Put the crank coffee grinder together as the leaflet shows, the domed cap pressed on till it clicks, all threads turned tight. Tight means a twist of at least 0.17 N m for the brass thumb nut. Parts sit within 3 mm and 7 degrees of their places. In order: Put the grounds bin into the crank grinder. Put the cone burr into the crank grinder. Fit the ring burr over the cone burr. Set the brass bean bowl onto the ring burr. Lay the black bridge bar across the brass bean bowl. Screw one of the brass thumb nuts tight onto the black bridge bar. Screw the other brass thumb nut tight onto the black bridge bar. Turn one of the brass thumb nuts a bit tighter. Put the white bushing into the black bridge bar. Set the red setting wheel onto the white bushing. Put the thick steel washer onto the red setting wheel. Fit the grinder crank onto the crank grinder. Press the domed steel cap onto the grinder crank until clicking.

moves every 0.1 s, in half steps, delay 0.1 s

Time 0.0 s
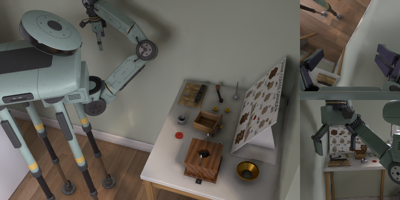C544 R418742615500600500487500599120e481725567

hold
B503497500
B511490500
B521481500
B530473500
B537467500
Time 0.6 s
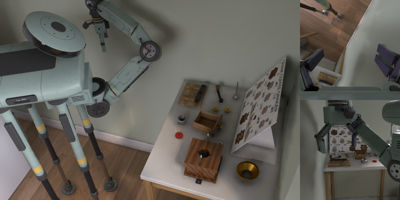C544 R424742610500600500487500599120e486725564

B539465500
B537466500
B532470500
B525477500
B515487500
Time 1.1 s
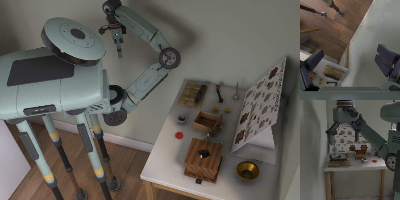C544 R446742595500600500487500599120e508725549

hold
hold
hold
hold
hold
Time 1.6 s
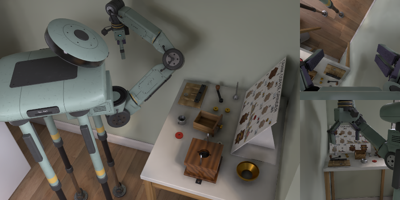C544 R448742594500600500487500599120e512725546

hold
R509504493500506500500
R522508483500512500500
R542514468500524500500
R561520456500536500460
R576524446500544500460
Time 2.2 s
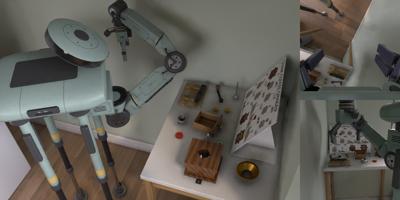C544 R453744590500600500496500600120e515726541

R581526439500546500460
R584528436498548500460e527528383
R584528436498550500460e514524377
R584528436498550498460e501522373
R586528436500550498460e477504358
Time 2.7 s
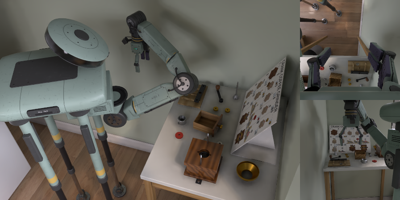C544 R474751574499600500539500592088e523734511

R586526436500550500460e454488349
R585526438500548500460e455500373
R585528438498548498467e451504391
R583528439498548498500e447502404
R583526439500548498500e453512419
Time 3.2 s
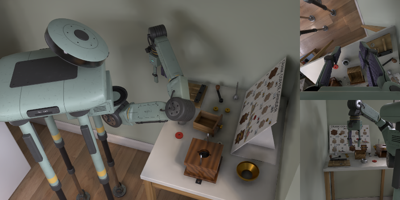C544 R497759557499600500576500565042e513736476

R583526439500548498500e448504428
R587528438500550500500e441494435
R585526438500550498500e451498448
R585528438500550498500e466510460
R587528438500550498500
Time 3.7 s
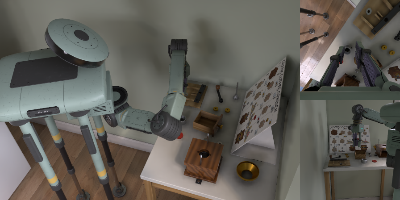C544 R519766540499600500597501525028e499737457

R585528438500548498500
R587528438500550498500
R587528438500550498500
R585528440498548498500
R580526445498546498500
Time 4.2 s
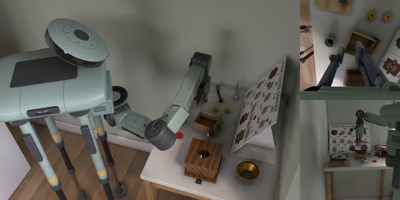C544 R541774522499600501598501479028e493740451

R568522453500540498500
R550514467500528498500
R532508480500516498500
R515504494500508498500
hold
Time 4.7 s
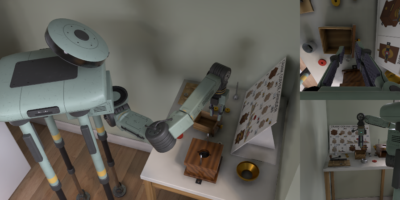C544 R557779510499600501586501450028e494742450

hold
hold
hold
hold
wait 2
R500508502
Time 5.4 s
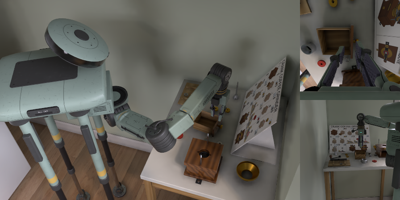C544 R557779510500600501586500449028e494742450

R502518502
R504532501498500500500
R504540499
R504538499
R502534500
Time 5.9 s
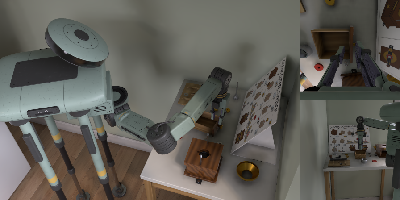C544 R558786510500600500586500449028e495744450

R500526500
R500520500
R500512500
R500504500
hold
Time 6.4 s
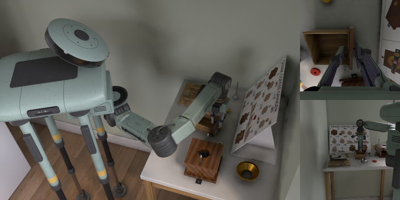C544 R558792510500600500586500449028e495747449

R500500500500498500472
hold
R500500500500500500500
hold
hold
hold
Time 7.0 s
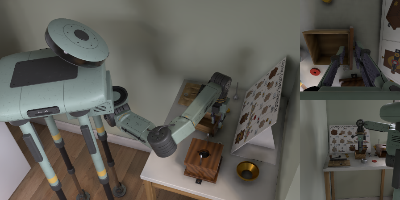C544 R558792510500600500586500449022e495747449

hold
hold
hold
hold
hold
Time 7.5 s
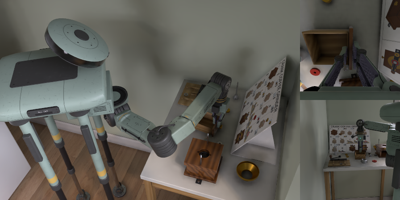C544 R558792510500600500586500449011e495747449

hold
R498486502
R495470505500504500500
R478452513500514500500
R460440519500528500500
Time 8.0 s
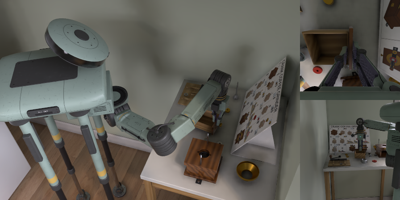C544 R557788511500600500585500447011e495746449

R448438515500542500500
R442442506500556500500
R441450494500562502500
R440454488500566502500
R439460484502568502500e451482482
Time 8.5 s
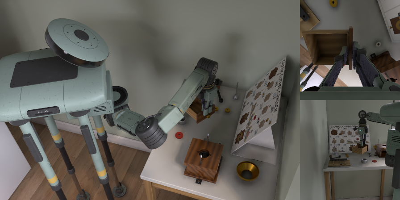C544 R543773513501600499552499415011e485733449

R441464482502570502500e465506476
R445468477500570502500e467510476
R442470475500572502500e465510476
R442474473500574502500e465514476
R444478471500572502500e463514477
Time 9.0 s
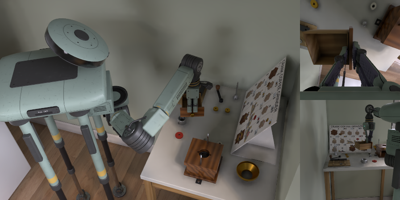C544 R527763508501600500490500401011e473732443

R445480469500572502500e455510478
R445482469500572502500e455510480
R445486467500574502500e445506481
R447488463500576502500e431500483
R449492462502572502500e427502485
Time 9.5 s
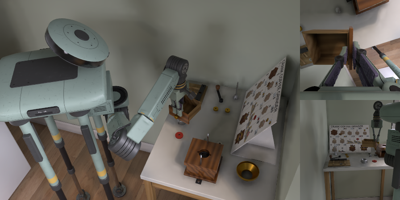C544 R512759500501600500429500429011e461735437

R448496460500572502500e423504486
R450504458500574502500e422506488
R452510456500574502500e410504494
R456520453500572500500
R461530451500568500500
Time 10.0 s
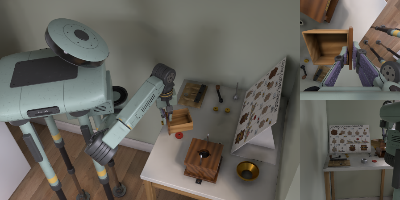C544 R499760489500600501401500489011e439736435

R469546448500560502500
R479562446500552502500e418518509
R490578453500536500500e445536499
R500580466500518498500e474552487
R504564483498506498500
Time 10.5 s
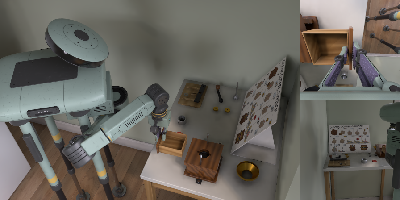C544 R493776476500600501406499535011e417741436

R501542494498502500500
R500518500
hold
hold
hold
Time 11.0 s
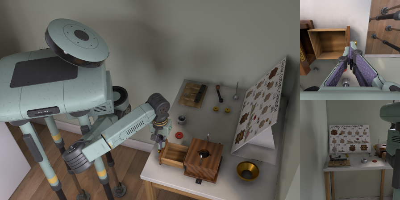C544 R493784475500600500407500536000e416746434

hold
hold
hold
R500500500500500500528
hold
hold
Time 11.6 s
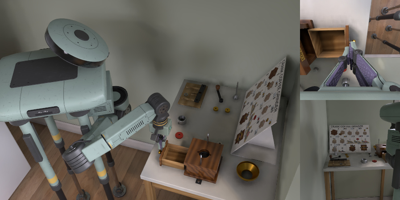C544 R493783475500600500407500536001e416746434

hold
hold
hold
hold
hold
R502504498
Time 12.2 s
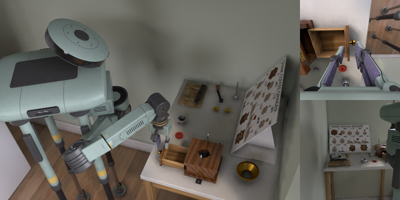C544 R493783475500600500407500536028e416746434

R507510495500498500500
R509520493500496500500
R507528493
R504530497
R502526500
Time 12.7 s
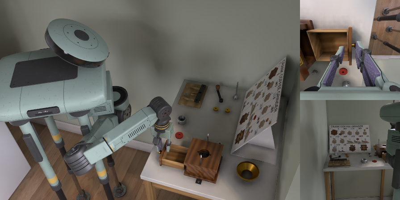C544 R495788473500600500406500534028e417749433

R500520500
hold
hold
R500498500500498500472
R500500500
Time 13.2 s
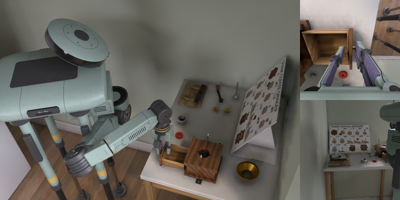C544 R495792473500600500406500534028e416751433

hold
hold
hold
hold
hold
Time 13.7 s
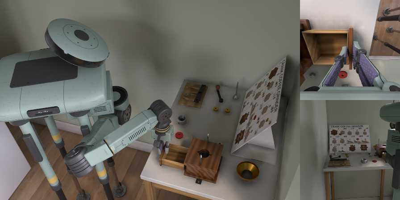C544 R495792473500600500406500534012e416751433

hold
hold
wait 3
R502500498
hold
hold
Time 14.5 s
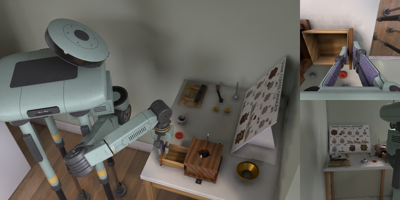C544 R495792473500600500406500534011e416751433

hold
R498486502500502500500
R498474502
R498468502500502500500
R499470504500502500500
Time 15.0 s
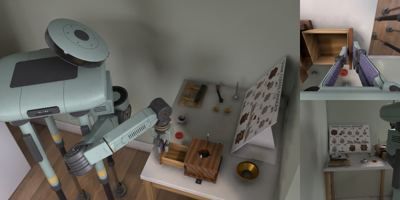C544 R495788473500600500406500535011e416749433

R498482502
hold
R500498500
hold
R500500500
R502504500
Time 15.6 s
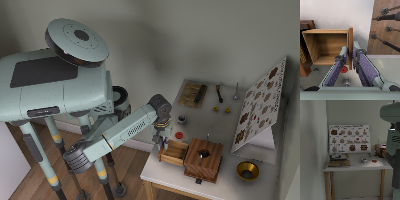C544 R494785474500600500406500535011e417747434

R504506499
R504508499
R506508499500502498500e497490504
R506508499e497488506
R506506497e501492504
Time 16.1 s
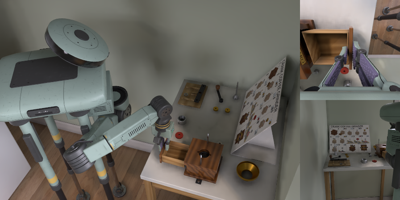C544 R496787474500600500407500536011e417746434

R508504497e503492504
R510502497e503482508
R510502497e505486505
R510502497
R510502497
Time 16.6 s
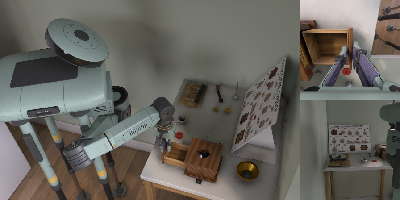C544 R498788473500600500407500536011e417743435

R510500497
R510500497
R508500497
R506500497
hold
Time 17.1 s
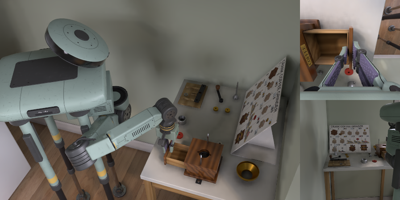C544 R500788472500600500407500536011e419743435

hold
hold
R510498497500498500500
R521498491500498502500
R529500488
R535500487
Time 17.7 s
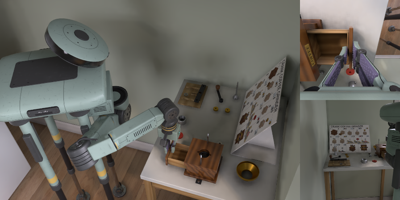C544 R502788471500600501406499535011e422742434

R537500487
R535500487
R531500490
R527500490
R515500494
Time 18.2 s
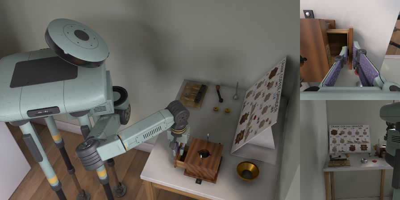C544 R512788468499600501406499535011e430741433

R504500499500500500510
R500500500
hold
R500500500
R500498500500500498500
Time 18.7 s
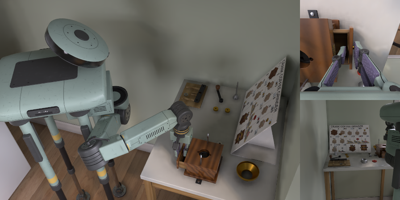C544 R514788467499600501406499535022e431741433

R498488500
R498478500497500496500
R496472503497500492500
R492472503497500490500
R486482504494500487500
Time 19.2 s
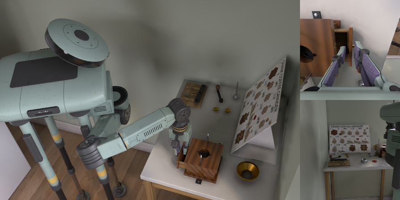C544 R513784467502600499406503535021e429740434

R481494507494500485479
R477500509494500485500
R477504507494500485500e458524502
R483514506496500484500e471546492
R491522505496500486500e486558484
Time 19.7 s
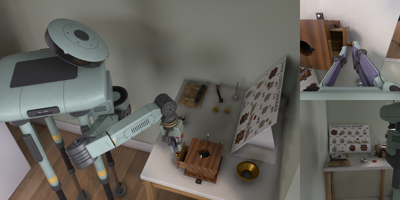C544 R508782469516598493408517535009e419742435

R500524500497500490500e494542489
R510520497
R519512493500500498500e504490501
R527504490e512482502
R527500488
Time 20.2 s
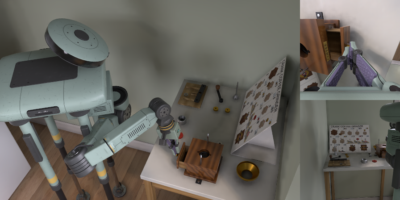C544 R509787469524597491410525534000e417750433

R527500490
R523500491
R517500494
R513500494
R512500496
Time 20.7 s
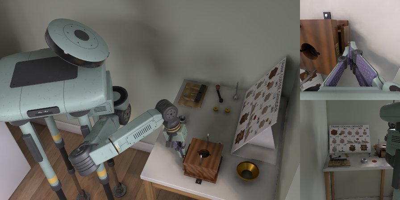C544 R515788466524597491410525534000e422748432

R510500497
R508500497
hold
hold
hold
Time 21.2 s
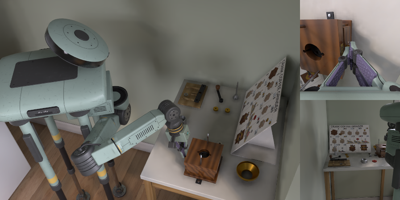C544 R518788465524597491410525534000e424748432

R492490503
R483480506
R481466511
R490454513
R508446527502500502500
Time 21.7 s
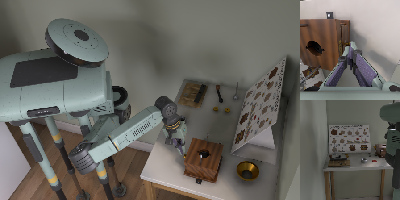C544 R515782467524597491410526534000e422746433

R530446544503498504522
R553450564503498506500e601464501
R565458580505498505500e631480501
R570470588505496505500e638488510
R571476592505496505500e640492520
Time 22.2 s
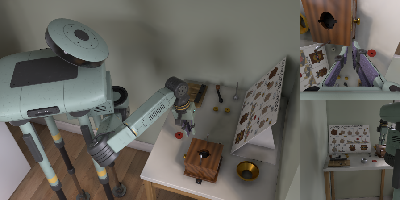C544 R526769482521598494408521534016e441737434

R573482593507496505500e631490533
R573486591507496505500e621490543
R573488593505496505500e612484552
R573488593505498505500e601480559
R573490591506498503500
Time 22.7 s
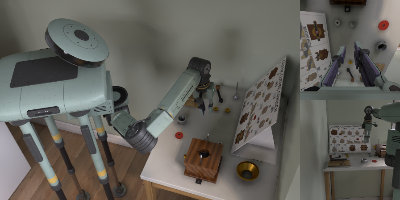C544 R546764507514599499406514531022e476733444

R573494591506496503500
R573496591506496503500
R573496591506496503500
R575498591506496503500
R575502591506496503500
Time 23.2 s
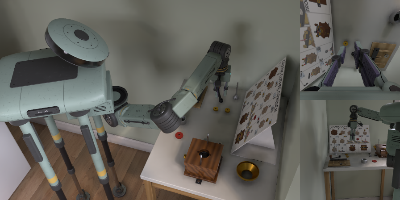C544 R566763532508600505404507529022e500729463

R575504591506498503500
R574506589506498503500
R567510582504498501500
R560512575504496501500
R543514551504498499500
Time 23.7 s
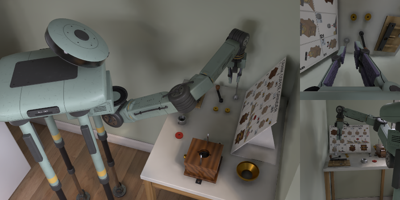C544 R585764555503599510404500527022e517732490

R526514527504500499500
R513510510
hold
hold
hold
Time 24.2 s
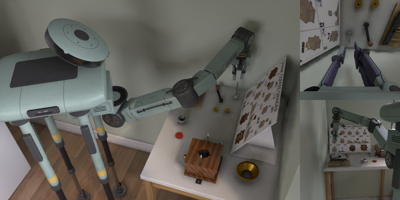C544 R590766561503599512403499526022e521735500

R502508500500494498500
R502518502500490498500
R502530502500488500500
R503538504500488500500
R503540504
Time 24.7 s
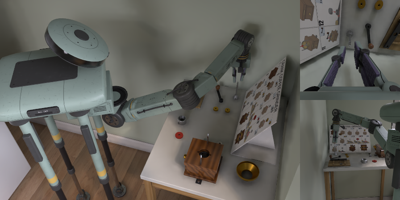C544 R590771561502599512402500519022e522736499

R503536504e507524491
R500528502
R500522502
R500512502
R500504502
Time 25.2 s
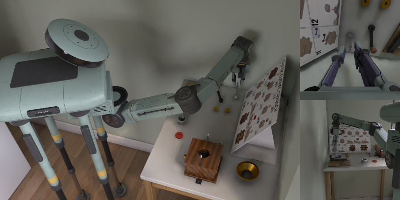C544 R591779562502599512401500517022e523741497

hold
R500500500500498500478
hold
hold
hold
hold
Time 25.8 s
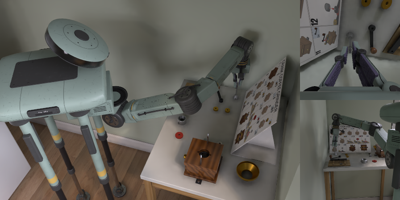C544 R591779562502599512401500516007e524742497

hold
hold
hold
hold
hold
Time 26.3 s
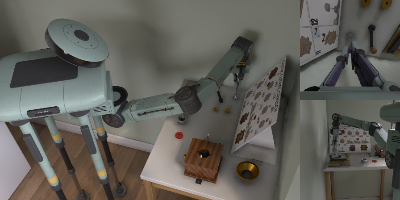C544 R591779562502599512401500516005e524742497

R502488498
R505472491
R510452470500502500500
R515442446
R507440416500504500500
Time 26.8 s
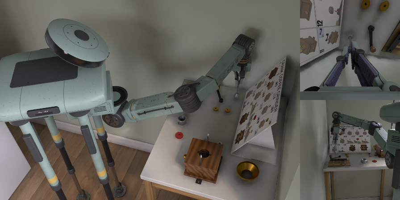C544 R592774560502599512401500517005e523739498

R491446400500506500500
R477454390500506500500
R469462389500504500500
R463468386498504500500
R457470391498506502500
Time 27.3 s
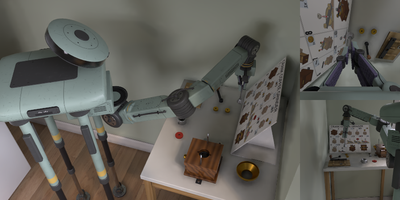C544 R588760533504599512402501521005e514733482

R454474393500506502500
R451476391500506502500
R449478392
R445480392500504502500e439502433
R444484394500506500500e437506436
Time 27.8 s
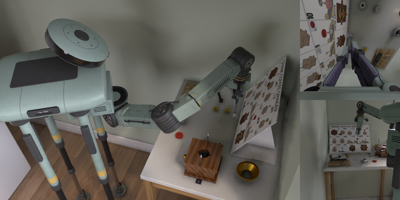C544 R575753504504599512403501526005e499730462

R440486393500506500500
R438486395500506502500
R434488398498506502500
R431492402498506502500e431516453
R425494405500506502500e431526453
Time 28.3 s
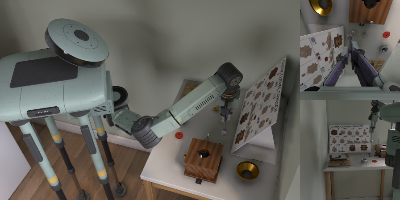C544 R559749477505599512405501531005e479731447

R423500421500504502500
R426506441500504502500
R441508467
R462506489e460498491
R484504500e480492499
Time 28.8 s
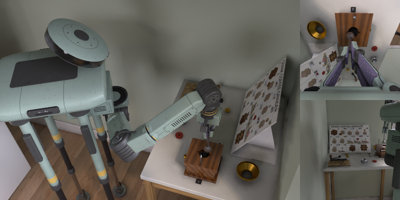C544 R539750458505599512406501535005e460736437

hold
hold
hold
R500500500
R500504500
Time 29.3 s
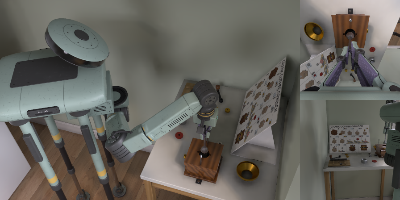C544 R537750459505599512406500535005e458735436

R500508502498500500500
R500510502
R500510502
R500510500
R500510500
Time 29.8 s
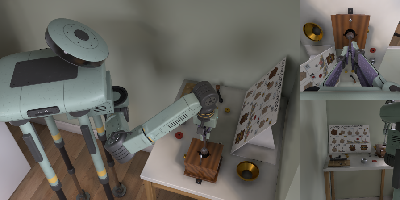C544 R537753459504599511406500535005e458736436

R500510500
R500510500
R500510500
R500510500
R500510500
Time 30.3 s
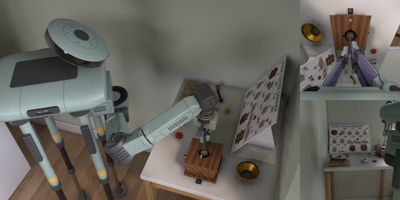C544 R537756459504599511406500535005e457738435

R500512500
R500512500
R500510500e490492501
R500510500e484484504
R498510500e486486504
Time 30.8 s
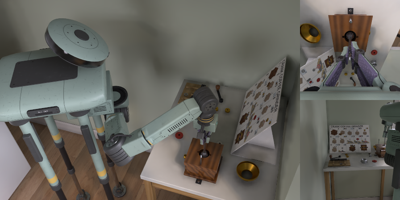C544 R537759459504599511406500535005e456738435

R498510500e492496501
R500508500
hold
hold
R500500500
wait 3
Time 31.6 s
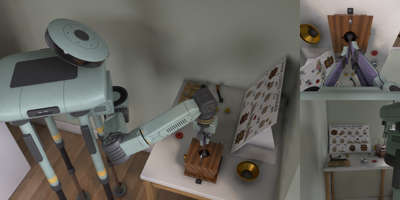C544 R537760459504599511406500535005e454737435

R500500500500500500514
hold
hold
hold
hold
hold
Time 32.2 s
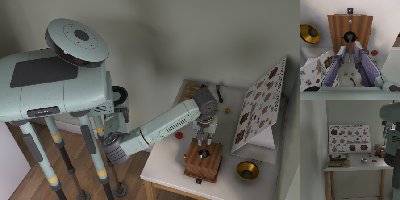C544 R537760459504599511406500535020e454737435

R500496500
R500484500
R499468506e515498504
R494450519498496500500e527502505
R489450538498490500540e531502506
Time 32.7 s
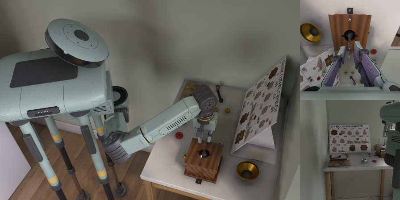C544 R537755460504599511406500535020e455736436

R480472565496486501500e521496505
R475500586496480501500e511496505
R471526599494478501500e508502501
R467546603494476501500
R467558601496476501500
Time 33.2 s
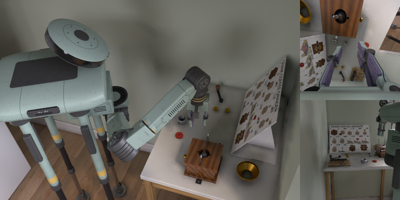C544 R531754480503600506402502519044e460736437

R470562597498478502500
R470568597496478503500
R472570594496478501500e539510507
R472572592498478500500
R472574590498478502500
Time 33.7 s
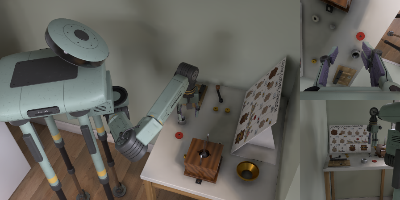C544 R523771506502600502400502498060e467737438

R474568580498482502500
R479558567498484502500
R486542546498488502500
R491524525
R497510510502498500500
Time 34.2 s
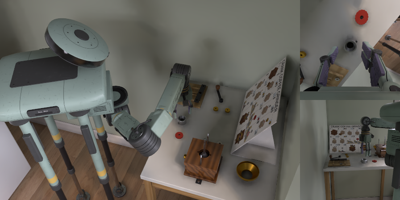C544 R518786523500600499401500484060e479737443

hold
hold
R500500500
R500504500500496500500
R500512500500488500500e510518497
R498522502500478500500
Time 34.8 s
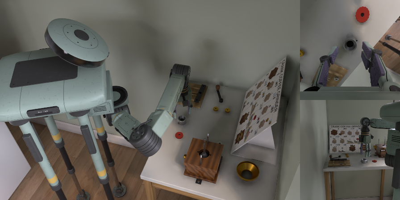C544 R518787524500600500402500482060e480738443

R498532502500472500500
R498536500500474500500
R500534500500486500500
R500526500
R500514500
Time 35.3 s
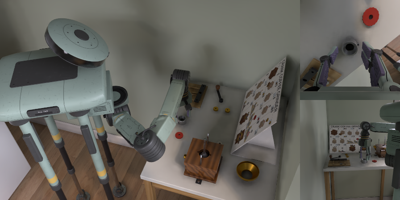C544 R518795524500600500407500464060e483744442

R500504500
hold
R500500500500500500471
hold
hold
hold
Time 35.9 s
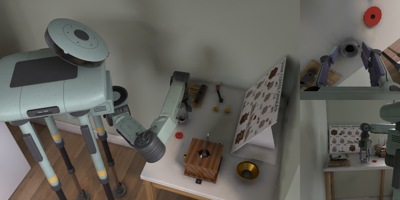C544 R518797524500600500407500464056e483745442

hold
hold
hold
hold
hold
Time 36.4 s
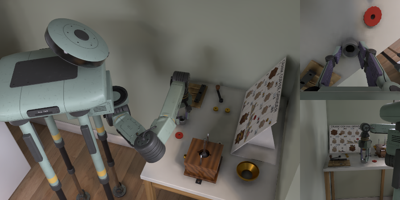C544 R518797524500600500407500464043e483745442

hold
hold
hold
R500496500
R500486500e502492500
R500472500e502476500
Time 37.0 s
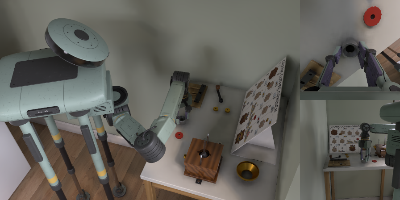C544 R518796524500600500407500464042e483745442

R500458502e500460500
R500448502e498454500
R500452500e498460500
R500462500e500464498
R500462500e500462498
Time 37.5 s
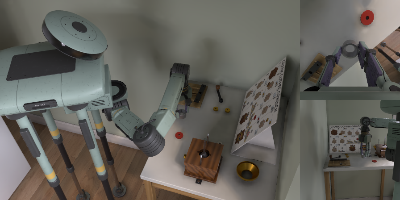C544 R518785525500600500407500464042e483736442

R500460500e500460498
R500460500e498460498
R500464500e500464498
R500474500e500468498
Re500482498
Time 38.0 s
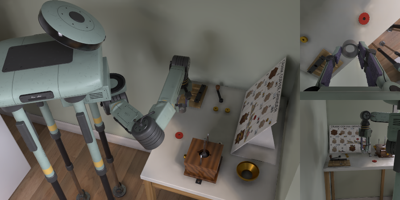C544 R518775525500600500407500464042e483725442

R500498500
hold
hold
hold
R500484500
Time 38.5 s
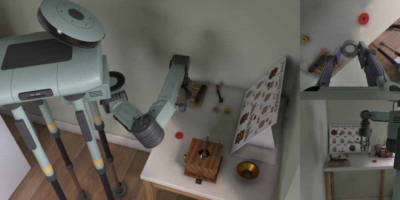C544 R518774525500600500407500464042e483723442

R501468496
R506446483500508500500
R510432466500516500500
R517428443500528500500
R522432422500536500500e447484481
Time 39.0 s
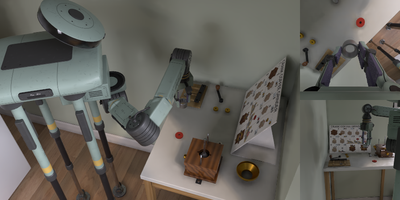C544 R519762519500600500404500472042e479719441

R525442414500540500500
R528448408500542500500
R528456406498544500500
R530460403498546500500
R529468401498546500500e463490495
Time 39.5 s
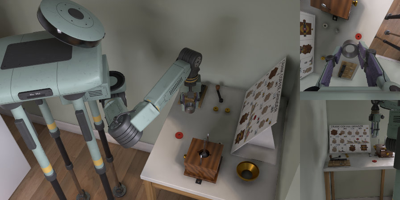C544 R526748495500600501400500510042e464715437

R529472401498548500500e469492496
R529478401498548500500e477496497
R529484401498546500500e487504496
R530496405498544500500e491506495
R527506416498540498500
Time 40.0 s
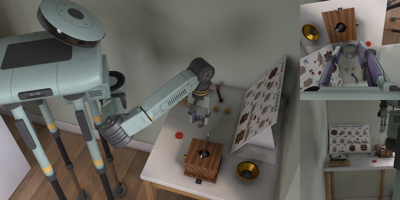C544 R533742469499600501414499551042e457714436

R518524441498528498500e486496500
R511542464498518500500e485504496
R506562485498508500500
R503576496
R500584500
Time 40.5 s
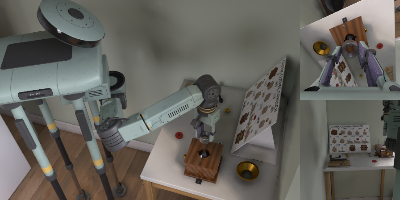C544 R537752457499600500425500566042e454716434

R498578500
R500560500
R500540502
R500516502
hold
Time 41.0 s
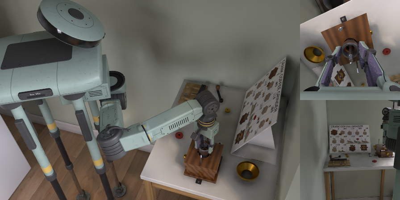C544 R537769457499600500425500566042e452724431

R500498500
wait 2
R500502500
R498506500502500498500
R498508502
R498508502
R500510500
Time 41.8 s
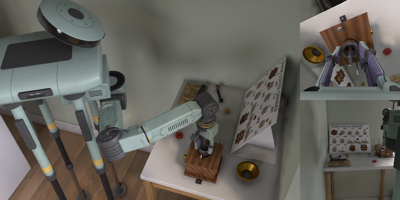C544 R537770458501600501425500566042e451725431

R500510500
R500510500
R500510500
R500510500
R500510500
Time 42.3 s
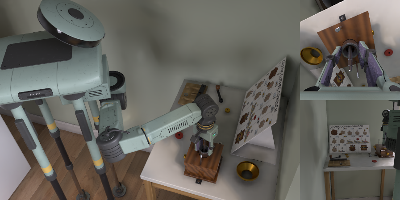C544 R537773458501600501425500566042e451726430

R500510500
R500510500
R500510500
R500510500
R500508500
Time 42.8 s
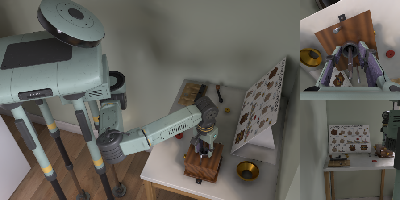C544 R537776458501600501425500566042e451728430

R500506500e502510498
R500504500
hold
hold
R500500500
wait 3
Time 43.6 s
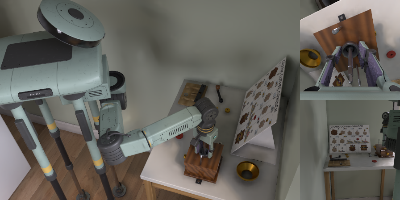C544 R537777458501600501425500566042e451729430

R500500500500500500513
hold
hold
hold
hold
hold
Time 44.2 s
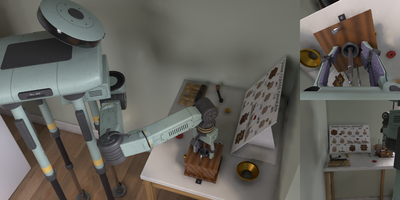C544 R537777458501600500425500566056e451729430

R500496500
R500486500
R500466500
R500438498
R506412497
R516402496
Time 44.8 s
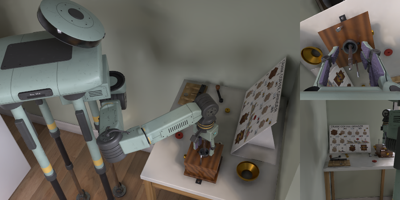C544 R537769458501600501425500566056e452725431

R529408492500500500540
R549434486500500500540
R564472481500500502540
R580514477500500502540
R589546474498500500539e574530512
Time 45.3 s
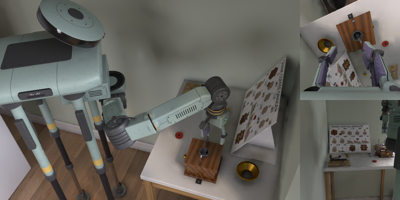C544 R547750454500600501425499566069e462716436

R589570472
R583584475
R577592476
R572596478
R560590482
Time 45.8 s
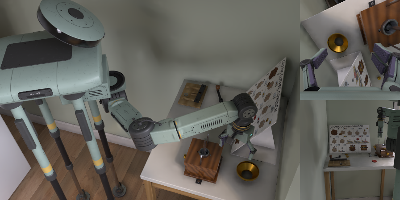C544 R569768447499600501425499566108e481725440

R549578486
R529554490
R513534494
R506516497
R502506500
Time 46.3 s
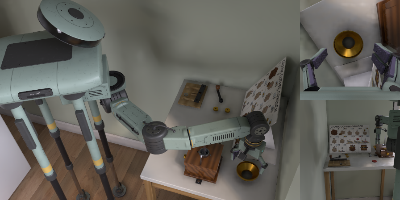C544 R579784444499600501425499566108e490734443

hold
hold
R502512500
R502526500
R504538499
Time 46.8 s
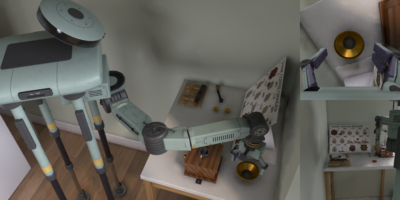C544 R580786444500600500425500566108e490734442

R504540499
R502536502
R500528500
hold
R500504500
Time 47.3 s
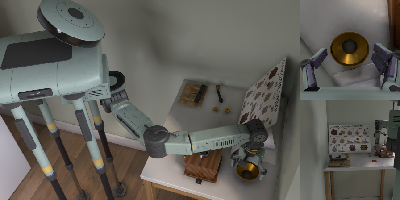C544 R580795444500600500425500566108e490739442

R500500500500500500471
hold
R500500500
hold
hold
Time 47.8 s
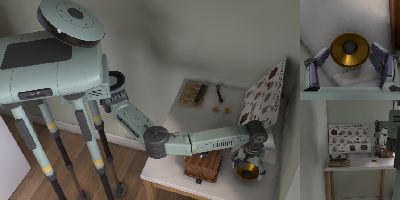C544 R580796444500600500425500566095e490739442

hold
hold
hold
hold
hold
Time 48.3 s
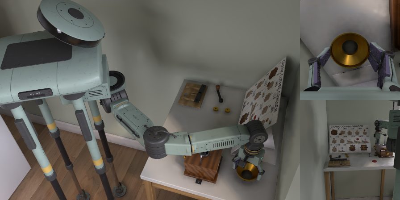C544 R580796444500600500425500566091e490739442

R500488500
R500470500
R498438500
R494412501
R484392504
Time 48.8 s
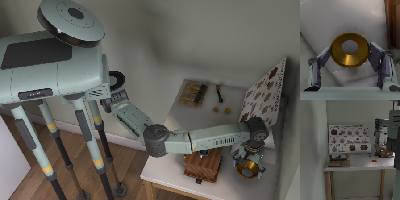C544 R580790444500600500425500566091e490736442

R471390510
R453388514
R440398516
R428406520e444460485
R418416523
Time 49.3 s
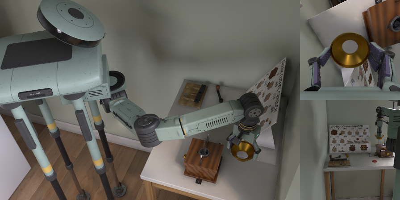C544 R571761447500600500425500566091e483721442

R409424526
R403436527
R401452529e427490479
R411472526e437504480
R434502519e447508483
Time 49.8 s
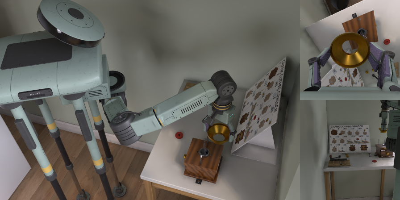C544 R547743454501600499425501566091e464713438

R457530512e456502490
R478558505
R492576501
R500580500
R500580500
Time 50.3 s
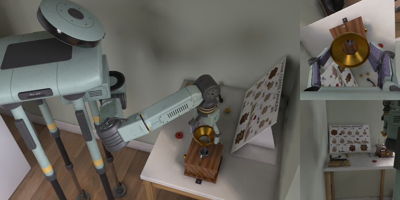C544 R537752457500600500425500566091e453717434

R500560500
R500536500
R500518500
hold
hold
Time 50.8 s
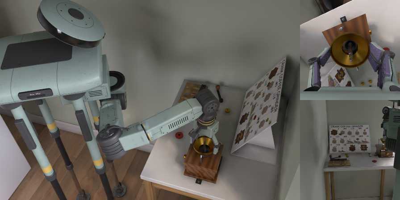C544 R537766457500600500425500566091e452723431

hold
R500500502
R500502502
R500506502
R501508504
R501508504
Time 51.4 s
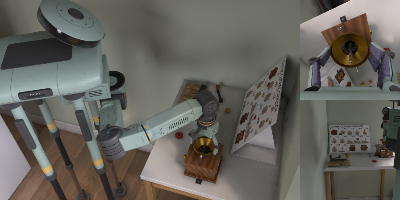C544 R537768458500600500425500566091e452724431

R500508502
R500508500
R498508500
R498508500
R500510500
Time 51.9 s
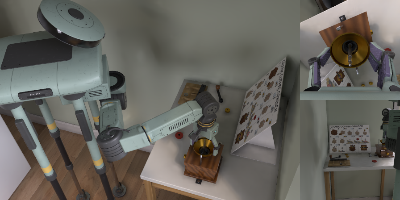C544 R537770458500600500425500566091e452725431

R500508500
R500508500
hold
R500502500
hold
hold
R500500500
hold
hold
hold
R500498500
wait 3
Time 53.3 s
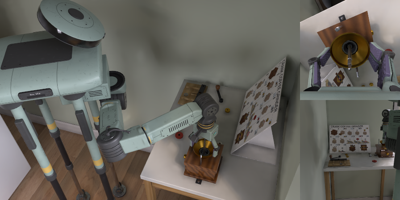C544 R537772458500600500425500566091e452726431

R500500500500500500512
hold
hold
hold
R500498500
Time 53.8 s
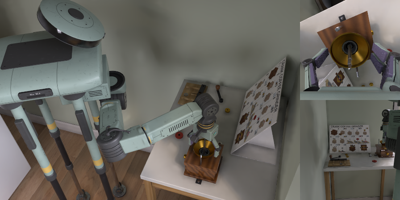C544 R537772458500600500425500566103e452726431

R500486502
R501470506500496500500
R501448520500482500500
R503436538500466500460
R504444558500448500460
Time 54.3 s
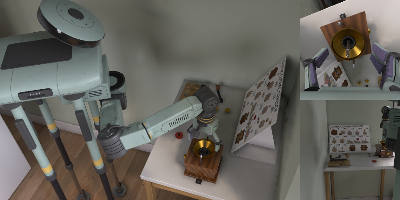C544 R537764461500600500419500559103e453723432

R506458574500434500460
R505474582500426500460
R505484584500424500460
R505492586502422500460e547492518
R506496588502422500467e549488522
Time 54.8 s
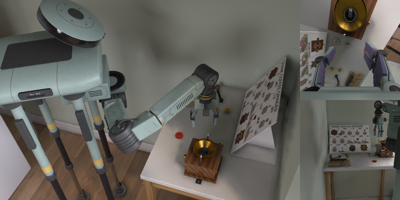C544 R539755481500600500400500499069e464720435

R505500584500424500500
R505504586500422500500
R507510586502424500500
R505512586502424500500
R505512584500424500500e553494533
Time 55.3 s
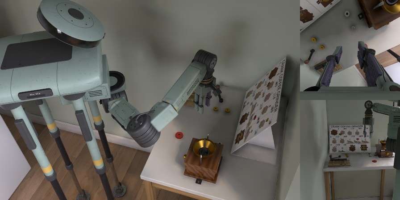C544 R541756505500600500425500433040e479720441

R505514586500422500500e554488539
R505518586500422500500
R505522584502424500500
R505524584502424500500
R505526584502424500500
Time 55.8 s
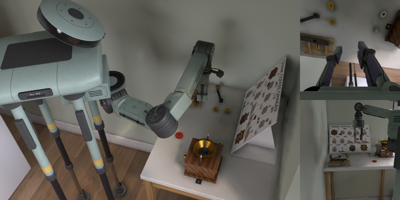C544 R542761527500600500488500401040e496721451

R507528584502424500500e549500552
R507532584502424500500e546496555
R505534580502428498500
R505540582502428498500
R505546580500430498500
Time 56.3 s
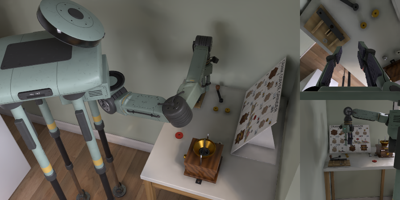C544 R544769550499600500555500416040e511725465

R504552576500432500500
R505560566502440500500
R505562552502452500500
R502552532502470498500
R500534516502486498500
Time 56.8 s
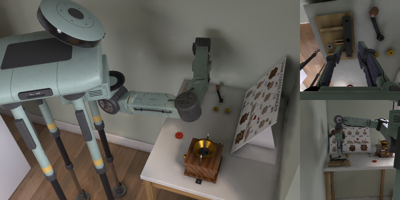C544 R545784567499600500590501457040e522734480

R501516506
R500504500500498500500
R500500498
hold
R500502500
R500510502
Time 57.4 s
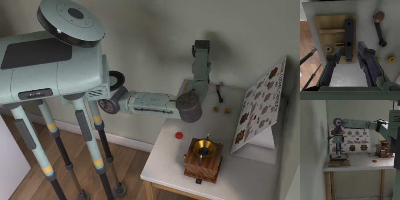C544 R545787568500600500592500461040e523736481

R498522502500502500500
R496532503
R499536504
R499532504
R498524500
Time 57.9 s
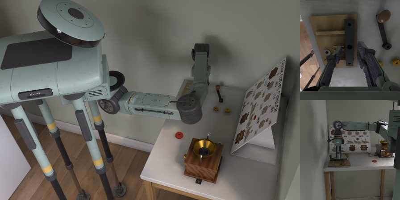C544 R545794569500600500592500460040e524739481

R500510500
hold
R500500500
R500500500500500500472
hold
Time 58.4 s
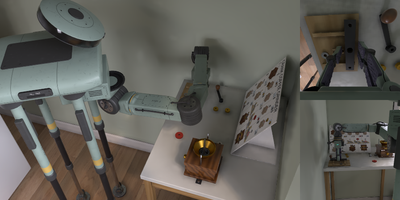C544 R545797569500600500592500460040e524741481

R500500500
hold
hold
hold
hold
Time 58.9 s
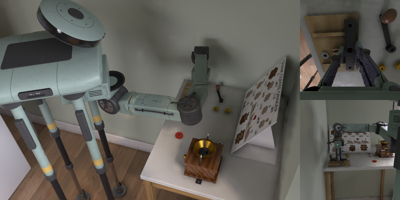C544 R545797569500600500592500460024e524741481

hold
hold
hold
R500486498
R499470494
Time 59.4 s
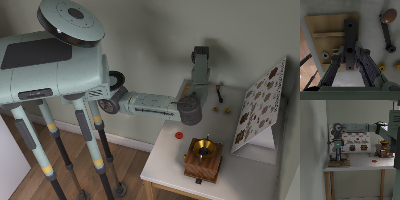C544 R545797569500600500592500460024e524741481

R499448478
R498430458
R497426432e468478444
R494428410e452464428
R493434398e437448420
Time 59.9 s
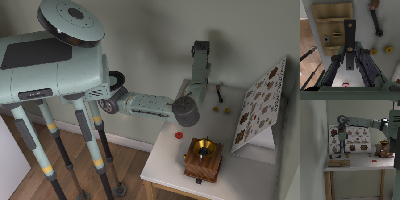C544 R544781558500600501592500460024e519735474

R494438394500498502500e431456420
R494444390e432480424
R494450390498498500500e426474431
R494452390e417462436
R493452386e418472442
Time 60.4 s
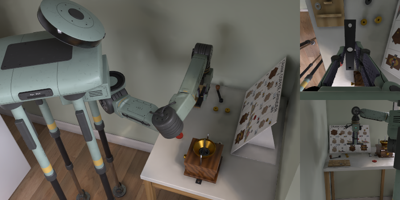C544 R542766529501600501592500461024e501726454

R493456386e424494447
R495460386500498502500e418478456
R495462386e416476463
R493462384498498500500
R493466382e424484474
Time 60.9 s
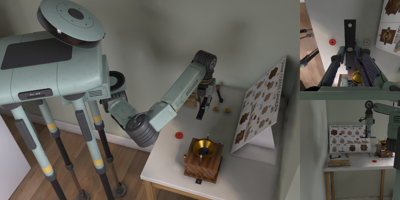C544 R540755499500600501593500462024e478720440

R494468382e425478480
R493472384e439492484
R493478384498498500500e450504484
R495490400e453492492
R495500414e457486496
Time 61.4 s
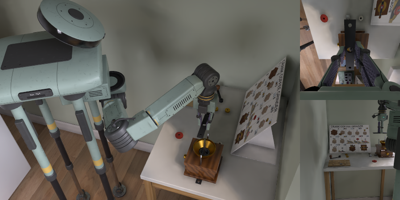C544 R537748468500600501593500464024e461718435

R497520444e473502493
R500538470e485518490
R501542490
R500532498
R500516500
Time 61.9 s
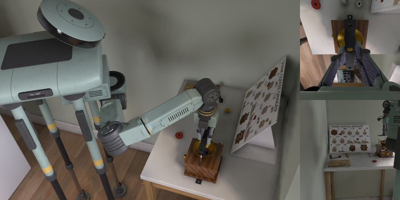C544 R537755457500600500593500464024e454720433

R500504500
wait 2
R500502502
R500504502
R500506502500498500500
R501508504
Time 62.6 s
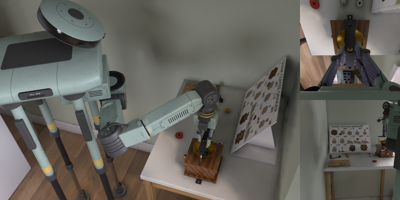C544 R537757458500600500593500464024e454721432

R501510504
R500510502
R500510500502500500500
R500510500
R500510500
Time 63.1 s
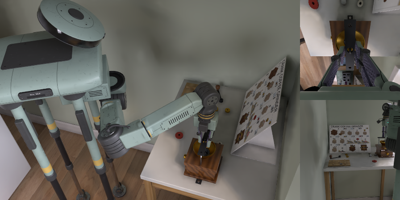C544 R537759458500600500593500464024e454723432

R500510500
R500510500
R500510500
R500510500
R500508500
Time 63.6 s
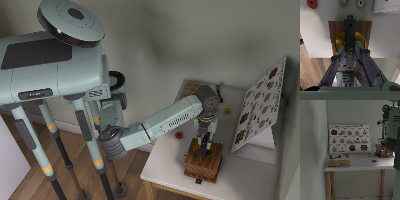C544 R537763458500600501593500465024e453724431

R500508500
R500510500
R500510500
R500510500
R500510500
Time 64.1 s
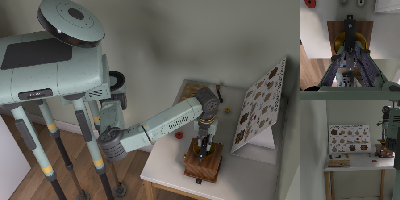C544 R537765458500600501593500464024e453726431

R500508500
R500504500
hold
R500504500
hold
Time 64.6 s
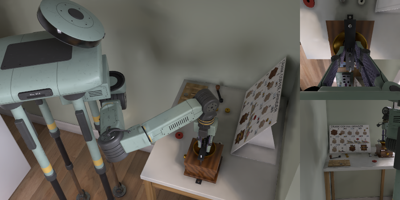C544 R537767458500600500593500464024e453726431

hold
R500500500500500500500
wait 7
R500500500500500500512
hold
hold
hold
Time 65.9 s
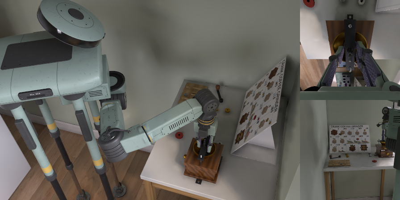C544 R537767458500600500593500465035e453726431

R500496500
R500486502
R501472506500498500500
R505452522500492500500
R511444541500484500504
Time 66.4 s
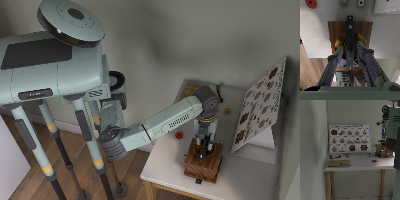C544 R537763459500600500594500466036e453725431

R521462570500474500500
R528488593500468500500
R530512607500462500500
R530528607500462500500
R530540609500460500500
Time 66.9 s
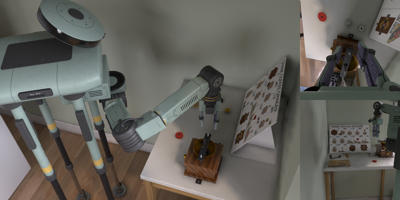C544 R544758481500600500600500493040e467720436

R530546609502460500500
R530548603502464500500
R530552603502464500500
R530556603500462500500
R529556601500464498500
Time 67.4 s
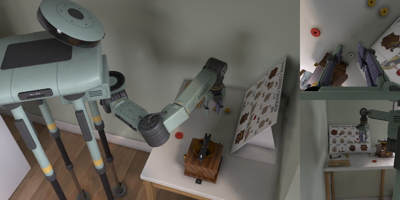C544 R552771509499600500596501528040e488725444

R529558601502464498500
R527560597502464500500
R526556589502468500500
R523552580502472498500
R517536554502480498500
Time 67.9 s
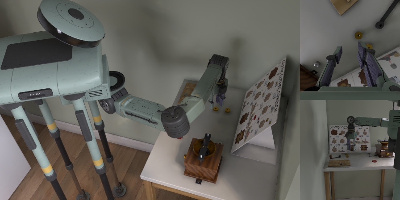C544 R560786535499600500582501557040e508732459

R510522533502488498500
R506510513
hold
R500500500500500500500
hold
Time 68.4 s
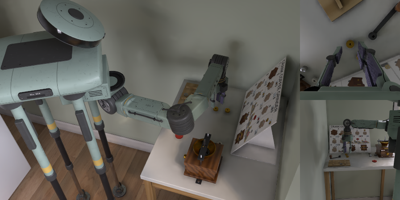C544 R562790541500600500578500563040e514735465

R500502500
R500512500
R498524502
R499534504
R499538504
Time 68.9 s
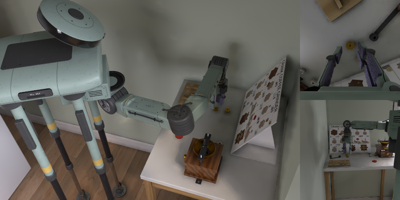C544 R562794542500600500578500563040e514736465

R500534502
R500526500
hold
hold
R500500500500500500472
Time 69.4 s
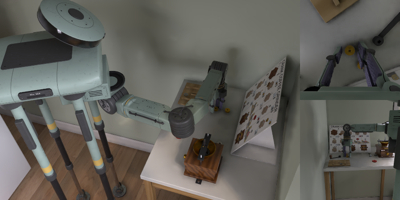C544 R562800542500600500578500563040e514740465

hold
hold
hold
hold
hold
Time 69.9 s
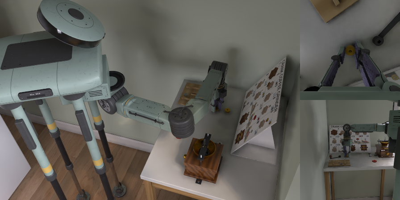C544 R562800542500600500578500563023e514740465

hold
hold
hold
hold
R500486498
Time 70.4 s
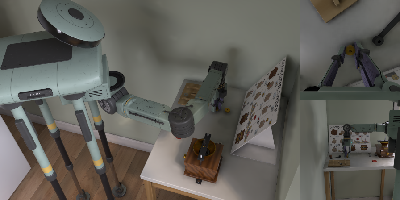C544 R562800542500600500578500563022e514740465

R497466494500498500500
R493440479500490500500
R491422459500482500500
R485416433500474500500
R479422418498468502500
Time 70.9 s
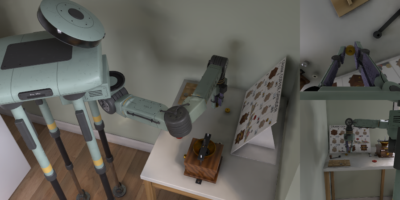C544 R560787536500600501571499570022e511734462

R476430406498464502500
R475434402500462500500e430468445
R475440398500460500500e422460448
R473444399498460502500
R473448399498460502500e430482459
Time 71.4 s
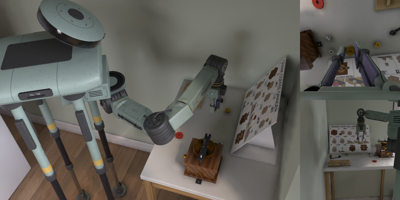C544 R553768510501600501543499590022e493726447

R475450398500460502500e425472464
R474450394500460500500e427480467
R472454397498460500500e428482473
R475460402498460500500e433478481
R477464414498466502500e448488485
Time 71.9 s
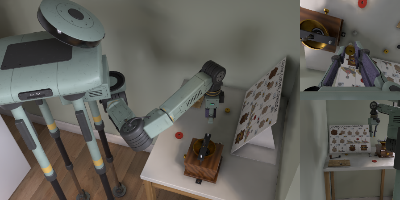C544 R545755483500600500507500600022e473721438

R484474438500476500500e468500488
R491486459500484500500
R498494482
R499498494
hold
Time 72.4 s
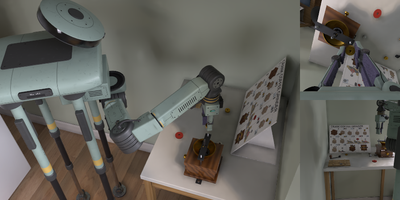C544 R542750471500600501490499600022e465720435

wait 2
R500504502
R500506502
R500510502
R500510502498498500500
R500510502
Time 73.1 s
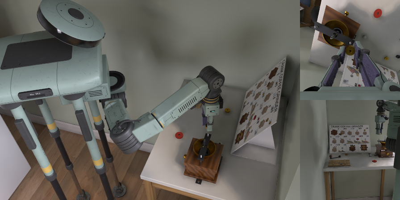C544 R542752471500600501491499600022e465721435

R500510502500500500500
R500512500
R500512498
R500510500
R500510500
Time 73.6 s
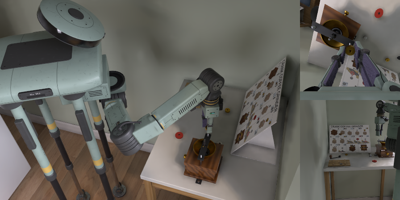C544 R542755471500600500490500600022e465722434

R500510500
R500510500
R500510500
R498512500
R498512500
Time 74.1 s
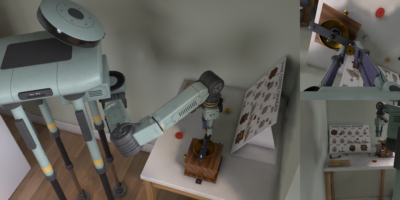C544 R542757471500600500490500600022e465724434

R500510500
R500510500
R500510500
R500510500
R500510500
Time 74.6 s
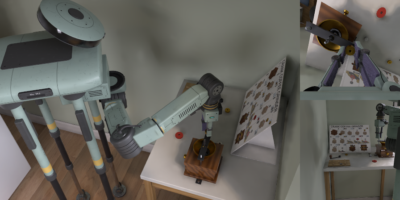C544 R542760471500600500490500600022e464726433

R500512500
R500510500
R500508500
R500508500
hold
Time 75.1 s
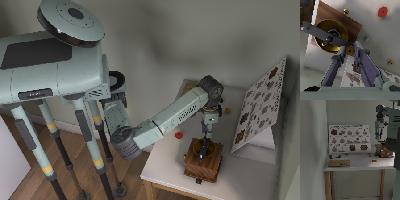C544 R542763471500600500490500600022e464727433

hold
R500502500500524500500
R500502500500552500500
R500502500500580500500
R500502500500602500500e485460510
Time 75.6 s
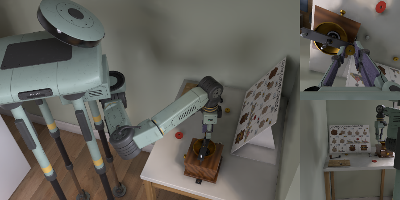C544 R542763471500600500509500600022e463726433

R498502500500612500500
R498502500500616500500
R498502500500618500500e493478507
R498502500500614500500e497488504
R498502500500614500500e500500500
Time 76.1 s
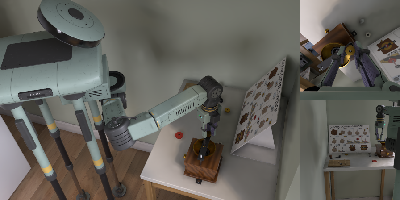C544 R542763471500600500589500545022e460716435

R498502500500618500500e498496502
R498502500500616500500e502506498
R498502500500618500500
R498502500500616500500e502502500
R498502500500616500500e504508497
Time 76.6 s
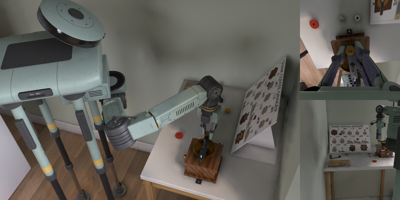C544 R542763472500600500582500443022e459715436

R498502500500616502500e504508497
R498502500500616502500e500498502
R498502500500616500500e500500500
R498502500500614500500e504508497
R498502500500614502500e502502500
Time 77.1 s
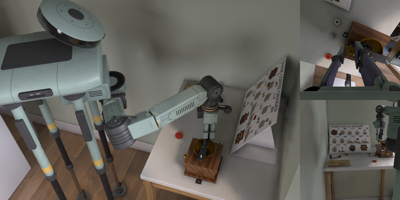C544 R542763472501600500489500401022e460716436

R498502500500616502500e502502500
R498502500500616500500e500498500
R498502500500616500500e504508497
R498502500500614500500e500500500
R498502500502616500500e502504500
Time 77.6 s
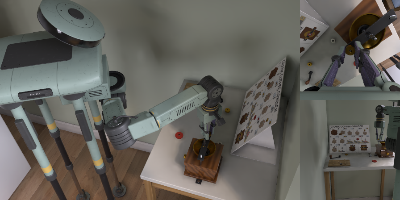C544 R542764471500600499408500461022e460716436

R498502500502614500500e496496501
R498502500500612500500e502506498
R498502500500592502500e502506498
R498502500500568500500
R498502500500536500500
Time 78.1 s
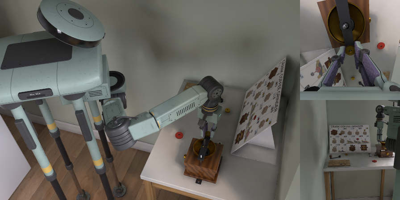C544 R542764471500600500418500557022e460716435

hold
hold
R500500500500500500500
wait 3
R500500500500500500510
hold
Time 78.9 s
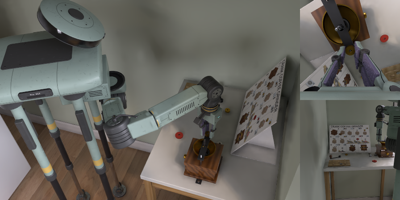C544 R542764471500600500429500570022e460715436

hold
hold
R500500500500498500500
R500500500500480500500
R500502500500458500500
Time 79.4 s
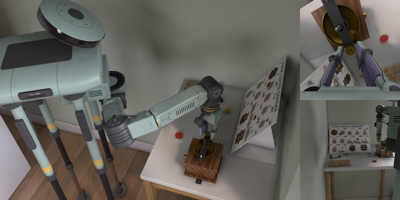C544 R542764471500600500428500570032e460715436

R500502502500430502500
R500502502500406502500
R500500502500394500500
R500500500500388500500
R500500500500390500500e504510497
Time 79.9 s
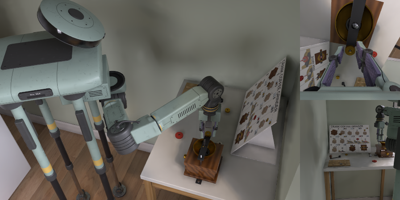C544 R542764471499600500400500508032e462722434

R500502500502388500500
R498500500500390500500e498498500
R500500500500392500500e500500500
R500498500500392500500e496490503
R500500502502390500500
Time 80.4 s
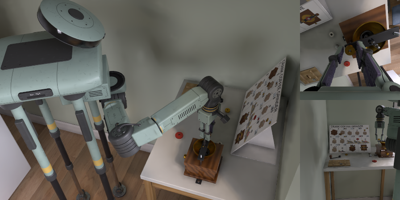C544 R542764471500600500442500419032e463724433

R498500500500390500500e498498500
R500502500500390500500e498498500
R498500500500390500500e500500500
R500500500502390500500e500500500
R500500500500388500500e498496500
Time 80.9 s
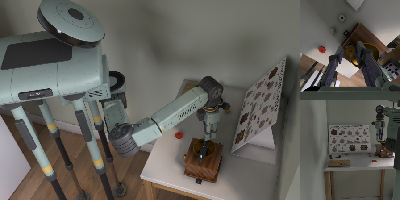C544 R542764472500600500538500408032e463724433

R500500500500392500500e498496500
R500500500500390500500
R500500498500388500500e498498500
R500500498500390500500e498498500
R498498498500390500500e496490503
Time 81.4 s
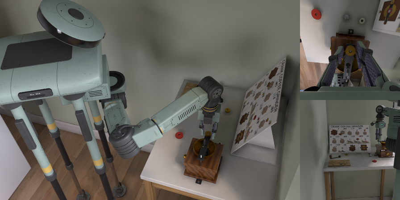C544 R542764472500600500599500486032e463724433

R500502500502390500500e502504500
R500500500500390500500e500498500
R500500500500392500500e502502500
R500500500500392500500e502502500
R502502500500388500500e502498502
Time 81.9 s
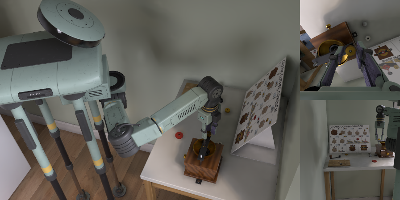C544 R541764471500600500564500576032e462724433

R502500500500390500500
R500500500500408500500
R500500500500430500500
R500500500500460500500
R500500500500484500500
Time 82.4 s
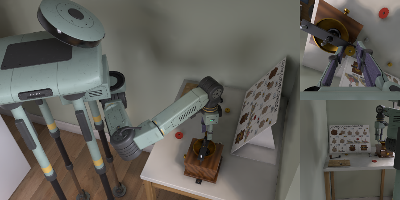C544 R542764471500600500482500598032e464728432

hold
hold
R500500500500502500480
hold
hold
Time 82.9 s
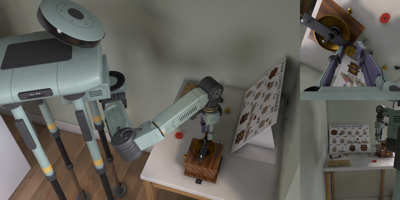C544 R542764471500600500475500597030e464728432

hold
hold
hold
hold
hold
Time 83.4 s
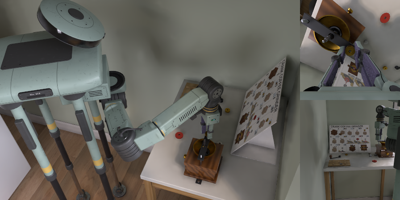C544 R542764471500600500475500597023e464728432

hold
R500500500500518500500
R500500500500542500500
R500500500500570500500e489470506
R500500500500596500500
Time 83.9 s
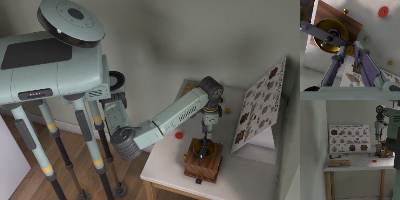C544 R542764471500600500497500600022e464727433

R500500500500606500500
R500500500500610500500
R498500500500612500500
R498500500500610500500e491478507
R500500500500610500500e497484506
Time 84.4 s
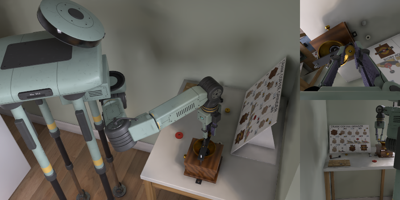C544 R542764471500600500582500558022e460718435

R500500500500610502500e500498502
R500500500500612500500e500496502
R500500500500610500500e504504499
R500500500500612500500e502500500
R500500500500610500500e504508497
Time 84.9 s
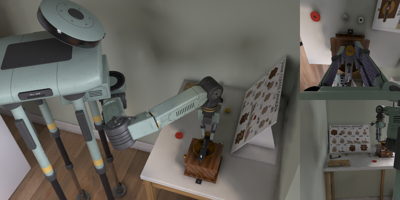C544 R542764471500600500592500460022e460716436

R500500500500608502500e502498502
R500500500500610502500e504504499
R500500500500612500500e500496502
R500500500500612500500e502504500
R500500500500610500500e500496502
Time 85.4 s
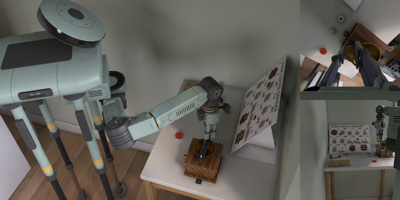C544 R542764472500600500514500401022e460716435

R500500500500610502500e504502499
R500500500500610502500e502496502
R500500500500612500500e504504499
R500500500498608500500e500498502
R500500500498612502500e504504499
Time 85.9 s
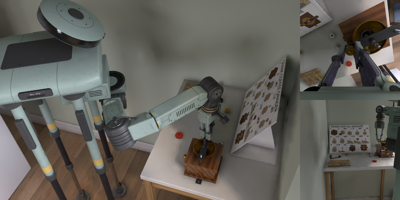C544 R542764471500600500422500437022e460717435

R500500500500608500500e500496502
R500500500500612500500e502502500
R500500500500610502500e500496502
R500500500500608502500e502504498
R500500500500594500500
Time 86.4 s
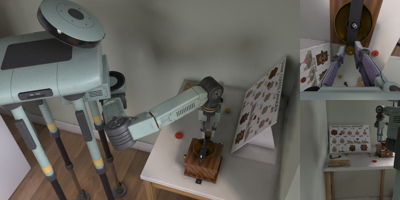C544 R542764471500600500406500534022e460716436

R500500500500568500500e497490504
R500500500500540500500
hold
hold
R500500500500500500510
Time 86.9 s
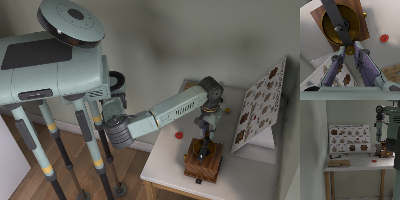C544 R542764471500600500429500570022e460715436

hold
hold
hold
R500500500500498500500
R500500500500480500500
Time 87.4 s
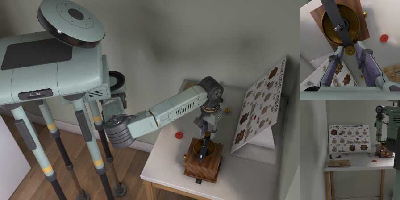C544 R542764471500600500429500570032e460715436

R500500500500458500500
R500500500500430500500
R500500500500404500500
R500500500500394500500
R500502502500390500500
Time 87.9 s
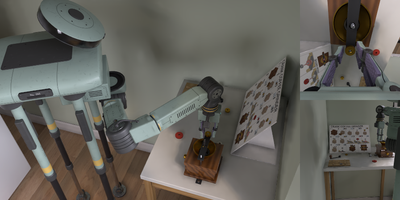C544 R542764471500600500402500518032e461720434

R500500502500390500500e508514497
R500500500500390500500e506506499
R500500500500390500500e498492502
R500502500500388500500
R498500500500390500500e498498500
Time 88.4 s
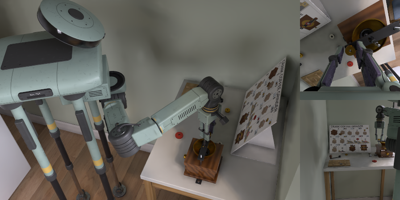C544 R542764471500600500433500426032e463724433

R500500500502388500500e500500500
R500498500500390500500e500500500
R500500500500390500500e500500500
R498500500500390500500e498498500
R498500500500390500500e498496500
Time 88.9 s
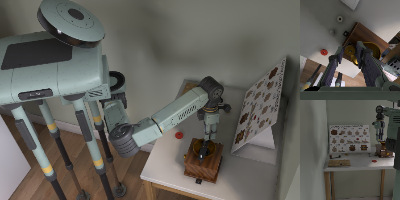C544 R542764471500600500529500404032e463724433

R500500500500390500500e502506498
R500500500502390500500e498498500
R500502500502390500500e498504498
R500500498500388500500e494492501
R500500500500392500500
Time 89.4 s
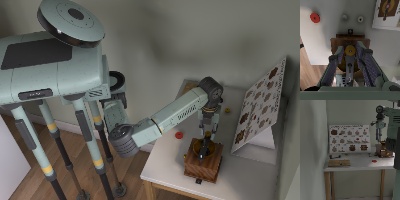C544 R542764472500600501597500475032e463724433

R500498500500388500500e498496500
R500500500500390500500e498498500
R500500498500390500500e500500500
R500502500500390500500e500500500
R500500498500390500500e498498500
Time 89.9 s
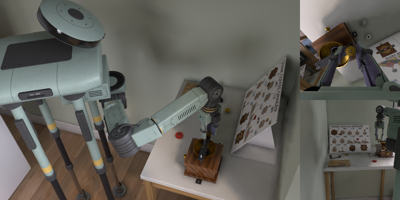C544 R542764471500600500572500570032e463724433

R500500500500390500500e498496500
R502500500502390500500
R502500500500406500500
R500500500500430500500e508518497
R500500500500460500500
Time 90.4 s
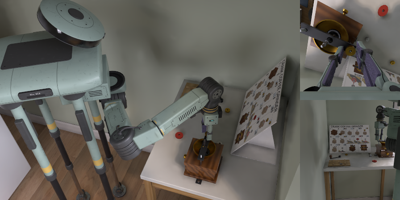C544 R542764471500600500487500599032e464727433

R500500500
R500500500500498500500
hold
R500500500500500500480
R500500500
hold
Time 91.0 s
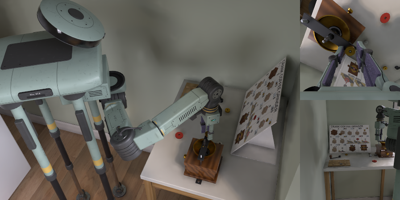C544 R542764471500600500475500597032e464727433

hold
hold
hold
hold
hold
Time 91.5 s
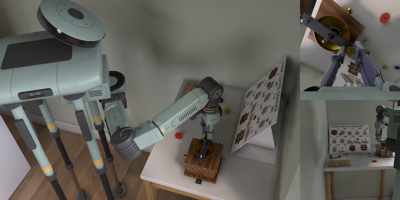C544 R542764471500600500475500597022e464728433

R500500500500502500500
R500500500500518500500
R500500500500542500500
R500500500498570500500
R498500500498596500500
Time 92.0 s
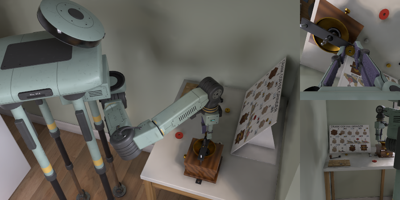C544 R542764471500600500489500599022e463726433

R498500500500608500500e483460510
R498500500500608500500
R498500500498610500500
R498500500498612500500e495484505
R498500500500610500500
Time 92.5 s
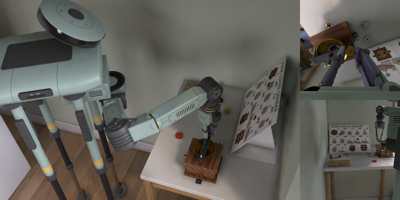C544 R542764471500600500575500566022e460717435

R498500500500610500500e502502500
R498500500500612500500e500500500
R498500500500610500500e502506498
R498500500500610500500e498498500
R498500500500610500500e502504498
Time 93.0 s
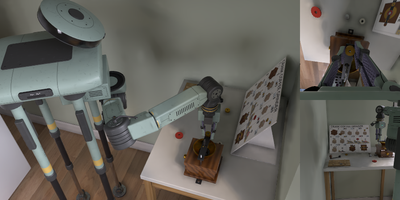C544 R542764472500600500595500470022e460716436

R498500500500612500500e498496500
R498500500500610500500e500504498
R498500500500610500500e498498500
R498500500500610500500e500504498
R498500500500610500500e498498500
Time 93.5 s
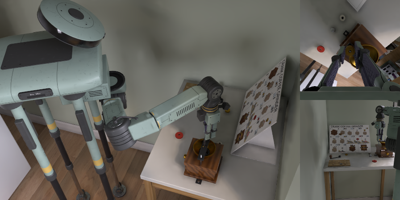C544 R542764472500600500524500403022e460716436

R498500500500608500500e502504500
R498500500500610500500e498496502
R498500500500610500500e500504498
R498500500500610500500e498498500
R498500500502612500500e502506498
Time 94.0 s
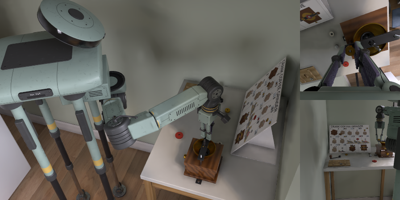C544 R542764471500600500430500429022e460716436

R498500500502610500500e498498500
R498500500500612500500e500504498
R500500500500608500500e498500500
R500500500500608500500e502506498
R500500500500594500500
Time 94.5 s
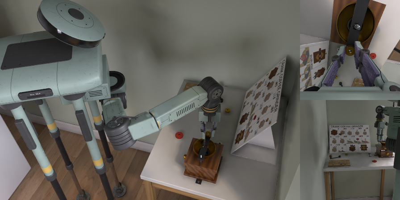C544 R542764471500600500403500522022e460716436

R500500500500568500500e496490503
R500500500500540500500
hold
hold
R500500500500500500510
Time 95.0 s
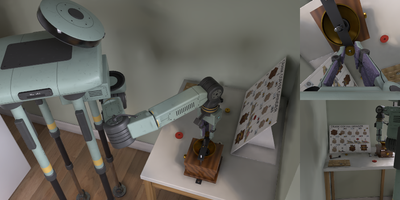C544 R542764471500600500428500570022e459714436

hold
hold
hold
R500500500500498500500
R500500500500482500500
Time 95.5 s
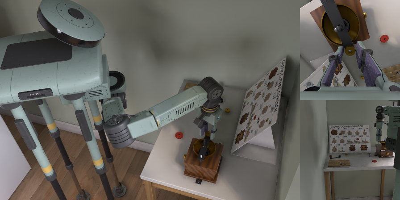C544 R542764471500600500428500570032e459714436

R500500500500458500500
R500500500500430500500
R500500502500404500500
R500500502500392500500
R500502502500390500500
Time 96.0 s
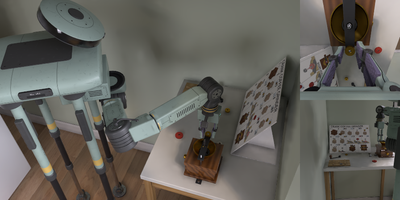C544 R542764471500600500404500528032e461719434

R500502500500390500500e506516497
R500500500500390500500
R500498500500390500500e500498500
R500500500500390500500e500498500
R500500500500392500500e500500500
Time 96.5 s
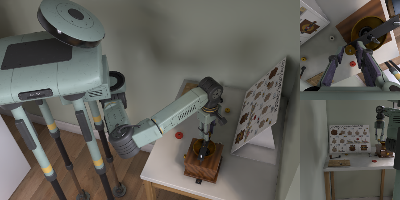C544 R542764472500600500427500432032e463724433

R500502502500390500500e500500500
R500500500500388500500e498496500
R498498500500390500500e496494501
R498500500500388500500
R500500500500390500500e498498500
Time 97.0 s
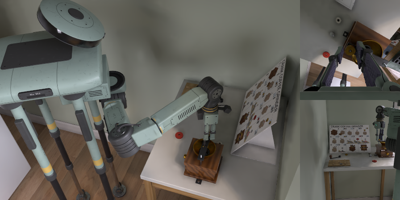C544 R542764472500600500519500402032e462724433

R500500500500390500500
R500498498500390500500e496496501
R500500500500390500500e498498500
R500500498500392500500e496490503
R500500500500388500500e500500500
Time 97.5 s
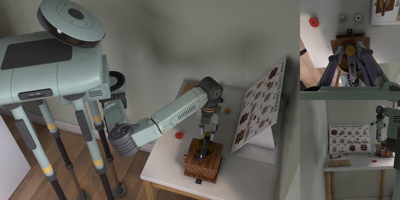C544 R542764471500600500594500465032e462724433

R500500500500390500500e502502500
R500500500500388500500e500500500
R500500498500388500500e502508498
R500500498500392500500e500500500
R502500500500388500500e502504500
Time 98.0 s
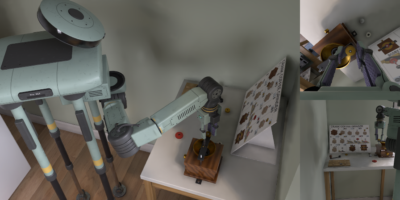C544 R541764471500600500578500562032e462724433

R502498500500388500500e500496502
R502500500500392500500e500500500
R500500500500410500500
R500500502500432500500
R500500500500462500500
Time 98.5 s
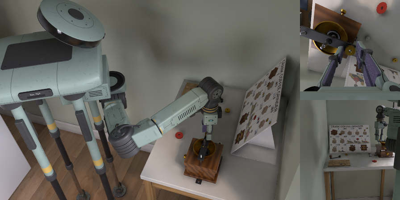C544 R542764471500600500492500600032e463725433

R500500500500484500500
hold
hold
R500500500500502500480
hold
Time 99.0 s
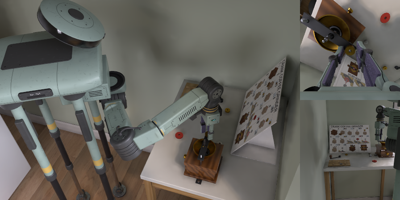C544 R542764471500600500475500597032e464727433

R500500500500500500500
hold
hold
hold
hold
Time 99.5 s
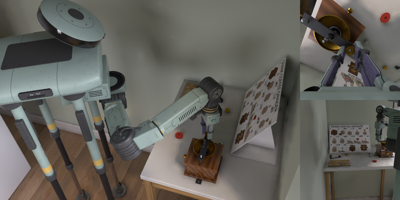C544 R542764471500600500475500597023e464727433

hold
R500500500500502500500
R500500500500518500500
R500500500500542500500
R500500500500572500500
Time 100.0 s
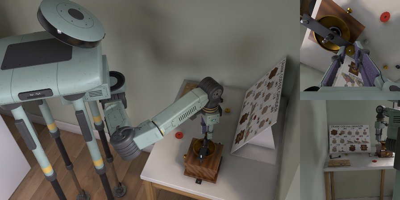C544 R542764471500600500480500598022e464727433

R498500500500596500500e485462508
R498500500500606500500
R498500500500608500500
R500500500500612500500
R500500500500612500500e497488504
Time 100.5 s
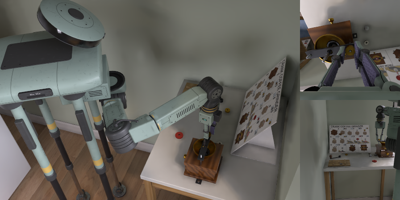C544 R542764471500600500560500580022e460718435

R500500500500612500500e500500500
R500500500500608500500e502502500
R500500500500612500500e500498500
R500500500500610500500e500500500
R500500500500610500500e500500500
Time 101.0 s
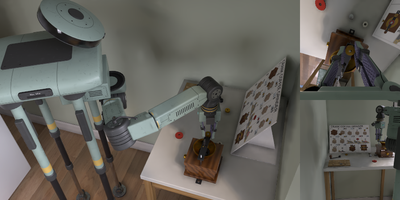C544 R542764472500600500599500490022e460716435

R500500500500612500500e502502500
R500500500500610500500e498498500
R500500500500612500500e500500500
R500500500500610500500e500500500
R500500500500612500500e500502500
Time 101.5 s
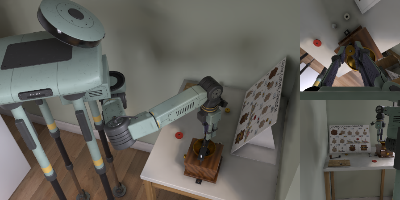C544 R542764472500600500543500410022e460716436

R500502500500610500500e498500500
R500502500500612500500e500500500
R500502500500612500500e498500498
R500502500500610500500e500502498
R500502500500610500500e498500498
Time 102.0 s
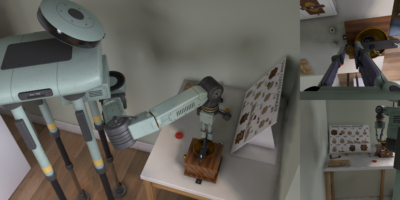C544 R542764472500600500445500417022e460716436

R498502500500610500500e498502498
R498502500500610500500e498500500
R498502500500610500500e498504498
R498502500500612500500e496500499
R498502500500608500500e498502498
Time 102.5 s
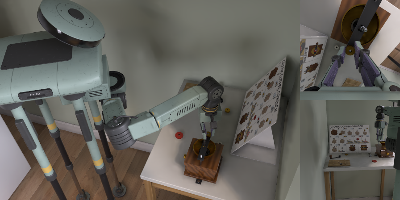C544 R542764471500600500400500504022e460716436

R498502500500590500500
R498502500500570500500e496498501
R500502500500542500500
hold
hold
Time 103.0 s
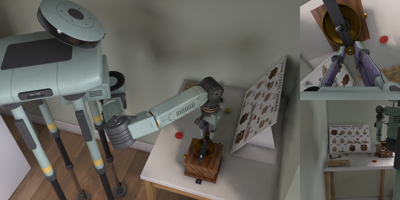C544 R542764471500600500428500569022e460715436

R500502500500500500511
hold
R500500500
hold
hold
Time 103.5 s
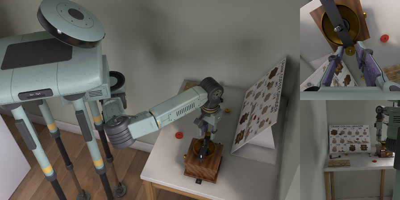C544 R542765471500600500429500571033e460715436

R500488502500498498500e502502500
R501476504500496498500
R506468511500486500500
R513468524500472502507
R522480542500454500500
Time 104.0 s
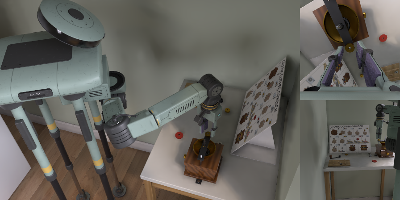C544 R542760472500600500426500567033e461714436

R528498557500438500500
R531512565500428500500
R533520566500426500500
R533526566500424500500
R533530564500426498500e565534520
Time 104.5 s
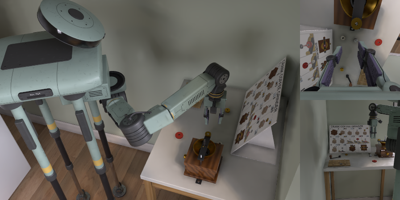C544 R550760487500600500401500516040e475717440

R533534566502426500500e565538522
R533536566500426500500e562534526
R533536564500428498500e558532529
R531536567502426498500
R530536563502430500500
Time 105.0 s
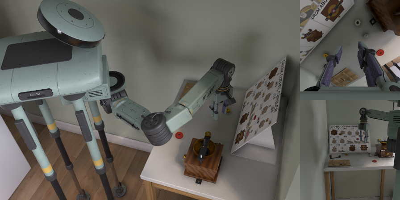C544 R559769505500600500414500449040e493726447

R533540564500428500500
R533540564500428498500
R531542565500426498500
R530540563502428498500
R532542562502430498500
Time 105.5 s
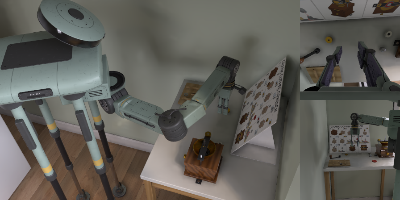C544 R568780522499600500465500406040e507734457

R530540561500432500500
R525536553500442500500
R519526540502456498500
R513518524502470498500
R505508509
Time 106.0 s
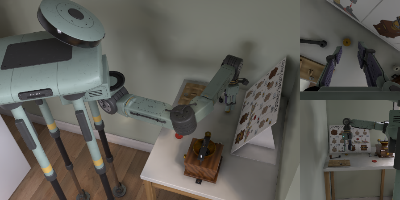C544 R575789536499600500521500402040e517740469

R501502504500496500500
hold
hold
R500512500500502498500
R500524502
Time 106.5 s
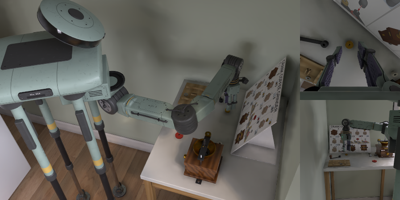C544 R576790538500600500527500404040e518740470

R500534502
R498538502
R498534500
R500526500
hold
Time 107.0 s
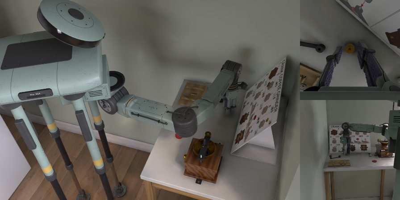C544 R576799538500600500526500404040e518744469

R500504500
R500500500500500500471
hold
hold
hold
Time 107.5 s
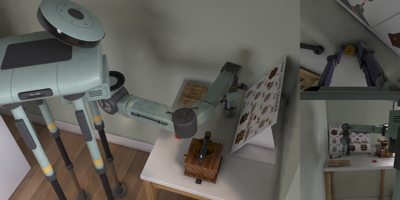C544 R576800538500600500526500404035e518745469

hold
hold
hold
hold
hold
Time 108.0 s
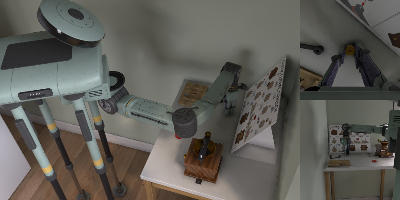C544 R576800538500600500526500404022e518745469

hold
R500486500
R500470498500498500500
R494444489500490500500e493478493
R489424475500480500500e486470484
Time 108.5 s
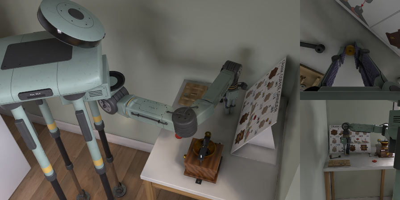C544 R576797538500600500527500404022e518744469

R480416456500468500500e478468473
R476422443500456500500e465454460
R471430433500446502500e454446454
R468436428498442502500e445440453
R466444428498440502500e444450455
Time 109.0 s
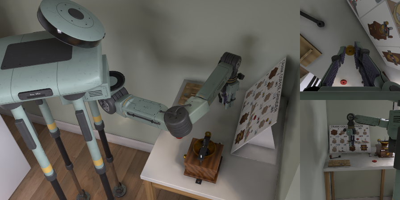C544 R570777526501600500557500418022e510733460

R466450426500438500500e446472455
R465454422500436500500e446486455
R466458424500438502500e442476459
R465462422498436502500e440478461
R465464422498436500500e445490465
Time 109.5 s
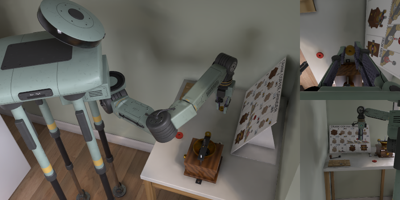C544 R561764506501600501593500462022e494724448

R465468420500434500500e437484466
R464470422500436502500e440486470
R463470420498436502500e440486474
R463472418498434500500e438488476
R465474422500434500500e437484480
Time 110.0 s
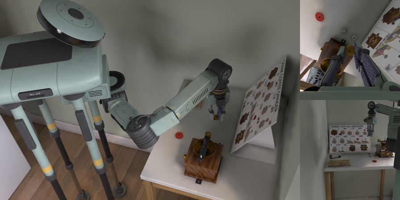C544 R551755485500600501598500521022e477721439

R463476420500432500500e439488482
R463480420498434502500e440488486
R465482418498434500500e442490487
R465486418500434500500e442490489
R463490420500434500500e446496491
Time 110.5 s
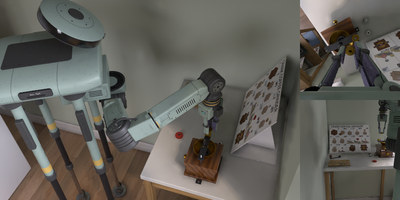C544 R541749463500600501567499574022e460718435

R466498426498438500500e458512489
R471506435498446500500e470526486
R480514454500460502500e477516491
R489516475500478502500e481502496
R495512491498490500500e490498499
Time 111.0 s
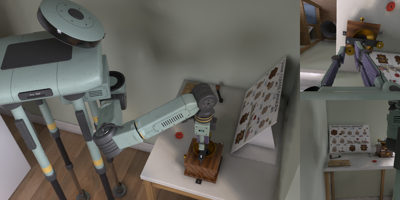C544 R532749445500600501523499597022e449721432

hold
hold
hold
hold
R500504502
R500508502
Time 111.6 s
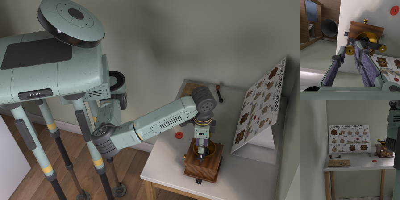C544 R532751444500600500518500598022e448721432

R500510502
R500510502
R500510502
R500510502
R500510500
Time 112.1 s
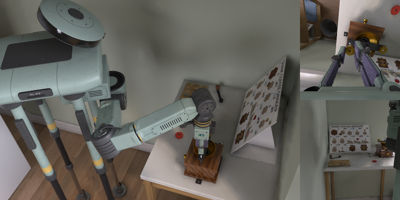C544 R532753445500600500518500598022e448722431

R500512500
R500512500
R500510500
R500510500
R500510500
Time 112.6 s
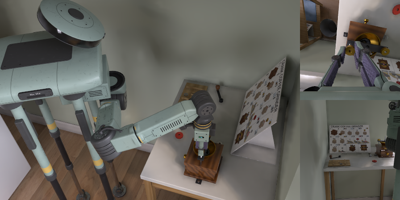C544 R532756445500600500518500598022e447724431

R500510500
R500510500
R500510500
R500510500
R500510500
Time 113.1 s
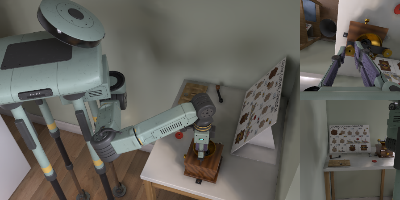C544 R532759445500600500518500598022e447725430

R500512500
R500512500
R500510500
R500510500
R500510500
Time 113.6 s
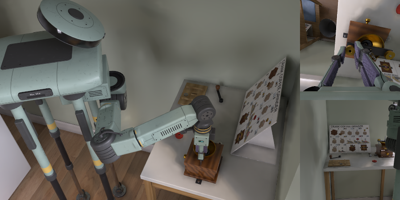C544 R532762445500600500518500598022e447727430

R500508500
R500506500
hold
hold
R500502500500524500500
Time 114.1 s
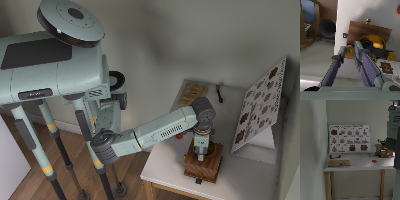C544 R532764445500600500518500598022e446727430

R500502500500552500500
R500502500500580500500
R500502500500604500500e487466510
R500502500500612500500
R500502500500616500500
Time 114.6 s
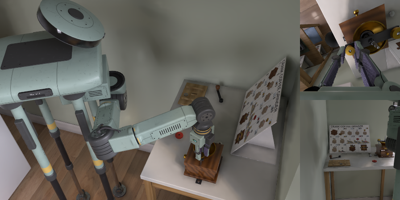C544 R532764445500600501575500567022e445723431

R500502500500618500500
R500502500500614500500e495488505
R500502500500616500500e496494503
R500502500500616500500e500504498
R500502500500618500500e498498500
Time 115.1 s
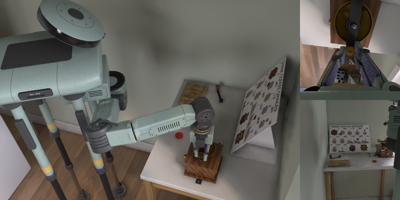C544 R532764445500600500594500466022e443717433

R500502500500616500500e500506498
R500502500500616500500e498498502
R500502500500616500500e500504498
R500502500500614500500e500498500
R500502500502616500500e502504498
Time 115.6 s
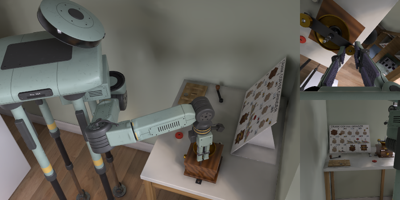C544 R532764445501600500514500401022e443717433

R500502500502614500500e500500500
R500502502500616500500e502506498
R500502502502614500500e502498502
R500502502502614500500e502506498
R500502500502616502500e502502500
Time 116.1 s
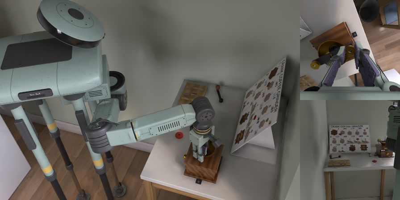C544 R532764445501600500420500440022e443716433

R500502500502618500500e504508497
R500502502500616500500e500500500
R500502502500616500500e502506498
R500502502500616500500e500500500
R500502500502614500500e501510496
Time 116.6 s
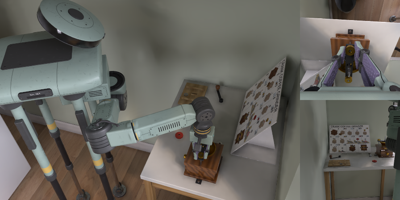C544 R532764445500600500409500542022e443717433

R500502500502592500500
R500502502500568500500
R500502502500536500500
hold
hold
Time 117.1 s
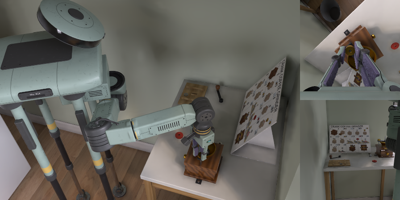C544 R532764445500600500451500587022e443715434

R500500500500500500500
hold
hold
hold
R500500500500500500510
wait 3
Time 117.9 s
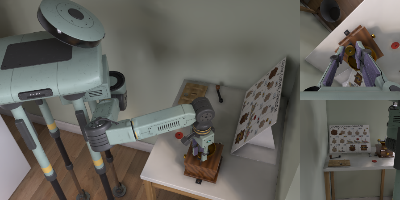C544 R532764445500600500452500588031e443715434

R500500500500498500500
R500500500500480500500
R502502502500458500500
R502502502500430500500
R500502500500406500500
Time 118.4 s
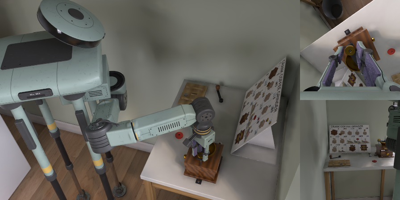C544 R532764445500600500434500575032e443717433

R500500500500394500500
R500500500500388500500
R500500502500388500500e507516495
R500500502500388500500e504508497
R500500502500392500500e504502499
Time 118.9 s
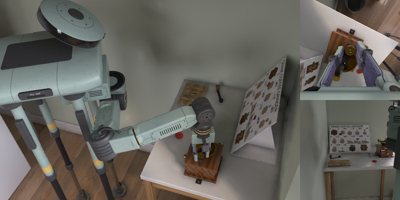C544 R532764445500600500401500485032e445724431

R500500500500390500500e500496502
R500500500500388500500
R498500500500390500500e498498500
R500502500500390500500e498498500
R498500500500392500500e498492502
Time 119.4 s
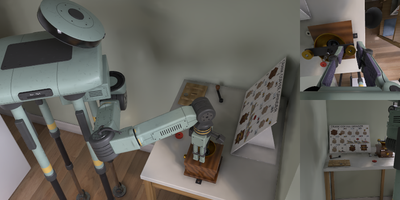C544 R532764445500600500461500408032e445724431

R500500502502390500500e500500500
R500500500500390500500e500500500
R500500500500390500500e498498500
R498500500500390500500
R498500498502388500500e498500500
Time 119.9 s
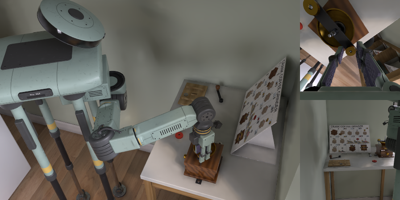C544 R532764445500600500558500419032e445724431

R500500498502390500500e498498500
R500498498500392500500e500498500
R500500500500388500500e500498500
R500502500500390500500e502504500
R500500500500388500500e498496502
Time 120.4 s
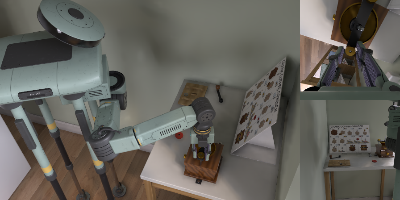C544 R532764445499600500600501508032e445724431

R502500500500390500500e500502500
R500498500502392500500e498496500
R500500500502388500500e500500500
R500500498500392498500
R502502500500406498500
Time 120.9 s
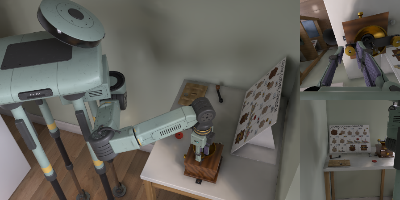C544 R532764445499600501545500589032e445724431

R502500500500430500500
R500500500500460500500
hold
R500500500500498500500
hold
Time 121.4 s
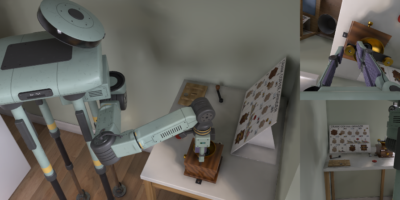C544 R532764445500600501503499600032e446729429

R500500500500500500480
hold
hold
hold
hold
hold
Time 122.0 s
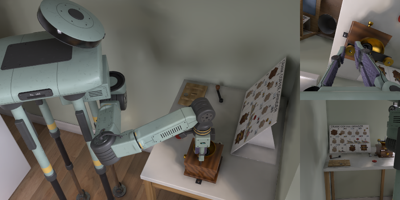C544 R532764445500600500503500600023e446728429

hold
hold
R500500502500502500500
R500500502500518500500
R500500502500542500500e497480504
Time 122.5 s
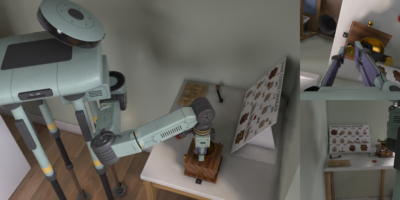C544 R532764445500600500505500600022e446728429

R500500502498570502500
R500500502498594500500
R500500502500610500500
R500500502500612500500
R500500502500612500500e490458515
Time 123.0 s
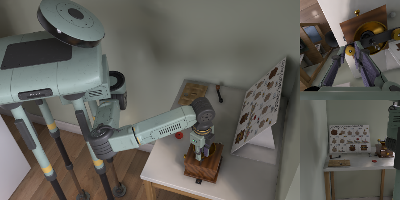C544 R532764445500600500573500568022e444722431

R500500502500612500500e495478509
R500500502500612500500e499492504
R500500502500610500500e500496502
R500502502500612500500e502500500
R500502502500612500500e502500500
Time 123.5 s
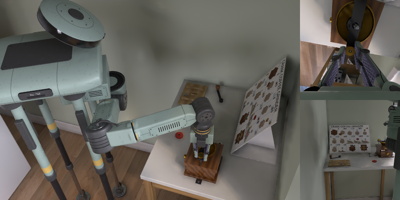C544 R532764445500600500596500473022e443717433

R500502502500612500500e504502499
R500502500500612500500e500494502
R500502500500608502500e504502499
R500502500500610502500e502500500
R500502500500610500500e504508497
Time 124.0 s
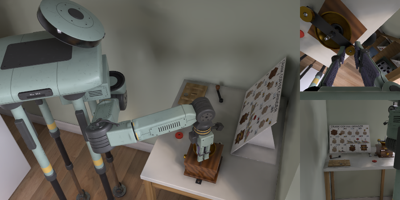C544 R532764445500600500527500404022e443717433

R500502500498612500500
R500502500500612500500e502502500
R500502500500612500500e502502500
R500502500500612502500e504508497
R500502500500610500500e502502500
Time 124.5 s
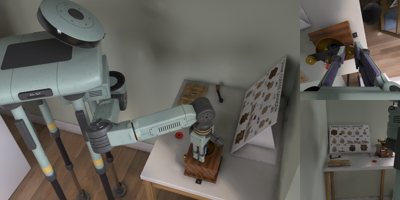C544 R532764445500600500431500427022e443717433

R500502500498610500500e504506497
R500502500500610502500e502500500
R500502500500612502500e500498500
R500502500500612500500e500500500
R500502500500610500500e502502500
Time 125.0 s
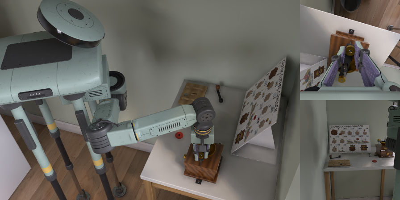C544 R532764445500600500402500522022e443717433

R500502500500608502500e502504498
R500502500500592500500
R500502500500568500500
R500502500500540500500e499492504
R500502500500516500500
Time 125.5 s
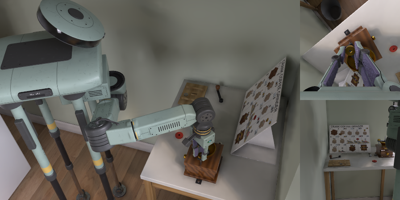C544 R532764445500600500448500586022e443715434

hold
hold
R500502502500498500510
hold
hold
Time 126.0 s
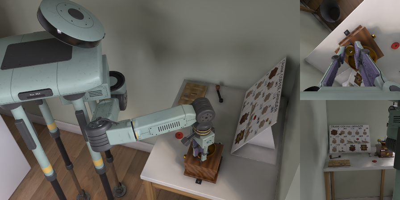C544 R532764445500600500451500587024e443715434

hold
R500498498500492500500
R500498498500470500500
R502500500500444500500
R502502502500416500500
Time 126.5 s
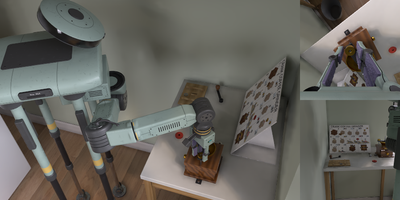C544 R532764445500600500438500579032e443716433

R500500502500398500500
R500500500500390500500
R500500500500390500500
R500500500500390500500e504508497
R500500502500388500500
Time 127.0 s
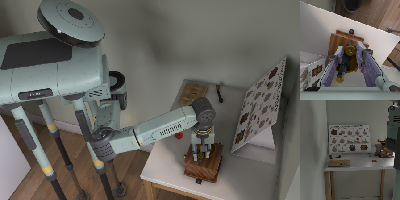C544 R532764445500600500400500496032e445724431

R498500502500390500500e498494502
R500502500500390500500
R498500500500390500500e498498500
R500500500500388500500e498492502
R500498500500390500500
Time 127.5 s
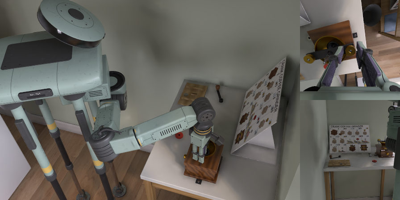C544 R532764445500600500452500412032e445724431

R500500500502388500500e500500500
R500502500500390500500
R498500500500392500500e498498500
R498500500500390500500e498494502
R500498498500390500500e500500500
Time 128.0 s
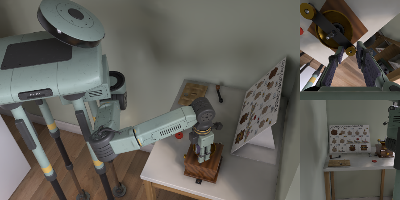C544 R532764445500600500550500413032e445724431

R500500500500388500500e500494502
R500500500500388500500
R498500500500388500500e500494502
R500502500500390502500e500498500
R500500498500390500500e502508498
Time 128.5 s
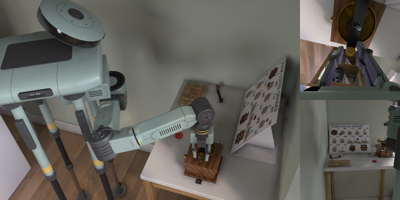C544 R531764445500600500600500498032e445724431

R502500500502388500500e500502500
R500500498500390500500
R500498500500388500500e500492502
R500500500500390500500e500494502
R500500500500398500500
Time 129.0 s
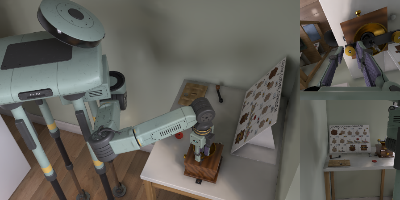C544 R532764445500600500554500584032e445725431

R500502500500418500500
R502500500500446500500
R500500500500474500500
hold
hold
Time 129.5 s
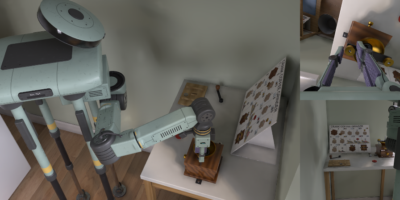C544 R532764445500600500503500600032e446728430

R500500500500500500480
hold
hold
hold
hold
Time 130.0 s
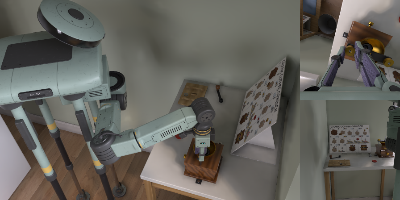C544 R532764445500600500503500600023e446728430

hold
hold
hold
R500500500500502500500
R500500500500518500500
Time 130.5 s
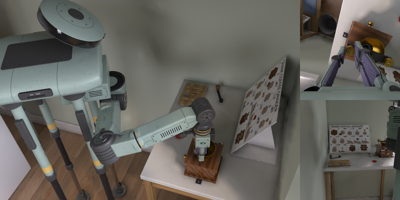C544 R532764445500600500503500600022e446728430

R500500500500542500500
R500500500500572500500
R500500500500596500500e491466509
R500500500500606500500
R498500500500610500500
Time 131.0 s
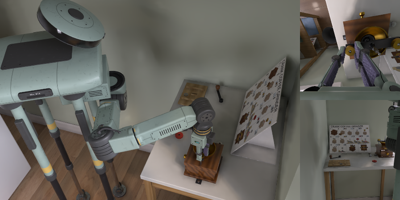C544 R532764445500600500558500582022e445723431

R498500500500612500500
R498500500500612500500e497480508
R498500500500608500500e499490504
R498500500500612502500e502502500
R498500500500610502500e502500500
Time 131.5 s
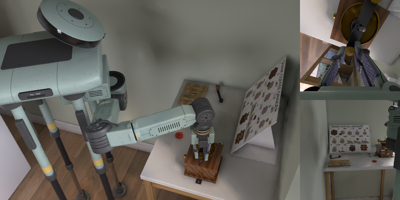C544 R532765445500600500600500493022e443717433

R500500500500610500500e500496502
R500500500498612500500e500498500
R500500500498612500500e502502500
R500500500500612500500e502506498
R500500500500610500500
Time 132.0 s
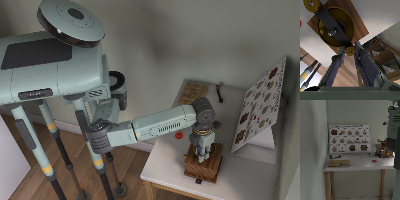C544 R532765445500600500545500411022e443717433

R500500500500610500500e500498500
R500500500500610500500e502500500
R500500500500612500500e504508497
R500500500500610500500e502502500
R500500500500612500500e504506497
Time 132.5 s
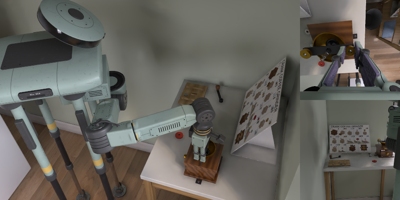C544 R532765445500600500448500415022e443717433

R500500500500612500500e500496502
R500500500500612502500e502500500
R500500500500610502500e502498502
R500500500500608500500e502504498
R500500500498610500500e500500500
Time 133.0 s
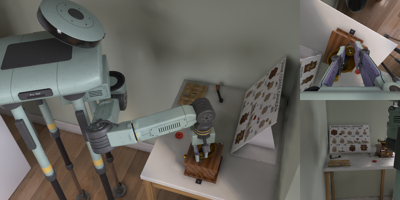C544 R532765445500600500400500502022e443717433

R500500500498610500500e500496502
R500500500500608500500e500500500
R500500500500592500500
R500500500500568500500e498498500
R500500500500540500500
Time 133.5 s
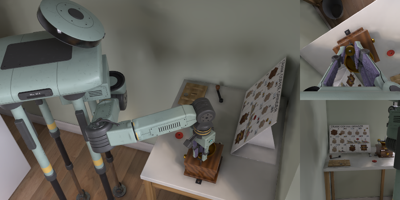C544 R532765445500600500441500581022e443716433

hold
hold
R500500500500500500510
hold
hold
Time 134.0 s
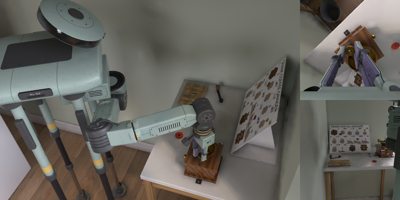C544 R532765445500600500451500587023e443716433

hold
R500500500500498500500
R500500500500482500500
R500500500500458500500e503522492
R500500500500430500500
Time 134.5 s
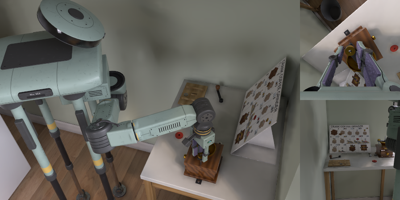C544 R532765445500600500443500582032e443717433

R500500500500406500500
R500500500500392500500
R500500502500388500500e505514495
R500500502500388500500e502502500
R500500502500388500500
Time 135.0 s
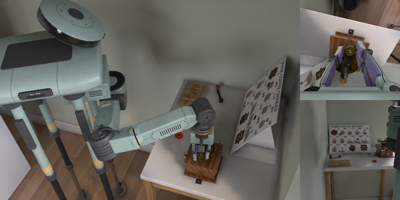C544 R532765445500600500400500505032e445724431

R500500500502390500500e500500500
R500500500500390500500
R498498500500390500500e498492502
R500500502500390500500e502496502
R500498500500390500500e500500500
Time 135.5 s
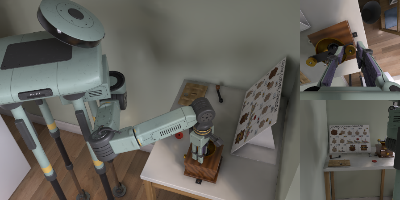C544 R532765445500600500443500418032e445724431

R500500500500390500500e498498500
R498500500500388500500
R498500500500388500500e498500500
R500500500502388500500e498500500
R500500498500390500500e500500500
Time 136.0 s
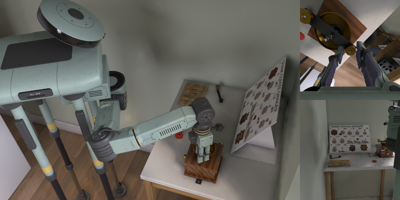C544 R532765445500600500541500409032e445724430

R500500500500388500500e498498500
R500500500500388500500e500502500
R500500500500390500500e498494502
R500500498500392500500
R500498498500388500500e496496501
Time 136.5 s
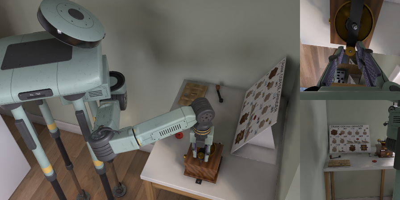C544 R532764445500600500599500488032e445724431

R500500500500390500500e498498500
R500500500500390500500e502506498
R500500500500388500500e500500500
R500500498500390500500e500500500
R500500500500390500500
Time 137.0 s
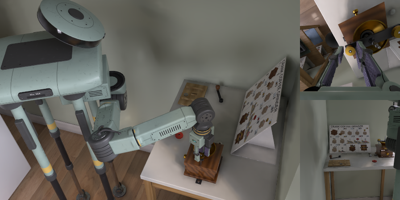C544 R531764445500600500562500578032e445725430

R502500500500406500500
R502500500500432500500
R500500500500460500500
R500500500500486500500
hold
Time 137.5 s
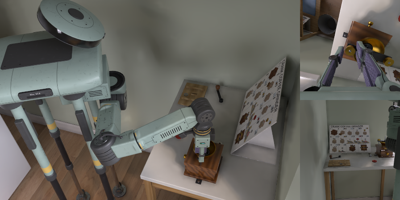C544 R532764445500600500503500600032e446729429

hold
R500500500500500500480
hold
hold
hold
hold
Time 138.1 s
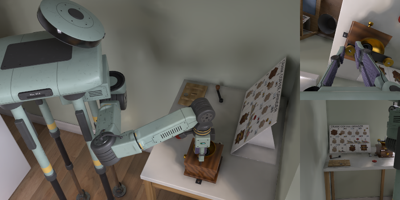C544 R532764445500600501502499600023e446729429

hold
hold
hold
R500500500500508500500
R500500500498530500500
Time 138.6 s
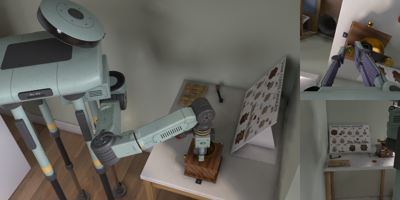C544 R532764445500600500502500600022e446729429

R500500500498556500500
R498500500500584500500e489470508
R498500500500602500500
R498500500500608500500
R498500500500610500500
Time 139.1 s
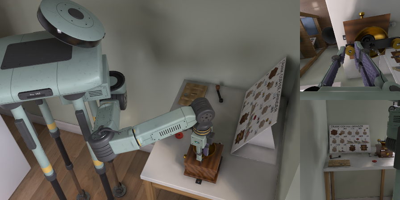C544 R532764445500600500558500581022e444724431

R498500500500612500500
R498500500500612500500e495478509
R498500500500610500500e499490504
R498500500500610500500e499490504
R498500500500612500500e500500500
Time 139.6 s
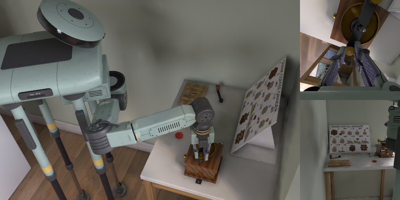C544 R532764445500600500600500493022e443717433

R498500500500610500500e500500500
R498500500500612500500e502506498
R498500500500610500500
R498500500500612500500e500500500
R498500500500612500500e500500500
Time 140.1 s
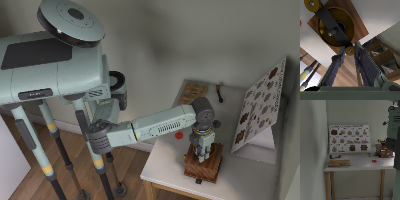C544 R532764445500600500546500411022e443716433

R498500500500608500500e502508498
R498500500500610500500
R498500500500612500500e502506498
R498502500500610500500e500504498
R498502500500610500500e500502498
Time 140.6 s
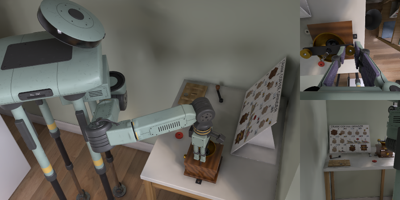C544 R532764445500600500448500415022e443717433

R498502500500612500500e500500500
R498502500502610500500e500506498
R498502500502612500500e500504498
R498502500500610500500e498494502
R498502500500610500500e500502500
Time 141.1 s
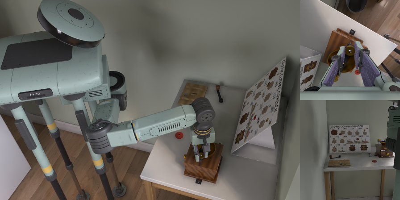C544 R532764445500600500400500501022e443717433

R500502500500610500500e500502500
R500502500500604500500e501510496
R500502500500584500500
R500502500500554500500
R500502500500526500500
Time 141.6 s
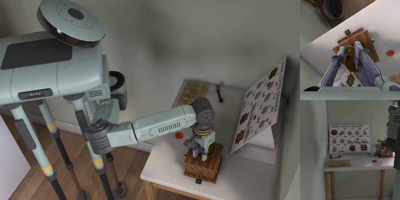C544 R532765445500600500441500581022e443717433

hold
hold
R500502500500500500510
hold
hold
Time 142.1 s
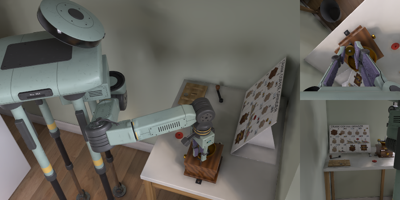C544 R532765445500600500451500587023e443716434

hold
R500498500500490500500e501510496
R500498500500468500500
R500500500500442500500
R500500500500414500500
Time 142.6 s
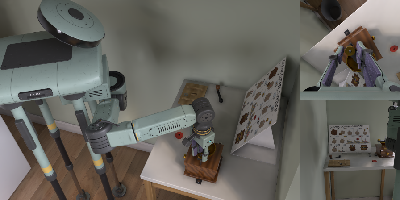C544 R532765445500600500442500581032e443718433

R502500502500394500500
R500500502500386500500
R500500502500384500500e503514496
R500502500500384500500e502506498
R500500500500384500500e500498500
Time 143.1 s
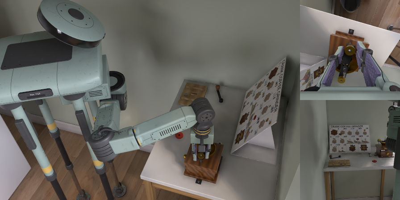C544 R532765445500600500400500501032e445724431

R500500500500386500500e500500500
R500500500500386500500e500502500
R500500502500386500500e498494502
R500500502500382500500
R498500500500384500500e498498500
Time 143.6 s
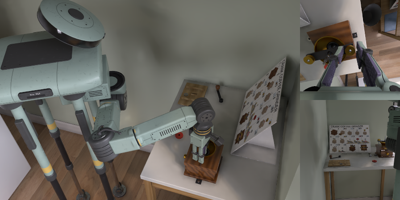C544 R532765445500600500451500413032e445724431

R500502500500386500500e498500500
R498498500500386500500e496492503
R500500500500384500500e500500500
R500500498500384500500e500500500
R500500500500386500500e500500500
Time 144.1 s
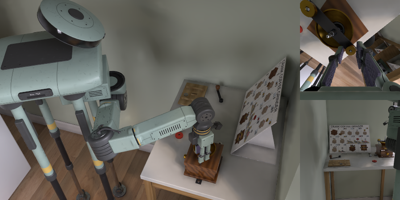C544 R532765445500600500554500416032e445724431

R500500500500384500500
R500500500500386500500e500500500
R500500498500386500500e498498500
R498498498500384500500e498492502
R500500500500384500500e500498500
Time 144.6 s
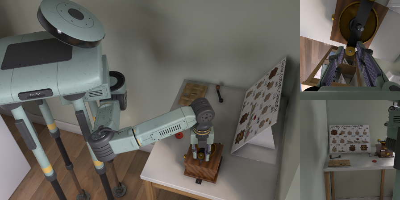C544 R531765445500600500600500506032e445725430

R502500500500384500500e502502500
R502502500500384500500e502496502
R500500500500392500500
R500500500500414500500
R500500500500442500500
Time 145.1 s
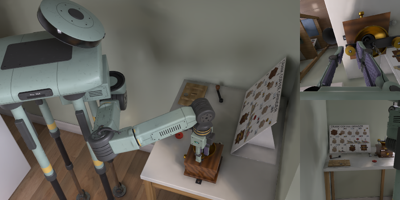C544 R532765445500600500544500590032e445725430

R500500498500472500500
hold
hold
R500500500500500500480
hold
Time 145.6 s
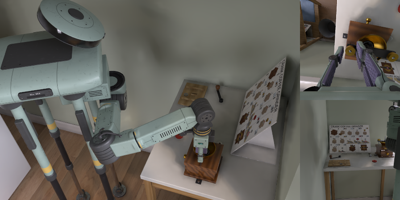C544 R532765445500600501519499598032e446727430

hold
hold
hold
hold
hold
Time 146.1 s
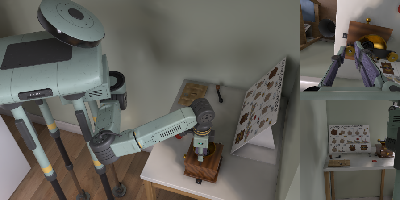C544 R532765445500600501519499598022e446727430

hold
R500500500500502500500
R500500500498520500500
R500500500498544500500
R500500500498576500500e493470509
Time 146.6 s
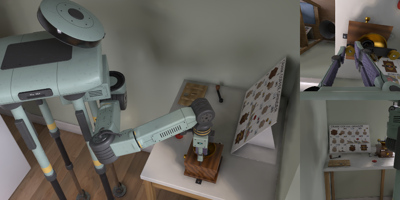C544 R532765445500600500529500596022e445727430

R500500500498600500500
R500500500498614500500
R500500500498616500500
R500500500500616500500e495474509
R500500500500618500500e499488504
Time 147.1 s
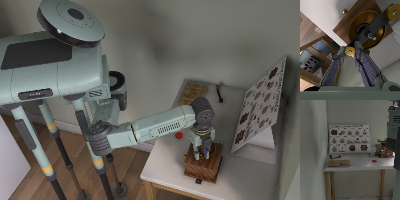C544 R532765445500600500595500531022e443719432

R500500500500618500500e500496502
R500500500500616500500e500498502
R500500500500620500500e502502500
R500500500500616500500e502500500
R500500500500600500500
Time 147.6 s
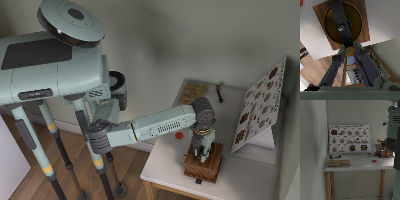C544 R532765445500600500572500430022e443717433

R498500500500574500500e498494502
R498500500500556500500e503516494
R498500500500544500500
R498500500500540500500
R498500500500538500500
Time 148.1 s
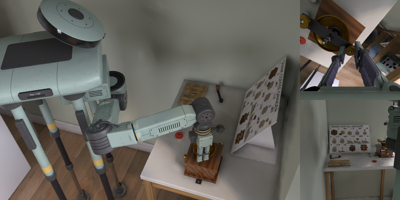C544 R532765445500600500520500402022e443718433

R498500500500538500500
R498500500500538500500e500502500
R498500500500540500500e505518493
R498500500500540500500
R498500500500540500500
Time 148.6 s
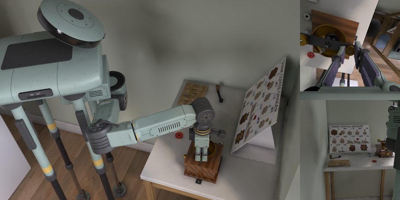C544 R532765445500600500483500401022e443717433

R498500502500538500500
R498500502500538502500
R498500502500538502500e502504498
R498500502500530500500e503520492
R498500502500520500500
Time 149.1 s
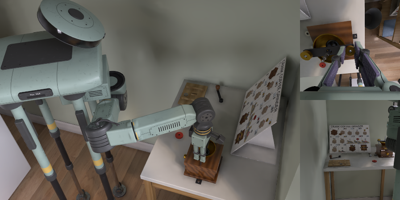C544 R532765445500600499451500413022e443716434

R498500502500514500500e499510496
R498500502500512500500
R498500502502512502500
R498500502502514502500
R498500502500514500500
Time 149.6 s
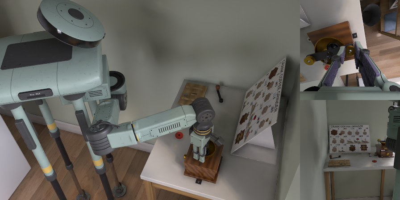C544 R532765445500600500440500420022e443718433

R498500502500514500500
R500500500500496500500
hold
hold
hold
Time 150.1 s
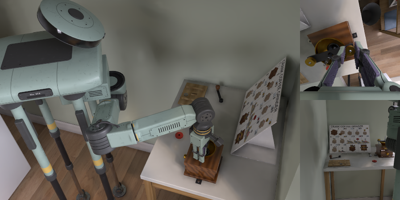C544 R532765445500600499438500422022e443718433

hold
R500500500500500500511
hold
hold
hold
R500494500
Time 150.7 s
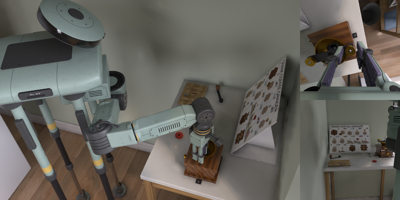C544 R532765445500600499438500422033e443718433

R500482500500498500500
R500466502500492500500
R503452508500478500500
R506448513500460502503
R507458519500440502500
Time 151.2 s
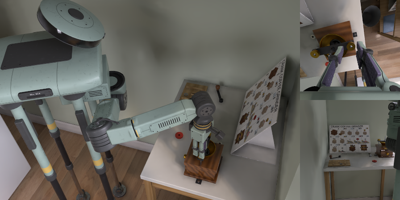C544 R532757446500600499447500415033e444715434

R507470523500426500500
R509484523500422500500
R509490525500420500500
R509494525500420502500
R509498525500420502500e516500502
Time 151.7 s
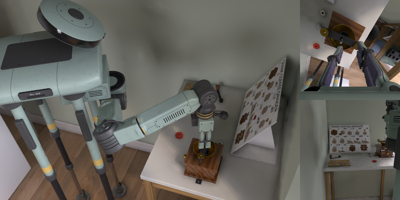C544 R535750452500600500513500401036e450718433

R509500525500420500500e513494504
R507502525500420500500e516508500
R509506525502420500500e514506500
R509508525502420500500e510496503
R507506525500420500500e516508500
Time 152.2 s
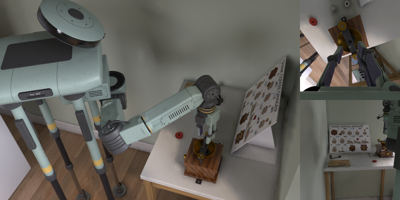C544 R537751459500600500577500437036e455719433

R507508523500420500500e513498504
R509512523500418500500e513496504
R509512525500420500500e518510500
R509514525500420500500e518510500
R507516523500420500500e512502502
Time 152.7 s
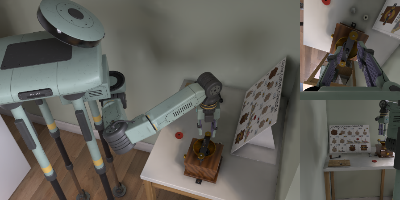C544 R540754465500600500600500507036e459720434

R507518525502422500500e516512500
R507524525502426500500e518520498
R507530519500440500500e508502501
R504530512500460500500e500496502
R501530506500478500500
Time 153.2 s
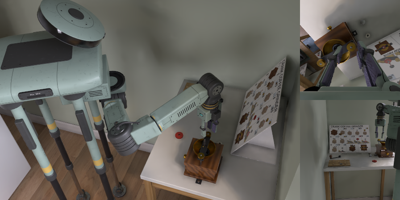C544 R541760471500600500576500565036e462722434

R500526500
R502514498
R500504500
hold
hold
R500500500500500500476
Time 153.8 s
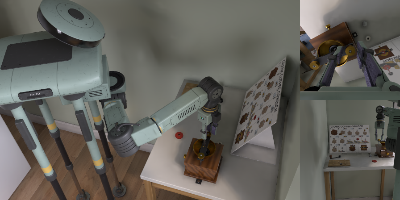C544 R542764471500600500572500569036e462723433

hold
hold
hold
hold
hold
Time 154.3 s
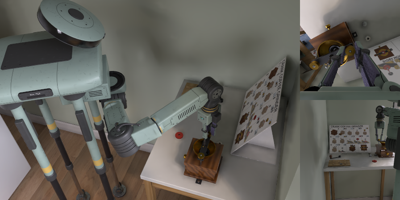C544 R542764471500600500572500569023e462723433

hold
hold
R500500500500508500500
R500500498500526500500
R500500498500550500500
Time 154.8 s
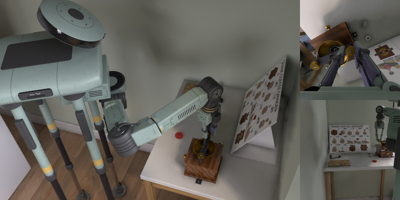C544 R542764471500600500575500566022e462723433

R500500498500576500500
R500500500500596500500
R500500500500604500500e491472509
R500500500500606500500e495486505
R500500500500604500500e497488504
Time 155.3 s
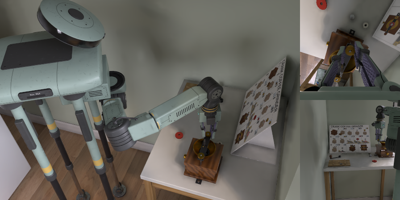C544 R542764472500600501600500495022e460717435

R500500500500598500500e502502500
R500500500500570500500
R500500500500548500500
R500500500500538500500
R500500500500536502500e500496502
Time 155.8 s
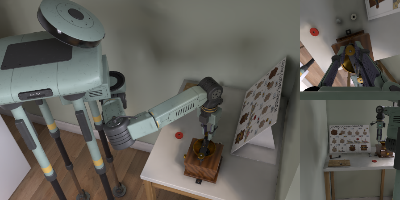C544 R542764472500600501575500434022e459716436

R500500500500536502500e505512495
R500500500500534500500e507518493
R500500500500526500500
R500500500500520500500
R500500500500520500500
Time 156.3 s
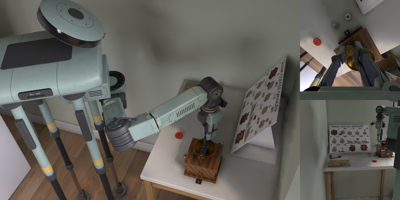C544 R542764472500600500554500416022e460717435

R500500500500520500500
R500500500500518500500
R500500500500518500500
R498500500500516500500
R498500500500514500500
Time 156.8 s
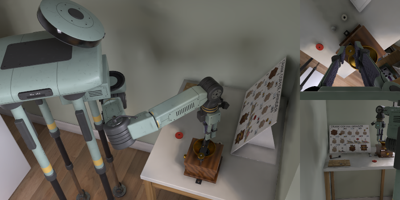C544 R542764472500600500540500408022e460715436

R498500500500514500500
R498500500500514502500
R500500500500514502500e504508497
R500500500500518500500e507520493
R498500500500528500500e505518493
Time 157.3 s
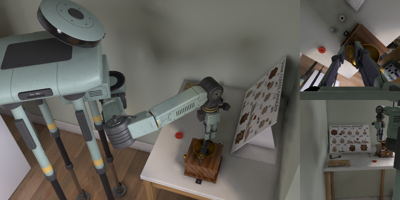C544 R542764472500600500529500404022e460715436

R498500500500536500500
R498500500500540502500
R498500500500538502500
R498500500500528500500
R498500500500520500500
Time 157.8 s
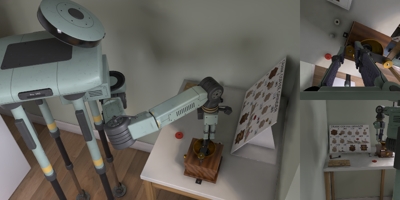C544 R542764471500600500498500400022e460715436

R500500500500498500500
hold
hold
hold
hold
R500500500500498500511
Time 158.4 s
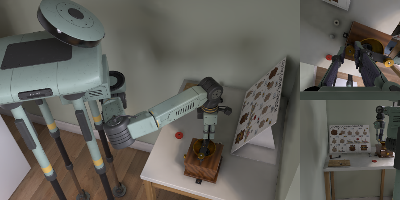C544 R542764471501600500497500400022e459715436

hold
hold
R500500500500500500500
R500498500
R500488500
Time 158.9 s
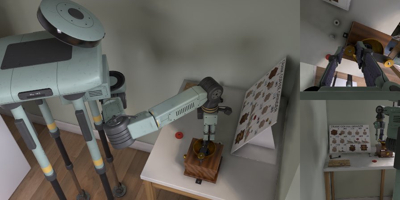C544 R542764471500600500497500400033e459715436

R502476502500502500504e506502501
R514464512500508500500e525502505
R530460526500516500500e550508510
R550480546500528502500e569504521
R566510558500538502500e579498532
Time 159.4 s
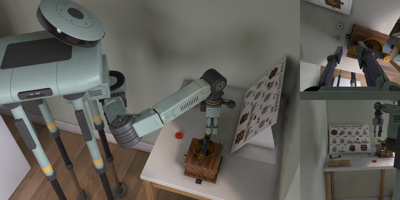C544 R546757475501600500489500401037e465715437

R562542554498534500500
R543568539498524500500
R521582519500514498500
R507588507
R500588500
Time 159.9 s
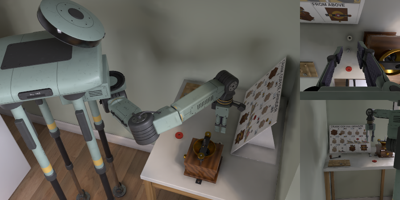C544 R558772485499600500466500406037e480718442

R500586500
R500566500
R500546500
R498524500
hold
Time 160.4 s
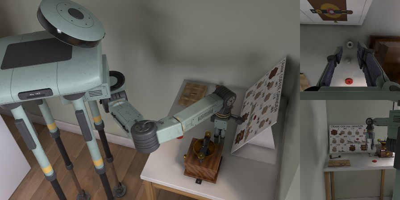C544 R558790485500600500466500406037e481727439

hold
R500510498
R500520498
R500532500
R502536500
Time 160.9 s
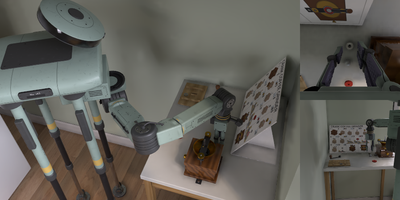C544 R558793485500600500466500406037e480728439

R502532500
R500524500500500502500
hold
R500504500
hold
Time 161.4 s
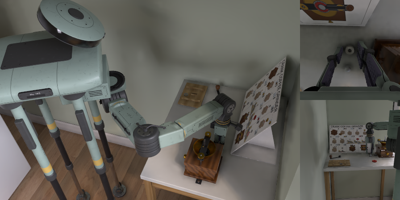C544 R558799485499600500466500406037e482732438

R500500500500500500472
hold
hold
hold
hold
hold
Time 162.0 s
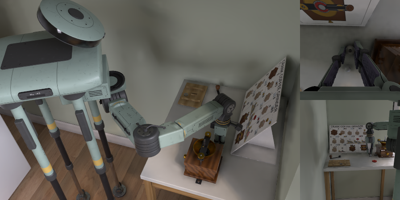C544 R558799485499600500466500406021e482732438

hold
hold
hold
hold
hold
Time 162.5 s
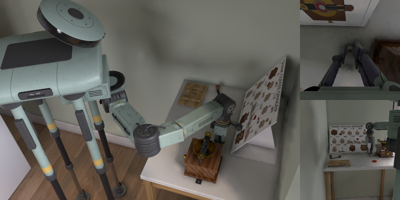C544 R558799485499600500466500406020e482732438

hold
R500484500
R500464500
R500432500
R500406500
R500384498
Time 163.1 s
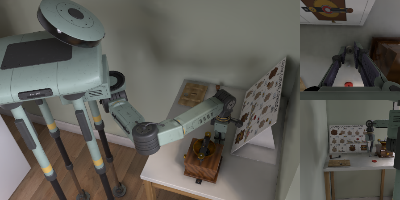C544 R558791485499600500466500406020e481728439

R495378493
R480384474
R463392452
R449410434e439478484
R439426421e434500474
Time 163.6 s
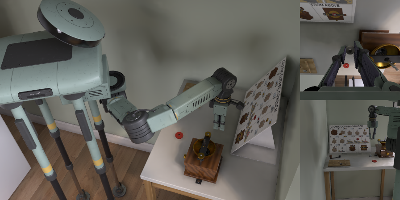C544 R554760480500600500466500406020e474714441

R434444416e432506475
R439460421
R456474439
R473486461
R487496481
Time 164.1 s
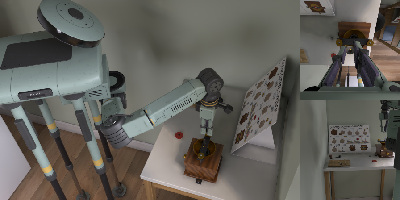C544 R539746461500600500466500406020e457714436

hold
hold
hold
R500502500
R500506500
R500510500
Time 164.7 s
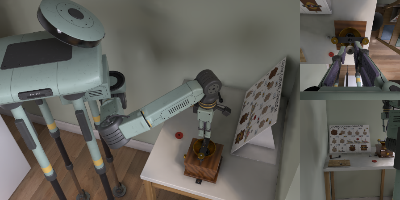C544 R537745458499600500466500406020e455714436

R500512500
R500512498
R502512500
R502512500
R500512500
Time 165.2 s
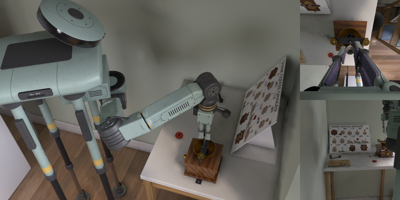C544 R537748458499600500466500406020e455715435

R498510500
R498510500
R500512500
R500512500
R500510500
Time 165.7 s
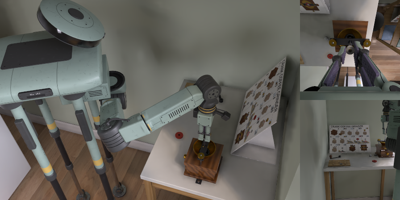C544 R537751458499600500466500406020e454717434

R500510500
R500512500
R500512500
R500512500
R500512500
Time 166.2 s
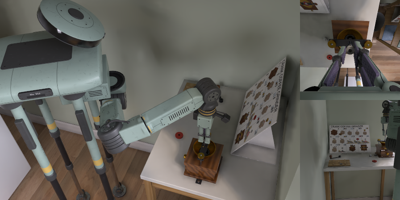C544 R537754458499600500466500406020e454718434

R500512500
R500510500
R500510500
R500510500
R500512500
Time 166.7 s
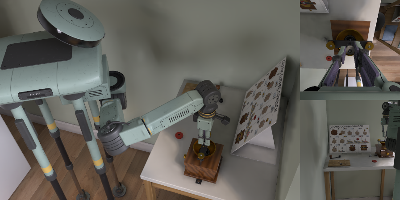C544 R537757458499600500466500406020e454720433

R500512500
R500512500
R500510500
R500510500
R498512500
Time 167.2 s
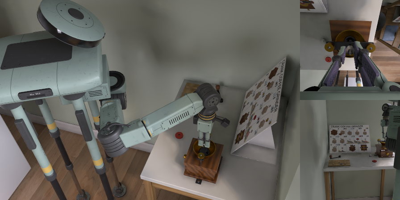C544 R537760458499600500466500406020e454721432

R498512500
R500512500
R500510500
R500510500
R500512500
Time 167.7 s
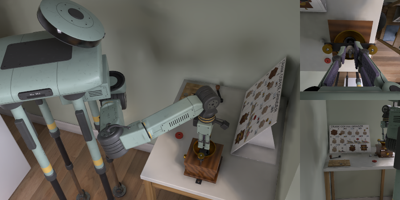C544 R537763458499600500466500406020e453722432

R500510500
R500506500
R500504500
hold
hold
R500500500
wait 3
R500500500500500500513
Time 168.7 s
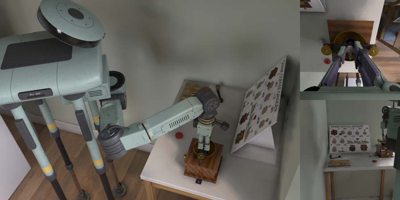C544 R537765458499600500466500406020e453723432

hold
hold
hold
hold
hold
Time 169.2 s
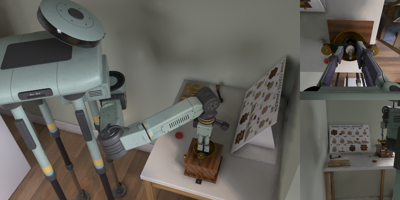C544 R537765458499600500466500406033e453723432

R500496500
R500484500
R497464504
R490438515
R480432535500500500519
R468452561
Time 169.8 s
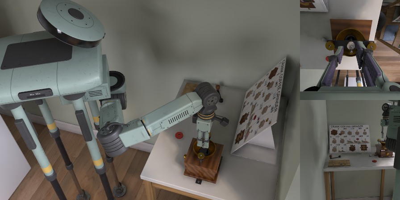C544 R536758459499600500466500406033e453719433

R454486581
R448524594
R446552596
R446572594
R451582585
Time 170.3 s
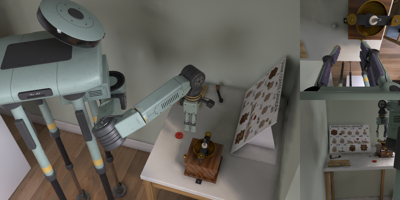C544 R525757481500600499466499406052e450715434

R456594576
R462602567502500500500
R471604552
R481592537
R488566520
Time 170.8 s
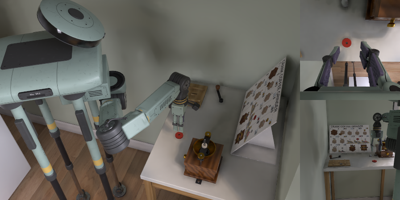C544 R514782500500600499466499406052e454719433

R495538507
R498516502
R500504500
hold
hold
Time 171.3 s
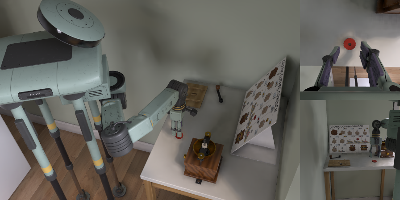C544 R513791503500600500466500406052e456722433

R500510500
R502520500
R502532502500502500500
R502536502
R502532500
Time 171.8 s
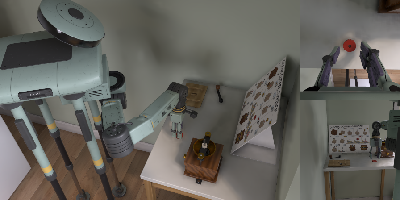C544 R513796503500600500466500406052e457723432

R500522500
R500512500e503516496
R500504500e499510496
hold
R500500500500500500472
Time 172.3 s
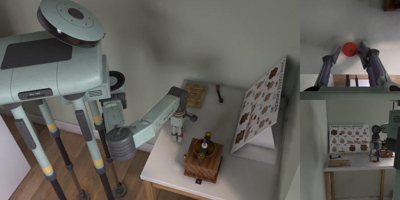C544 R513801503500600500465500406052e459726432

hold
R500500500
hold
hold
hold
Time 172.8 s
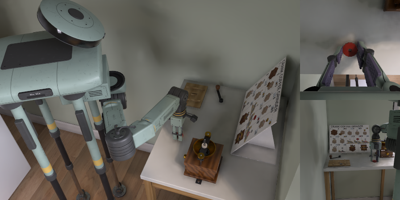C544 R513801503500600500465500406035e459726432

hold
hold
hold
hold
R500486500
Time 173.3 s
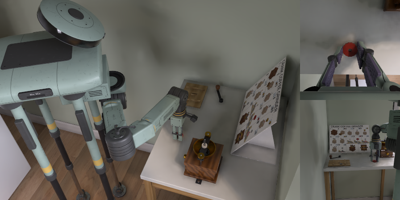C544 R513801503500600500465500406035e459726432

R502468498
R506442487
R513422476
R523408461
R529404448
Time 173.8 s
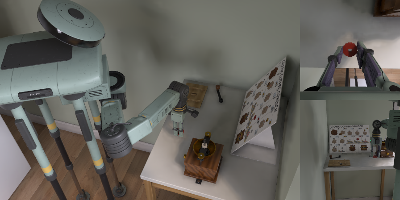C544 R514789500500600500465500406035e455722432

R536404435
R539408430
R541412426
R542416424
R544420420
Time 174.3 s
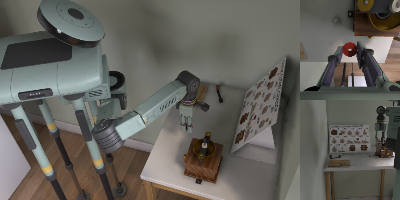C544 R523764483500600501465501406035e449716434

R546424417e521490507
R544436422e529502502
R539448428e529500504
R529470448
R518490467
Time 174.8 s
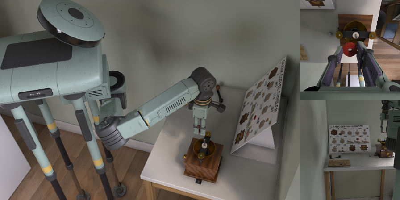C544 R534745463499600501465501406035e454714435

R510500485
hold
hold
hold
R500502498
R500506498
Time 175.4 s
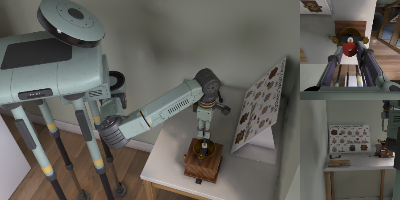C544 R537744458500600500465500406035e455714435

R502508498
R502510498
R500512498
R500512498
R500510500
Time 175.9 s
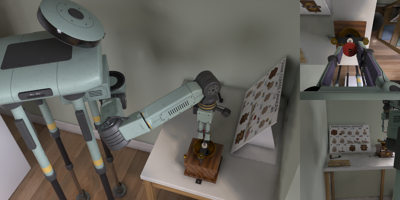C544 R537746458500600500465500406035e455715435

R500510502
R500512502
R500512500
R500510500
R500510500
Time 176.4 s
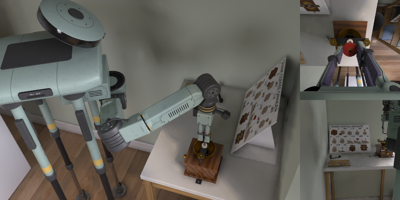C544 R537750458500600500465500406035e455717434

R500512500
R500512498
R500512498
R500512500
R500510500
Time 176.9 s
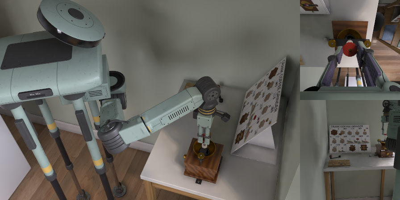C544 R537753458500600500465500406035e454718433

R500510500
R500510500
R500512500
R500512500
R498510500
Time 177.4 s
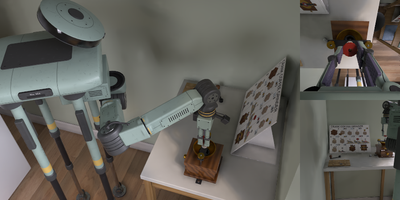C544 R537756458500600500465500406035e454720433

R498510500
R500512500
R500512500
R500512500
R500510500
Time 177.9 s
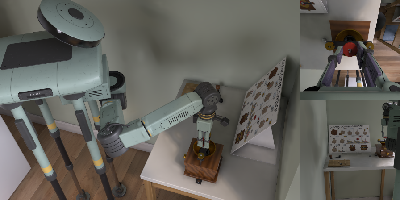C544 R537759458500600500465500406035e453721432

R500510500
R500510500
R500512500
R500512500
R500510500
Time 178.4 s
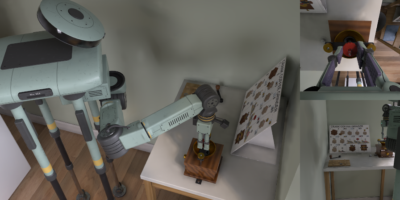C544 R537762458500600500465500406035e453723432

R500506500
hold
hold
R500504500500500500512
hold
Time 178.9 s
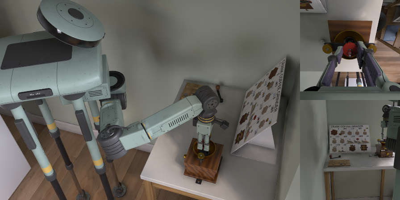C544 R537763458500600500465500406035e453723432

hold
hold
hold
hold
R500492500
R500476500
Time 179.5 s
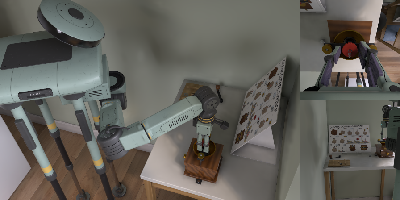C544 R537763458500600500465500406047e453723431

R500458502500496500500
R499442508500490500500
R497446523500476500500
R495462541500456502500
R495484557500438500486
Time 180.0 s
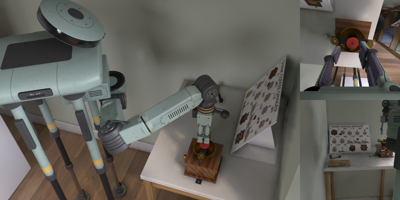C544 R536751461500600500478500403047e454719433

R493498570500424500500e517490508
R492506576500418500500e521492507
R490512578500414500500
R492516576502416502500e529506504
R492520576502416502500e530498510
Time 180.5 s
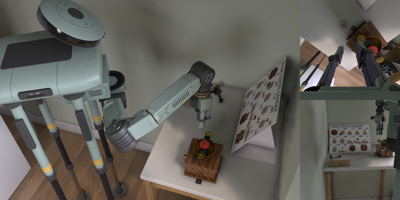C544 R535752480500600500548500412033e461719435

R492520576500416500500e540510509
R492522576502416500500e547522508
R492524574502418500500e538502513
R490524576502416500500e543502517
R490524576500416500500e555516517
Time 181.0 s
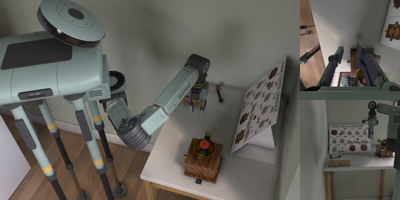C544 R533758501500600500596500472033e471720437

R492528576502418500500e561526520
R494530575502418500500e548502526
R492528576502416500500e548500530
R492528576500416500500
R492530574500418500500
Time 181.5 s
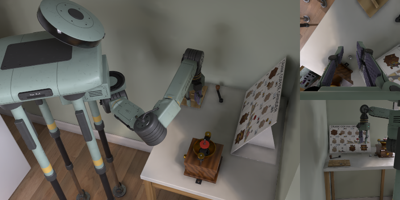C544 R531765521500600500588500548033e485722443

R492532574502420500500
R490530576502418500500e558516543
R492532574502418500500e549496548
R492534574500416500500e551502550
R492534574502416500500
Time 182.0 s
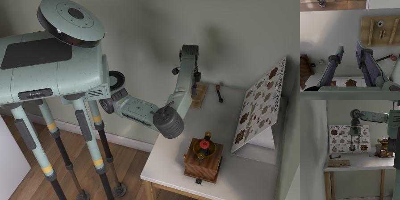C544 R529774541500600500531500595033e502727454

R492534574502418500500
R493536571502420500500
R492536574500420500500
R491538570500424500500
R492538566502428500500
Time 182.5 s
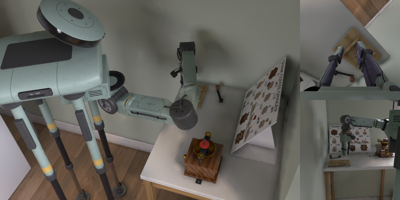C544 R527783561499600499457500590033e517734470

R495534551502444500500
R496524533502462498500
R496516519502480498500
R499506506502494500500
hold
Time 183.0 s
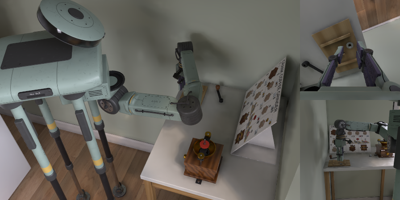C544 R526790571500600500426500567033e524740481

R500500500500500500500
R500500500
R500502500
R502506500
R502510500
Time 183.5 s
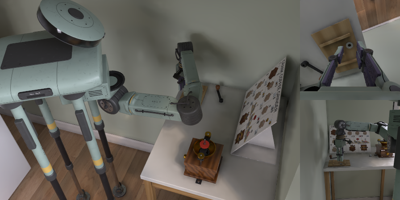C544 R526791571500600500426500567033e524740481

R500512500
R500512500
R502512500
R502512500
R500512500
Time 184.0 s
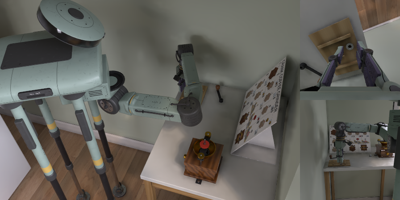C544 R526794571500600500426500567033e524742481

R500510500500502500500
R500510500
R500510500
R500510500
R500508500
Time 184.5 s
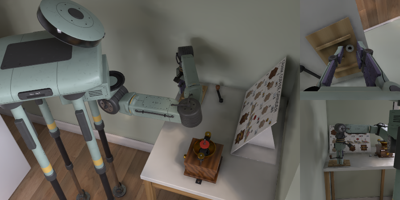C544 R526797571500600500427500568033e524743481

R500508500
R500510500
R500510500
R500508500
R500506500
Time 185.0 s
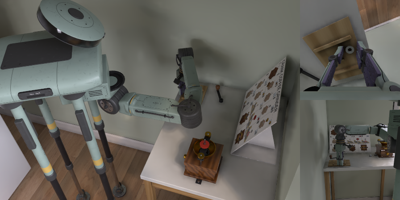C544 R526799571500600500426500568033e524745481

R500504500500500500477
R500500500
hold
hold
hold
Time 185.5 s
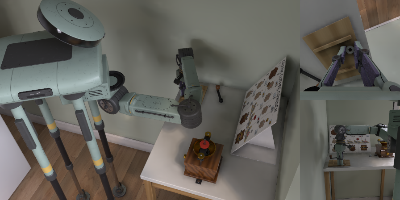C544 R526799571500600500426500568020e524745481

hold
hold
R500486498
R501470494500502500500
R503448477500506500500
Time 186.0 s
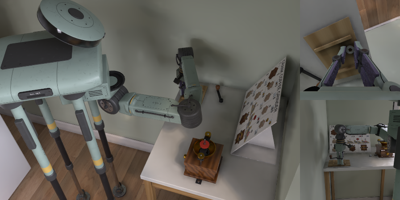C544 R526797571500600500427500568019e524744481

R506436457500510500500
R509430428500516500500
R510436408500522502500e445456419
R511442398498524502500e430442412
R510448396498526500500
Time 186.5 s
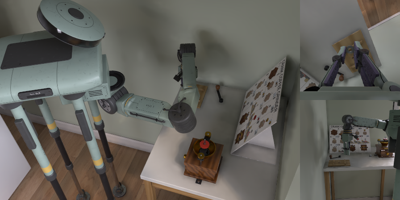C544 R528781554500600501437499578019e515736467

R510452394498526500500e421466422
R512454392498526502500e410456427
R514456389498526502500e409464433
R512458390500526500500
R513462387498528500500
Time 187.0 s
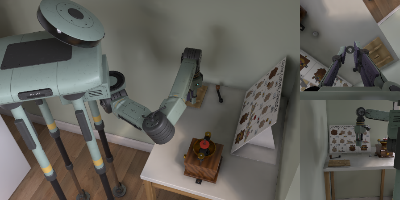C544 R530768525500600501457499590019e493725447

R511462388498528500500e422492458
R511464388498528500500e413466469
R513464385498528500500e416466475
R513464387498526502500e433482481
R513466387500526500500e443496483
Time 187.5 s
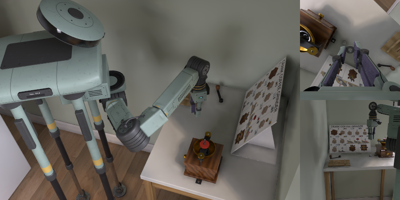C544 R533758495500600501481499598019e470721436

R513468387498528500500
R511468388498528500500
R511472398498524500500
R510476410498522500500
R507482432498516500500
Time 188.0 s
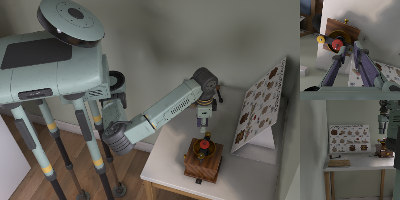C544 R536749466499600501505499600019e458720433

R507490459498510500500
R504496481
hold
hold
hold
hold
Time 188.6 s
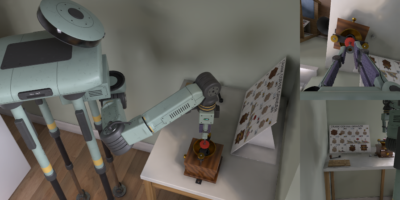C544 R536747458499600500511500599019e457720433

hold
R502504500
R502508500500500498500
R502510502
R502508500
R502510500e496498501
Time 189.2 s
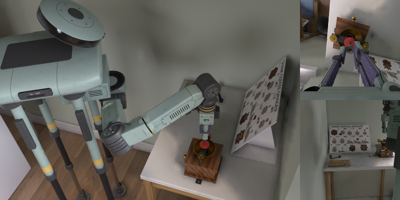C544 R537749458500600500511500599019e457721433

R500510500
R500510500
R500510500
R500512500
R500512500
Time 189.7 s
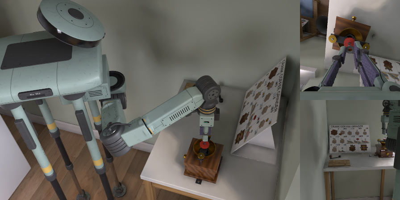C544 R537752458500600500511500599019e456721433

R500512500
R500510500
R500510500
R500510500
R500510500
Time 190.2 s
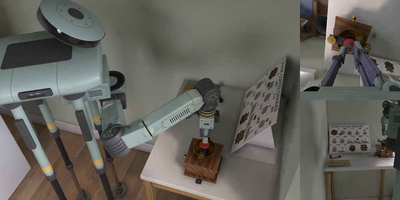C544 R537755458500600500511500599019e456723432

R500510500
R500512500
R500512500
R500510500e492496499
R500510500e490488501
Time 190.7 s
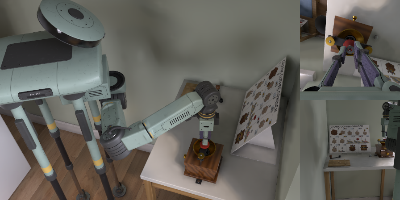C544 R537758458500600500511500599019e455724432

R500510500e490484503
R500510500e490486503
R500510500e492494501
R500510500
R500510500
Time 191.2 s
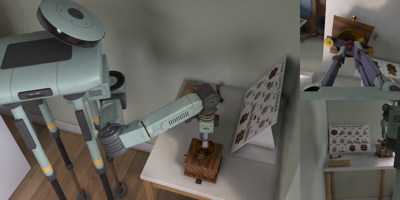C544 R537760458500600500511500599019e453721432

R500508500
R500506500
hold
R500500500
hold
hold
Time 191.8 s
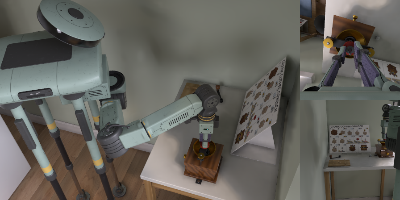C544 R537761458500600500511500599019e453722432

hold
hold
hold
R500502500500500500513
hold
hold
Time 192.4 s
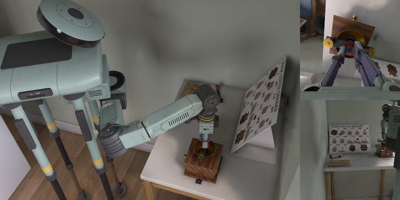C544 R537761458500600500511500599023e453722432

hold
hold
R500492500
R500478502500502500500
R504462512500506500500
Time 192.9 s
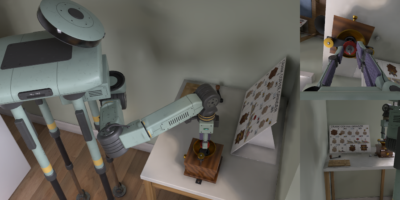C544 R537760458500600500511500599033e453722432

R510448527500512500503
R519452552500520500500
R527472579500530500500e547472522
R531496595500538500500e561492520
R532514603500542500500e563494522
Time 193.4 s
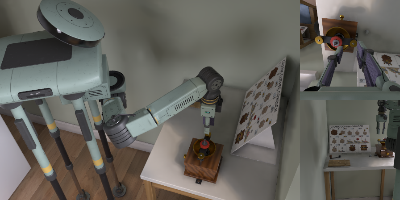C544 R542750471500600500530500595036e460714436

R532526603500542500500e560484528
R531532601500540500500e557480533
R531538601502540500500e568506529
R531542599502540500500e572518529
R533546597502540500500e573518535
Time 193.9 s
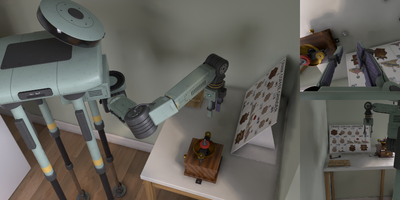C544 R551758499499600500563500577036e478712444

R531546597500538498500e578528538
R531548599500540498500e576526544
R531552599502540500500
R531552595502538500500
R531552597500538498500
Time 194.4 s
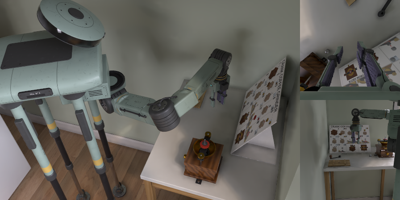C544 R559771525499600500587501549036e499717455

R531552595500538498500e567536562
R530554593502538498500e565546564
R530554587502536500500
R527548579502534498500
R521538564500526498500
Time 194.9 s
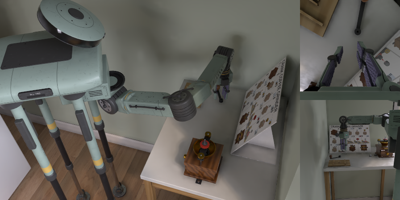C544 R567786549499600500598501517036e516724473

R515526540500518498500
R509512519
R503504506
hold
hold
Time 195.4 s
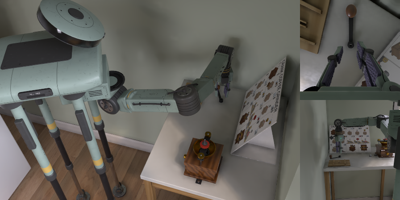C544 R570790557499600500600501506036e521727482

R500502500
R502512500502502500500
R504524499
R504532497
R502536500
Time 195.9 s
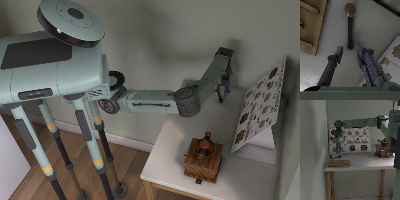C544 R571794557500600501600500505036e521728481

R500534500
R500528500
R500516500
hold
hold
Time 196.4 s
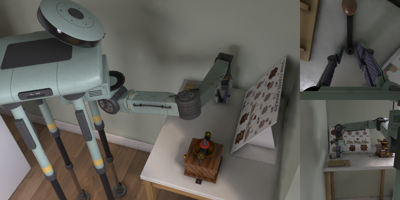C544 R571801557500600501600500505036e522732481

R500500500500500500473
hold
hold
hold
hold
hold
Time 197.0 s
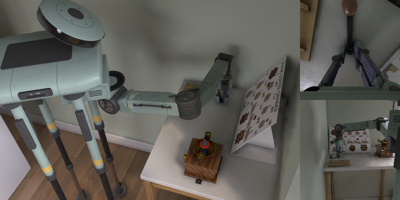C544 R571801557500600501600500505020e522732481

hold
hold
hold
hold
R500484498
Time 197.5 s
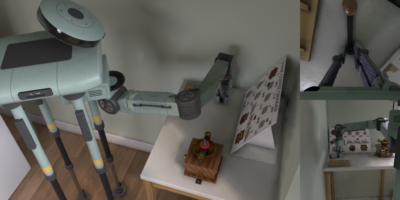C544 R571801557500600501600500505019e522732481

R499468496500504500500
R494450483500518500500
R490436467500534500500
R483434450500552500500
R480440438500564502500
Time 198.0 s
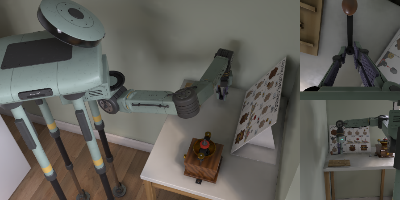C544 R569791553500600501600500492018e519726478

R477448430500570502500e462486444
R479452430500570502500e463492446
R479456430498572502500e457482451
R476456428498574502500e457492449
R476460426500574500500e453494450
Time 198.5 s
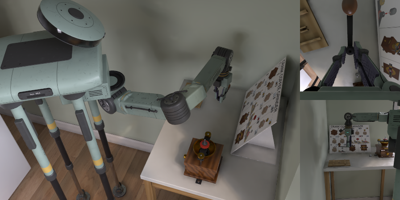C544 R564777536500600501575500434018e508719464

R476462424500576502500e446478455
R476464428500574502500e452492458
R476464426498576502500e454498460
R476468426498576502500e449488464
R476466426498576500500
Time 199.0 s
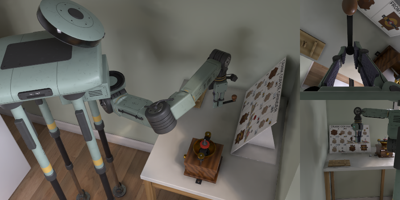C544 R557766516500600501515501401018e494717452

R476468428500574500500e441480469
R476468426500576500500e447498469
R476470424500576502500e448496473
R476472426498576502500e445486479
R476470428498576500500e453498478
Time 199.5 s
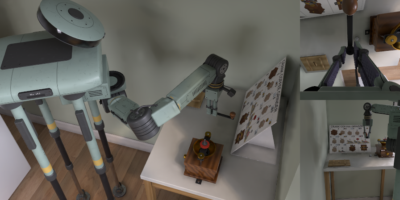C544 R550758496500600501447501415018e478714443

R476472426498574500500e455506478
R478476426498574500500e457508479
R476476424498578500500e454502484
R476476424500578500500e456502486
R476478426500576500500e460506485
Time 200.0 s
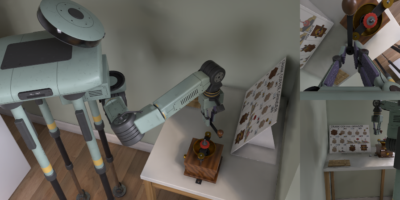C544 R543751476500600500404500471018e465714438

R477484430498570502500e462502489
R480488438498564502500e469502492
R484496456498546500500e477504493
R492502473498528500500
R496502486498514500500
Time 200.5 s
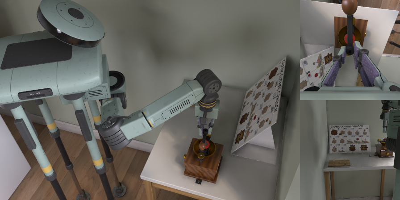C544 R537747460500600500405500530018e456715435

hold
hold
hold
R502504502
R502508502
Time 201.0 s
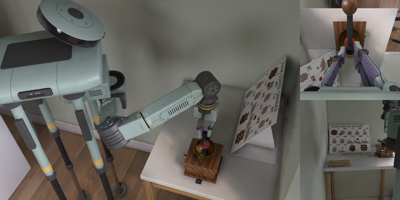C544 R537747458500600499407500536018e455715435

R502510500
R500510500
R500510500
R500510500500502498500
R500510500
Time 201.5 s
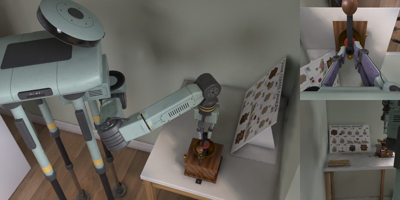C544 R537750458500600499407500536018e455716434

R500510500500500500500
R500510500
R500510500
R500510498
R500510498
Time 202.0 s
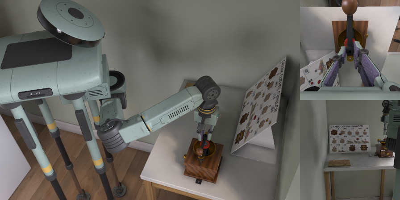C544 R537753458500600500407500536018e454717434

R500510500
R500510500
R500510500
R500510500
R500510500
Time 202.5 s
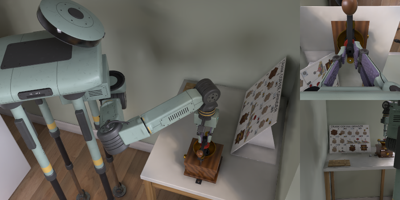C544 R537755458500600500407500536018e454719433

R500510500
R500510500
R500510500
R500510500
R500510500
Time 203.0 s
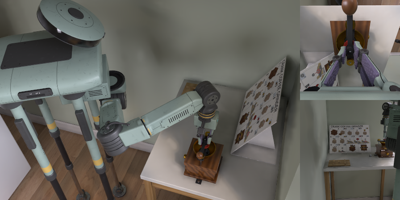C544 R537758458500600500407500536018e453720433

R500510500
R500508500
hold
hold
R500504500500500500513
hold
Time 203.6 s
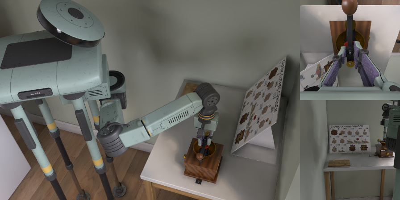C544 R537760458500600499407500536018e453721432

hold
hold
hold
hold
R500492502
R500480502500498500500
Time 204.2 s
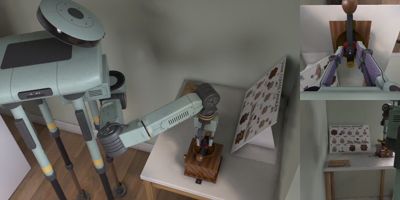C544 R537760458500600499407500536032e453721432

R501472508500488500504
R503470522500474500500
R507476537500454500500
R509484553500434502500e541512505
R510496563500424502500e538500509
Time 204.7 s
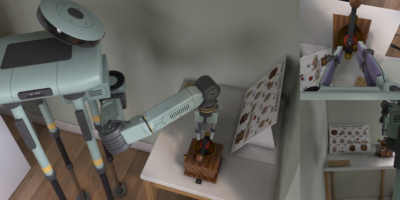C544 R538754463500600500401501517036e456719433

R511506565502420500500e530490512
R509512565502420500500e535506507
R511518565500420500500e543518506
R511526565500422500500e536502511
R510534563502422500500e536504511
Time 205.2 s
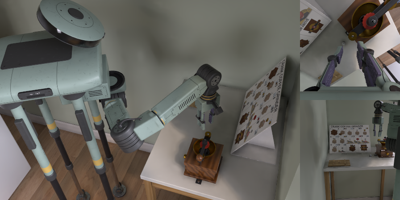C544 R541755480500600500416500446036e467720436

R507544554502434500500
R505554538502454500500
R503564522500472500500
R501576510500488500500
R500582502
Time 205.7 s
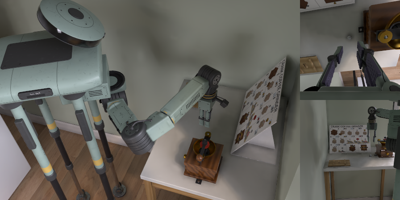C544 R543768492499600500453500411036e474726436

R500582498
R498570500
R498550500
R500528500
R500512500
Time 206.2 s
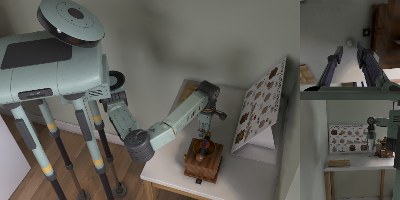C544 R543788492499600500454500411036e474735434

hold
hold
hold
R502512500
R504528499
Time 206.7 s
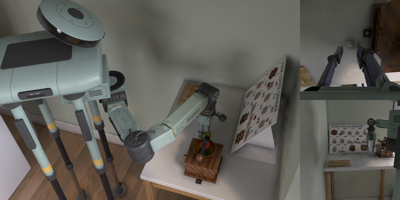C544 R543789492500600500454500411036e474736434

R502538500
R500540500
R500536500
R500528500
R500516500
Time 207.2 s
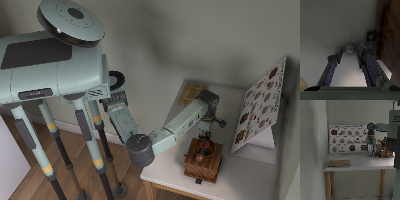C544 R543799492499600500454500411036e475740434

hold
hold
R500500500500500498474
hold
hold
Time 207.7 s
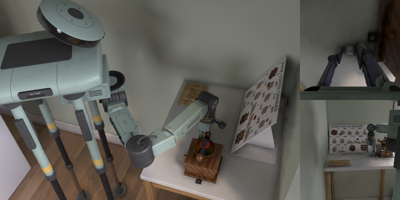C544 R543801492500600500454500411032e475741433

hold
hold
hold
hold
hold
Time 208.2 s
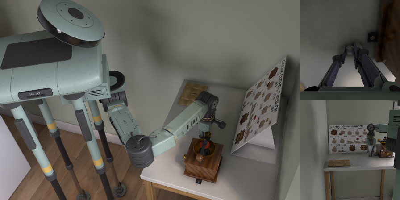C544 R543801492500600500454500411019e474741433

hold
hold
R500488500
R500470500e502496502
R502444498e498478502
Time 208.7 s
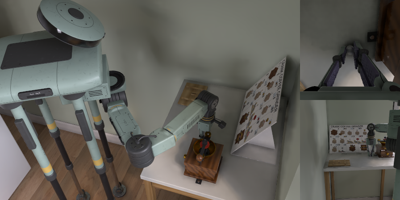C544 R543799492500600500454500411018e474740433

R502424498e499466504
R499404494
R496390488500500502500
R495386478
R496392468
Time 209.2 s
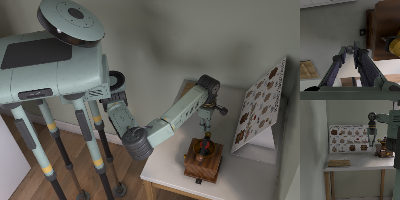C544 R543775490500600500454500411018e473731435

R494398452
R490406439
R486418421e450450503
R484434411e444454501
R484454407
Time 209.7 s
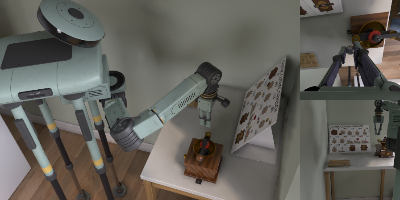C544 R540750475500600500454500411018e465719436

R485476417
R490490437
R493498463
R498502482
R499502494
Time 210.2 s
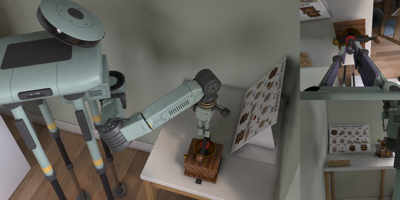C544 R537745458500600500454500411018e456717434

hold
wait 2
R500504500
R502508500500500498500
R502512500
R500512502
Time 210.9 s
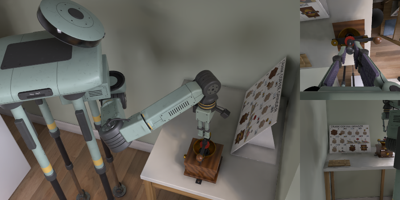C544 R537746458500600500454500411018e456717434

R500510502
R500510500
R500510500
R500512500
R500512500
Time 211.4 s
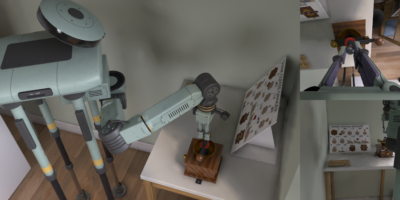C544 R537749458501600500454500411018e455719433

R500512500
R500510500
R500510500
R500510500
R500510500
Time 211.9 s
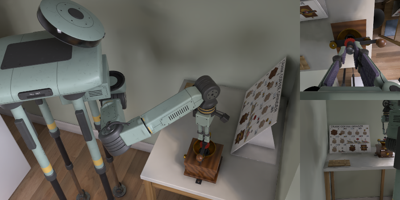C544 R537752458501600500454500411018e455720433

R500510500e494494501
R500512500e490486503
R498510500e493484505
R498510500e492490503
R500510500
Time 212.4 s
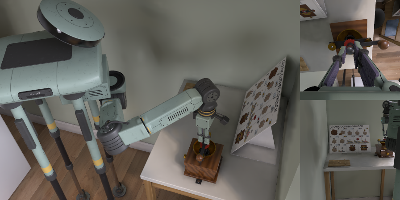C544 R537755458500600500454500411018e453719433

R500508500
hold
hold
R500500500
hold
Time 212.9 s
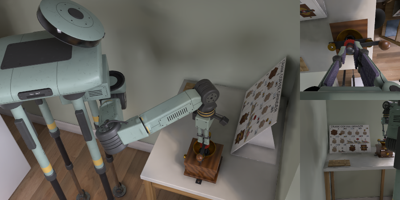C544 R537756458501600500454501411018e453718433

hold
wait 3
R500504500
R500506502
R500508502
R500512500
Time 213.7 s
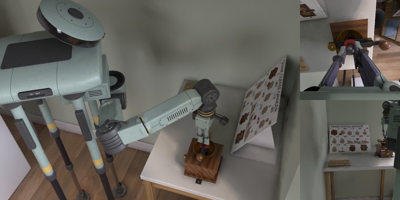C544 R537756458501600500454500411018e453718433

R500514500
R500514500
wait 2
R498510500
R498508500
R500504500
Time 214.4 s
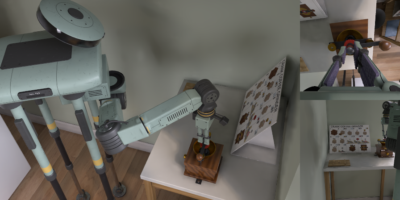C544 R537756458501600500454501411018e453718433

R500502500
R500500500
hold
hold
hold
R498500500500500500514
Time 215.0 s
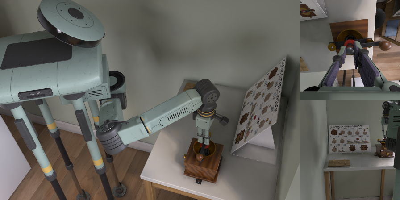C544 R537756458501600500454500411018e453718433

hold
hold
hold
hold
hold
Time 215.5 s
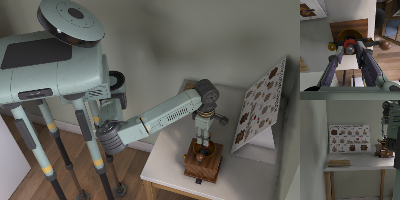C544 R537756458501600500454500411032e453718433

R500492500
R500478500
R496454503500500500527
R487428510e503478510
R468418520e497480508
R448428531e488492502
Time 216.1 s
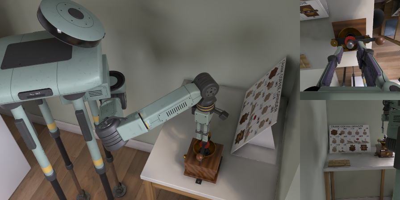C544 R536746459501600500454501411038e453715435

R444448532e486502498
R457466524e488500498
R476482513
R489494506
hold
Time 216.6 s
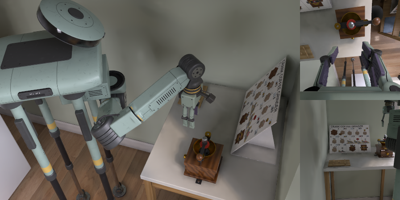C544 R524733466501600500454500411059e449713435

hold
hold
hold
hold
hold
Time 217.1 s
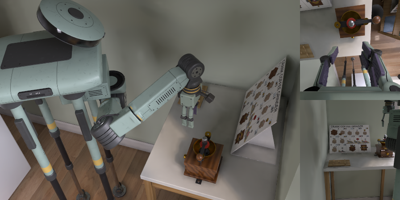C544 R524733466501600500454500411060e449713435

hold
hold
hold
hold
hold
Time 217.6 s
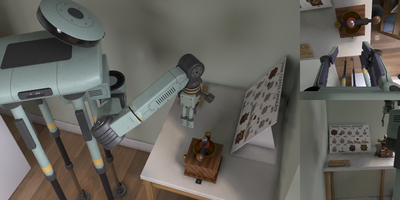C544 R524733466501600500454500411060e449713435

done
